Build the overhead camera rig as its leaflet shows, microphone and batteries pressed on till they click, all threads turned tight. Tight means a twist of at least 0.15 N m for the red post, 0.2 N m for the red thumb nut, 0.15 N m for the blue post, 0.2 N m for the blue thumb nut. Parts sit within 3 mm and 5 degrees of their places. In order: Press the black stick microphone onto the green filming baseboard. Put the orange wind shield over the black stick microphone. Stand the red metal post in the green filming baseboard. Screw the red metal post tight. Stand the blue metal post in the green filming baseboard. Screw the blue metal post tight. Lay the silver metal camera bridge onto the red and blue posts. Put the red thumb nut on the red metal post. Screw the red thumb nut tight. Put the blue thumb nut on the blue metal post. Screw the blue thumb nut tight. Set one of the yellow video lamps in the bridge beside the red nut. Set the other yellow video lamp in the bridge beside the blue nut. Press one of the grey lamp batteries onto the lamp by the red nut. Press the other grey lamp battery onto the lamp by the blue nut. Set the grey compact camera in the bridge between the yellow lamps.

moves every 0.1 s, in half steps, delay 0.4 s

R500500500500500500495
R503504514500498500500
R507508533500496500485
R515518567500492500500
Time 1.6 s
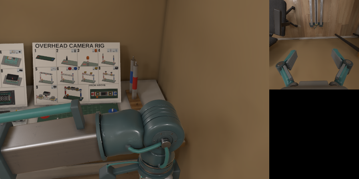C533 R513637336500600500482500598096e488584334

R520528601500488500486
R527536628500486500500
R528538644500484500483
R531540650500482500500
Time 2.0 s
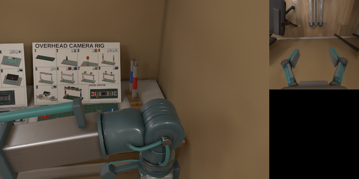C533 R513637339500600500480500598081e489584335

R531540652500482500483
R531542654502482500500
R532540656502482500486
R532542656502480500500
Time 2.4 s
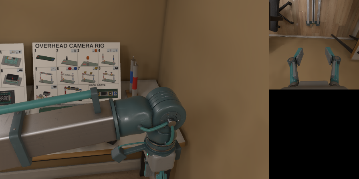C533 R517643359500600499473500596060e493588351

R532542656500480500500
R529542654500482500500
R529540654502484500500
R531542654502486500500
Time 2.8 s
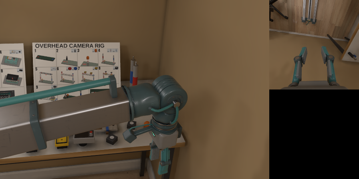C533 R523649383500600500463500593040e499594372

R531542654502486500500
R531540654500484500500
R531540654500484500500
R531542654500484500500
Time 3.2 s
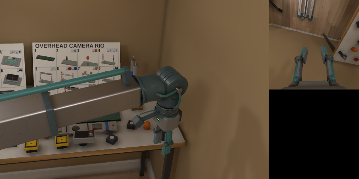C533 R528656407500600500454500589040e505599394

R532542656502484500500
R529544652502484500500
R529546646502486500500
R524552618500486500500
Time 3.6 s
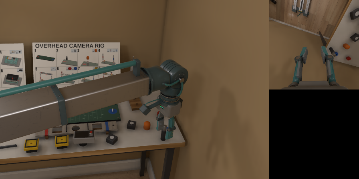C533 R533662432500600499447500585040e511605417

R516554581500486500500
R508546543500488498500
R504528518502492498500
hold
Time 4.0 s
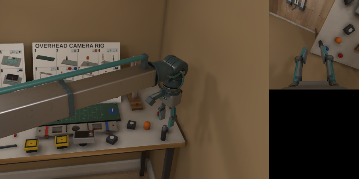C533 R538670455500600500440500580040e517611439

hold
hold
R500504500
R496520504
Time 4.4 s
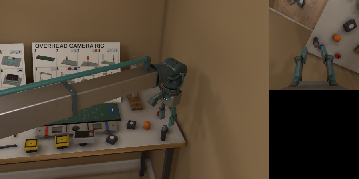C533 R539676463500600500435500576040e519618449

R495540511500498500500
R495568511
R497586508
R498588504
R498576502
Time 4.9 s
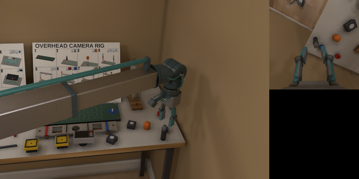C533 R539677463500600500435500576040e519619449

R500548500
hold
hold
R500502500500500500460
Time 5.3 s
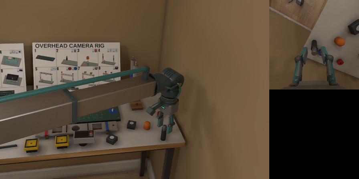C533 R539689465500600500434500576040e518630450

hold
hold
hold
hold
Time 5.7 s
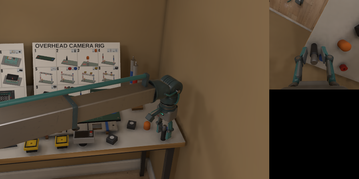C533 R539695465500600500434500576040e518635450

hold
hold
hold
R498476500
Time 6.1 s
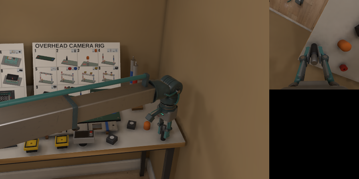C533 R539695465500600500434500576021e518635450

R490454501
R457434508
R417432514
R380448522
R356468524
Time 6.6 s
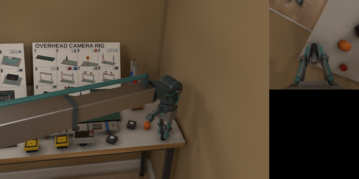C533 R539695465500600500434500576021e518635450

R342486526
R336494526
R336496526
R336496526500502502500
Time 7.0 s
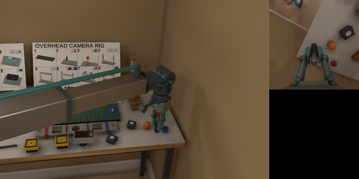C533 R529685467501600500434500576021e509626451

R336498528
R334498529
R334498529
R334496527
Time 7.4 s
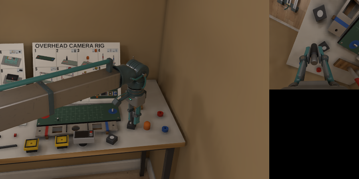C533 R503683471501600500434500576021e484624454

R336496528
R336496528
R336496528
R336498526
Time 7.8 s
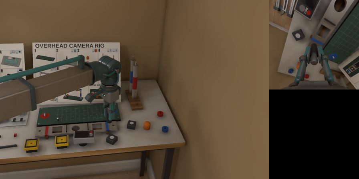C533 R477682476500600500435500576021e460624457

R338500526
R348506525
R383520520
R425534512
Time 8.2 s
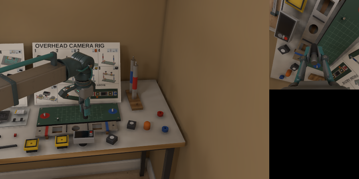C533 R451682480500600500435500576021e436623460

R462532506
hold
R494508501500502500500
hold
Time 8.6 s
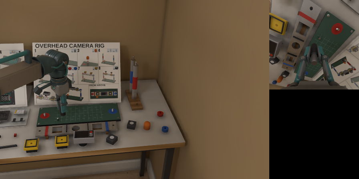C533 R427683484500600500435500576021e415624463

hold
R500500500500500500500
R500502500
R502506502
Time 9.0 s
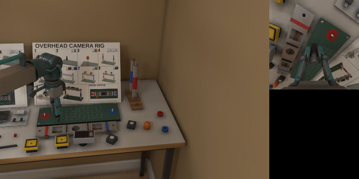C533 R422687485500600500435500576021e411627463

R502510502
R502514502
R500514502
R500512500
R500506500
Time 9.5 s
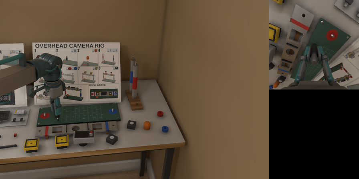C533 R422687485500600500436500576021e410627463

hold
hold
R500508500
R500516500
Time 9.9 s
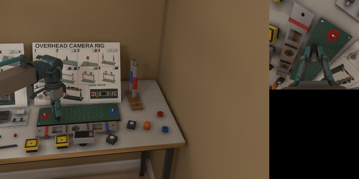C533 R422689486500600500436500576021e411629464

R500522500
R500522500
R500520500
R500520500
R500522500
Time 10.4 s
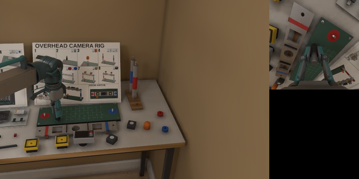C533 R422690485500600500436500576021e411630463

hold
R500514500
R500508500
R500500500
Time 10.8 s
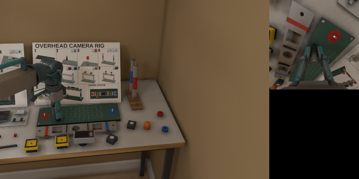C533 R422692485500600501436500576021e411632464

R500496500
R500494500
hold
hold
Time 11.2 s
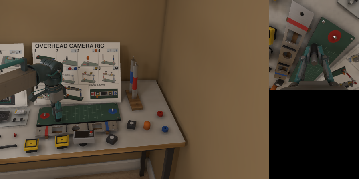C533 R422692485500600501436500576021e411632464

R500494500500500500515
hold
hold
hold
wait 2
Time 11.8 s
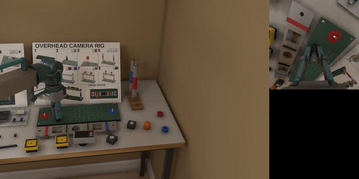C533 R422692485500600500436500576021e411632463

hold
hold
R500480500
R500456500
R502424500
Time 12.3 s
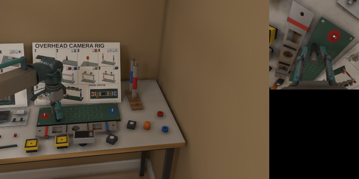C533 R423691485500600500436500576036e411631463

R510408499500500500503
R546418497
R588444497500500500506
R626476497
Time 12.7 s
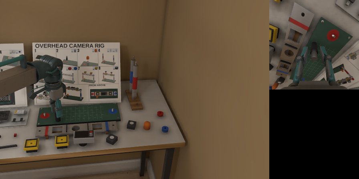C533 R423688485500600500436500576036e411629463

R646498497
R654510497500498500503
R658516494500498500506
R658518494
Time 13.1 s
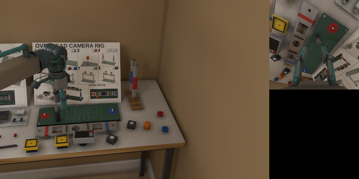C533 R430676485500600500436500576042e416618463

R658518494
R658516494
R658516494
R658518494
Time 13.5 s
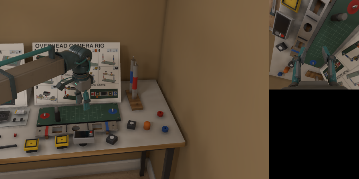C533 R455677484500600500435499576048e437618464

R658518494
R658518494
R658518494
R654522495
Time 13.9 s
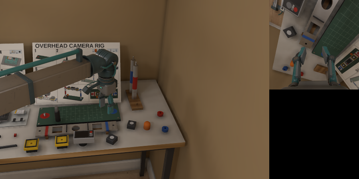C533 R480680484499600500435499576048e461621465

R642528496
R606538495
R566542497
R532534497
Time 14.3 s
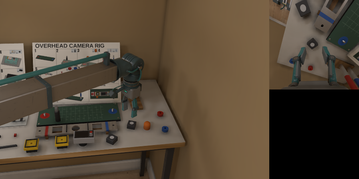C533 R505682483500600500435499576048e484623465

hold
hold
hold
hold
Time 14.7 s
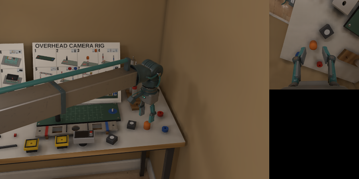C533 R521688482499600500435499576048e502628465

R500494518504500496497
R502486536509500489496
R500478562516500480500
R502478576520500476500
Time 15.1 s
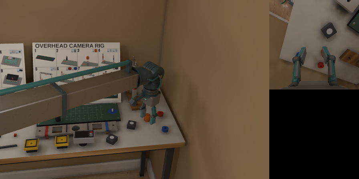C533 R522690482500600500435500576048e503631465

R501496566516500480500
R502514544
R500522522
hold
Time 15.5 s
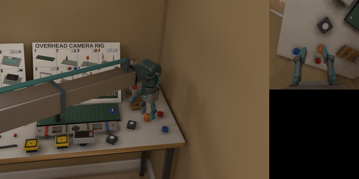C533 R522688488506600506435500576044e501629467

hold
R500502500
hold
hold
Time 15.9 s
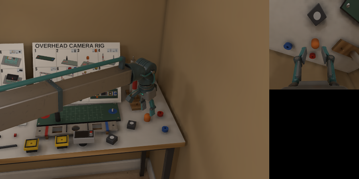C533 R523689495513599511435500576044e497630471

R500478502
R501464506
R501482506
R501514506
R500528504
hold
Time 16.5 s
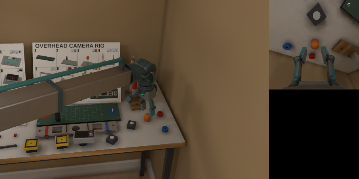C533 R523689495513599511435500576044e497631472

hold
hold
hold
R500522500
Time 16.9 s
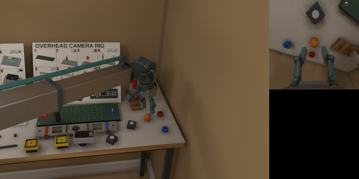C533 R523689496513599511435500576044e497630473

R500542500
R500558500
R500558500
R500540500
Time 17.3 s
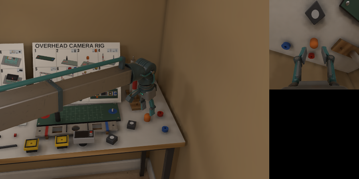C533 R523690496513599511435500576044e497631473

hold
R500510500
R500504500500500500460
R500502500500500500460
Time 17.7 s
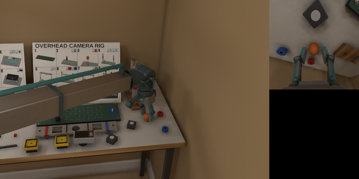C533 R523698496513599511435500576044e497638473

R500500500500500500460
R500500500500500500460
hold
hold
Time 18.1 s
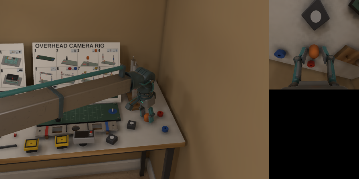C533 R523700496513599511435500576044e497640473

hold
hold
R496480500
R488460497
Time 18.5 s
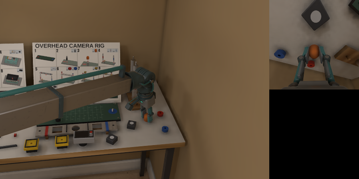C533 R523700496513599511435500576028e497640473

R451444495
R410442489
R374448486
R356456482
R346462483
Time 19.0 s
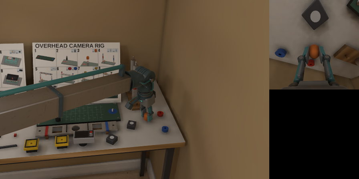C533 R522697496513599511435500576028e497638473

R343466481
R343466481
R343466481
R343464481
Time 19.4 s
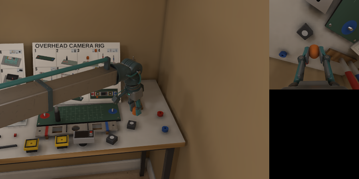C533 R506689494513598511435500576028e481630470

R343464481
R343464481
R341466482
R343466481
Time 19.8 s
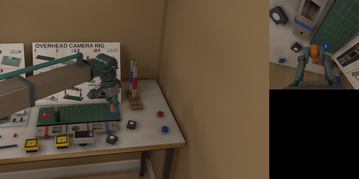C533 R481683492513598511435500576028e457625466

R343466481
R346468483
R356476484
R388500487
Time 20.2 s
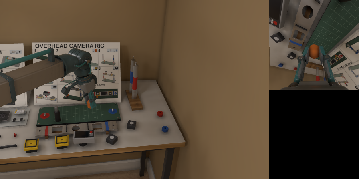C533 R456678489514598511435500576028e434620462

R429522491500502502500
R463528496
hold
hold
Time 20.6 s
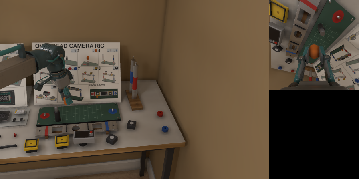C533 R431673486514598511435500576028e411616458

hold
hold
hold
R500504500
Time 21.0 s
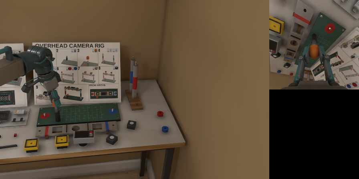C533 R422676485513599511436500576028e403618457

R502510500
R502514500
R502516500
hold
hold
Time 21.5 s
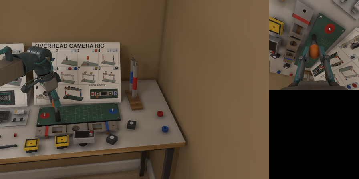C533 R422676485513599511436500576028e403618457

hold
hold
R500510500
R500518500
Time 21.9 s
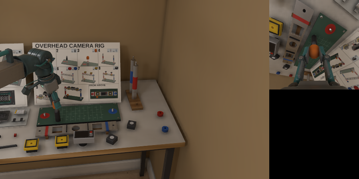C533 R422678485513599511436500576028e404620457

R500526500
R500526502
R500520502
R500512500500500500516
hold
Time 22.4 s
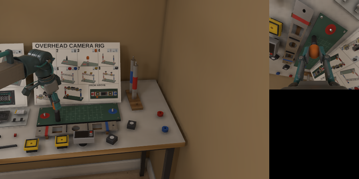C533 R422679485513599511436500576028e404621457

hold
hold
hold
hold
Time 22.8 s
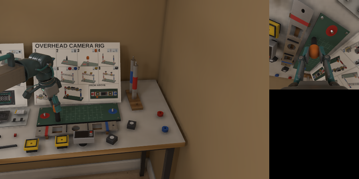C533 R422683485513599511436500576028e404624457

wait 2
R500484500
R500464500
R500434500
R500416500
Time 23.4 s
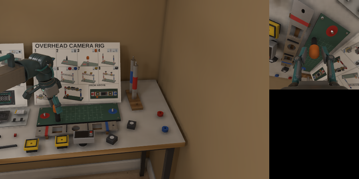C533 R422683485513599511436500576044e404625457

R500418500
R500432500
R500458500
hold
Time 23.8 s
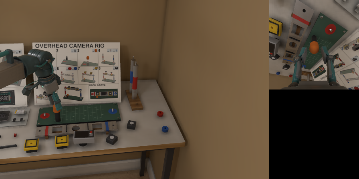C533 R422677485513599511436500576044e404621457

hold
hold
hold
B503500500
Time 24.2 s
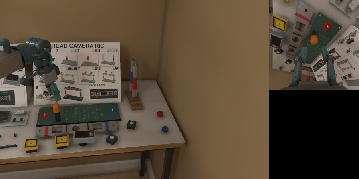C533 R422667485513599511436500576044e404611457

B513500500
B526500500
R504502502 B540500500
B551499500
B558499500
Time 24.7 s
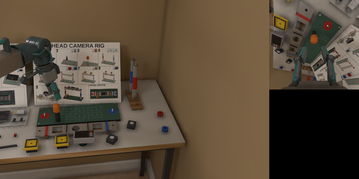C533 R423666485513599511436500576044e404610457

B562500500
B562500500
B559499500
B552499499
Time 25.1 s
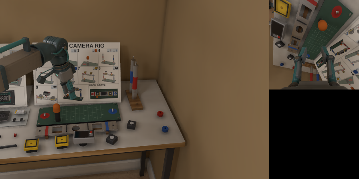C533 R441666488513599511436500576044e419610459

B543500499
B531500500
B517500500
hold
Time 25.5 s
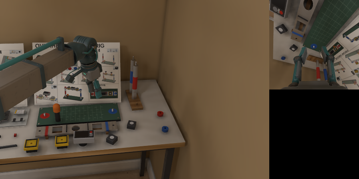C533 R467666493513599511436500576044e445610464

hold
hold
hold
hold
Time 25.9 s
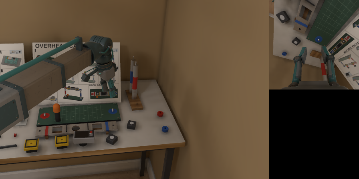C533 R479666495513599511436500577044e459610467

hold
hold
R502482502500492498500
R505460508498480498500
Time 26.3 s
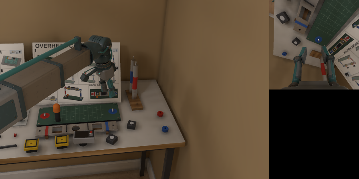C533 R478666495513599511436500577044e459610466

R516436522494456497500
R530422543488434497500
R551424569484412498500
R565432590482398500497
R577442603482388500500
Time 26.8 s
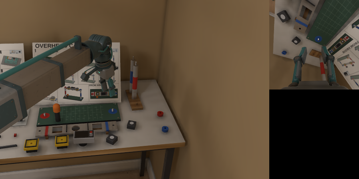C533 R478664495513599511433500574044e459608467

R581446608482386502500
R581446610484384504500
R579448611486384505500
R577454605488384505500
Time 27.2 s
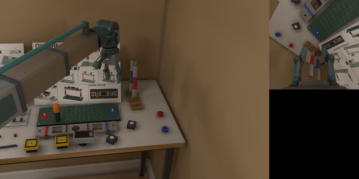C533 R484652504510599509409506540044e467598477

R572466597490388505500
R554490573492404505500
R535514547496424502500
R518522522498452502500
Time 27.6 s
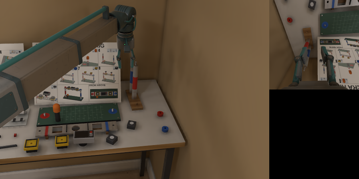C533 R497644521504600504403505478041e483589497

R507514509500474500500
R502506504
hold
hold
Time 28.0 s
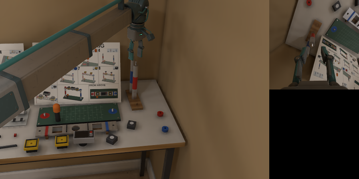C533 R507641534500600500428500430041e494586513

hold
R500516500
R500536498
R500562498
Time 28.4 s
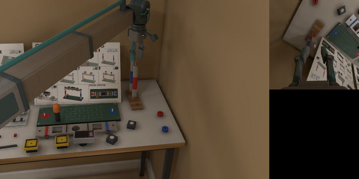C533 R508643535500600500437500423041e495588514

R500580498
R500578500
R500564500
R500542500
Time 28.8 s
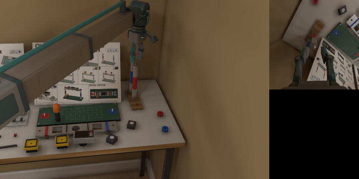C533 R508646535500600500437500423041e495590514

hold
hold
R500502500500500500460
hold
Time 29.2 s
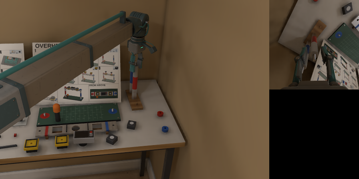C533 R508657535500600500437500423041e495600514

hold
hold
hold
hold
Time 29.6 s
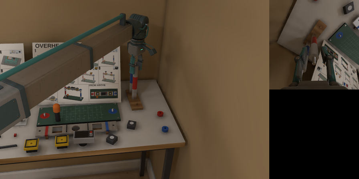C533 R508659535500600500437500423041e495603514

hold
hold
R500482500
R498462500500496500500
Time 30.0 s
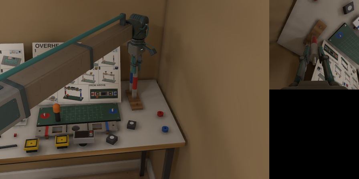C533 R508659535500600500437500423023e495603514

R487432495500480500500
R469416487500460500500
R431426471500442500500
R393452454500432500500
R364478443500428500500
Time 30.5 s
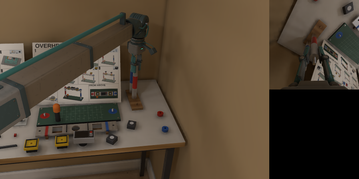C533 R508657535500600500437500422023e495601514

R351494436500428500500
R349502435500428500500
R347506435500430500500
R347506435500430502500
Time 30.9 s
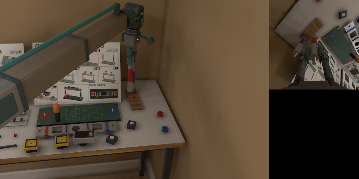C533 R499646532500600500459500409023e487591510

R347506435500430502500
R347506435500430502500
R347506435500432500500
R347506435500432500500
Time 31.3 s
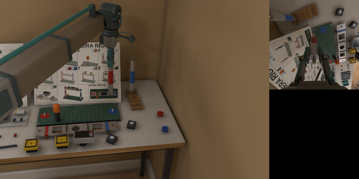C533 R475645522501600500498500400023e465591499

R347506435500432500500
R347506435498430500500
R347506437498430500500
R351510436500430500500
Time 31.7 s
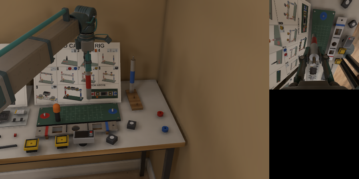C533 R451647512500600500535500406023e443592488

R360514442500432502500
R395528454500434502500
R433538471500440502500
R466534485500456500500
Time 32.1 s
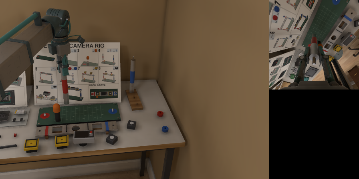C533 R426648502501600500568500426023e421593478

R485522493
hold
hold
hold
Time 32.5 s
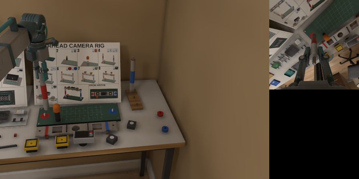C533 R408651494500600500590500456023e405597469

hold
R500504500
R500508500
R500514500
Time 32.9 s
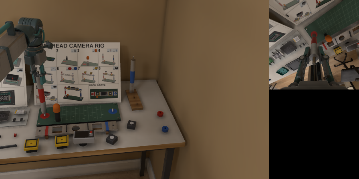C533 R406654493500600500594500466023e403599468

R500514500
hold
R500506498
hold
hold
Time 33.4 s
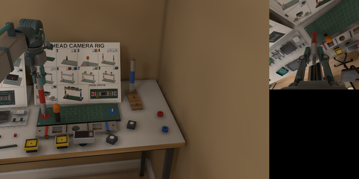C533 R406656493500600500594500466023e403600468

hold
R500506500
R500512500498508500500
R502512500500550500500
R502508500500598500500
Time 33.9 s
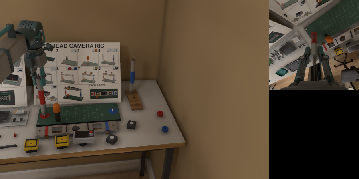C533 R406657493500600501594500466023e403601468

R500502498500636500500
R500502498500654500500
R500502498500662502500
R500502498500664502500
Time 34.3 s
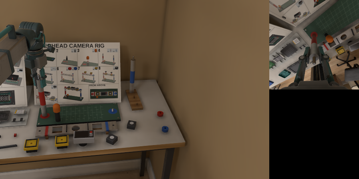C533 R406658493500600500589500454023e403602468

R500502498500666502500
R500502500500666500500
R500502500500666500500
R500502500500666500500
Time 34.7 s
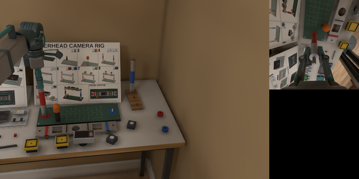C533 R406658493500600500527500404023e403602468

R500502500500666500500
R500502500500666500500
R500502500500664500500
R500502500500664500500
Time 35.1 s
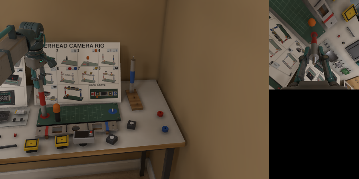C533 R406658493500600500442500419023e403602468

R500502500500664500500
R500502500500666500500
R500502500500666500500
R500502500500666500500
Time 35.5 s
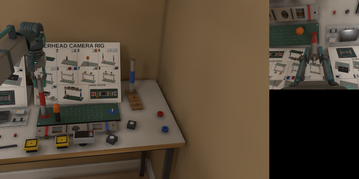C533 R406658493500600500400500495023e403603468

R500502500500666500500
R500502500500666500500
R500504500500666500500
R500504500500666500500
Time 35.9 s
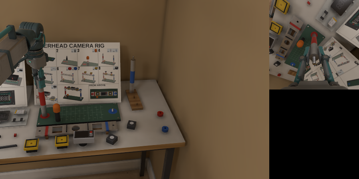C533 R406658493500600500434500575023e403603468

R502504500500664500500
R502504500500664500500
R502504500500666500500
R502504500500658500500
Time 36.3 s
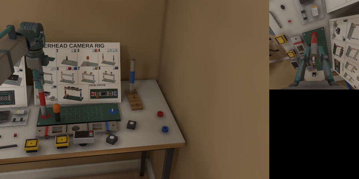C533 R406658493500600500517500598023e403603468

R500502500500616500500
R500502500500568500500
hold
hold
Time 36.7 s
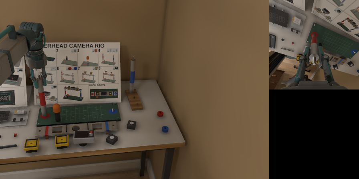C533 R406658493500600500588500548023e403603469

hold
hold
R500504500500500500510
R500504500500500500509
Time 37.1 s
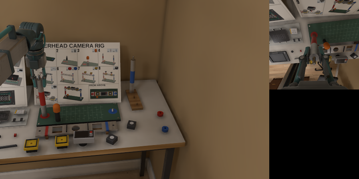C533 R406658493500600500599500511023e403603469

hold
hold
R500498500500492500500
R500498500500450500500
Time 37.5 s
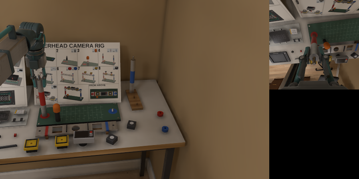C533 R406659493500600500600500510026e403603469

R500500500500402500500
R500500500500364500500
R500500500500346500500
R500500500500338500500
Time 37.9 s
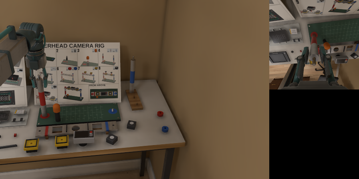C533 R406659493500600500599500512032e403603469

R500500500500336500500
R500500500500336500500
R500500500500336500500
R500498500500336500500
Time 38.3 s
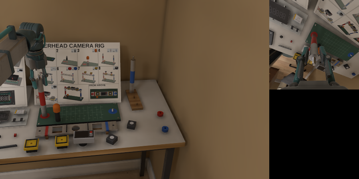C533 R406659493500600500568500573032e403603468

R500498500500336500500
R500498500500336500500
R500500500500336500500
R500500500500336500500
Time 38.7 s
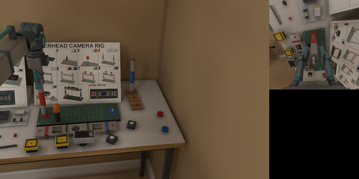C533 R406659493500600500485500599032e403603468

R500500500500336500500
R500500500500336500500
R500500500500336500500
R500500500500336500500
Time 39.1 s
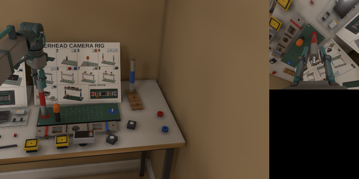C533 R406658493500600500413500550032e403603468

R500500500500336500500
R500500500500336500500
R500500500500336500500
R500498500500336500500
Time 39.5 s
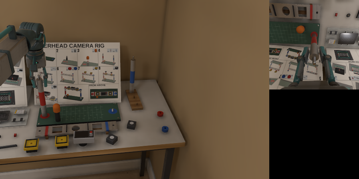C533 R406658493500600500407500464032e403603468

R500498500500336500500
R500498500502336500500
R500500500502344500480
R500500500500384500500
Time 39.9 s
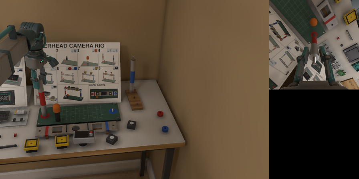C533 R406658493500600500470500405032e403603469

hold
R500500500500472500500
hold
hold
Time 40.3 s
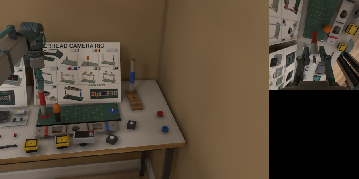C533 R406658493500600500554500416032e403603468

R500500500500508500500
R500500500500550500500
R500500500500598500500
R500500500500636500500
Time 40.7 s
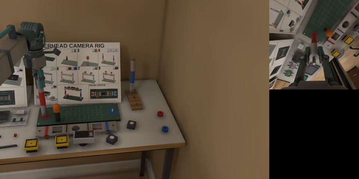C533 R406658493500600500569500428023e403603469

R500500500500654500500
R500500500500660500500
R500500500500662500500
R500500500500664500500
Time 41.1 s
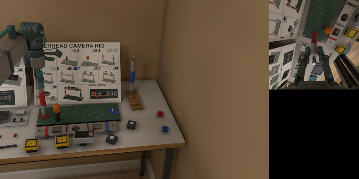C533 R406658493500600500544500410023e403603469

R500500500500664500500
R500500500500664500500
R500500500500664500500
R500500500500664500500
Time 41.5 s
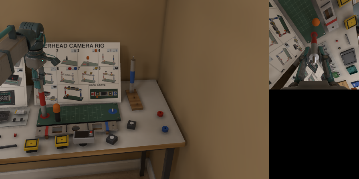C533 R406658493500600500461500408023e403603468

R500500500500666500500
R500500500500666500500
R500500500500664500500
R500500500500664500500
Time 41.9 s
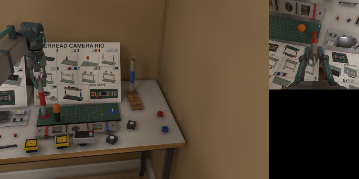C533 R406658493500600500404500473023e403603468

R500500500500664500500
R500500500500664500500
R500500500500664500500
R500500500500664500500
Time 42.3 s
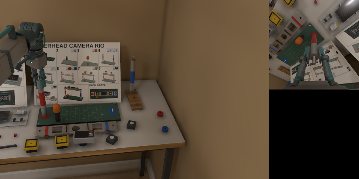C533 R406658493500600500419500559023e403603468

R500500500500664500500
R500500500500664500500
R500500500500664500500
R500500500500666500500
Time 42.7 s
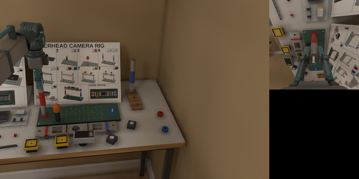C533 R406658493500600500495500600023e403603468

R500500500500656500510
R500500500500616500509
hold
hold
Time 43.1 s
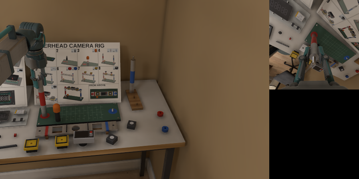C533 R406658493500600500575500566023e403603469

R500500500500500500500
R500500500500454500500
R500500500500404500500
R500500500500364500500
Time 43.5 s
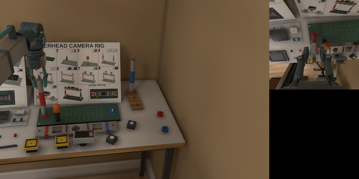C533 R406658493500600500599500512032e403603469

R500500500500346500500
R500500500500338500500
R500500500500336500500
R500500500500336500500
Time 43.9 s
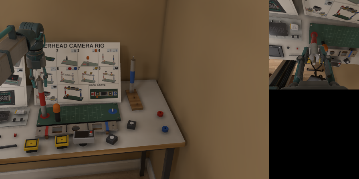C533 R406658493500600500592500539032e403603469

R500500500500336500500
R500500500500336500500
R500500500500336500500
R500500500500336500500
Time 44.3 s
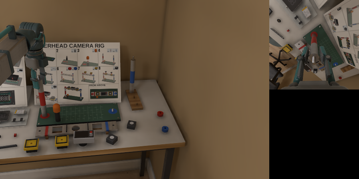C533 R406658493500600500529500596032e403603468

R500500500500336500500
R500500500500336500500
R500500500500336500500
R500500500500336500500
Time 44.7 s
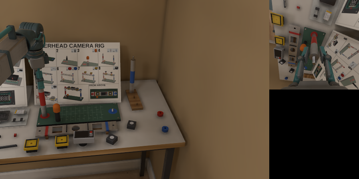C533 R406658493500600500444500583032e403603468

R500500500500336500500
R500500500500336500500
R500500500500336500500
R500500500500336500500
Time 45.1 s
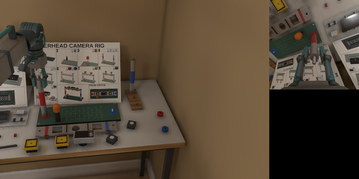C533 R406658493500600500400500508032e403603468

R500500500500336500500
R500500500500336500500
R500500500500336500500
R500500500502336500500
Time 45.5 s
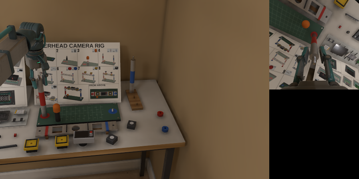C533 R406658493500600500432500427032e403603468

R500500500502344500500
R500500500502384500500
hold
R500500500500472500500
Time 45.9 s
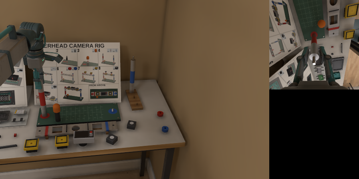C533 R406658493500600500514500401032e403603469

hold
hold
hold
R500500500500500500480
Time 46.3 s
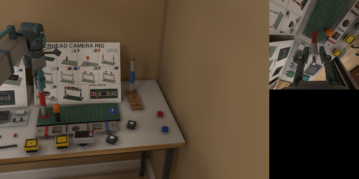C533 R406658493500600500568500426032e403603468

hold
hold
hold
hold
hold
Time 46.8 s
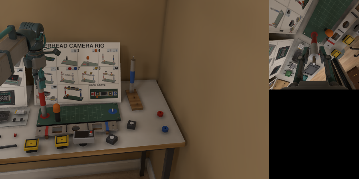C533 R406658493500600500569500428032e403603468

R500500500500508500500
R500500500500550500500
R500500500500598500500
R500500500500636500500
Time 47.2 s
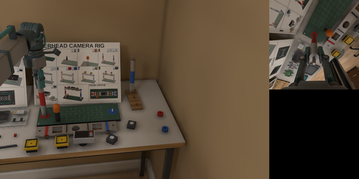C533 R406658493500600500569500428023e403603468

R500500500500654500500
R500500500500660500500
R500500500500664500500
R500500500498664500500
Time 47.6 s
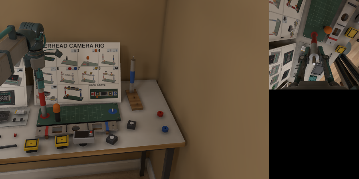C533 R406658493500600500545500410023e403603468

R500500500498664500500
R500500500500664500500
R500500500500664500500
R500500500500664500500
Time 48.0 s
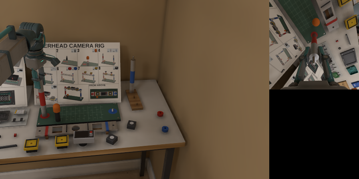C533 R406658493500600500460500408023e403603468

R500500500500664502500
R500500500500664502500
R500500500500666502500
R500500500500666500500
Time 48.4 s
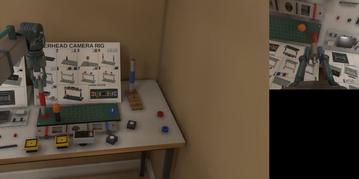C533 R406659493500600500404500473023e403603468

R500500500500664500500
R500500500500664500500
R500500500500664500500
R500500500500664500500
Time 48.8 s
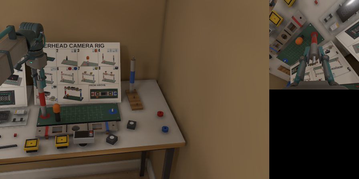C533 R406659493500600500419500559023e403603468

R500500500500664500500
R500500500500664500500
R500500500500664500500
R500500500500664500500
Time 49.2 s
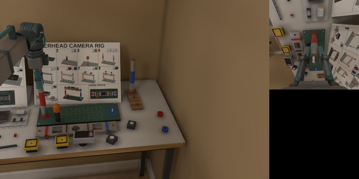C533 R406659493500600500495500600023e403603469

R500500500500656500510
R500500500500616500509
hold
hold
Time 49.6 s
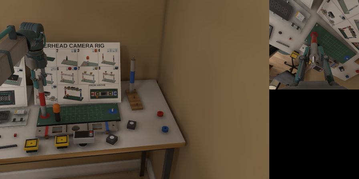C533 R406659493500600500575500566023e403603469

R500500500500502500500
R500500500500454500500
R500500500500402500500
R500500500500364500500
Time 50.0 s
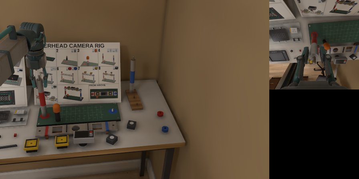C533 R406659493500600500599500512032e403603469

R500500500500346500500
R500500500502340500500
R500500500502336500500
R500500500500336500500
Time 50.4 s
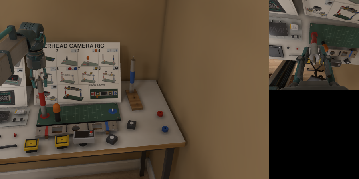C533 R406659493500600500592500539032e403603469

R500500500500336500500
R500500500500336500500
R500500500500336500500
R500500500500336500500
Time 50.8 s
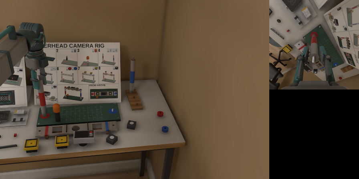C533 R406659493500600500529500596032e403603468

R500500500500336500500
R500500500500336500500
R500500500500336500500
R500500500500336500500
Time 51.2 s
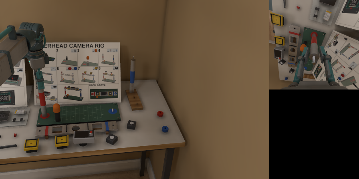C533 R406659493500600500444500583032e403603468

R500500500500336500500
R500500500500336500500
R500500500500336500500
R500500500500334500500
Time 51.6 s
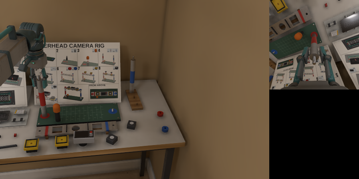C533 R406659493500600500400500508032e403603468

R500500500500334500500
R500500500500336500500
R500500500500336500500
R500500500502336500500
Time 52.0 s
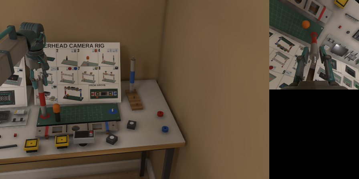C533 R406659493500600500432500427032e403603469

R500500500502344500480
R500500500500386500500
R500500500500434500500
hold
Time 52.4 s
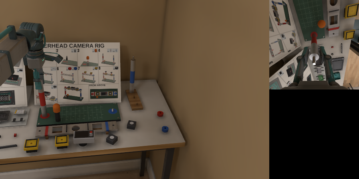C533 R406659493500600500515500401032e403603469

hold
hold
R500500500500508500500
R500500500500550500500
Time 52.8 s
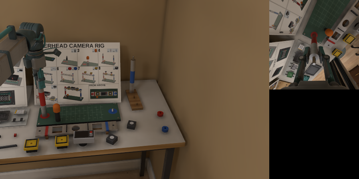C533 R406659493500600500568500426024e403603469

R500500500500598500500
R500500500500636500500
R500500500500654500500
R500500500500660500500
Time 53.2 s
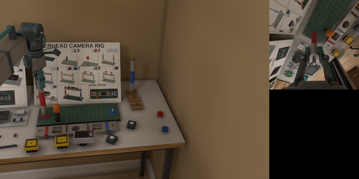C533 R406659493500600500567500426023e403603468

R500500500500662500500
R500500500500664500500
R500500500500664500500
R500500500500664500500
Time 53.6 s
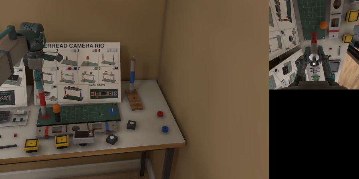C533 R406659493500600500504500400023e403603468

R500500500500664500500
R500500500500664500500
R500500500500666500500
R500500500500666500500
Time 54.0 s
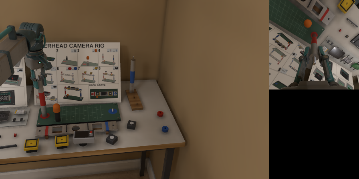C533 R406659493500600500425500434023e403603468

R500500500500664500500
R500500500500664500500
R500500500500664500500
R500500500500664500500
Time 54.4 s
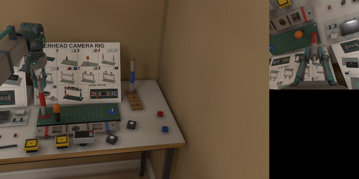C533 R406659493500600500402500518023e403603468

R500500500500664500500
R500500500500664500500
R500500500500664500500
R500500500500664500500
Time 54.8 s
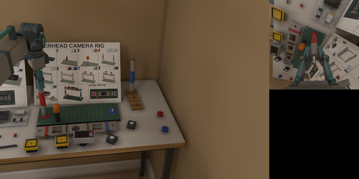C533 R406659493500600500453500588023e403603468

R500500500500664500500
R500500500500664500500
R500500500500656500500
R500500500500616500500
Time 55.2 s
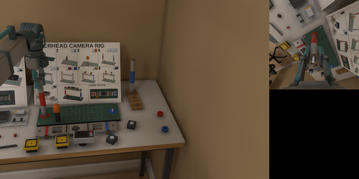C533 R406659493500600500539500592023e403603468

hold
hold
R500500500500510500500
hold
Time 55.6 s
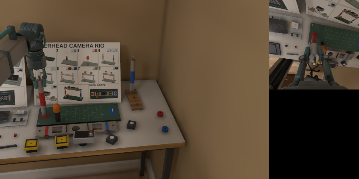C533 R406659493500600500596500530023e403603468

hold
hold
R500500500500500500510
R500500500500500500509
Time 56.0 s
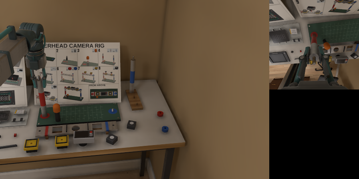C533 R406659493500600500599500510023e403603468

hold
hold
hold
hold
R500500500500492500500
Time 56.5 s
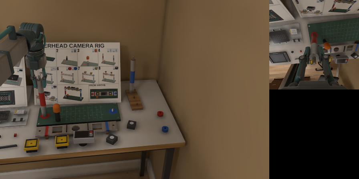C533 R406659493500600500599500510025e403603468

R500500500500450500500
R500500500500402500500
R500500500500364500500
R500500500500346500500
R500500500500340500500
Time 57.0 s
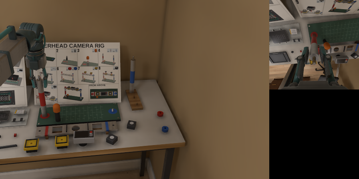C533 R406659493500600500599500511032e403603468

R500500500500336500500
R500500500500336500500
R500500500500336500500
R500500500500336500500
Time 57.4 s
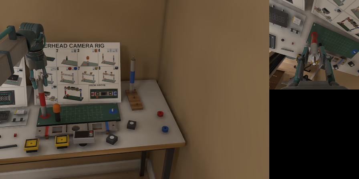C533 R406659493500600500575500566032e403603468

R500500500500336500500
R500500500500336500500
R500500500500336500500
R500500500500336500500
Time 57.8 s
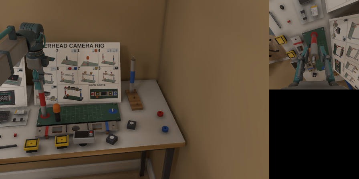C533 R406659493500600500496500600032e403603468

R500500500500336500500
R500500500500336500500
R500500500500336500500
R500500500500336500500
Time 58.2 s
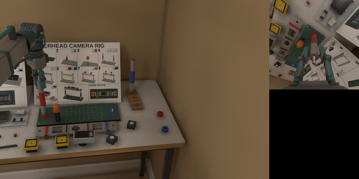C533 R406659493500600500420500559032e403603468

R500500500500336500500
R500500500500336500500
R500500500500336500500
R500500500500336500500
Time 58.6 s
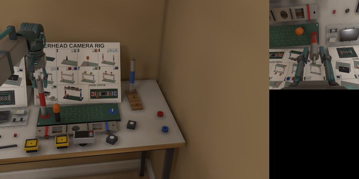C533 R406659493500600500403500474032e403603468

R500500500500336500500
R500500500502334500500
R500500500502344500477
R500500500500384500500
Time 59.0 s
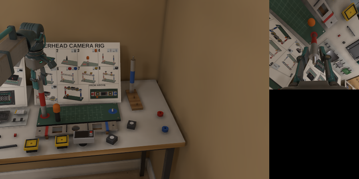C533 R406659493500600500459500409032e403603469

R500500500500434500500
hold
hold
hold
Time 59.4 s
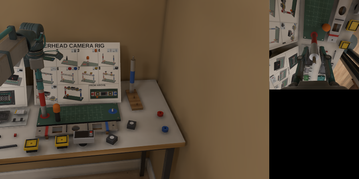C533 R406659493500600500546500411032e403603468

R500500500500508500500
R500502500500550500500
R500502500500598500500
R500504500500636500500
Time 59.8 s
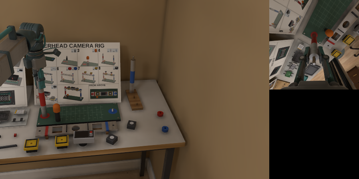C533 R406659493500600500569500428023e403603469

R500504500500654500500
R500506500500660500500
R500506500500662500500
R500506500500664500500
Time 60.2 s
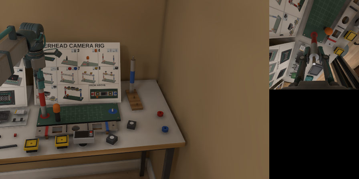C533 R406659493500600500553500415023e403603468

R500506500500664500500
R500506500500664500500
R500506500500664500500
R500506500500664500500
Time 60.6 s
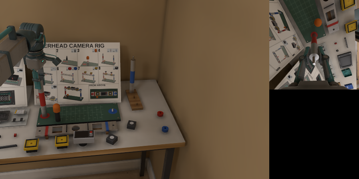C533 R406659493500600500471500404023e403603468

R500506500500664500500
R500506500500664500500
R500506500500666500500
R500506500500666500500
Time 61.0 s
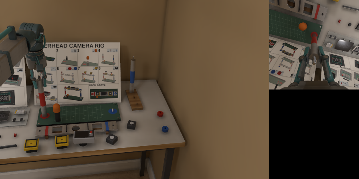C533 R406659493500600500407500463023e403603468

R500506500500664500500
R500506500500664500500
R500506500500664500500
R500506500500664500500
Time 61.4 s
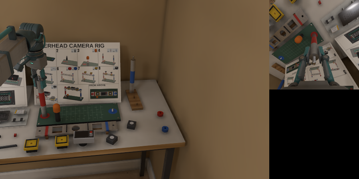C533 R406659493500600500413500549023e403603468

R500506500500666500500
R500506500500666500500
R500504500500666500500
R502504500500666500500
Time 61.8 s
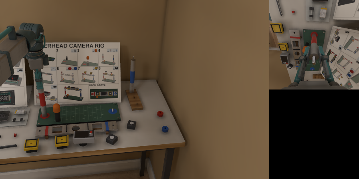C533 R406659493500600500484500599023e403603469

R502502500500658500500
R500502500500618500500
R500502500
hold
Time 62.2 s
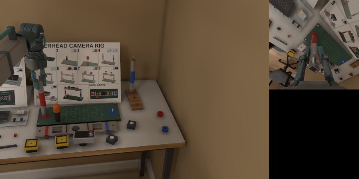C533 R406660493500600500566500575024e403604469

R500502500500512500500
hold
hold
hold
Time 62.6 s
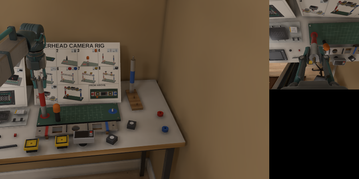C533 R406660493500600500599500515023e403604469

R500502500500502500515
hold
hold
hold
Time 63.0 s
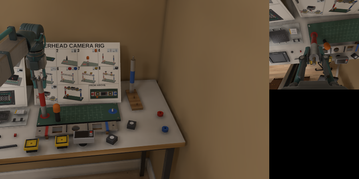C533 R406660493500600500599500511023e403604469

hold
hold
hold
hold
R500480500
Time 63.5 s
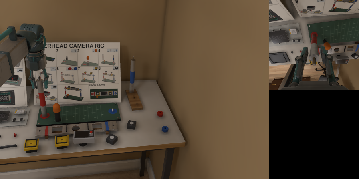C533 R406660493500600500600500510038e403604469

R502456500500496500500
R506422503500478500500
R519402510500456500500
R549406529500430500500
R583428550500412500500
R613456567500404500500
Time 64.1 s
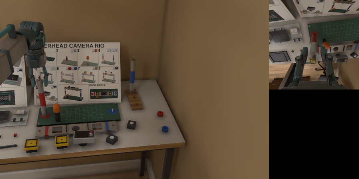C533 R406656493500600500599500511038e403602469

R630476575500404500503
R635486579500406500500
R637492579500408500500
R639494581500408500500
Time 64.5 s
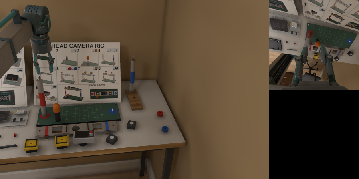C533 R414642498500600500589500546038e408590472

R638496579500408500500
R638494579502408498500
R637494579502408498500
R637494581502408498500
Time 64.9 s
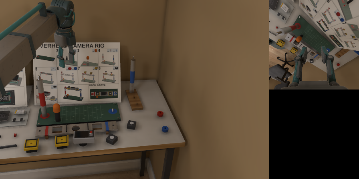C533 R435640510499600500554500584041e427587485

R639494581500408500500
R639496581500408500500
R638496579500408500500
R637496579500408500500
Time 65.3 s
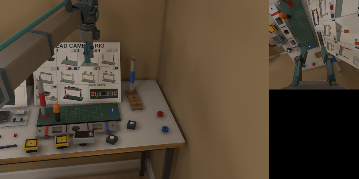C533 R457639523500600500507500600041e447585498

R637496579502408498500
R630500577502410498500
R619506568502412500500
R588520552500416500500
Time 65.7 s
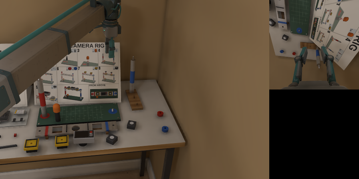C533 R479638535499600500458500591041e467584511

R555532531500422500500
R526530516500442498500
hold
hold
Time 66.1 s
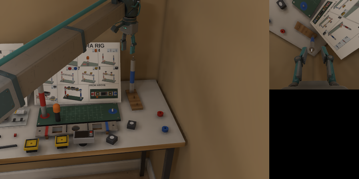C533 R500638547500600500420500560041e486584524

hold
hold
hold
R498516500
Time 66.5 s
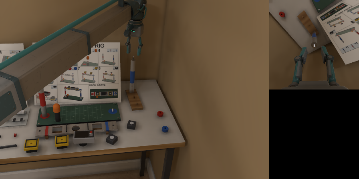C533 R504642550500600500406500534041e493588528

R498536500
R498562500
R500580500
R500578500
R500566500
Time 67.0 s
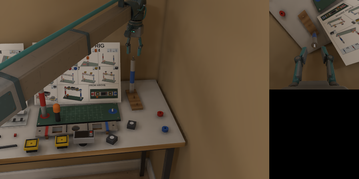C533 R504644550500600500406500533041e493588528

R500542500
hold
hold
R500502500500500500460
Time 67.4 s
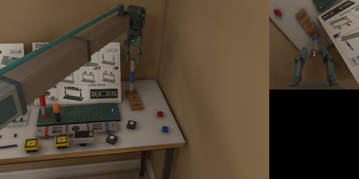C533 R504655550500600500406500533041e493598528

hold
hold
hold
hold
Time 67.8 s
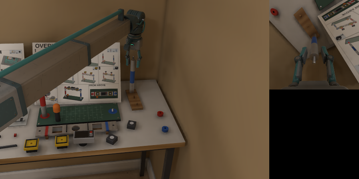C533 R504659550500600500406500533041e493603528

hold
hold
hold
R500484500
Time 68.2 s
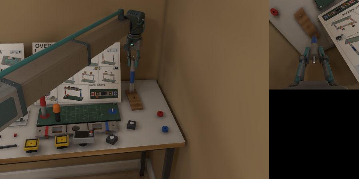C533 R504659550500600500406500533023e493603528

R500466498500494502500
R501446490500468502500
R502438476500434500500
R505450449500402500500
R506468423500382500500
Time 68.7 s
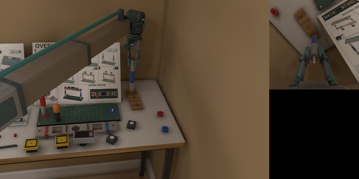C533 R504658550500600500406500533023e493602528

R506486403500370500500
R503492393500366500500
R491496394500364500500
R480498399500364500500
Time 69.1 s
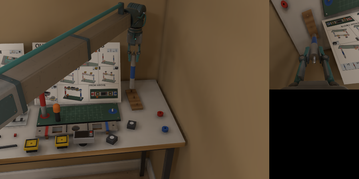C533 R505650546500600500400500498023e493595525

R465500407500362500500
R447500415500362500500
R430500425500362500500
R417500432500364500500
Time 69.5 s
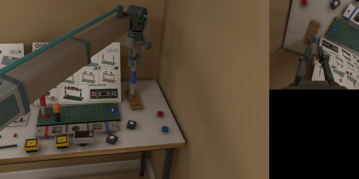C533 R505649529500600500427500432023e493593510

R413504438500364500500
R416512444500366500500
R436524460500380500500
R457534474500402500500
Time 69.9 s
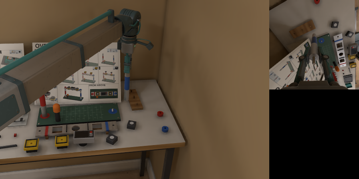C533 R496649516500600500493500400023e485594496

R481530488500436500500
hold
R498508498500486500500
hold
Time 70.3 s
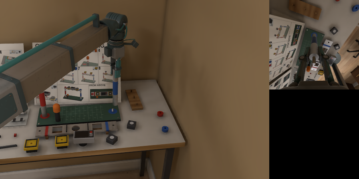C533 R484651508500600500559500419023e473595486

R500500500
hold
R500500500
R498504500
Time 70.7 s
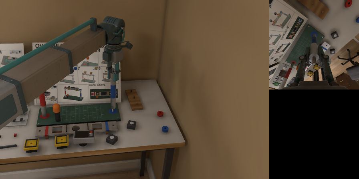C533 R482654507500600500575500434023e471599485

R498510500
R498514500
R498514500
R500510500
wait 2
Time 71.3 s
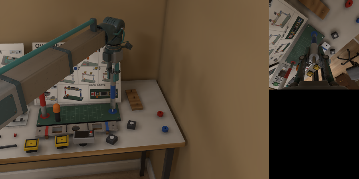C533 R482655507500600500575500434023e470599485

hold
R500506500
R500512500500508500500
R500512500500550500500
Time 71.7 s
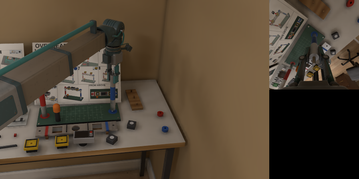C533 R482657507500600500575500434023e470601485

R500506500500598500500
R498502500500636500500
R500502500500654500500
R500502500500660500500
R500502500500662500500
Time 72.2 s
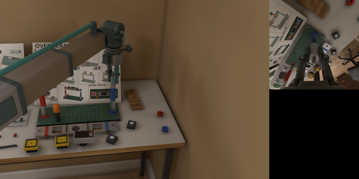C533 R482658507500600500571500429023e470602485

R500502500500664500500
R500502500500664500500
R500502500500664500500
R500502500500664500500
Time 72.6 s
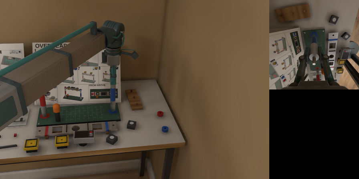C533 R482658507500600500501500400023e470602485

R500502500500666500500
R500502500500666500500
R500502500500664500500
R500502500500664500500
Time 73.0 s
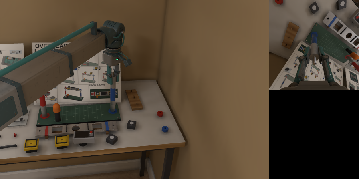C533 R482658507500600500423500436023e470602485

R500502500500664500500
R500502498500664500500
R500502498500664500500
R500502500500664500500
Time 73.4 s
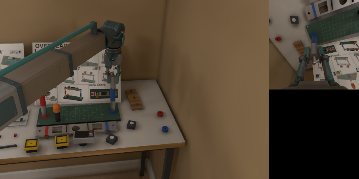C533 R482658507500600500402500521023e471602485

R500502500500666500500
R500502500500666500500
R500502500500666500500
R500502500500664500500
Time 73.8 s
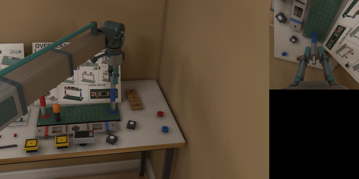C533 R482658507500600500455500589023e471602485

R500502500500664500500
R500502500500664500500
R500502500500664500500
R500502500500656500500
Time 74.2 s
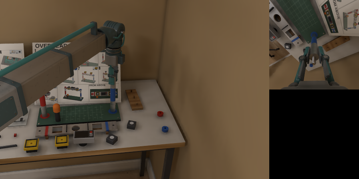C533 R482658507500600500542500591023e471602485

R500502500500614500500
R500502500500566500500
hold
R500502500500510500500
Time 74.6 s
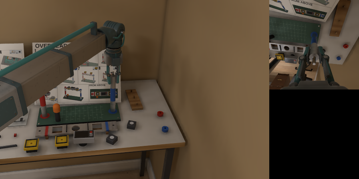C533 R482658507500600500597500524023e471602485

hold
hold
hold
R500504500500500500510
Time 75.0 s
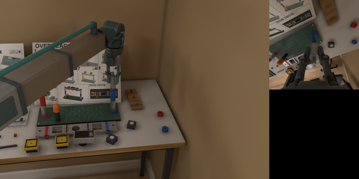C533 R482658507500600500597500475023e471602485

R500504500500500500509
hold
hold
R500500500500498500500
hold
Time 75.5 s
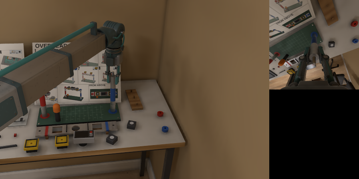C533 R482658507500600500596500473023e470602485

R500500500500490500500
R500500500500450500500
R500498500500402500500
R500498500500364500500
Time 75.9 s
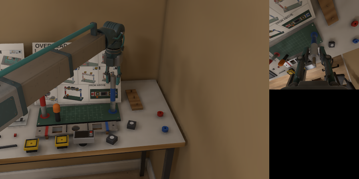C533 R482659507500600500596500473032e470603485

R500500500500346500500
R500500500500340500500
R500500500500338500500
R500500500500336500500
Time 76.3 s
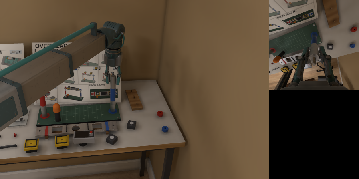C533 R482659507500600500600500494032e470603485

R500500500500336500500
R500500500500336500500
R500500500500336500500
R500498500500336500500
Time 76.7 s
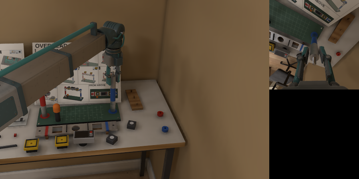C533 R482659507500600500570500571032e470603485

R500498500500336500500
R500498500500336500500
R500500500500336500500
R500500500500336500500
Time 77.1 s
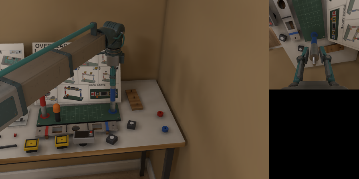C533 R482659507500600500488500599032e471603485

R500500500500336500500
R500500500500336500500
R500500500500336500500
R500500500500334500500
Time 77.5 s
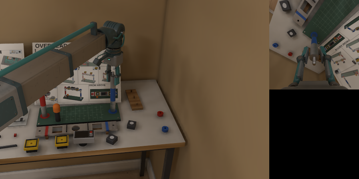C533 R482658507500600500415500553032e471603485

R500500500500334500500
R500500500500336500500
R500498500500336500500
R500498500502336500500
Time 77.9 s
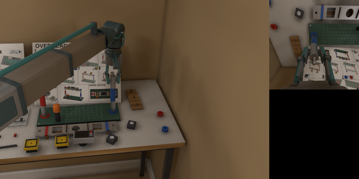C533 R482659507500600500406500467032e471603485

R500498500502344500480
R500500500500386500500
R500500500500434500500
hold
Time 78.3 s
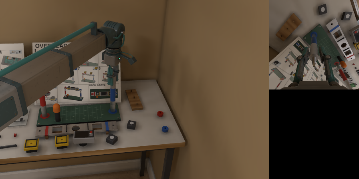C533 R482658507500600500467500406032e471603485

hold
hold
R500500500500508500500
R500500500500550500500
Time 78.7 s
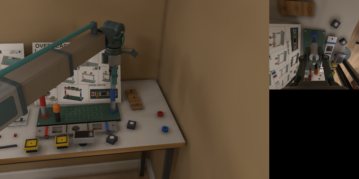C533 R482658507500600500535500406024e471602485

R500500500500598500500
R500500500500636500500
R500502500500654500500
R500502500500660500500
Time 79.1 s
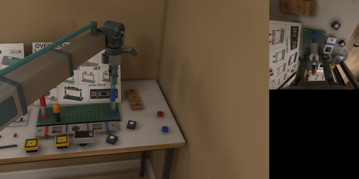C533 R482658507500600500538500407023e471602485

R500502500500664500500
R500500500500664500500
R500500500500664500500
R500500500500664500500
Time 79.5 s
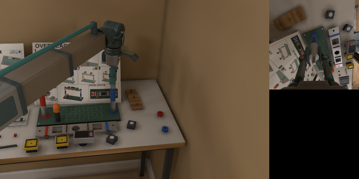C533 R482658507500600500478500402023e471602485

R500500500500664500500
R500500500500664500500
R500500500500664500500
R500500500500664500500
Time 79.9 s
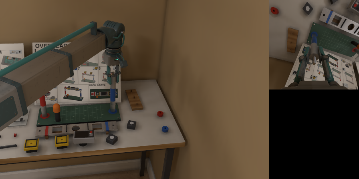C533 R482658507500600500410500456023e470602485

R500500500500664500500
R500500500500664500500
R500500500500664500500
R500500500500664500500
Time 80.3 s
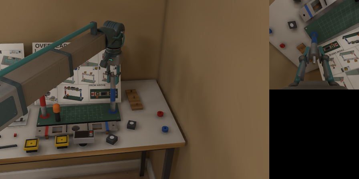C533 R482658507500600500409500542023e470602485

R500500500500666500500
R500500500500666500500
R500500500500664500500
R500502500500664500500
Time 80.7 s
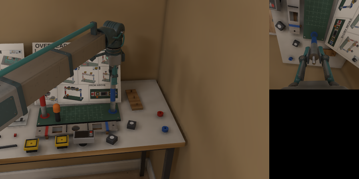C533 R482658507500600500476500597023e470602485

R500502500500664500500
R500500500500664500500
R500500500500656500510
R500500500500614500509
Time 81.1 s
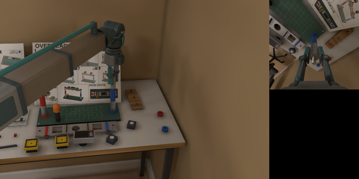C533 R482658507500600500561500579023e471602485

R500500500500566500500
R500500500500528500500
R500500500500502500500
R500500500500454500500
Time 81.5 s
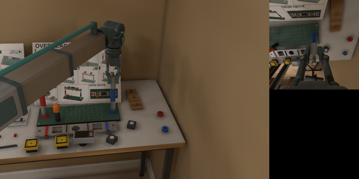C533 R482658507500600500600500503024e471603485

R500500500500402500500
R500500500500364500500
R500500500500346500500
R500500500500340500500
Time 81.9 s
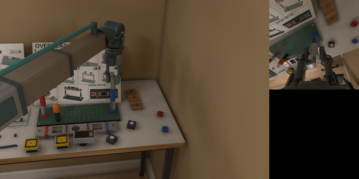C533 R482659507500600500597500475032e471603485

R500500500500336500500
R500500500500336500500
R500500500500336500500
R500500500500336500500
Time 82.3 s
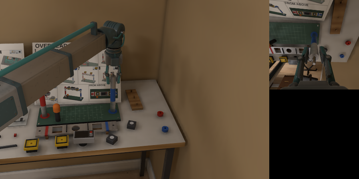C533 R482659507500600500594500534032e471603485

R500500500500336500500
R500500500500336500500
R500500500500336500500
R500500500500336500500
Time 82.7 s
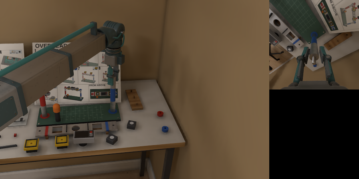C533 R482659507500600500532500595032e470603485

R500500500500336500500
R500500500500336500500
R500500500500336500500
R500500500500336500500
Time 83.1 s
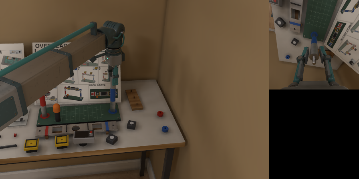C533 R482659507500600500446500584032e470603485

R500500500500336500500
R500500500500336500500
R500500500500336500500
R500500500500336500500
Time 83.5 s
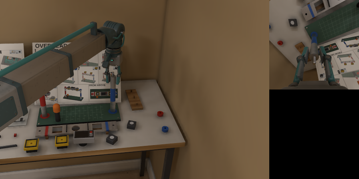C533 R482659507500600500401500511032e471603485

R500500500500336500500
R500500500500336500500
R500500500500344500500
R500500500500384500500
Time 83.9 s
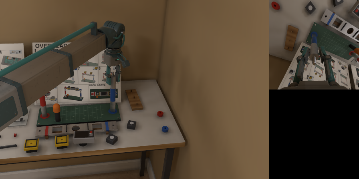C533 R482659507500600500429500429032e471603485

hold
hold
hold
hold
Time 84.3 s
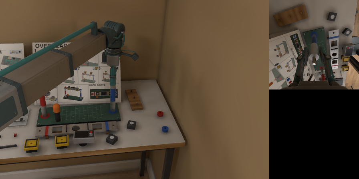C533 R482659507500600500510500401032e471603485

hold
R500500500500500500480
hold
hold
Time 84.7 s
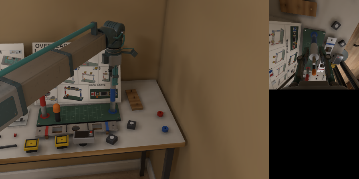C533 R482659507500600500538500408032e471603485

hold
hold
hold
R500500500500508500500
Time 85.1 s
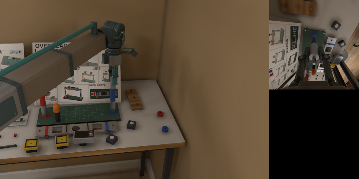C533 R482659507500600500538500408024e471603485

R500500500500548500500
R500500500500598500500
R500500500500636500500
R500500500500654500500
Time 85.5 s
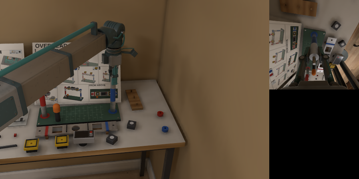C533 R482659507500600500538500408023e471603485

R500500500500660500500
R500500500500664500500
R500500500500664500500
R500500500500664500500
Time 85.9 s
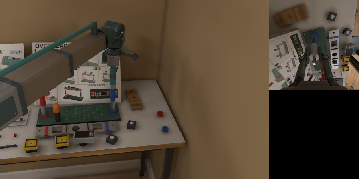C533 R482659507500600500489500401023e471603485

R500500500500664500500
R500500500500664500500
R500500500500664500500
R500500500498664500500
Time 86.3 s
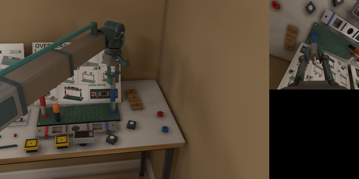C533 R482659507500600500416500446023e471603485

R500500500498664500500
R500500500500664500500
R500500500500664500500
R500500500500664500500
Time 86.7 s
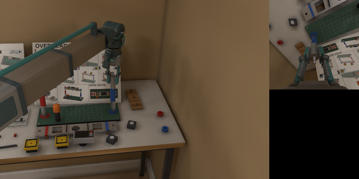C533 R482659507500600500405500532023e471603485

R500500500500666500500
R500500500500666500500
R500500500500664500500
R500500500500664500500
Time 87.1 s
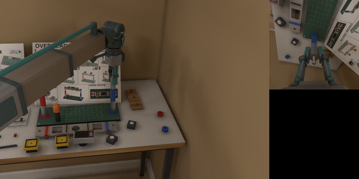C533 R482659507500600500465500594023e471603485

R500500500500664500500
R500500500500664500500
R500500500500664500500
R500500500500656500510
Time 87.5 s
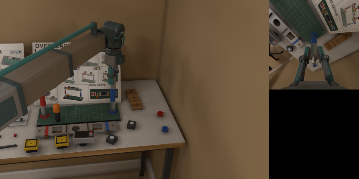C533 R482659507500600500552500586023e471603485

R500500500500616500509
hold
hold
R500500500500500500500
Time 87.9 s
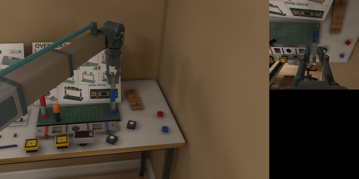C533 R482659507500600500599500513023e471603485

R500500500500452500500
R500500500500404500500
R500500500500364500500
R500500500500346500500
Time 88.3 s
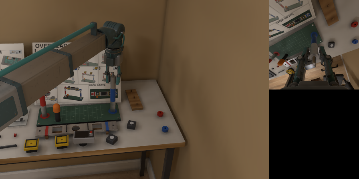C533 R482659507500600500597500474032e471603485

R500500500500340500500
R500500500500336500500
R500500500500336500500
R500500500500336500500
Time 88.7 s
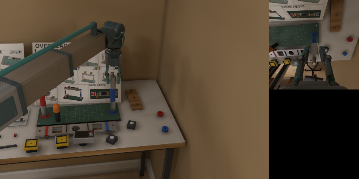C533 R482659507500600500597500524032e471603485

R500500500500336500500
R500500500500336500500
R500500500500336500500
R500500500500336500500
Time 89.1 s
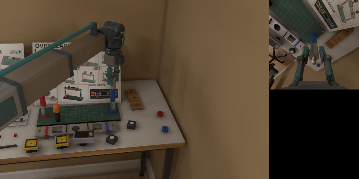C533 R482659507500600500543500590032e470603485

R500500500500336500500
R500500500500336500500
R500500500500336500500
R500500500500336500500
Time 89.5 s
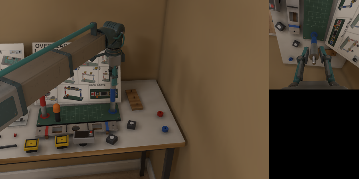C533 R482659507500600500456500590032e470603485

R500500500500336500500
R500500500500336500500
R500500500500336500500
R500500500500336500500
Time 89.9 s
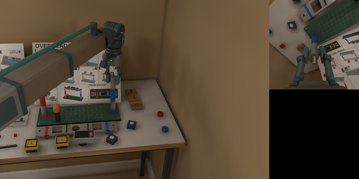C533 R482659507500600500402500522032e471603485

R500500500500336500500
R500500500500336500500
R500500500500336500500
R500500500502344500480
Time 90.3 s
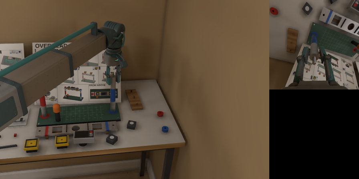C533 R482659507500600500422500438032e471603485

R500500500502384500500
hold
R500500500500472500500
hold
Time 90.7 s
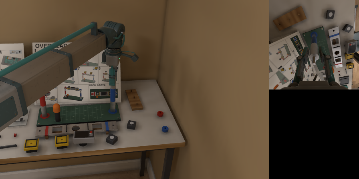C533 R482659507500600500500500400032e471603485

hold
R500500500500508500500
R500500500500550500500
R500500500500598500500
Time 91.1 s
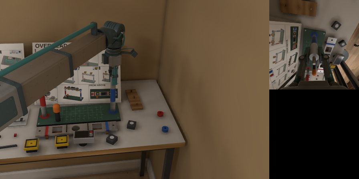C533 R482659507500600500538500408023e471603485

R500500500500636500500
R500500500500654500500
R500500500500660500500
R500500500500664500500
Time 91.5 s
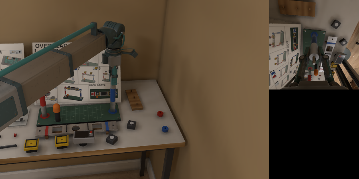C533 R482659507500600500527500404023e471603485

R500500500500664500500
R500500500500664500500
R500500500500664500500
R500500500500664500500
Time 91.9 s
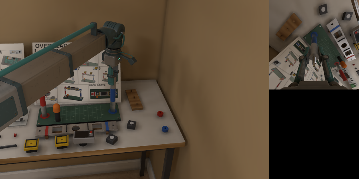C533 R482659507500600500448500415023e471603485

R500500500500664500500
R500500500500664500500
R500500500500664500500
R500500500500664500500
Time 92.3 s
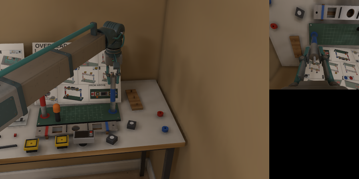C533 R482659507500600500401500488023e470603485

R500500500500664500500
R500500500500664500500
R500500500500664500500
R500500500500666500500
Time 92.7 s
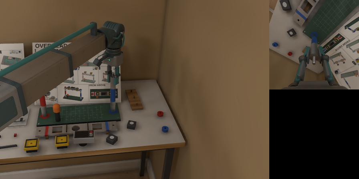C533 R482659507500600500428500570023e470603485

R500500500500666500500
R500500500500664500500
R500500500500664500500
R500500500500664500500
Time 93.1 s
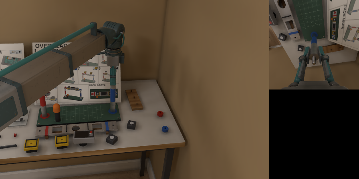C533 R482659507500600500509500600023e470603485

R500500500500664500500
R500500500500656500500
R500500500500614500500
R500500500500566500500
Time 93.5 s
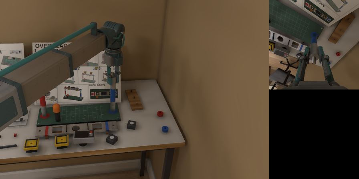C533 R482659507500600500584500555023e471603485

hold
R500500500500510500500
hold
hold
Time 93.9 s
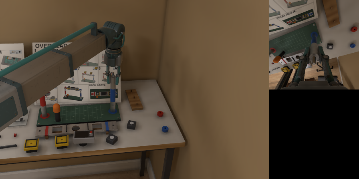C533 R482659507500600500598500481023e471603485

hold
R500500500500500500510
R500500500500500500509
hold
hold
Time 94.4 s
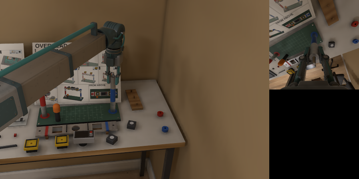C533 R482659507500600500596500474023e471603485

R500500500500492500500
R500500500500450500500
R500500500500402500500
R500500500500364500500
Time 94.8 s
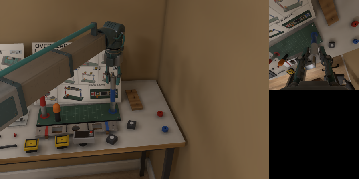C533 R482659507500600500596500474032e471603485

R500500500500346500500
R500500500500340500500
R500500500500338500500
R500500500500336500500
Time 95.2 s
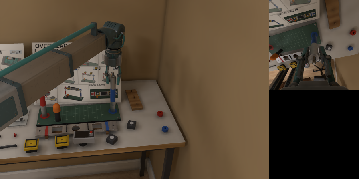C533 R482659507500600500600500504032e471603485

R500500500500336500500
R500500500500336500500
R500500500500336500500
R500500500500336500500
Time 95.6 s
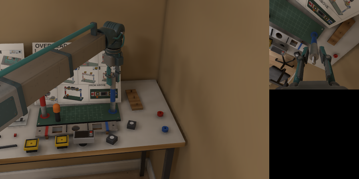C533 R482659507500600500562500579032e471603485

R500500500500336500500
R500500500500336500500
R500500500500336500500
R500500500500336500500
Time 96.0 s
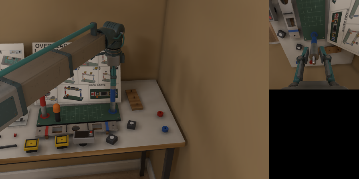C533 R482659507500600500477500597032e470603485

R500500500500336500500
R500500500500336500500
R500500500500336500500
R500500500500336500500
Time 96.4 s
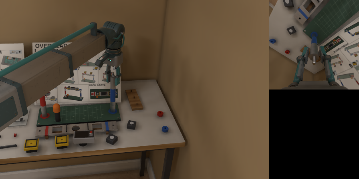C533 R482659507500600500410500543032e470603485

R500500500500336500500
R500500500500334500500
R500500500500334500500
R500500500500336500500
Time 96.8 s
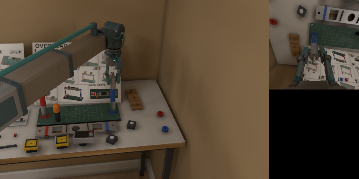C533 R482659507500600500410500457032e471603485

R500500500500344500477
R500500500500386500500
R500500500500434500500
hold
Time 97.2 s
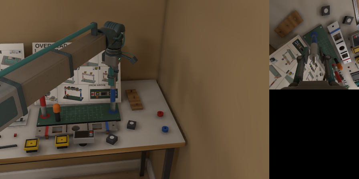C533 R482659507500600500478500402032e471603485

hold
hold
R500500500500508500500
R500502500500550500500
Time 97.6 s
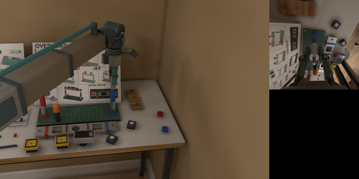C533 R482659507500600500537500407024e471603485

R500502500500598500500
R500504500500636500500
R500504500500654500500
R500506500500660500500
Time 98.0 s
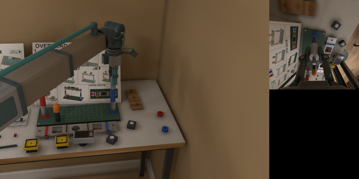C533 R482659507500600500536500407023e471603485

R500506500500662500500
R500506500500664500500
R500508500500664500500
R500508500500664500500
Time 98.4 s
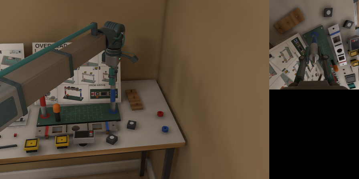C533 R482659507500600500467500405023e471603485

R500508500498664500500
R500506500498664500500
R500506500498664500500
R500506500500664500500
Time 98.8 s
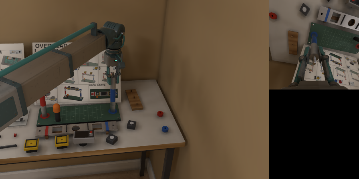C533 R482659507500600500406500466023e471603485

R500506500500664500500
R500506500500666500500
R500506500500666500500
R500506500500664500500
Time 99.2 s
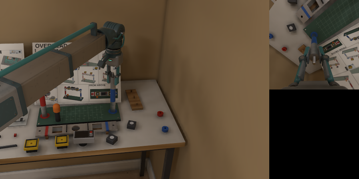C533 R482659507500600500415500552023e471603485

R500506500500664500500
R500506500500664500500
R500506500500664500500
R500506500500666500500
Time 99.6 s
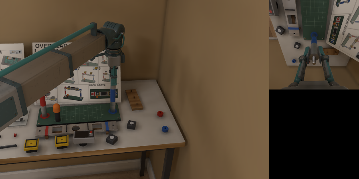C533 R482659507500600500488500599023e471603485

R500506500500666500500
R500504500500666500500
R500504500500658500500
R500504500500618500500
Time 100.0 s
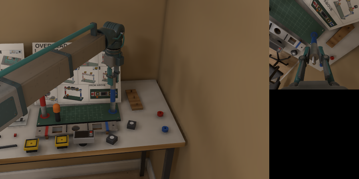C533 R482659507500600500569500573023e470603485

hold
R500502500
R500502500500512500500
hold
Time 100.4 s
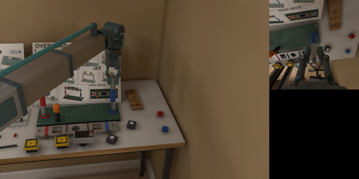C533 R482660507500600500600500494024e471604485

hold
hold
R500502500500502500515
hold
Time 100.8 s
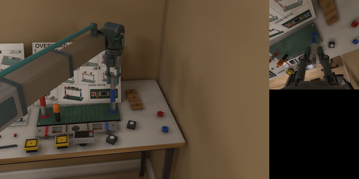C533 R482660507500600500597500475023e471604485

hold
hold
hold
hold
hold
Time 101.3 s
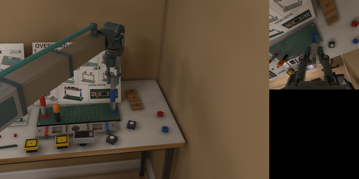C533 R482660507500600500596500474027e471604485

hold
R500478500
R500456498500496500500
R497424492500482500500
R496412480500462500510
R487440451500432500500
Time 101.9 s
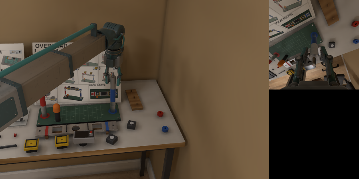C533 R482660507500600500596500473038e471604485

R480486422500408500519
R469536395500392500500
R460566385500384500518
R444584387500380500500
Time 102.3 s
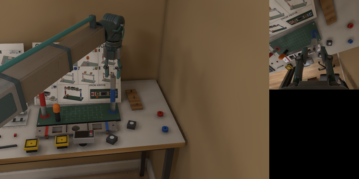C533 R482649505500600500599500485038e470596484

R428592399500378500500
R409594417500378500500
R393594434500380500500
R389598451498380500500
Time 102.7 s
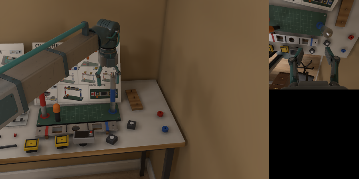C533 R477654490500600500591500541063e466597470

R390602463500384500500
R409610473500400500500
R432612481500422500500
R459600488500446500500
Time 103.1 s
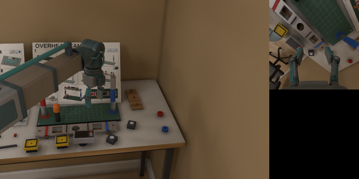C533 R463669477500600500546500589063e453610455

R477582494500464502500
R490552497500480502500
hold
R500510500500496500500
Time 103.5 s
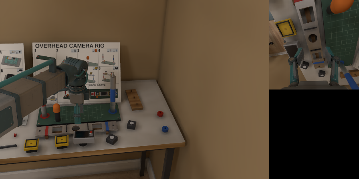C533 R449686472500600500495500600063e439624450

R500502500
hold
hold
R500508500
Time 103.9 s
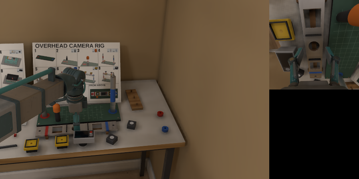C533 R447694472500600500483500598063e437633449

R500516500
R500524500
R500524500
R500518500
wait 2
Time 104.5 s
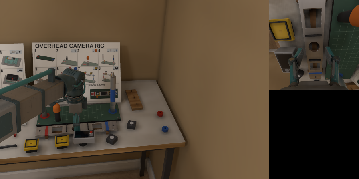C533 R447695472500600500482500598063e437634449

R500502500500500500460
R500500500500500500460
R500500500500500500460
hold
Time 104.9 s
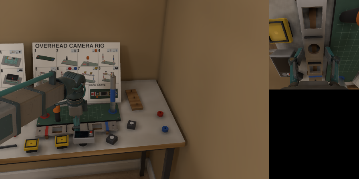C533 R447699472500600500482500598063e437637449

R500500500500500500460
R500500500500500500490
R500500500500500500490
R500500500500500500490
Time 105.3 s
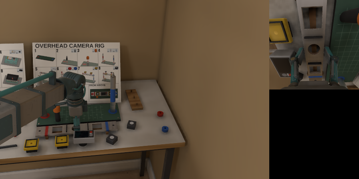C533 R447699472500600500482500598056e437637449

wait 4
R500480500
R500458500
R500420500
R500386500
R500362500
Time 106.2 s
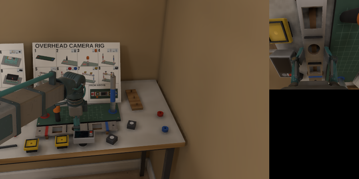C533 R447699472500600500482500598056e437637449

R500350500
R500348500
R500348504
R498350518
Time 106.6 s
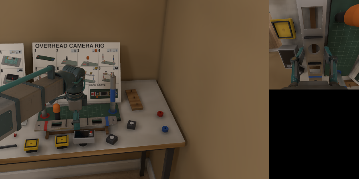C533 R447689472500600500482500598056e437628449

R496356537
R493382571
R490412603
R487442628
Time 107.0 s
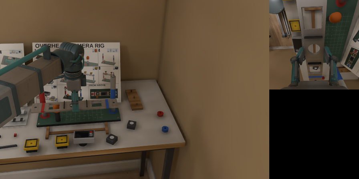C533 R447665472500600500482500598056e437608449

R487464630
R490492601
R492514565
R497522532
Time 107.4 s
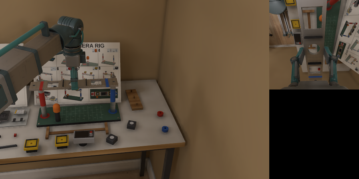C533 R446645481500600500482500598056e437591458

hold
hold
hold
hold
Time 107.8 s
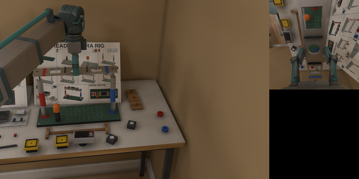C533 R444642498500600500482500598056e436589475

R500504498
R500508498
R500514500
R500514500
hold
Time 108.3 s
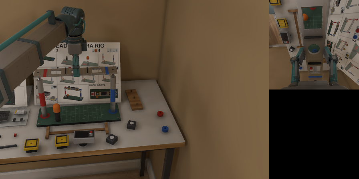C533 R444644500500600500482500598056e436590476

hold
hold
hold
R500506500
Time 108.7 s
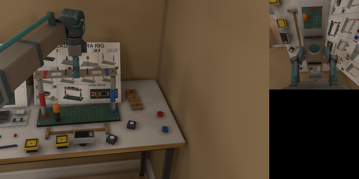C533 R444646500500600500482500598056e436592476

R500514500
R500520500
R500522500
R500516500
R500512500500500500514
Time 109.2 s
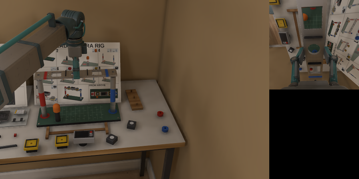C533 R444647500500600500482500598056e436593476

hold
hold
hold
hold
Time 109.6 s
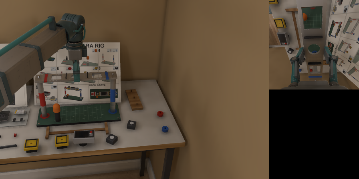C533 R444651500500600500482500598056e436596476

hold
R500478498500492500500
R510458497500480500495
R547448487500460500500
R590456477500442500489
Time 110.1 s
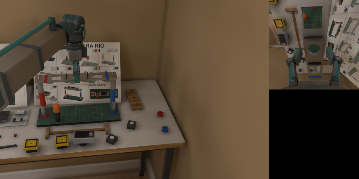C533 R444651500500600500482500598070e436596476

R629472467500434500500
R649488463498432500494
R659498464500432500500
R664502470500432500494
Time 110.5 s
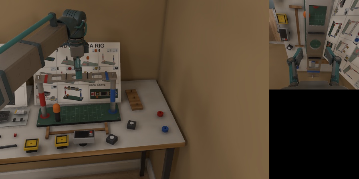C533 R447646499500600500470500595063e438592476

R667502479500432500500
R666502491500432498500
R665502506500432498500
R665504520500430498500
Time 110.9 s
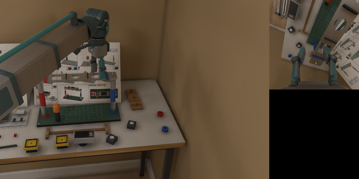C533 R470643494499600500437499578051e457589472

R664502534500432498500
R661504544500432498500
R658514551500430498500
R648532554500428500500
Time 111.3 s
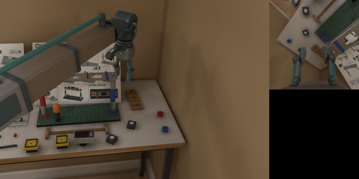C533 R497644492499600500413499550048e480589471

R627560548500438500500
R598586538500452500500
R565610524502468498500
R535622513502480498500
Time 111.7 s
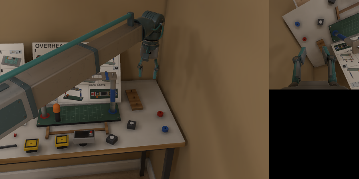C533 R522645499500600500401500514048e504590478

R517632506502486498500
R506634503500488500500
R502636502500490500500
R500632500500490500500
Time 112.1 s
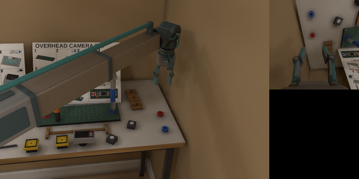C533 R538658505499600500401499487048e521600486

R500616498500492500500
R500590500
R500556500500496500500
hold
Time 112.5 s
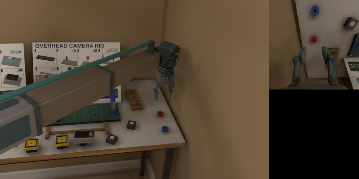C533 R539680505500600500402500481048e523619486

hold
hold
hold
R500512500
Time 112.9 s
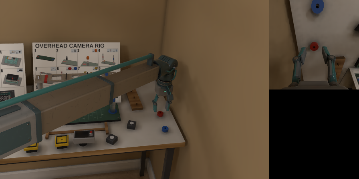C533 R539694505499600500403499478048e523633486

R500522500
R500532500
R500532500
R500524500
hold
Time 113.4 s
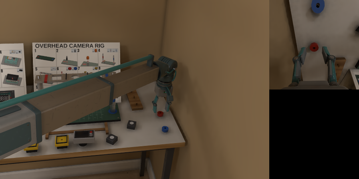C533 R539694505500600500403500477048e523635486

hold
R500502500500500500460
R500500500500500500460
R500500500500500500460
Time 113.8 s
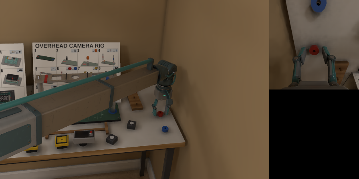C533 R539699505500600500403499477048e523639486

R500500500500500500460
R500500498500500500466
hold
hold
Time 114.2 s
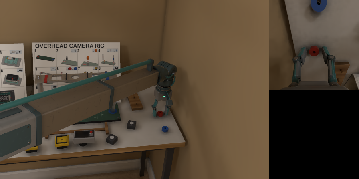C533 R539700505500600500403500477044e523639486

R500500500
hold
hold
R496478498500480500500
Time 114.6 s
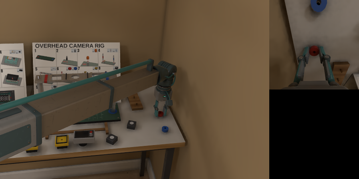C533 R539700505500600500403500477028e523639486

R487456493500460500500
R460434478500442500500
R428426459500436500500
R396426442500434500500
R378426430500434500500
R370430425500434500500
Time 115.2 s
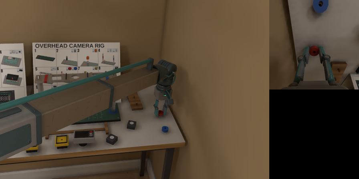C533 R538697505499600500405499469028e523637486

R368432425500436500500
R366432425500436500500
R364432429500434500500
R363430433500434500500
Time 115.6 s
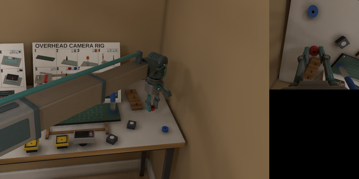C533 R525686497500600500421500438028e509627478

R360428442500432502500
R357428454500432502500
R354428466500430502500
R351428479498430500500
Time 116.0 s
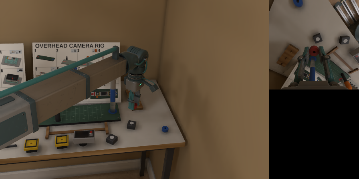C533 R504675486500600500448500415028e489617465

R348428491498430500500
R350428503500432500500
R351428515500432502500
R352430527500432502500
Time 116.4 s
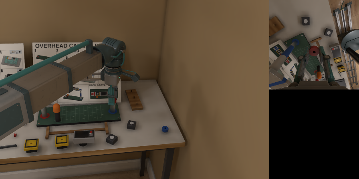C533 R481663478500600500483500401028e468607456

R351430537500434502500
R352432543500434502500
R354432547500436502500
R354434549500434500500
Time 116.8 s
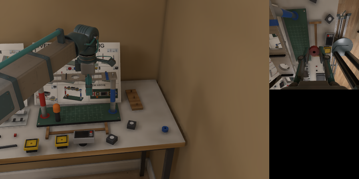C533 R457652477501600500521500402028e446597455

R356442549500432500500
R366474546500426500500
R381512540500422502500
R416544528500430502500
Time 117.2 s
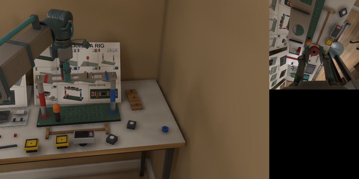C533 R434641484500600500555500416028e426588460

R451558517500448502500
R479544506500468502500
R492526503
R498510500500494500500
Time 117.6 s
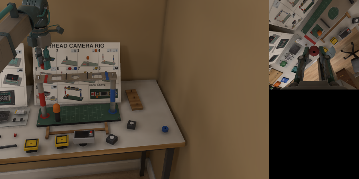C533 R412635491501600500583499444028e408583467

hold
hold
hold
R500504500
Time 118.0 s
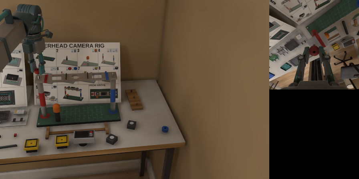C533 R406642493500600500594500465028e403589469

R500510500
R500514500
R500516500
hold
hold
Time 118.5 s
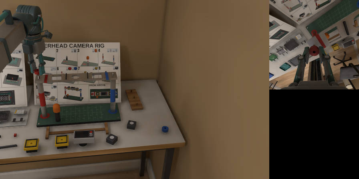C533 R406643493500600500594500466028e403589469

hold
hold
R500506500
R500510500500508500500
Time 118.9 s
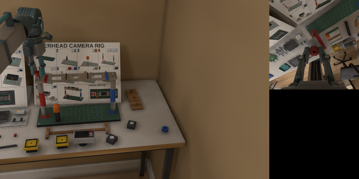C533 R406645493500600500594500466028e403591469

R500510500500550500500
R500506500500598500500
R500504500500636500500
R500504500500654500500
R500504500500662500500
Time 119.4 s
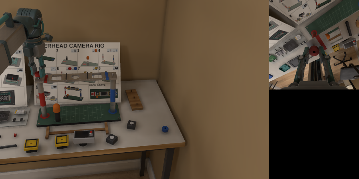C533 R406646493500600500594500465028e403592469

R500504500500664500500
R500504500500666500500
R500504500500666500500
R500504500500666500500
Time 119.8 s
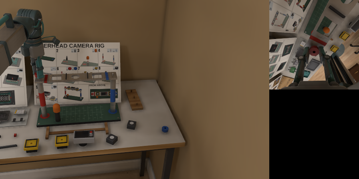C533 R406646493500600500557500418028e403592469

R500504500500664500500
R500504500500664500500
R500504500500664500500
R500504500500666500500
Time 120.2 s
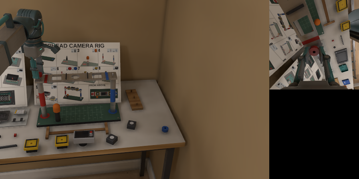C533 R406646493500600500471500404028e403592469

R500504500500666500500
R500504500500666500500
R500504500500666500500
R500504500500666500500
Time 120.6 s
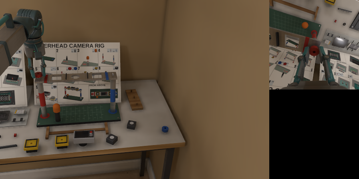C533 R406646493500600500407500462028e403592469

R500504500500664500500
R500504500500664500500
R500504500500664500500
R500504500500666500500
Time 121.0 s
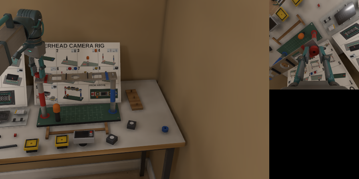C533 R406646493500600500413500549028e403592469

R500504500500666500500
R500504500500666500500
R500504500500666500500
R500504500500666500500
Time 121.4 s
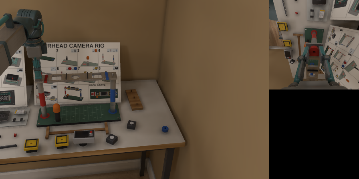C533 R406646493500600500483500599028e403592469

R500504500500656500500
R500504500500614500500
R500504500500566500500
hold
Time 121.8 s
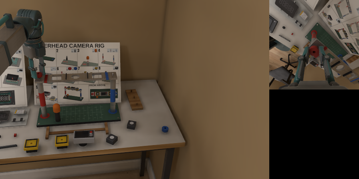C533 R406646493500600500567500574028e403592469

hold
R500502500500504500500
hold
hold
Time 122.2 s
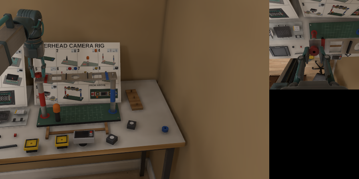C533 R406646493500600500599500515028e403592469

R500504500500500500510
hold
hold
R500502500
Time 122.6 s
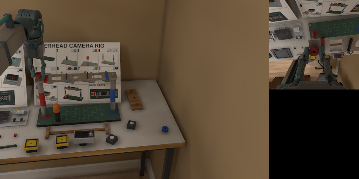C533 R406646493500600500599500510028e403592469

hold
hold
R500500500500492500500
R500500500500450500500
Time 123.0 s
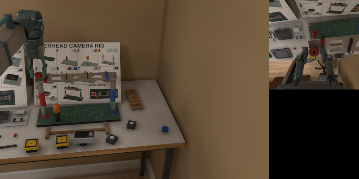C533 R406647493500600500599500510038e403593469

R500500500500402500500
R500500500500364500500
R500500500500346500500
R500500500500340500500
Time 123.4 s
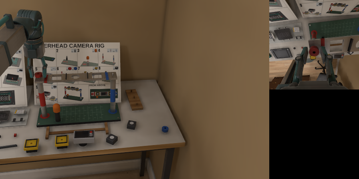C533 R406647493500600500599500512038e403593469

R500500500500336500500
R500500500500336500500
R500500500500336500500
R500498500500336500500
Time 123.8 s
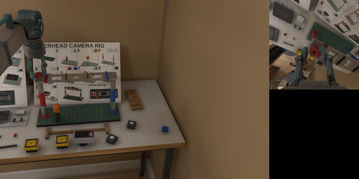C533 R406647493500600500568500574038e403593469

R500498500500336500500
R500498500500336500500
R500500500500336500500
R500500500500336500500
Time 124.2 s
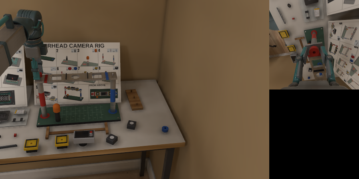C533 R406647493500600500485500599038e403593468

R500500500500336500500
R500500500500336500500
R500500500500336500500
R500500500500336500500
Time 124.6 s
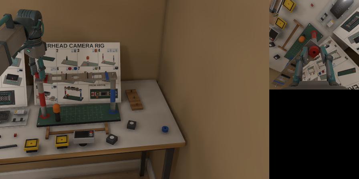C533 R406646493500600500413500550038e403592468

R500500500500336500500
R500500500500336500500
R500500500500336500500
R500500500502336500500
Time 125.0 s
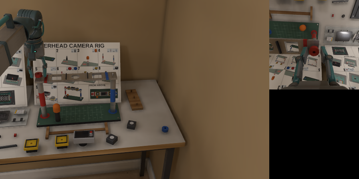C533 R406646493500600500407500464038e403592468

R500500500502336500500
R500500500502336500500
R500498500500344500480
R500498500500384500500
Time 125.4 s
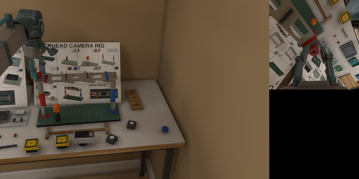C533 R406646493500600500470499405038e403592469

hold
R500500500
hold
hold
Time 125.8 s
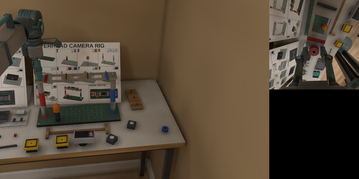C533 R406646493500600500554500416034e403592468

R500500500500508500500
R500500500500548500500
R500500500500598500500
R500500500500636500500
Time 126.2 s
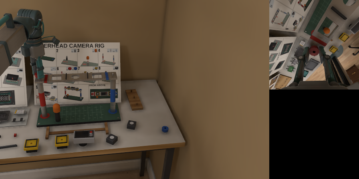C533 R406646493500600500569500428029e403592469

R500500500500654500500
R500500500500660500500
R500500500500664500500
R500500500500664500500
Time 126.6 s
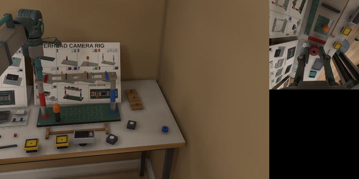C533 R406646493500600500545500411029e403592469

R500500500500664500500
R500500500498664500500
R500500500498664500500
R500500500498664500500
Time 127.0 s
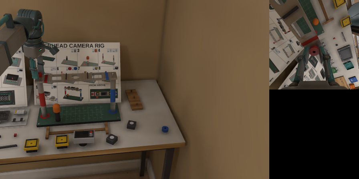C533 R406646493500600500460500408029e403592468

R500500500500664500500
R500500500500664500500
R500500500500666500500
R500500500500666500500
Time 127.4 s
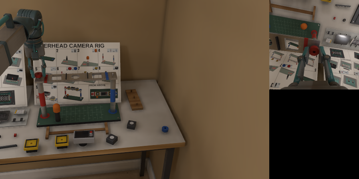C533 R406646493500600500404500473029e403592469

R500500500500664500500
R500500500500664500500
R500500500500664500500
R500500500500664500500
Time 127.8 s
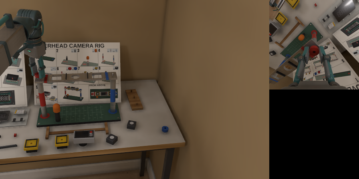C533 R406646493500600500419500559029e403592469

R500500500500664500500
R500500500500664500500
R500500500500664500500
R500500500500664500500
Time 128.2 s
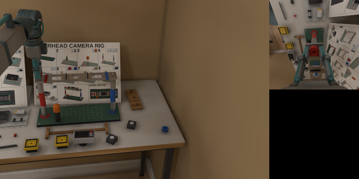C533 R406646493500600500495500600029e403592469

R500500500500656500510
R500500500500616500509
hold
hold
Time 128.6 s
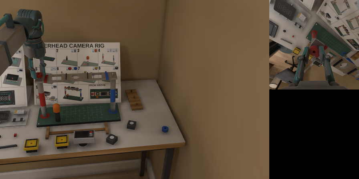C533 R406646493500600500575500566029e403592469

hold
hold
R500500500500494500500
R500500500500452500500
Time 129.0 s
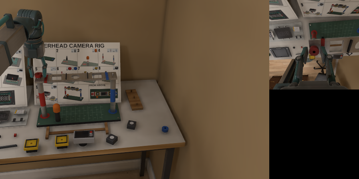C533 R406646493500600500599500512038e403592469

R500500500500402500500
R500500500500364500500
R500500500500346500500
R500500500500340500500
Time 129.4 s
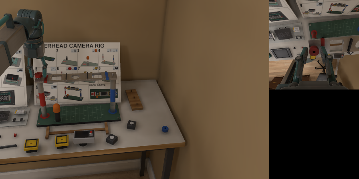C533 R406646493500600500599500512038e403592469

R500500500500336500500
R500500500500336500500
R500500500500336500500
R500500500500336500500
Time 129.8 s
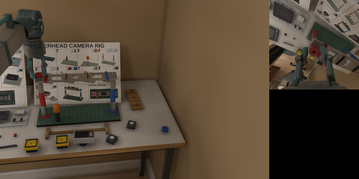C533 R406646493500600500568500574038e403592469

R500500500500336500500
R500500500500336500500
R500500500500336500500
R500500500500336500500
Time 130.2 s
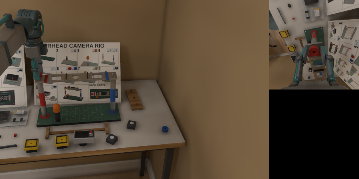C533 R406646493500600500485500599038e403592469

R500500500500336500500
R500500500500336500500
R500500500500336500500
R500500500500336500500
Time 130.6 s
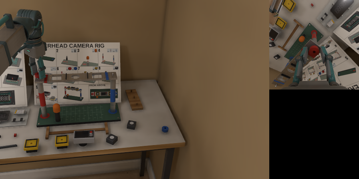C533 R406646493500600500413500550038e403592468

R500500500500336500500
R500500500500336500500
R500500500500336500500
R500500500500336500500
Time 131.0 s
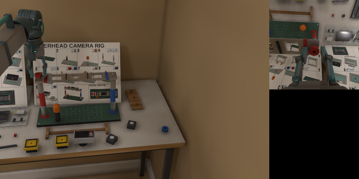C533 R406646493500600500407500464038e403592468

R500500500500336500500
R500500500500334500500
R500500500502344500500
R500500500502384500500
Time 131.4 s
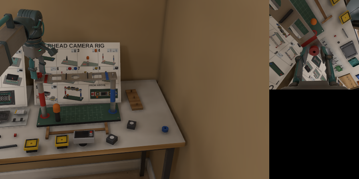C533 R406646493500600500470500405038e403592469

hold
R500500500500472500500
hold
hold
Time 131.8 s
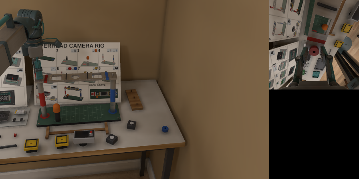C533 R406646493500600500554500416038e403592469

hold
R500500500500500500480
hold
hold
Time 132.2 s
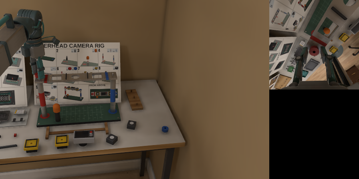C533 R406646493500600500569500428038e403592469

hold
hold
hold
R500500500500508500500
R500500500500550500500
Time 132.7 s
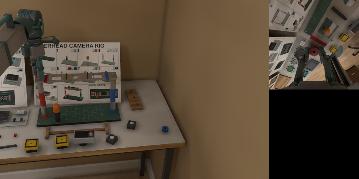C533 R406646493500600500569500428029e403592469

R500500500500598500500
R500500500500636500500
R500502500500654500500
R500502500500662500500
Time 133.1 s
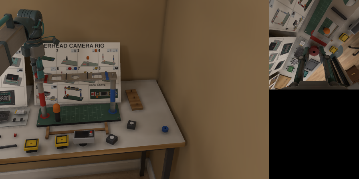C533 R406646493500600500569500428028e403592469

R500502500500664500500
R500500500500664500500
R500500500500664500500
R500500500500664500500
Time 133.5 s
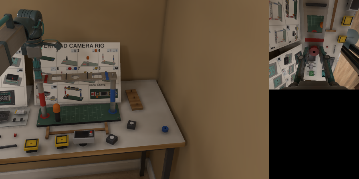C533 R406646493500600500515500401028e403592468

R500500500500664500500
R500500500500664500500
R500500500500664500500
R500500500500664500500
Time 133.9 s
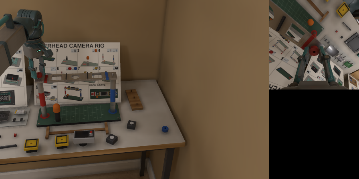C533 R406646493500600500432500426028e403593468

R500500500500664500500
R500500500500664500500
R500502500500664500500
R500502500500666500500
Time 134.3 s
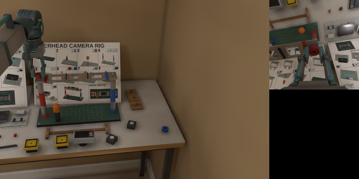C533 R406647493500600500400500507028e403593468

R500502500500666500500
R500502500500664500500
R500502500500664500500
R500502500500664500500
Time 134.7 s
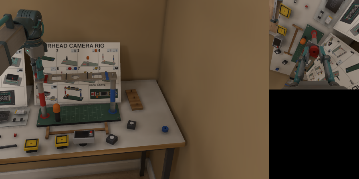C533 R406647493500600500443500582028e403593469

R500502500500664500500
R500500500500664500500
R500500500500656500510
R500500500500616500500
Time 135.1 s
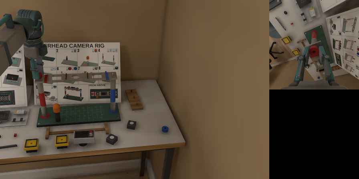C533 R406647493500600500528500596028e403593469

hold
hold
R500500500500500500500
R500500500500454500500
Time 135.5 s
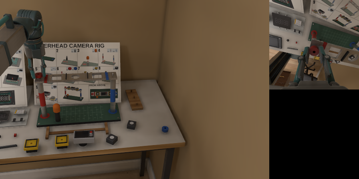C533 R406647493500600500592500539029e403593469

R500500500500404500500
R500500500500364500500
R500500500500346500500
R500500500500338500500
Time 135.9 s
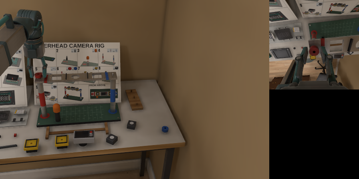C533 R406647493500600500599500511038e403593469

R500500500500336500500
R500500500500336500500
R500500500500336500500
R500500500500336500500
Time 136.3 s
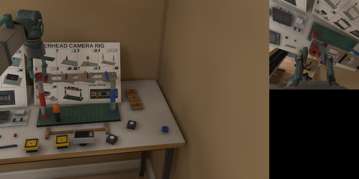C533 R406647493500600500575500566038e403593469

R500500500500336500500
R500500500500336500500
R500500500500336500500
R500500500500336500500
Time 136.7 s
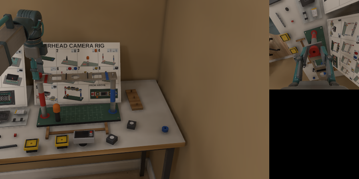C533 R406647493500600500496500600038e403593468

R500500500500336500500
R500500500500336500500
R500500500500336500500
R500500500500336500500
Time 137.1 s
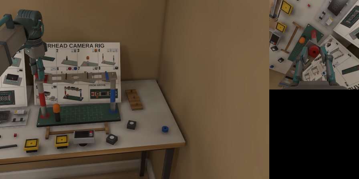C533 R406647493500600500420500559038e403593468

R500500500500336498500
R500500500500336500500
R500500500500336500500
R500500500500336500500
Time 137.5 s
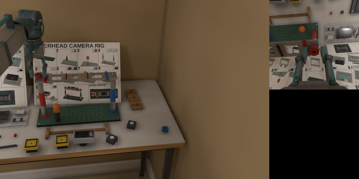C533 R406647493500600500403500474038e403593468

R500500500502336500500
R500500500502336500500
R500500500500344500480
R500500500500384500500
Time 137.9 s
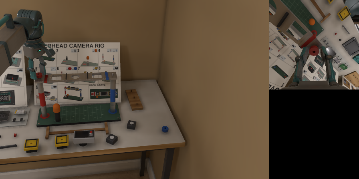C533 R406647493500600500460500409038e403593469

hold
hold
hold
hold
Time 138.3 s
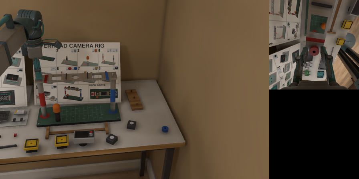C533 R406647493500600500545500411038e403593468

R500502500500508500500
R500502500500550500500
R500502500500598500500
R500502500500636500500
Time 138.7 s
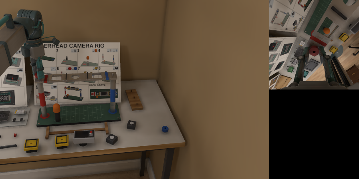C533 R406647493500600500569500428029e403593469

R500502500500654500500
R500502500500660500500
R500502500500662500500
R500502500500664500500
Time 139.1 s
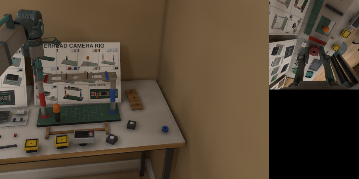C533 R406647493500600500553500415029e403593469

R500502500500664500500
R500502500500664500500
R500502500500664500500
R500502500500664500500
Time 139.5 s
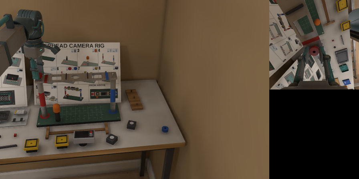C533 R406647493500600500471500404029e403593469

R500502500500666500500
R500502500500666500500
R500502500500664500500
R500502500500664500500
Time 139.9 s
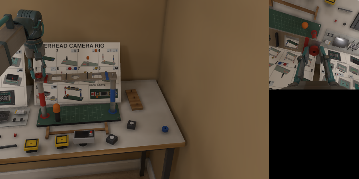C533 R406647493500600500407500463029e403593468

R500502500500664500500
R500502500500664500500
R500502500500664500500
R500502500500664500500
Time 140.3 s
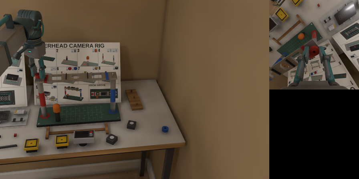C533 R406647493500600500413500549029e403593468

R500502500500664500500
R500502500500664500500
R500502500500664500500
R500502500500666500500
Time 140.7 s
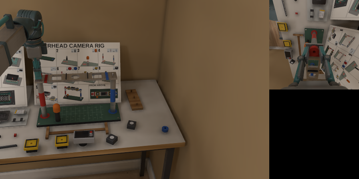C533 R406647493500600500484500599029e403593469

R500502500500658500500
R500502500500616500500
hold
hold
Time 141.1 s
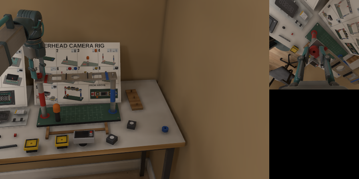C533 R406647493500600500567500574029e403593469

hold
hold
hold
R500502500500500500510
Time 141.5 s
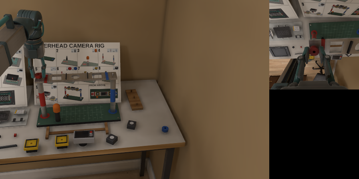C533 R406647493500600500599500514029e403593469

R500502500500500500509
hold
hold
R500498500500492500500
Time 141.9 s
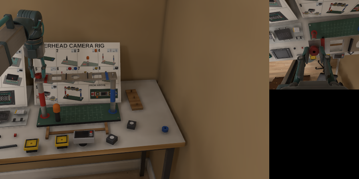C533 R406647493500600500599500510029e403593469

R500498500500450500500
R500498500500402500500
R500500500500364500500
R500500500500346500500
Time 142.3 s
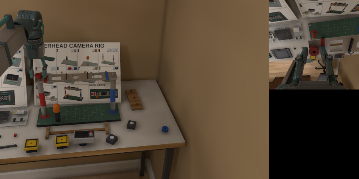C533 R406647493500600500599500510038e403593469

R500500500500338500500
R500500500500336500500
R500500500500336500500
R500500500500336500500
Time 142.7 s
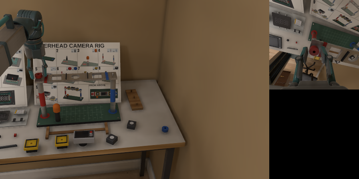C533 R406647493500600500582500557038e403593469

R500500500500336500500
R500500500500336500500
R500500500500336500500
R500500500500336500500
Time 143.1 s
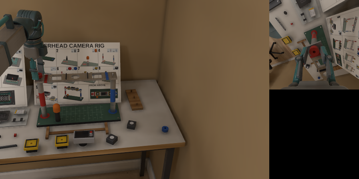C533 R406647493500600500507500600038e403593469

R500500500500336500500
R500500500500336500500
R500500500500336500500
R500500500500336500500
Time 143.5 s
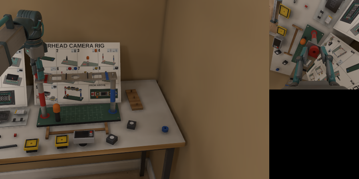C533 R406647493500600500427500568038e403593468

R500500500500334500500
R500500500500334500500
R500500500500336500500
R500500500500336500500
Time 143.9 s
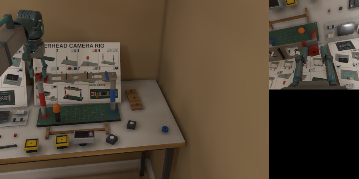C533 R406647493500600500401500485038e403593468

R500500500500336500500
R500500500500336500500
R500500500502336500500
R500500500502336500500
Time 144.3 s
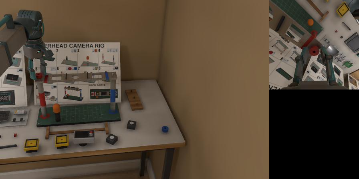C533 R406647493500600500450500413038e403593469

R500500500502336500500
R500500500500344500476
R500500500500384500500
hold
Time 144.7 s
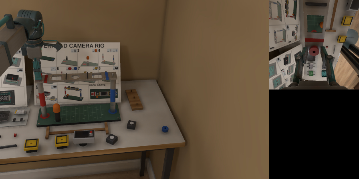C533 R406647493500600500536500407038e403593469

R500500500500472500500
hold
hold
R500502500500508500500
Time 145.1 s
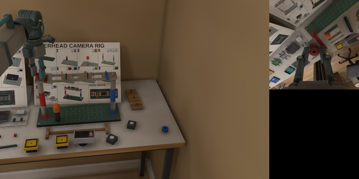C533 R406647493500600500591500459029e403593469

R500502500500550500500
R500502500500598500500
R500504500500636500500
R500504500500654500500
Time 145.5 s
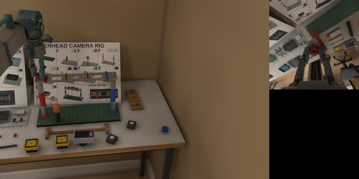C533 R406647493500600500594500465028e403593469

R500506500500662500500
R500506500500664500500
R500508500500664500500
R500508500500664500500
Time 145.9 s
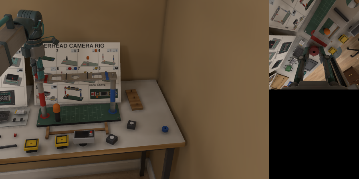C533 R406647493500600500565500424028e403593469

R500508500498664500500
R500508500498666500500
R500508500500666500500
R500508500500666500500
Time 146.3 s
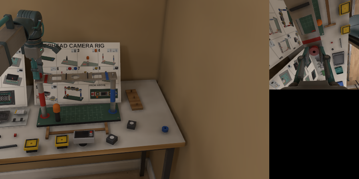C533 R406647493500600500482500402028e403593468

R500508500500664500500
R500508500500664500500
R500508500500664500500
R500508500500664502500
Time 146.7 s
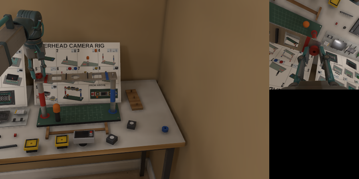C533 R406647493500600500412500453028e403593469

R500508500500664502500
R500506500500666502500
R500506500500666500500
R500506500500666500500
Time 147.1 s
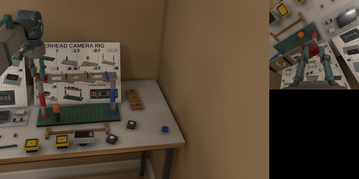C533 R406647493500600500408500539028e403593469

R500506500500664500500
R500506500500666500500
R500506500500666500500
R500506500500668500500
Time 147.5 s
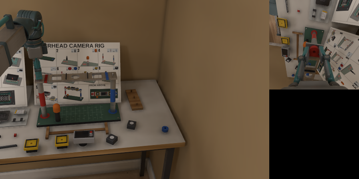C533 R406647493500600500473500596028e403593469

R500504500500668500500
R500504500500660500500
R500504500500618500500
R500502500500570500500
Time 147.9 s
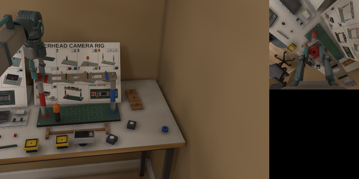C533 R406647493500600500557500582029e403593469

hold
hold
hold
hold
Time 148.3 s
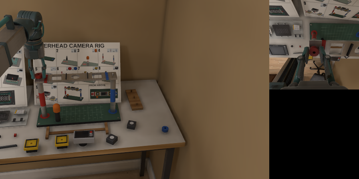C533 R406648493500600500598500519029e403594469

R500500500500502500516
hold
hold
hold
hold
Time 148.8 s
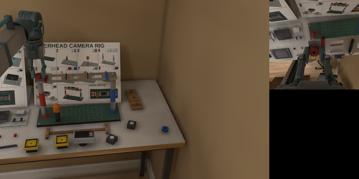C533 R406648493500600500599500511028e403594469

hold
hold
hold
R500478500500490500500
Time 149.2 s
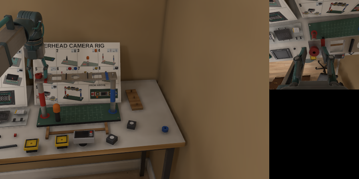C533 R406648493500600500600500510044e403594469

R508456497500478500500
R541442486500450500500
R578448472500426500500
R615476460500414500500
R638508454500416500503
R650530451500420500500
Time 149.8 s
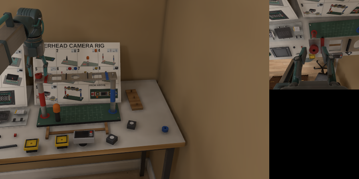C533 R407644493500600500599500516044e403591469

R654540448500424500500
R656542450500424500500
R658542452500424500500
R659542458500424498500
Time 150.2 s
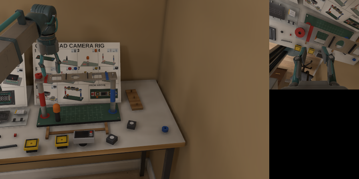C533 R424640487500600500582500557045e416587464

R661544462500424498500
R662542470500424498500
R662542476500424498500
R663544484500424498500
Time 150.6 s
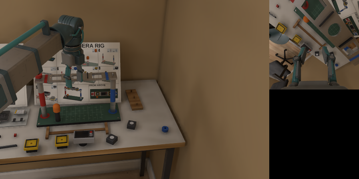C533 R449647479499600500552500585047e437592457

R664544490500424498500
R665544498500424500500
R663544504500424500500
R664542510500424500500
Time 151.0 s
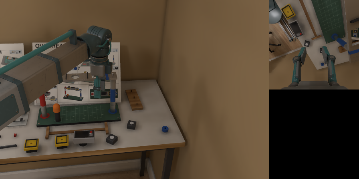C533 R474654474500600500513500599047e459598453

R662542514500424498500
R662546514500424498500
R658552514500424498500
R644568514500424498500
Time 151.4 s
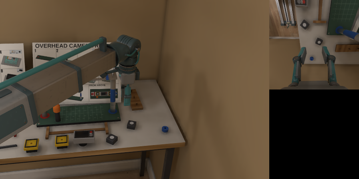C533 R500661474499600500472500596047e482604454

R626588514502424500500
R594608511500434500500
R565616508500444500500
R536608502500458498500
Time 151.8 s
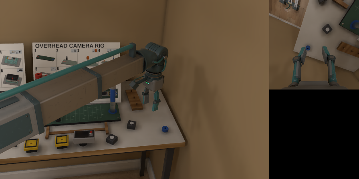C533 R526668476500600500436500576047e506610457

R518588500502470498500
R506556499
hold
hold
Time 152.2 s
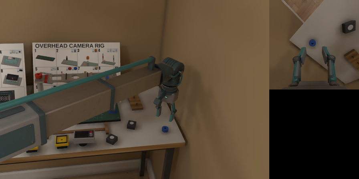C533 R541685478499600500413500549047e523624460

hold
hold
R500512500
R500524500
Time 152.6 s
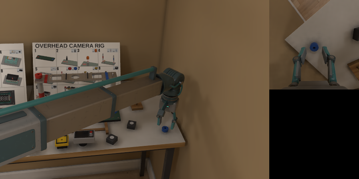C533 R542694478500600500408500540047e524634460

R500534500
R500534500
R500524500
hold
hold
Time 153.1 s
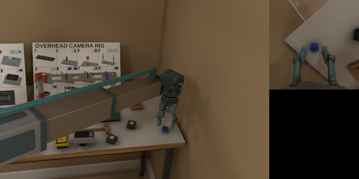C533 R542695478500600500408500540047e524635460

R500500500500500500460
R500500500500500500460
R500500500500500500460
R500500500500500500460
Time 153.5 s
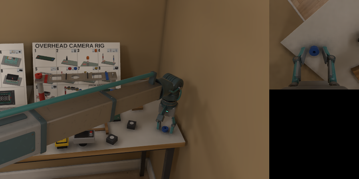C533 R542700478500600500408500540047e524639460

R500500500500500500469
hold
hold
hold
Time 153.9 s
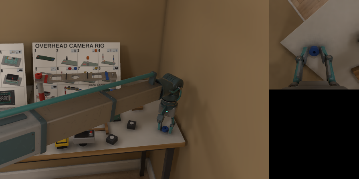C533 R542700478500600500408500540031e524639460

R498476502500492500500
R494450503500480500500
R483410510500456500500
R465382516500430500500
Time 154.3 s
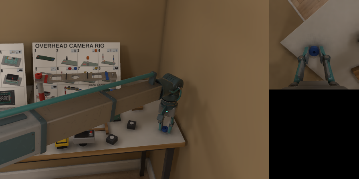C533 R542700478500600500408500540028e524639460

R439370530498400500500
R414372541498376500500
R397382551500364500500
R385390556500360500500
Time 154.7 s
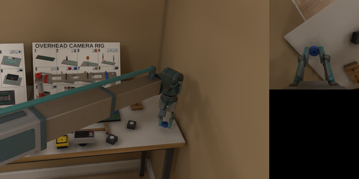C533 R541691478500600500404500527028e524634460

R381394556500360502500
R377396558500360502500
R377398558500360502500
R377398558500360500500
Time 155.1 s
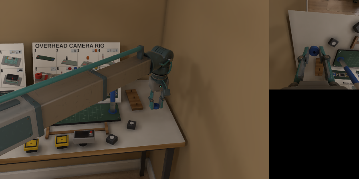C533 R528671485500600500407500463028e513616465

R379396558500360500500
R379400558500360500500
R387420556500360502500
R400448548500364502500
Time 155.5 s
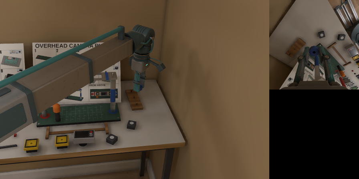C533 R508655494500600500459500409028e496601473

R429492533500384502500
R458524520500410502500
R479532510500444500500
R492522505500470500500
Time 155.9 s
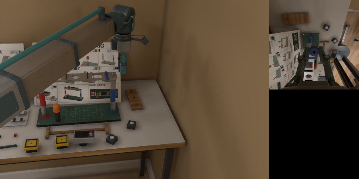C533 R490640503500600500534500406028e479587481

hold
hold
hold
hold
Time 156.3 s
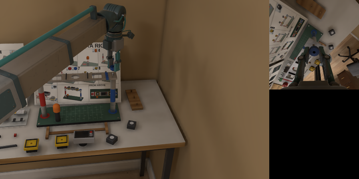C533 R483642507500600499573500432028e471588485

R500504500
R500510500
R500514500
R500516500
hold
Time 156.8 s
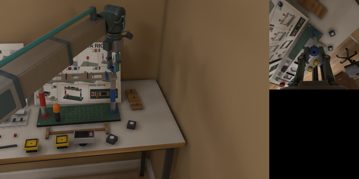C533 R482643507500600499575500434028e471589485

hold
hold
hold
R500506500
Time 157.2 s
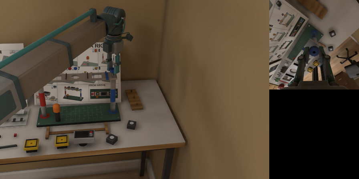C533 R482645507500600499575500434028e471590485

R500510500500508500500
R500510500500550500500
R500506500500598500500
R500504500500636500500
R500504500500654500500
R500504500500662500500
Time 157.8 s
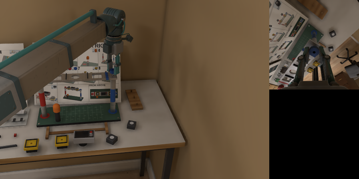C533 R482646507500600499575500434028e471591485

R500504500500664500500
R500504500500664500500
R500504500500664500500
R500504502500666500500
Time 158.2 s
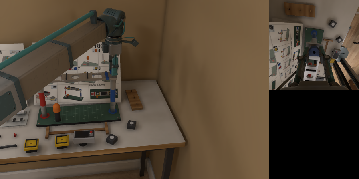C533 R482646507500600499523500403028e471592485

R500504502500666500500
R500504502500666500500
R500504502500664500500
R500504502500664500500
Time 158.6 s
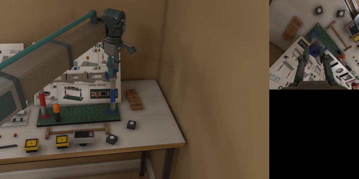C533 R482646507500600500439500421028e471592485

R500504502500664500500
R500504500500666500500
R500504500500666500500
R500504500500666500500
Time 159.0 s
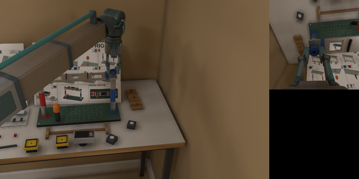C533 R482646507500600500400500498028e471592485

R500504500500664500500
R500504500500664500500
R500504500500664502500
R500504500500666502500
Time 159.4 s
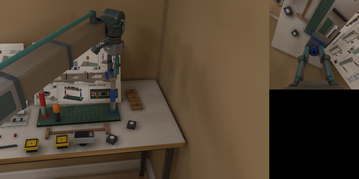C533 R482646507500600500436500577028e471592485

R500504500500666502500
R500504500500666500500
R500504500500664500500
R500504500500664500500
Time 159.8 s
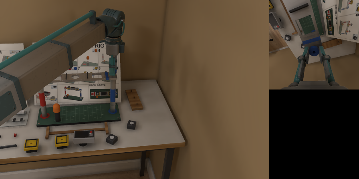C533 R482646507500600500520500598028e470592485

R500504500500656500500
R500504498500616500500
hold
hold
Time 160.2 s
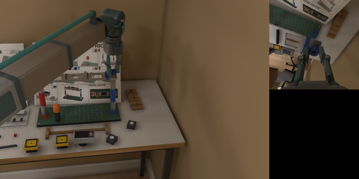C533 R482646507500600500589500545028e470592485

hold
hold
hold
R500504500500500502510
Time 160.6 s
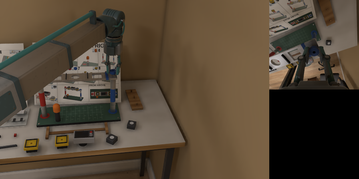C533 R482646507500600500597500478028e470592485

hold
hold
R500500500500500500500
R500500500500492500500
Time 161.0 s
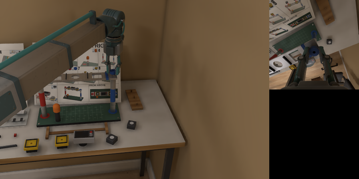C533 R482646507501600500597500474028e470592485

R500500500500450500500
R500500500500402500500
R500500500500364500500
R500498500500346500500
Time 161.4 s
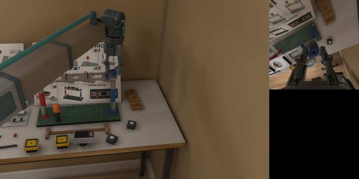C533 R482647507500600500596500474038e471592485

R500498500500340500500
R500498500500338500500
R500500500500336500500
R500500500500336500500
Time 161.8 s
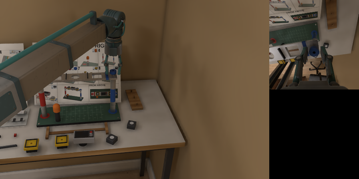C533 R482647507500600500599500514038e471592485

R500500500500336500500
R500500500500336500500
R500500500500336500500
R500500500500336500500
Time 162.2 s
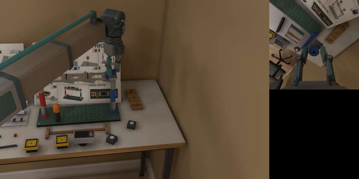C533 R482647507500600500553500585038e471592485

R500500500500336500500
R500500500500336500500
R500500500500336500500
R500500500500336500500
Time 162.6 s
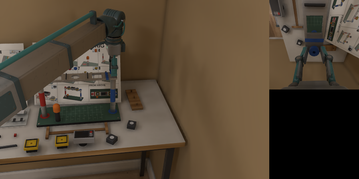C533 R482647507500600500467500594038e471592485

R500500500500336500500
R500500500500336500500
R500498500500336500500
R500498500500334500500
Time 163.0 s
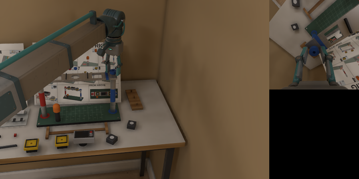C533 R482647507500600500406500533038e471592485

R500500500500334500500
R500500500500336500500
R500500500500336500500
R500500500500344500480
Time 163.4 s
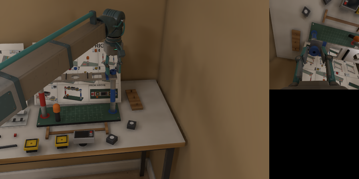C533 R482647507500600500415500447038e471592485

R500500500500386500500
R500500500500434500500
hold
hold
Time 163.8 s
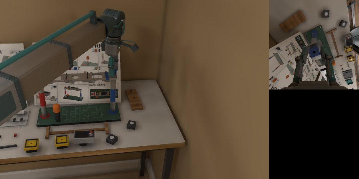C533 R482646507500600500489500401038e471592485

hold
R500500500500508500500
R500500500500550500500
R500500500500598500500
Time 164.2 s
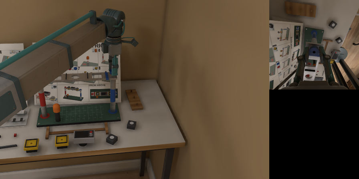C533 R482646507500600500538500407029e471592485

R500500500500636500500
R500500500500654500500
R500500500500660500500
R500500500500664500500
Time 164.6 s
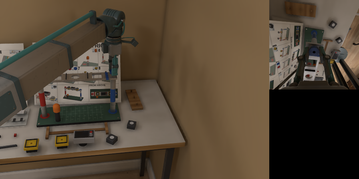C533 R482646507500600500533500405029e471592485

R500500500500664500500
R500500500500664500500
R500500500500664500500
R500500500500664500500
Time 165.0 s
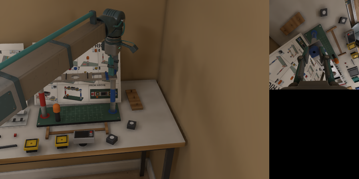C533 R482646507500600500457500410029e471592485

R500500500500664500500
R500500500500664500500
R500500500500664500500
R500500500500664500500
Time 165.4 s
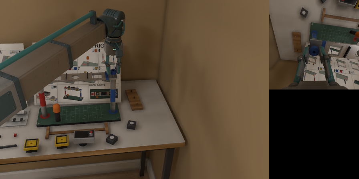C533 R482647507500600500403500477029e471592485

R500500500500664500500
R500500500500666500500
R500500500500666500500
R500500500500664500500
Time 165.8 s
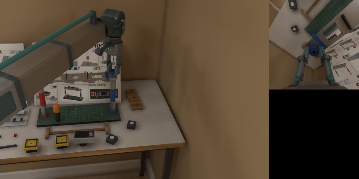C533 R482647507500600500421500561029e471592485

R500500500500664500500
R500500500500664500500
R500500500500664500500
R500500500500664500500
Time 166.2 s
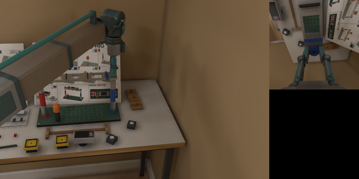C533 R482647507500600500499500600029e471592485

R500500500500664500500
R500500500500656500510
R500500500500616500509
hold
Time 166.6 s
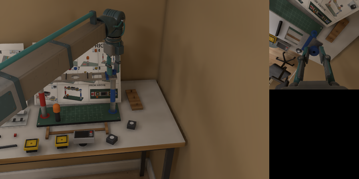C533 R482647507500600500577500564029e471592485

R500500500500528500500
R500500500500500500500
R500500500500454500500
R500500500500402500500
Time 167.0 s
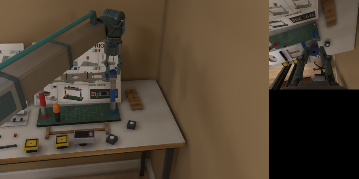C533 R482647507500600500599500486037e471592485

R500500500500364500500
R500500500500346500500
R500500500500340500500
R500500500500336500500
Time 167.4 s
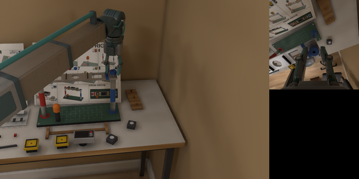C533 R482647507500600500598500480038e471592485

R500500500500336500500
R500500500500336500500
R500500500500336500500
R500500500500336500500
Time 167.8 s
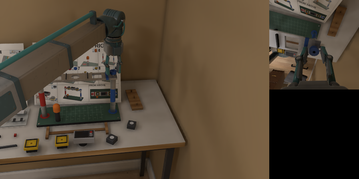C533 R482647507500600500584500554038e471592485

R500500500500336500500
R500500500500336500500
R500500500500336500500
R500500500500336500500
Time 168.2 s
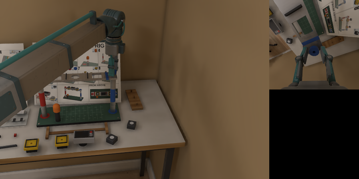C533 R482647507500600500511500599038e471592485

R500500500500336500500
R500500500500336500500
R500500500500336500500
R500500500500336500500
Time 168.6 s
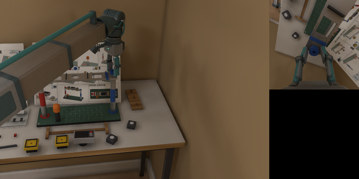C533 R482647507500600500429500570038e471592485

R500500500500336500500
R500500500500336500500
R500500500500336500500
R500500500500336500500
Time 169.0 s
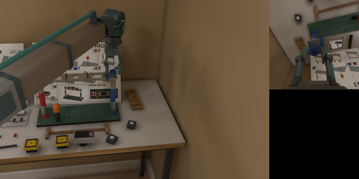C533 R482647507500600500401500489038e471592485

R500500500500336500500
R500500500500344500500
R500500500502384500500
hold
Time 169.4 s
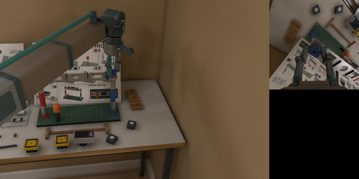C533 R482647507500600500447500415038e471592485

hold
hold
hold
hold
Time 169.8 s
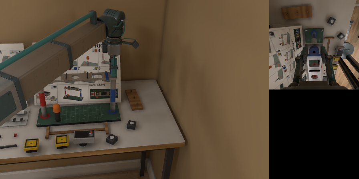C533 R482647507500600500527500404038e471592485

R500500500500500500480
hold
hold
hold
hold
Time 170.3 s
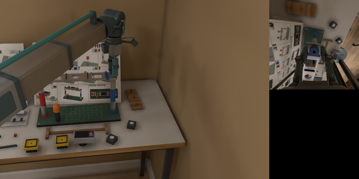C533 R482647507500600500538500408038e471592485

hold
R500500500500508500500
R500500500498550500500
R500500500498598500500
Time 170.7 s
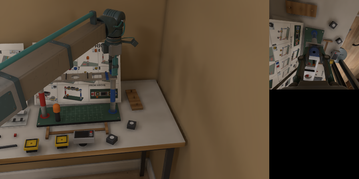C533 R482647507500600500538500408027e471592485

R500500500500636500500
R500500500500654500500
R500500500500660500500
R500500500498662500500
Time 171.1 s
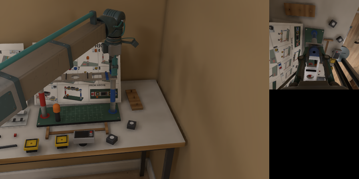C533 R482647507500600500526500404027e471592485

R500500500498664500500
R500500500500664500500
R500500500500664500500
R500500500500664502500
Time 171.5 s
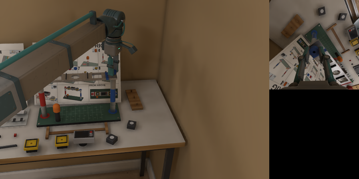C533 R482647507500600500448500415027e471592485

R500500500500664502500
R500500500500666502500
R500500500500666500500
R500500500500664500500
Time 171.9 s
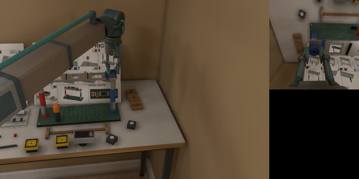C533 R482647507500600500401500487027e470592485

R500500500500664500500
R500500500500664500500
R500500500500664500500
R500500500500664500500
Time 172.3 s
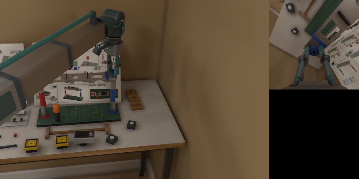C533 R482647507500600500429500570027e470592485

R500500500502664500500
R500500500502664500500
R500500500500664500500
R500500500500664500500
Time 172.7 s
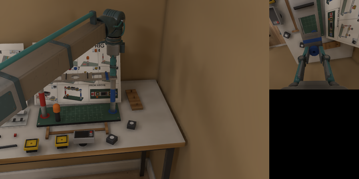C533 R482647507500600499510500600027e471592485

R500500500500666500500
R500500500500658500511
R500500500500616500500
hold
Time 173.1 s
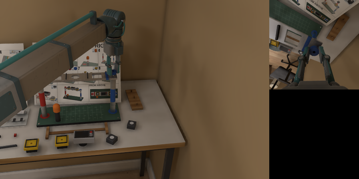C533 R482647507500600500584500555027e471592485

hold
R500500500500500500500
R500500500500454500500
R500500500500404500500
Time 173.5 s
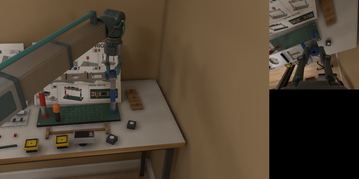C533 R482647507500600500598500480035e471592485

R500500500500364500500
R500500500500346500500
R500500500500338500500
R500500500500336500500
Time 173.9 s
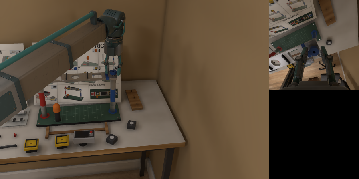C533 R482647507500600500599500486038e471592485

R500500500500336500500
R500500500500336500500
R500500500500336500500
R500500500500336500500
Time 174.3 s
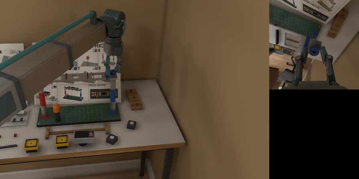C533 R482647507500600500578500563038e471592485

R500500500500336500500
R500500500500336500500
R500500500500336500500
R500500500500336500500
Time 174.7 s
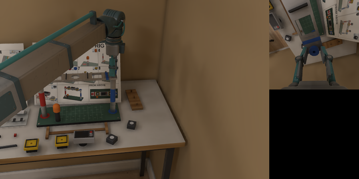C533 R482647507500600500499500600038e471592485

R500500500500336500500
R500500500500336500500
R500500500500336500500
R500500500500336500500
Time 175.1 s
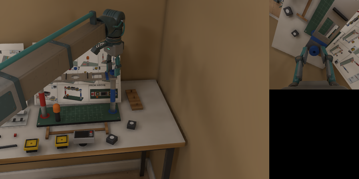C533 R482647507500600500422500562038e470592485

R500500500500336500500
R500500500500336500500
R500500500500336500500
R500500500500336500500
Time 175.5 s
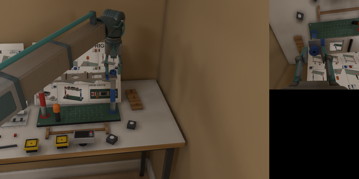C533 R482647507500600500403500478038e471592485

R500500500500336500500
R500500500500344500480
R500500500500384500500
hold
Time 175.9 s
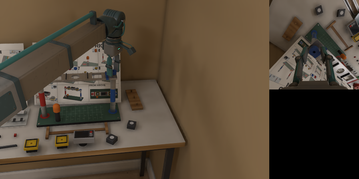C533 R482647507500600500457500410038e471592485

hold
hold
hold
R500500500500508500500
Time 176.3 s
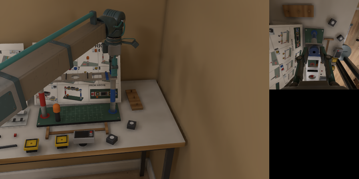C533 R482647507500600500532500405030e471592485

R500500500500550500500
R500502500500598500500
R500502500500636500500
R500502500500654500500
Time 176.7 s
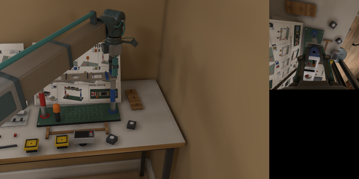C533 R482647507500600500538500408029e471592485

R500502500500660500500
R500502500500662500500
R500502500500664500500
R500502500500664500500
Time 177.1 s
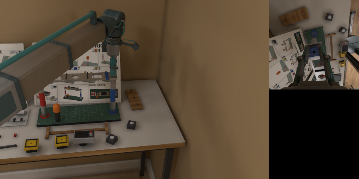C533 R482647507500600500489500401029e471592485

R500502500500664500500
R500502500500664500500
R500502500500664500500
R500502500500664500500
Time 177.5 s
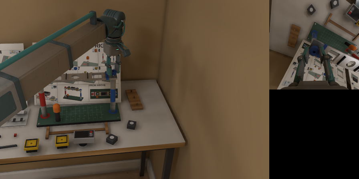C533 R482647507500600500416500446029e471592485

R500502500500664500500
R500502500500666500500
R500502500500666500500
R500502500500664500500
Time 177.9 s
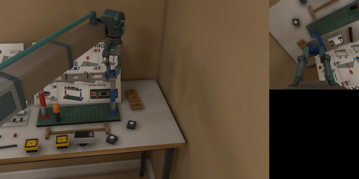C533 R482647507500600500405500532029e471592485

R500502500500664502500
R500502500500664500500
R500502500500664500500
R500502500500664500500
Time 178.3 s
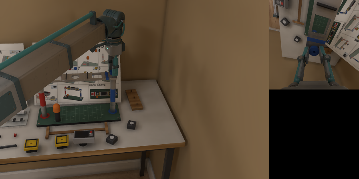C533 R482647507500600500466500594029e470592485

R500502500500664500500
R500502500500664500500
R500502500500664500500
R500502500500656500500
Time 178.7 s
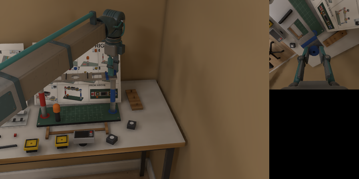C533 R482647507500600500552500586029e471592485

R500502500500616500500
hold
hold
R500500500500510500500
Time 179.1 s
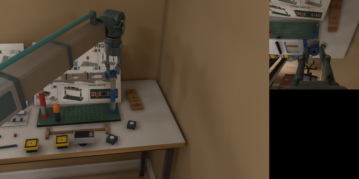C533 R482647507500600500599500513029e471593485

hold
hold
hold
R500500500500500500510
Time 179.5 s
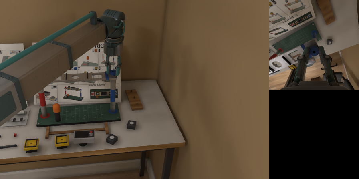C533 R482647507500600500597500474029e471593485

R500500500500500500509
hold
hold
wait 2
R500500500500492500500
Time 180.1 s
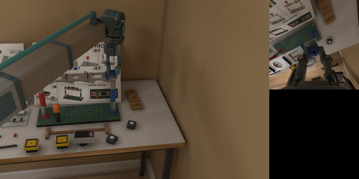C533 R482647507500600500596500473029e471592485

R500500500500450500500
R500500500500402500500
R500500500500364500500
R500500500500346500500
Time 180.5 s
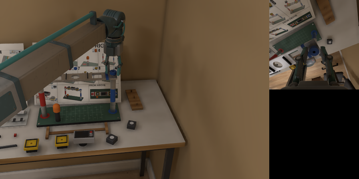C533 R482647507500600500596500473038e471593485

R500500500500338500500
R500500500500336500500
R500502500500336500500
R500502500500336500500
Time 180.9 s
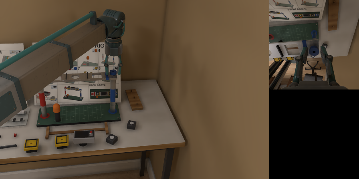C533 R482647507500600500597500524038e471592485

R500500500500336500500
R500500500500336500500
R500500500500336500500
R500500500500336500500
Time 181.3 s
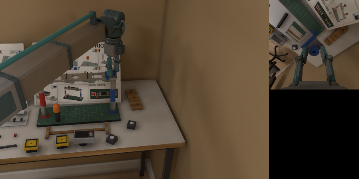C533 R482647507500600500543500590038e470593485

R500500500500336500500
R500500500500336500500
R500500500500336500500
R500500500500334500500
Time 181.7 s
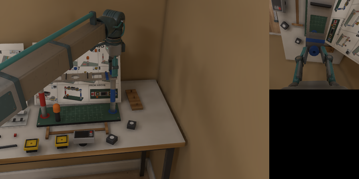C533 R482647507500600500456500590038e470593485

R500500500500334500500
R500500500500336500500
R500500500500336500500
R500500500500336500500
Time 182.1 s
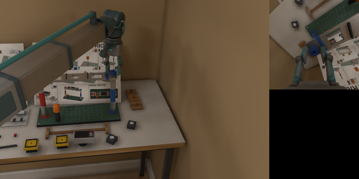C533 R482647507500600500402500522038e471593485

R500500500500336500500
R500500500500336500500
R500500500500336500500
R500500500500336500500
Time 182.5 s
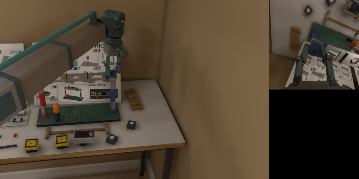C533 R482647507500600500422500437038e471593485

R500500500502336500500
R500500500502344500476
R500500500502384500500
hold
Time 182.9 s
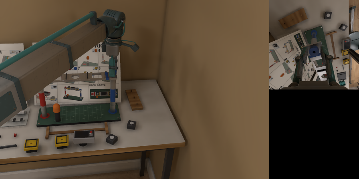C533 R482647507500600500500500400038e471593485

R500500500500472500500
hold
hold
R500500500500508500500
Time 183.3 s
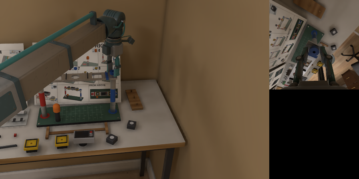C533 R482647507500600500570500429032e471593485

R500502500500550500500
R500502500500598500500
R500502500500636500500
R500504500500654500500
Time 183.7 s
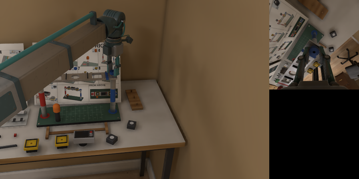C533 R482647507500600500575500434028e471593485

R500504500500660500500
R500506500500664500500
R500506500498664500500
R500506500498664500500
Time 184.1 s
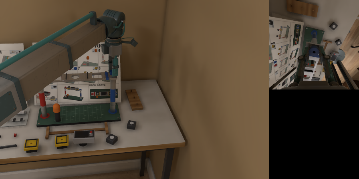C533 R482647507500600500533500406028e471593485

R500506500500664500500
R500506500500664500500
R500506500500666502500
R500506500500666502500
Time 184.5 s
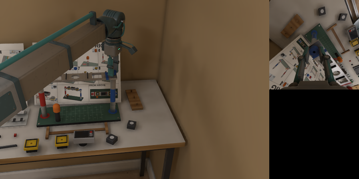C533 R482647507500600500448500415028e471593485

R500506500500666502500
R500506500500664502500
R500506500500664502500
R500506500500664500500
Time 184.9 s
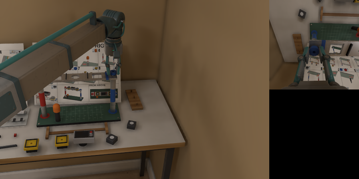C533 R482647507500600500401500487028e470593485

R500506500500664500500
R500506500500664500500
R500506500500664500500
R500506500500664500500
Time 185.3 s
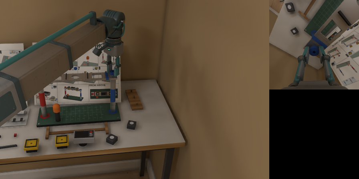C533 R482647507500600500428500570028e471593485

R500506500500666500500
R500506500500666500500
R500506500500668500500
R500504500500668500500
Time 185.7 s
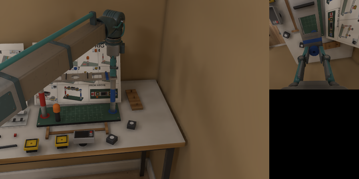C533 R482647507500600500509500600028e471593485

R500504500500668500500
R500502500500658500500
R500502500500618500500
R500500500500570500500
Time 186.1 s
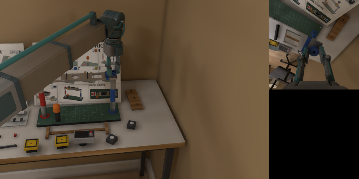C533 R482648507500600500583500556029e471593485

hold
R500500500
hold
hold
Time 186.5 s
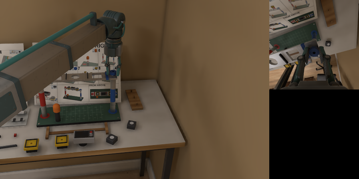C533 R482648507500600500598500482029e471593485

R500500500500502500516
hold
hold
hold
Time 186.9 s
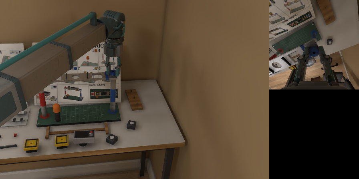C533 R482648507500600500597500474028e471593485

hold
hold
R498478498500498500500
R495458492500496500505
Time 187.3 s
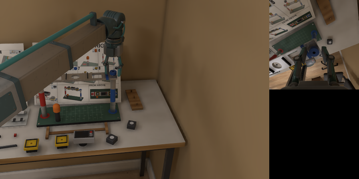C533 R482648507500600500596500473044e471593485

R479450466500490500500
R457460434500486500511
R438492404500482500500
R426526387500482500511
R422550379500482500500
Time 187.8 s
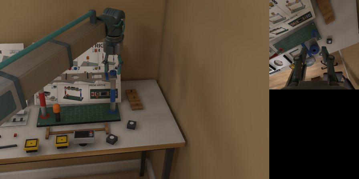C533 R482645506500600500597500475044e470591485

R417562378500484500507
R411564378500484500500
R406566383500484500504
R399566392500484500500
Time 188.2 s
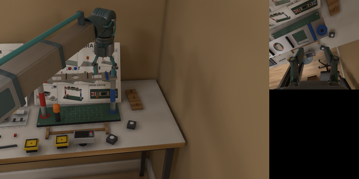C533 R472643492500600500599500484062e463589472

R391568398500484500500
R384566407500484500500
R377566414500484502500
R372564424500484502500
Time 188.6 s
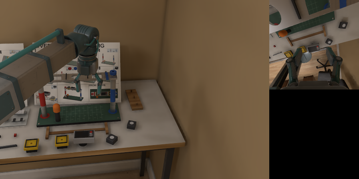C533 R458654473500600500600500493070e449598453

R368566431500484502500
R365564435500484500500
R367568437498484500500
R378576446500484500500
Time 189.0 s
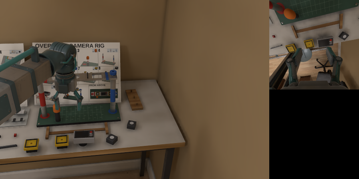C533 R440665458500600500600500501070e432607437

R397588454500484502500
R431586469500486502500
R460574482500490502500
R483548492
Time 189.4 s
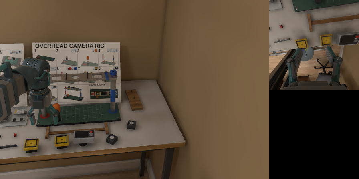C533 R419675448501600500599499510070e414616425

R494526497
hold
hold
hold
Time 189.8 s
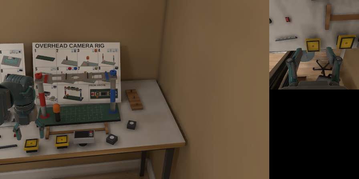C533 R407688443500600500598500517070e403626419

hold
R500512500
R500524500
R500532500
R500532500
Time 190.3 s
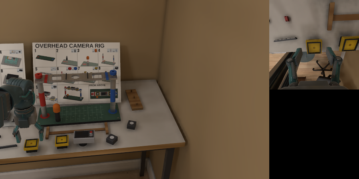C533 R407690443500600500598500518070e403629419

R500524500
hold
hold
R500502500500500500460
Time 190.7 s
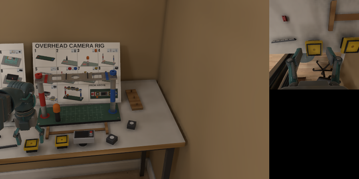C533 R407694443500600500598500518070e403631419

R500500500500500500460
R500500500500500500460
R500500500500500500460
R500500500500500500460
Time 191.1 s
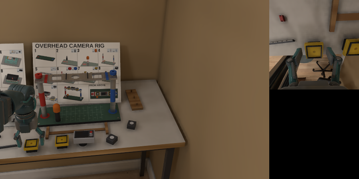C533 R407696443500600500598500518070e403633419

R500500500500500500490
R500500500500500500490
R500500500500500500490
hold
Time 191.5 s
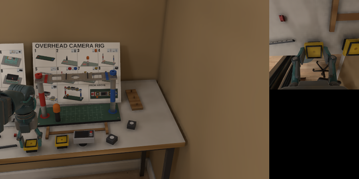C533 R407696443500600500598500518051e403633419

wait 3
R500480500500498500500
R500454500500496500500
R500416500500494500500
R500384500500492500500
R500362500500490500500
R500350500500490500500
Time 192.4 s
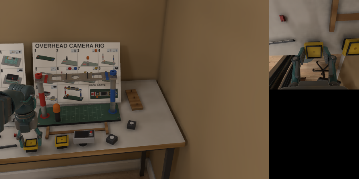C533 R407695443500600500598500518051e403633419

R500346504500488500500
R503344512498484500500
R512352535498468500500
R520366560498450500500
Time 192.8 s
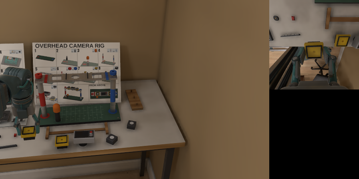C533 R407677443500600501597500523051e403620419

R529394594500426500500
R536422619500408500500
R542444639500398500500
R545456646500394500500
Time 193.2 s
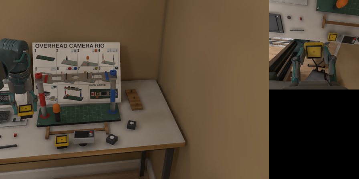C533 R408653446500600500594500534051e403601420

R545462650500394500500
R545468648502394500500
R542488641502394500500
R539510625502396500500
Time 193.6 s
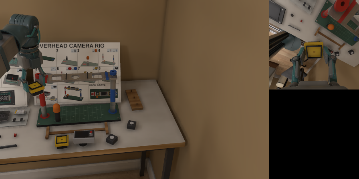C533 R414640464500600500567500574051e408589437

R527532590502416500500
R517544553500440500500
R506536523
R503522508
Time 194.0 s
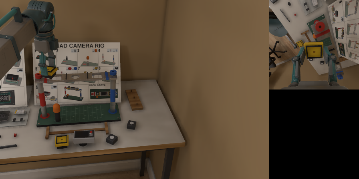C533 R421636487499600500516500599051e415583461

hold
R500502500502498500500
hold
hold
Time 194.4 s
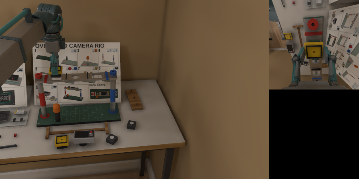C533 R424642496499600500484500599051e418588472

R500504500
R500508500
R500514500
R500516500
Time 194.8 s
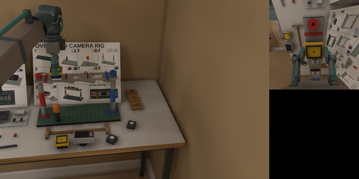C533 R424642496500600500482499598051e418589472

hold
hold
R500502500
hold
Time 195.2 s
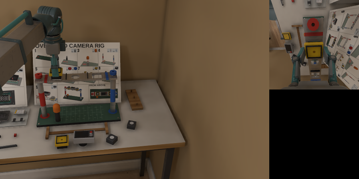C533 R424644496499600501482499598051e418590472

hold
R500506500
R500514500
R500520500
R500520500
R500514500
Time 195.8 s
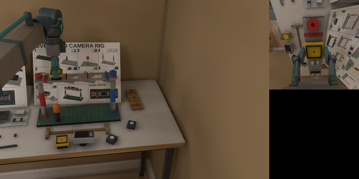C533 R424645496500600501482499598051e418591472

R500508500500500500515
R500504500
hold
hold
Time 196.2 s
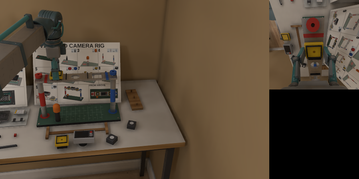C533 R424648496499600500482499598051e418593472

hold
hold
hold
hold
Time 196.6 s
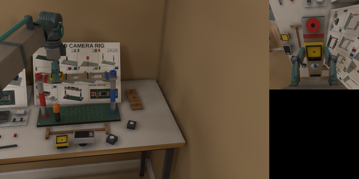C533 R424649496500600500482499598058e418594472

R500478500
R501458494
R508444463
R519448426500500500504
R529476389
R535506364
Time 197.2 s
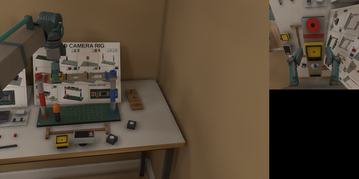C533 R424648496499600500482499598066e418594472

R537532352
R537546350498498498500
R534560358
R531576372
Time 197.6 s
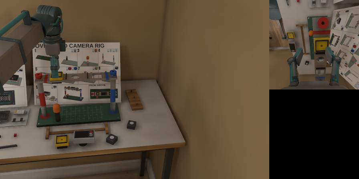C533 R426640488499600501482499598066e420587463

R524596401
R517612430
R510622461
R504628480
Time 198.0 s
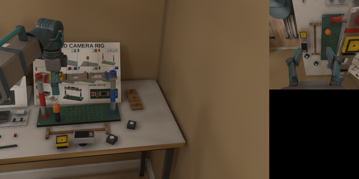C533 R432647464500600500482500598070e424593440

R501630492
R500628496
R500610500
R500586500
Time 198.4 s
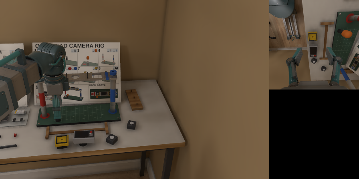C533 R435663451500600500481500598070e426607428

R500554500
hold
hold
hold
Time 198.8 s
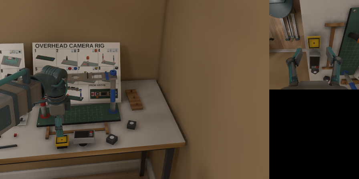C533 R435683450500600500481500598070e426623427

hold
R500512500
R500524500
R500534500
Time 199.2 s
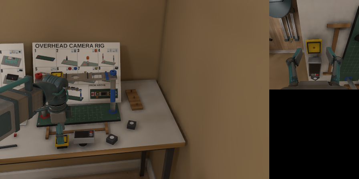C533 R435690450500600500481500598070e426629427

R500534500
R500524500
hold
R500504500
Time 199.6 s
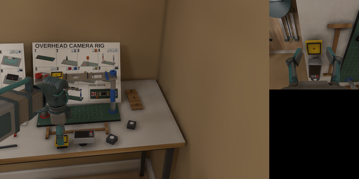C533 R435692450500600500481500598070e426630427

R500502500500500500460
R500502500500500500460
R500500500500500500460
hold
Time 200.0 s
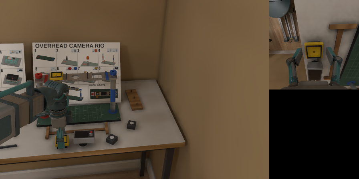C533 R435696450500600500481500598070e426634427

R500500500500500500460
R500500500500500500460
R500500500500500500490
R500500500500500500490
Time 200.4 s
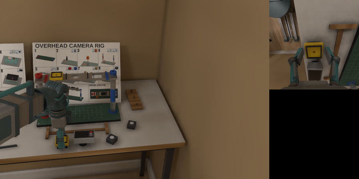C533 R435696450500600500481500598058e426634427

R500500500500500500490
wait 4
R500478500
R500452500
R500410500
R500378500
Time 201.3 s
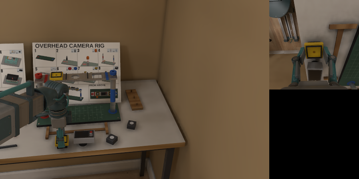C533 R435696450500600500481500598051e426634427

R500354500
R500342500
R505338506
R510340517
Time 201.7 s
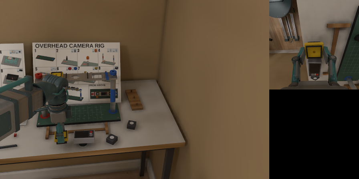C533 R435688450500600500481500598051e426629427

R524352544
R539370572
R554402601
R567430624
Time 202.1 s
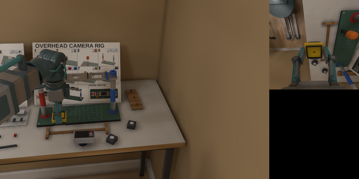C533 R435663450500600500481500598051e426609427

R574452637
R579462643
R579466643502502500500
R578470641
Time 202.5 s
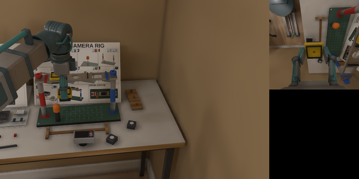C533 R441643461500600500481500598051e431592436

R574486635
R567506624
R549532592
R530546555
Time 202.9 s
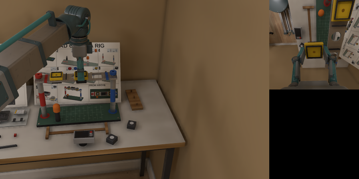C533 R454637484500600500482500598051e443585459

R512540523
hold
hold
hold
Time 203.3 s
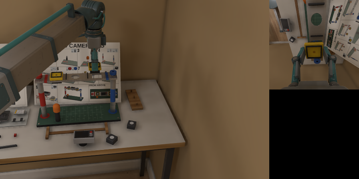C533 R464638502500600500482500598051e453584478

hold
hold
R500504500
R500510500
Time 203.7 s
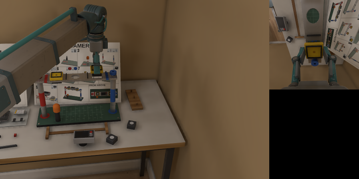C533 R465642504500600500482500598051e455588481

R500514500
R500516500
hold
R500506500
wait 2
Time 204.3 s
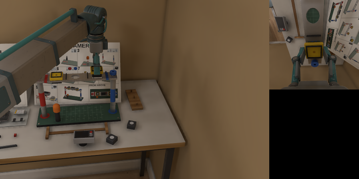C533 R465644504500600500482500598051e455590481

hold
R500506500
R500514500
R500518500
R500520500
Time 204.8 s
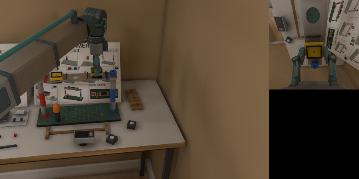C533 R465645504500600500482500598051e455591481

R500516500
R500510500500500500515
R500506500
hold
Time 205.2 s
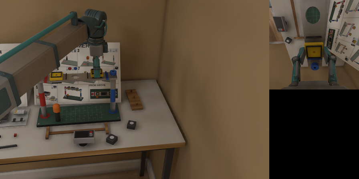C533 R465647504500600500482500598051e455592481

hold
hold
hold
R500478500500502500500
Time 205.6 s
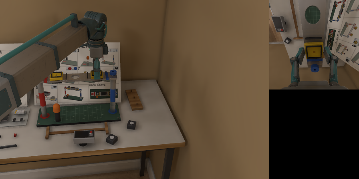C533 R465649504500600500482500598063e455594481

R503456494500506500495
R515436466500520500500
R530434435500536500489
R546458397500548500500
R556486374500554500500
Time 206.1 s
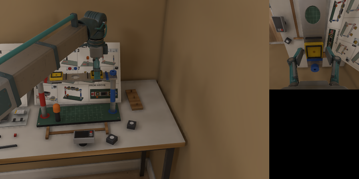C533 R465647504500600500483500598066e455594481

R560510359500556500500
R564522355498556500500
R562538359498556500500
R558556372498554500500
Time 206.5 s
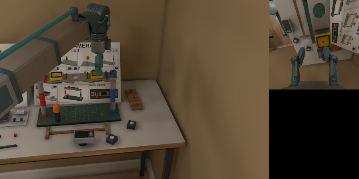C533 R470639493500600501501499600055e458586473

R544582399500544500500
R531602431500530500500
R518618460
R510626479500510500500
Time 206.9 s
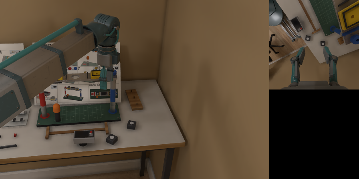C533 R479643471500600500532500595055e465588452

R503630492
R500630496500504498500
R500630498500504498500
R500626500500504498500
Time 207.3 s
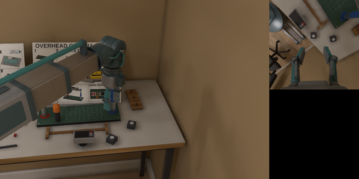C533 R484659459500600500547500588055e470601440

R500610500500504500500
R500586500
R500554500500502500500
hold
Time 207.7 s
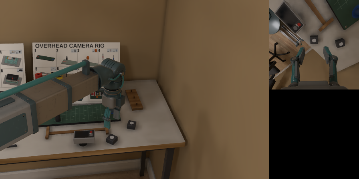C533 R485679459500600500549500587055e470618439

hold
hold
hold
R500512500
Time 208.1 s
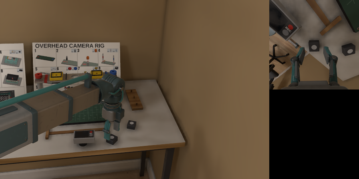C533 R485693459500600500551500586055e470631439

R500524500
R500534500
R500536500
R500526500
hold
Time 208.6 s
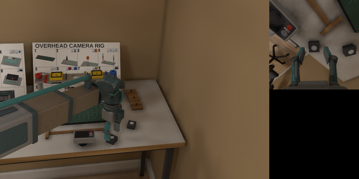C533 R485694459500600500551500586055e470633439

hold
R500502500500500500460
R500500500500500500460
R500500500500500500460
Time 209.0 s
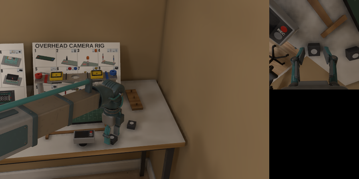C533 R485699459500600500551500586055e470637439

R500500500500500500460
R500500500500500500460
R500500500500500500490
R500500500500500500490
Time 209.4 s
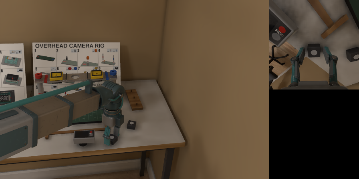C533 R485700459500600500551500586053e470638439

R500500500500500500490
hold
hold
hold
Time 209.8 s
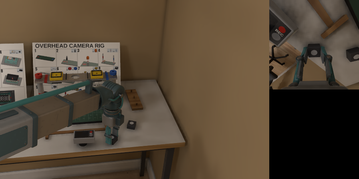C533 R485700459500600500551500586035e470638439

hold
R500476500
R500448500500502500500
R500406500500504500500
R498372500500506500500
R494350503500508500500
R485340508500510500500
R464344520500516500500
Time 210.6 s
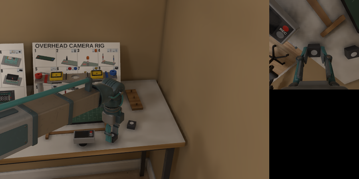C533 R485695459500600500551500586035e470635439

R441354534500524500500
R415376553500534500500
R392398567500540502500
R377420577500546502500
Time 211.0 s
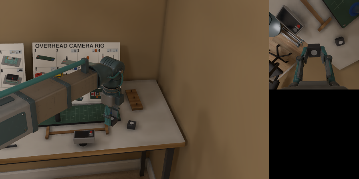C533 R483672459500600500555500583035e469617439

R367432582500546502500
R363438582500546502500
R363440582500546500500
R363440582500546500500
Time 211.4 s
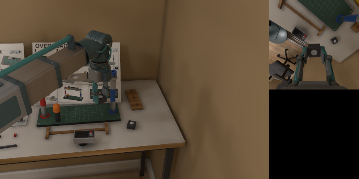C533 R470652468501600500569499572035e459599445

R364444584500546500500
R367458582500548502500
R377480577500550502500
R407510556500542502500
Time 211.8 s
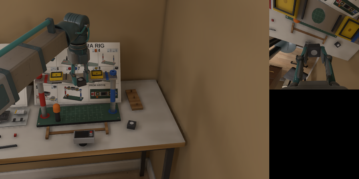C533 R449642481501600500585499552035e442590456

R443534534500532502500
R473536515
hold
hold
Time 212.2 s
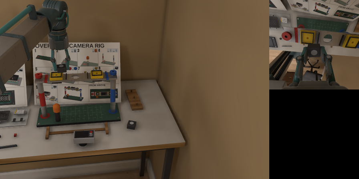C533 R429636493501600500596500528035e424584468

hold
hold
R500506500
R500510500
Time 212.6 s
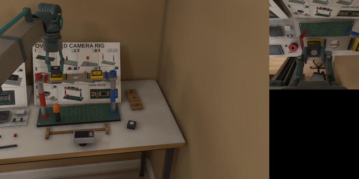C533 R423641496500600500598500518035e418588472

R502514500
R502514500
hold
hold
R500506500
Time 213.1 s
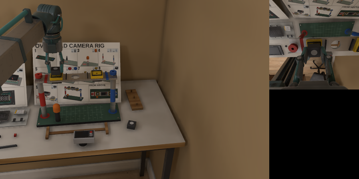C533 R423642496500600500598500518035e418588472

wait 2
R500500500506502495500
R502498500511502493500
R502498500511502493500
R500498498
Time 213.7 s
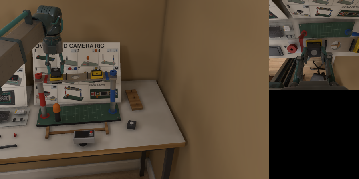C533 R424643496500600500598500518035e418590472

R498500496
R495502494
R497502494496500502500
R500502498490500505500
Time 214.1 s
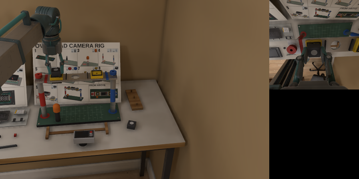C533 R424643496503600504598497517035e417590470

R502504502489500507500
R502504504
R502502502494500503500
hold
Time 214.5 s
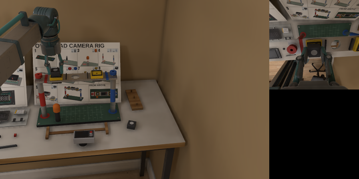C533 R423643496503600506598496517035e416590468

hold
hold
R500506500
R500514500
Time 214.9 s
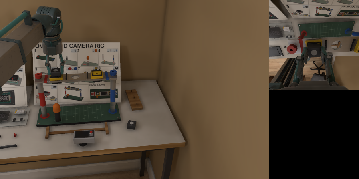C533 R423644496500600501599500517035e418590472

R500520500
R500526500
hold
hold
R500518500
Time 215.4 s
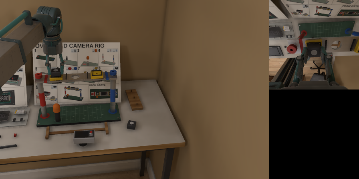C533 R423644496500600500599500517035e418590472

R500508500
R500500500
R500492500
R500490500
hold
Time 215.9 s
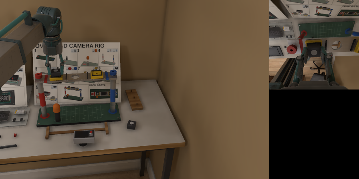C533 R423644496500600500599500517035e418590472

hold
hold
hold
R500502500
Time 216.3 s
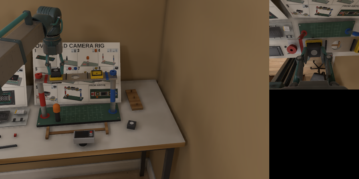C533 R423644496500600500599500517035e418590472

R500506500
R502508500
R502508500500500500515
hold
hold
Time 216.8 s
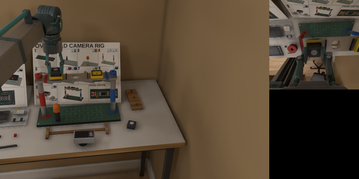C533 R423643496500600500599500517035e418589472

hold
hold
hold
R500480500
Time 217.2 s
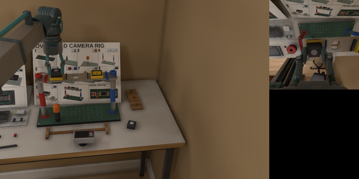C533 R424644496500600500599500517042e418590472

R506458499500502500500
R534440495500508500500
R567440489500514500503
R605468483500518502503
R631500479500520500500
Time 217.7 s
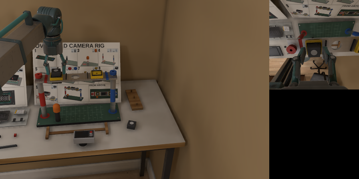C533 R424644496500600500599500517050e418590472

R644526478500518500500
R650536475500518500504
R652540477500518500500
R652542475500518500500
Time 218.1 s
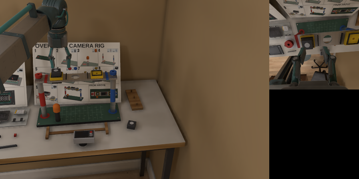C533 R432635495500600500599500511050e425583471

R652542475500518498500
R652542475500518498500
R650544477500518498500
R648550477500518500500
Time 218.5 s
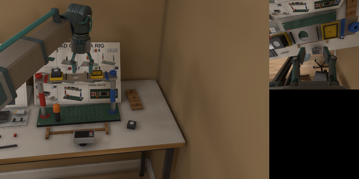C533 R455640491499600500600501501054e446586468

R639562478500518500500
R623578480500518498500
R595598484500514498500
R569610489500510498500
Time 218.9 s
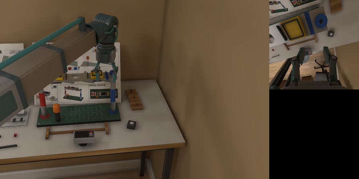C533 R479646487500600500600500491054e467592466

R541620492
R522624496500504500500
R510626499500504500500
R504624500
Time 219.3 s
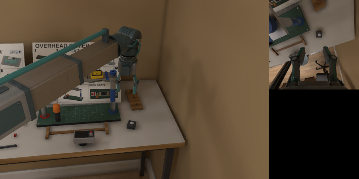C533 R499658484500600500598500482054e485602464

R502608500
R500584498500502498500
R500552498
hold
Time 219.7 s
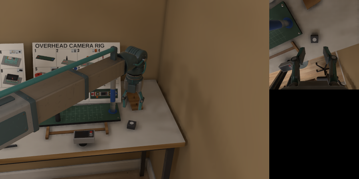C533 R505677483500600500598500479054e490619463

R500510500
hold
hold
hold
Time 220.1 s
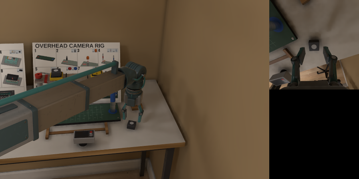C533 R505692483500600500597500478054e490632463

R500512500
R500526500
R500534500
R500536500
hold
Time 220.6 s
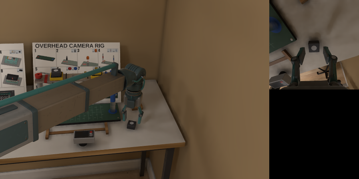C533 R505693483500600500597500477054e490633463

R500514500
hold
R500502500500500500460
R500502500500500500460
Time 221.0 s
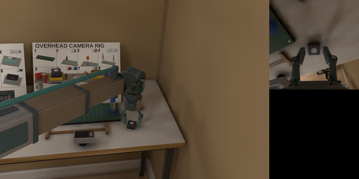C533 R505698483500600500597500477054e490637463

R500500500500500500460
R500500500500500500460
R498500500500500500463
hold
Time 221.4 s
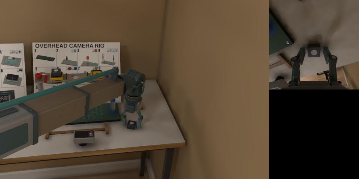C533 R505699483500600500597500477054e490638463

hold
R500500500
hold
hold
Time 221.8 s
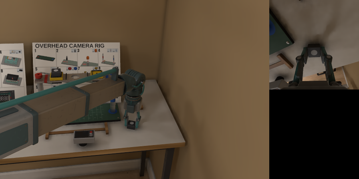C533 R505700483500600500597500477035e490638463

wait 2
R500478500
R500452500
R500410500500498500500
R500378500
R500354500500496502500
R500342500
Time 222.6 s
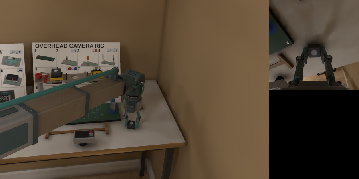C533 R505699483500600500597500477035e490638463

R494338503500496500500
R487338507500496500500
R466348518500490500500
R441360530500484500500
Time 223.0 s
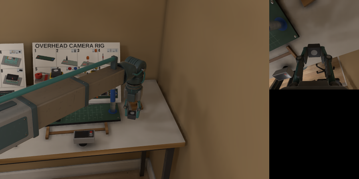C533 R505682483500600500598500478035e490624463

R410386545500476500500
R385412558500470500500
R372430565500468500500
R366442568500466500500
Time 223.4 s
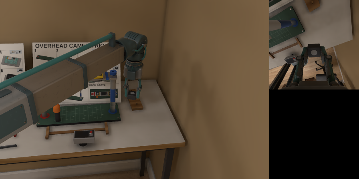C533 R503657484500600500598500481035e488601464

R368462567500466502500
R378484562500466502500
R408516547498474502500
R445536530500482500500
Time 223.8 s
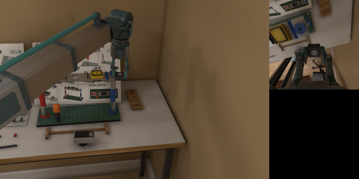C533 R487641492500600500600500495035e474587471

R475536513500490500500
hold
hold
hold
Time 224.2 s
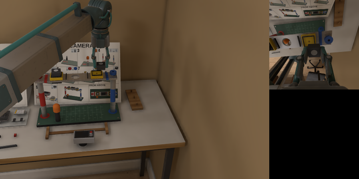C533 R468637502500600500599500513035e458584480

hold
R500504500
R500510500
R500514500
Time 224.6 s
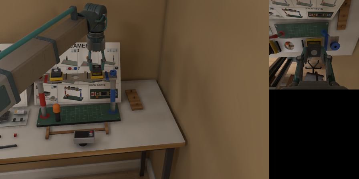C533 R465641504500600500598500518035e455587481

R500514500
R500510500
hold
hold
hold
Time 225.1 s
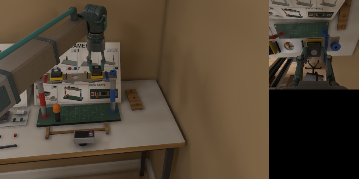C533 R465642504500600500598500518035e455589481

R500506500
R500514500
R500520500
R500526500
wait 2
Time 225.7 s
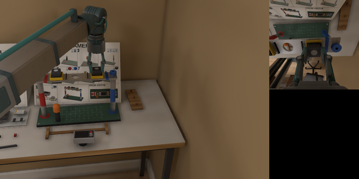C533 R465644504500600500598500518035e455590481

R500518500
R500508500
R500500500
R500492500
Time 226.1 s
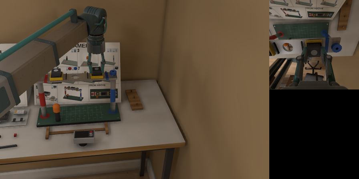C533 R465644504500600500598499518035e455590481

R500490500
hold
hold
hold
hold
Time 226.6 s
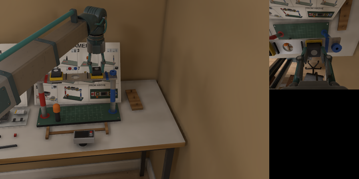C533 R465644504500600500598500518035e455590481

R500504500
R498508500
hold
R500506500500500500515
hold
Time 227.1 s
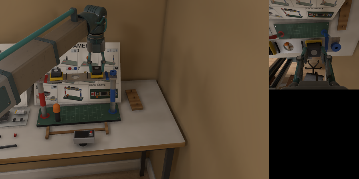C533 R465643504500600500598500518035e455589481

R500502500
hold
hold
hold
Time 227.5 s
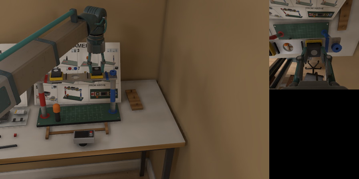C533 R465644504500600500598500518035e455590481

hold
hold
R500476500500496500500
R499454492500486500507
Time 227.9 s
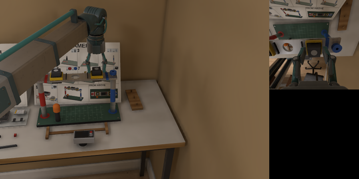C533 R465644504500600500598500518050e455590481

R494440462500458500500
R489446427500426500516
R483476387500400500500
R480508361500388500511
R477534348500384500500
R476546342500382500500
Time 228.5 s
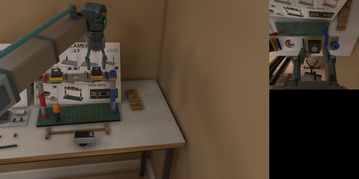C533 R465639502500600500597500525050e454585480

R477558346500380500500
R478574356498384500500
R483594385498406500500
R488612419498432500500
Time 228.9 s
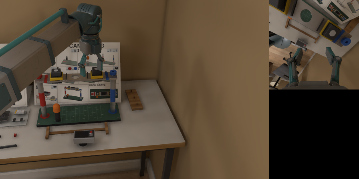C533 R462637483500600500568500573068e451585461

R493624452500458500500
R497632474500474500500
R497634488500482500500
R498632496500486500500
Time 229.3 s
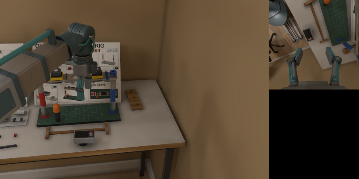C533 R458648460500600500513500599068e446594438

R500616498500490500500
R500592500500492500500
R500558498
hold
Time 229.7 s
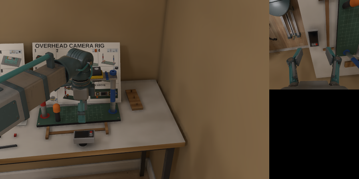C533 R457669454500600500493500600068e445611432

hold
hold
hold
R500516502
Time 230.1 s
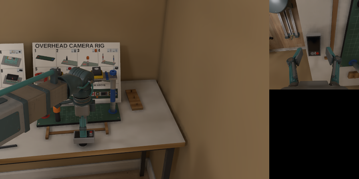C533 R457685454500600500488500599068e445625432

R500532502
R500544502
R500544500
R500532500
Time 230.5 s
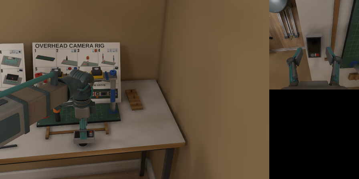C533 R457686453500600500487500599068e445626432

hold
R500506500
R500502500500500500460
R500500500500500500460
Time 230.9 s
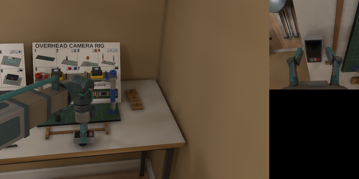C533 R457693454500600500487500599068e445631432

R500500500500500500460
R500500500500500500460
R500500500500500500460
R500500500500500500490
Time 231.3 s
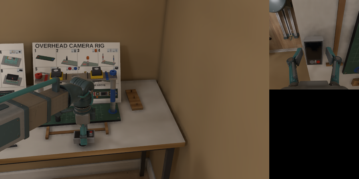C533 R457694454500600500487500599068e445633432

R500500500500500500490
R500500500500500500490
hold
hold
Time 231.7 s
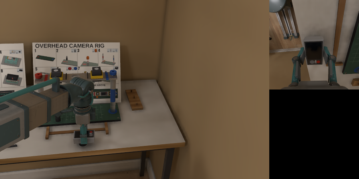C533 R457694454500600500487500599050e445633432

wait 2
R500478500
R500450500
R500408500
R500374500
R500352500
R500340500
R497336506
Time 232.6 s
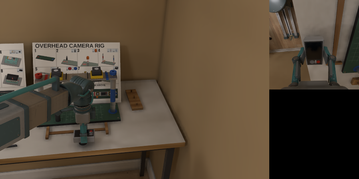C533 R457691454500600500487500599049e445630432

R494338517
R486350544500498500500
R479368574
R471398609500496500500
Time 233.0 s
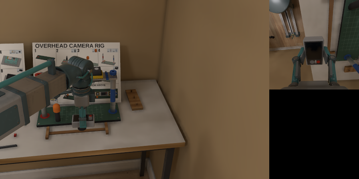C533 R457670454500600500487500599049e445613432

R463426634500496500500
R458446647500496500500
R457456653500496500500
R457476649500496500500
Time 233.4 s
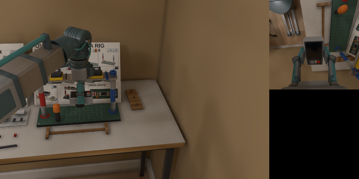C533 R455646459500600500487500599049e444592437

R461498637500496502500
R470526599500496502500
R482542560
R493536527502498500500
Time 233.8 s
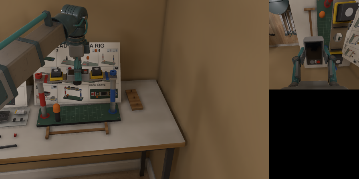C533 R450635481500600500485500599049e440583458

hold
R498508502
hold
hold
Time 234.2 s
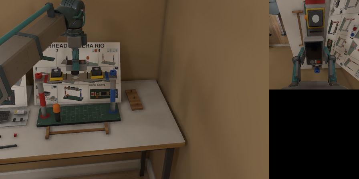C533 R444637499500600499483501599049e437584476

hold
R500504500
R500508500
R500512500
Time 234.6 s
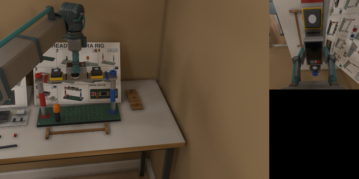C533 R444640500500600500482500598049e436587477

R500514500
hold
hold
hold
R500500500
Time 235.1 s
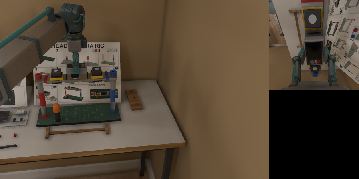C533 R444641500500600500482500598049e436588477

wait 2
R500508500
R500516500
R500524500
R500524500
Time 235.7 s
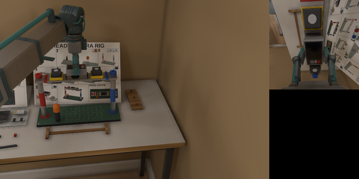C533 R444643500500600500482500598049e436589476

R500518500
R500512500500500500515
hold
hold
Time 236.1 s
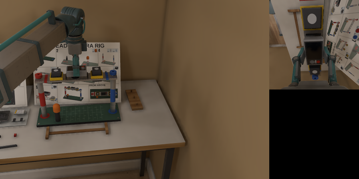C533 R444645500500600500482500598049e436591477

hold
hold
hold
hold
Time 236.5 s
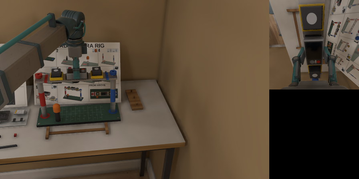C533 R444647500500600500482500598050e436593477

hold
R500482500
R500458496
R494426484
R488404465
R477404432
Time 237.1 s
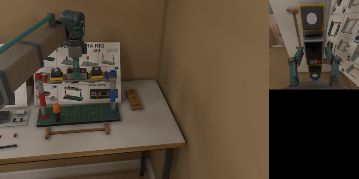C533 R444648500500600500482500598065e436593477

R468418401
R460436381
R460450379
R466462397
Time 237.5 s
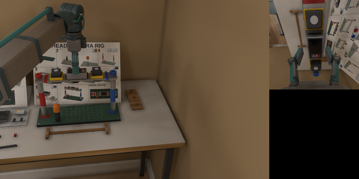C533 R444638498500600500482500598065e436585475

R474472422
R485484453
hold
R497498492
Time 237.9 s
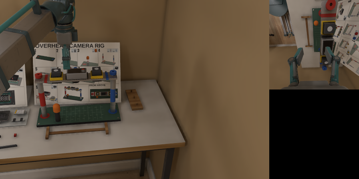C533 R438626482500600501482499598065e430576459

hold
hold
hold
hold
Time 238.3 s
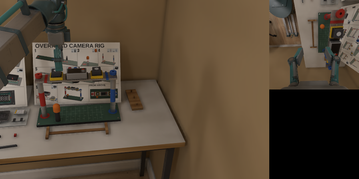C533 R435623472500600501482499598065e427573449

hold
hold
hold
hold
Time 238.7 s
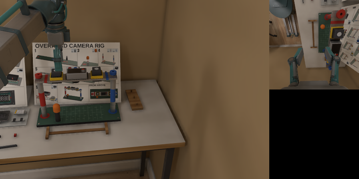C533 R435623472500600500482500598065e427573449

hold
hold
hold
hold
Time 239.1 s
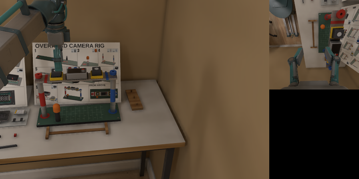C533 R435623472500600500482500598065e427573449

done
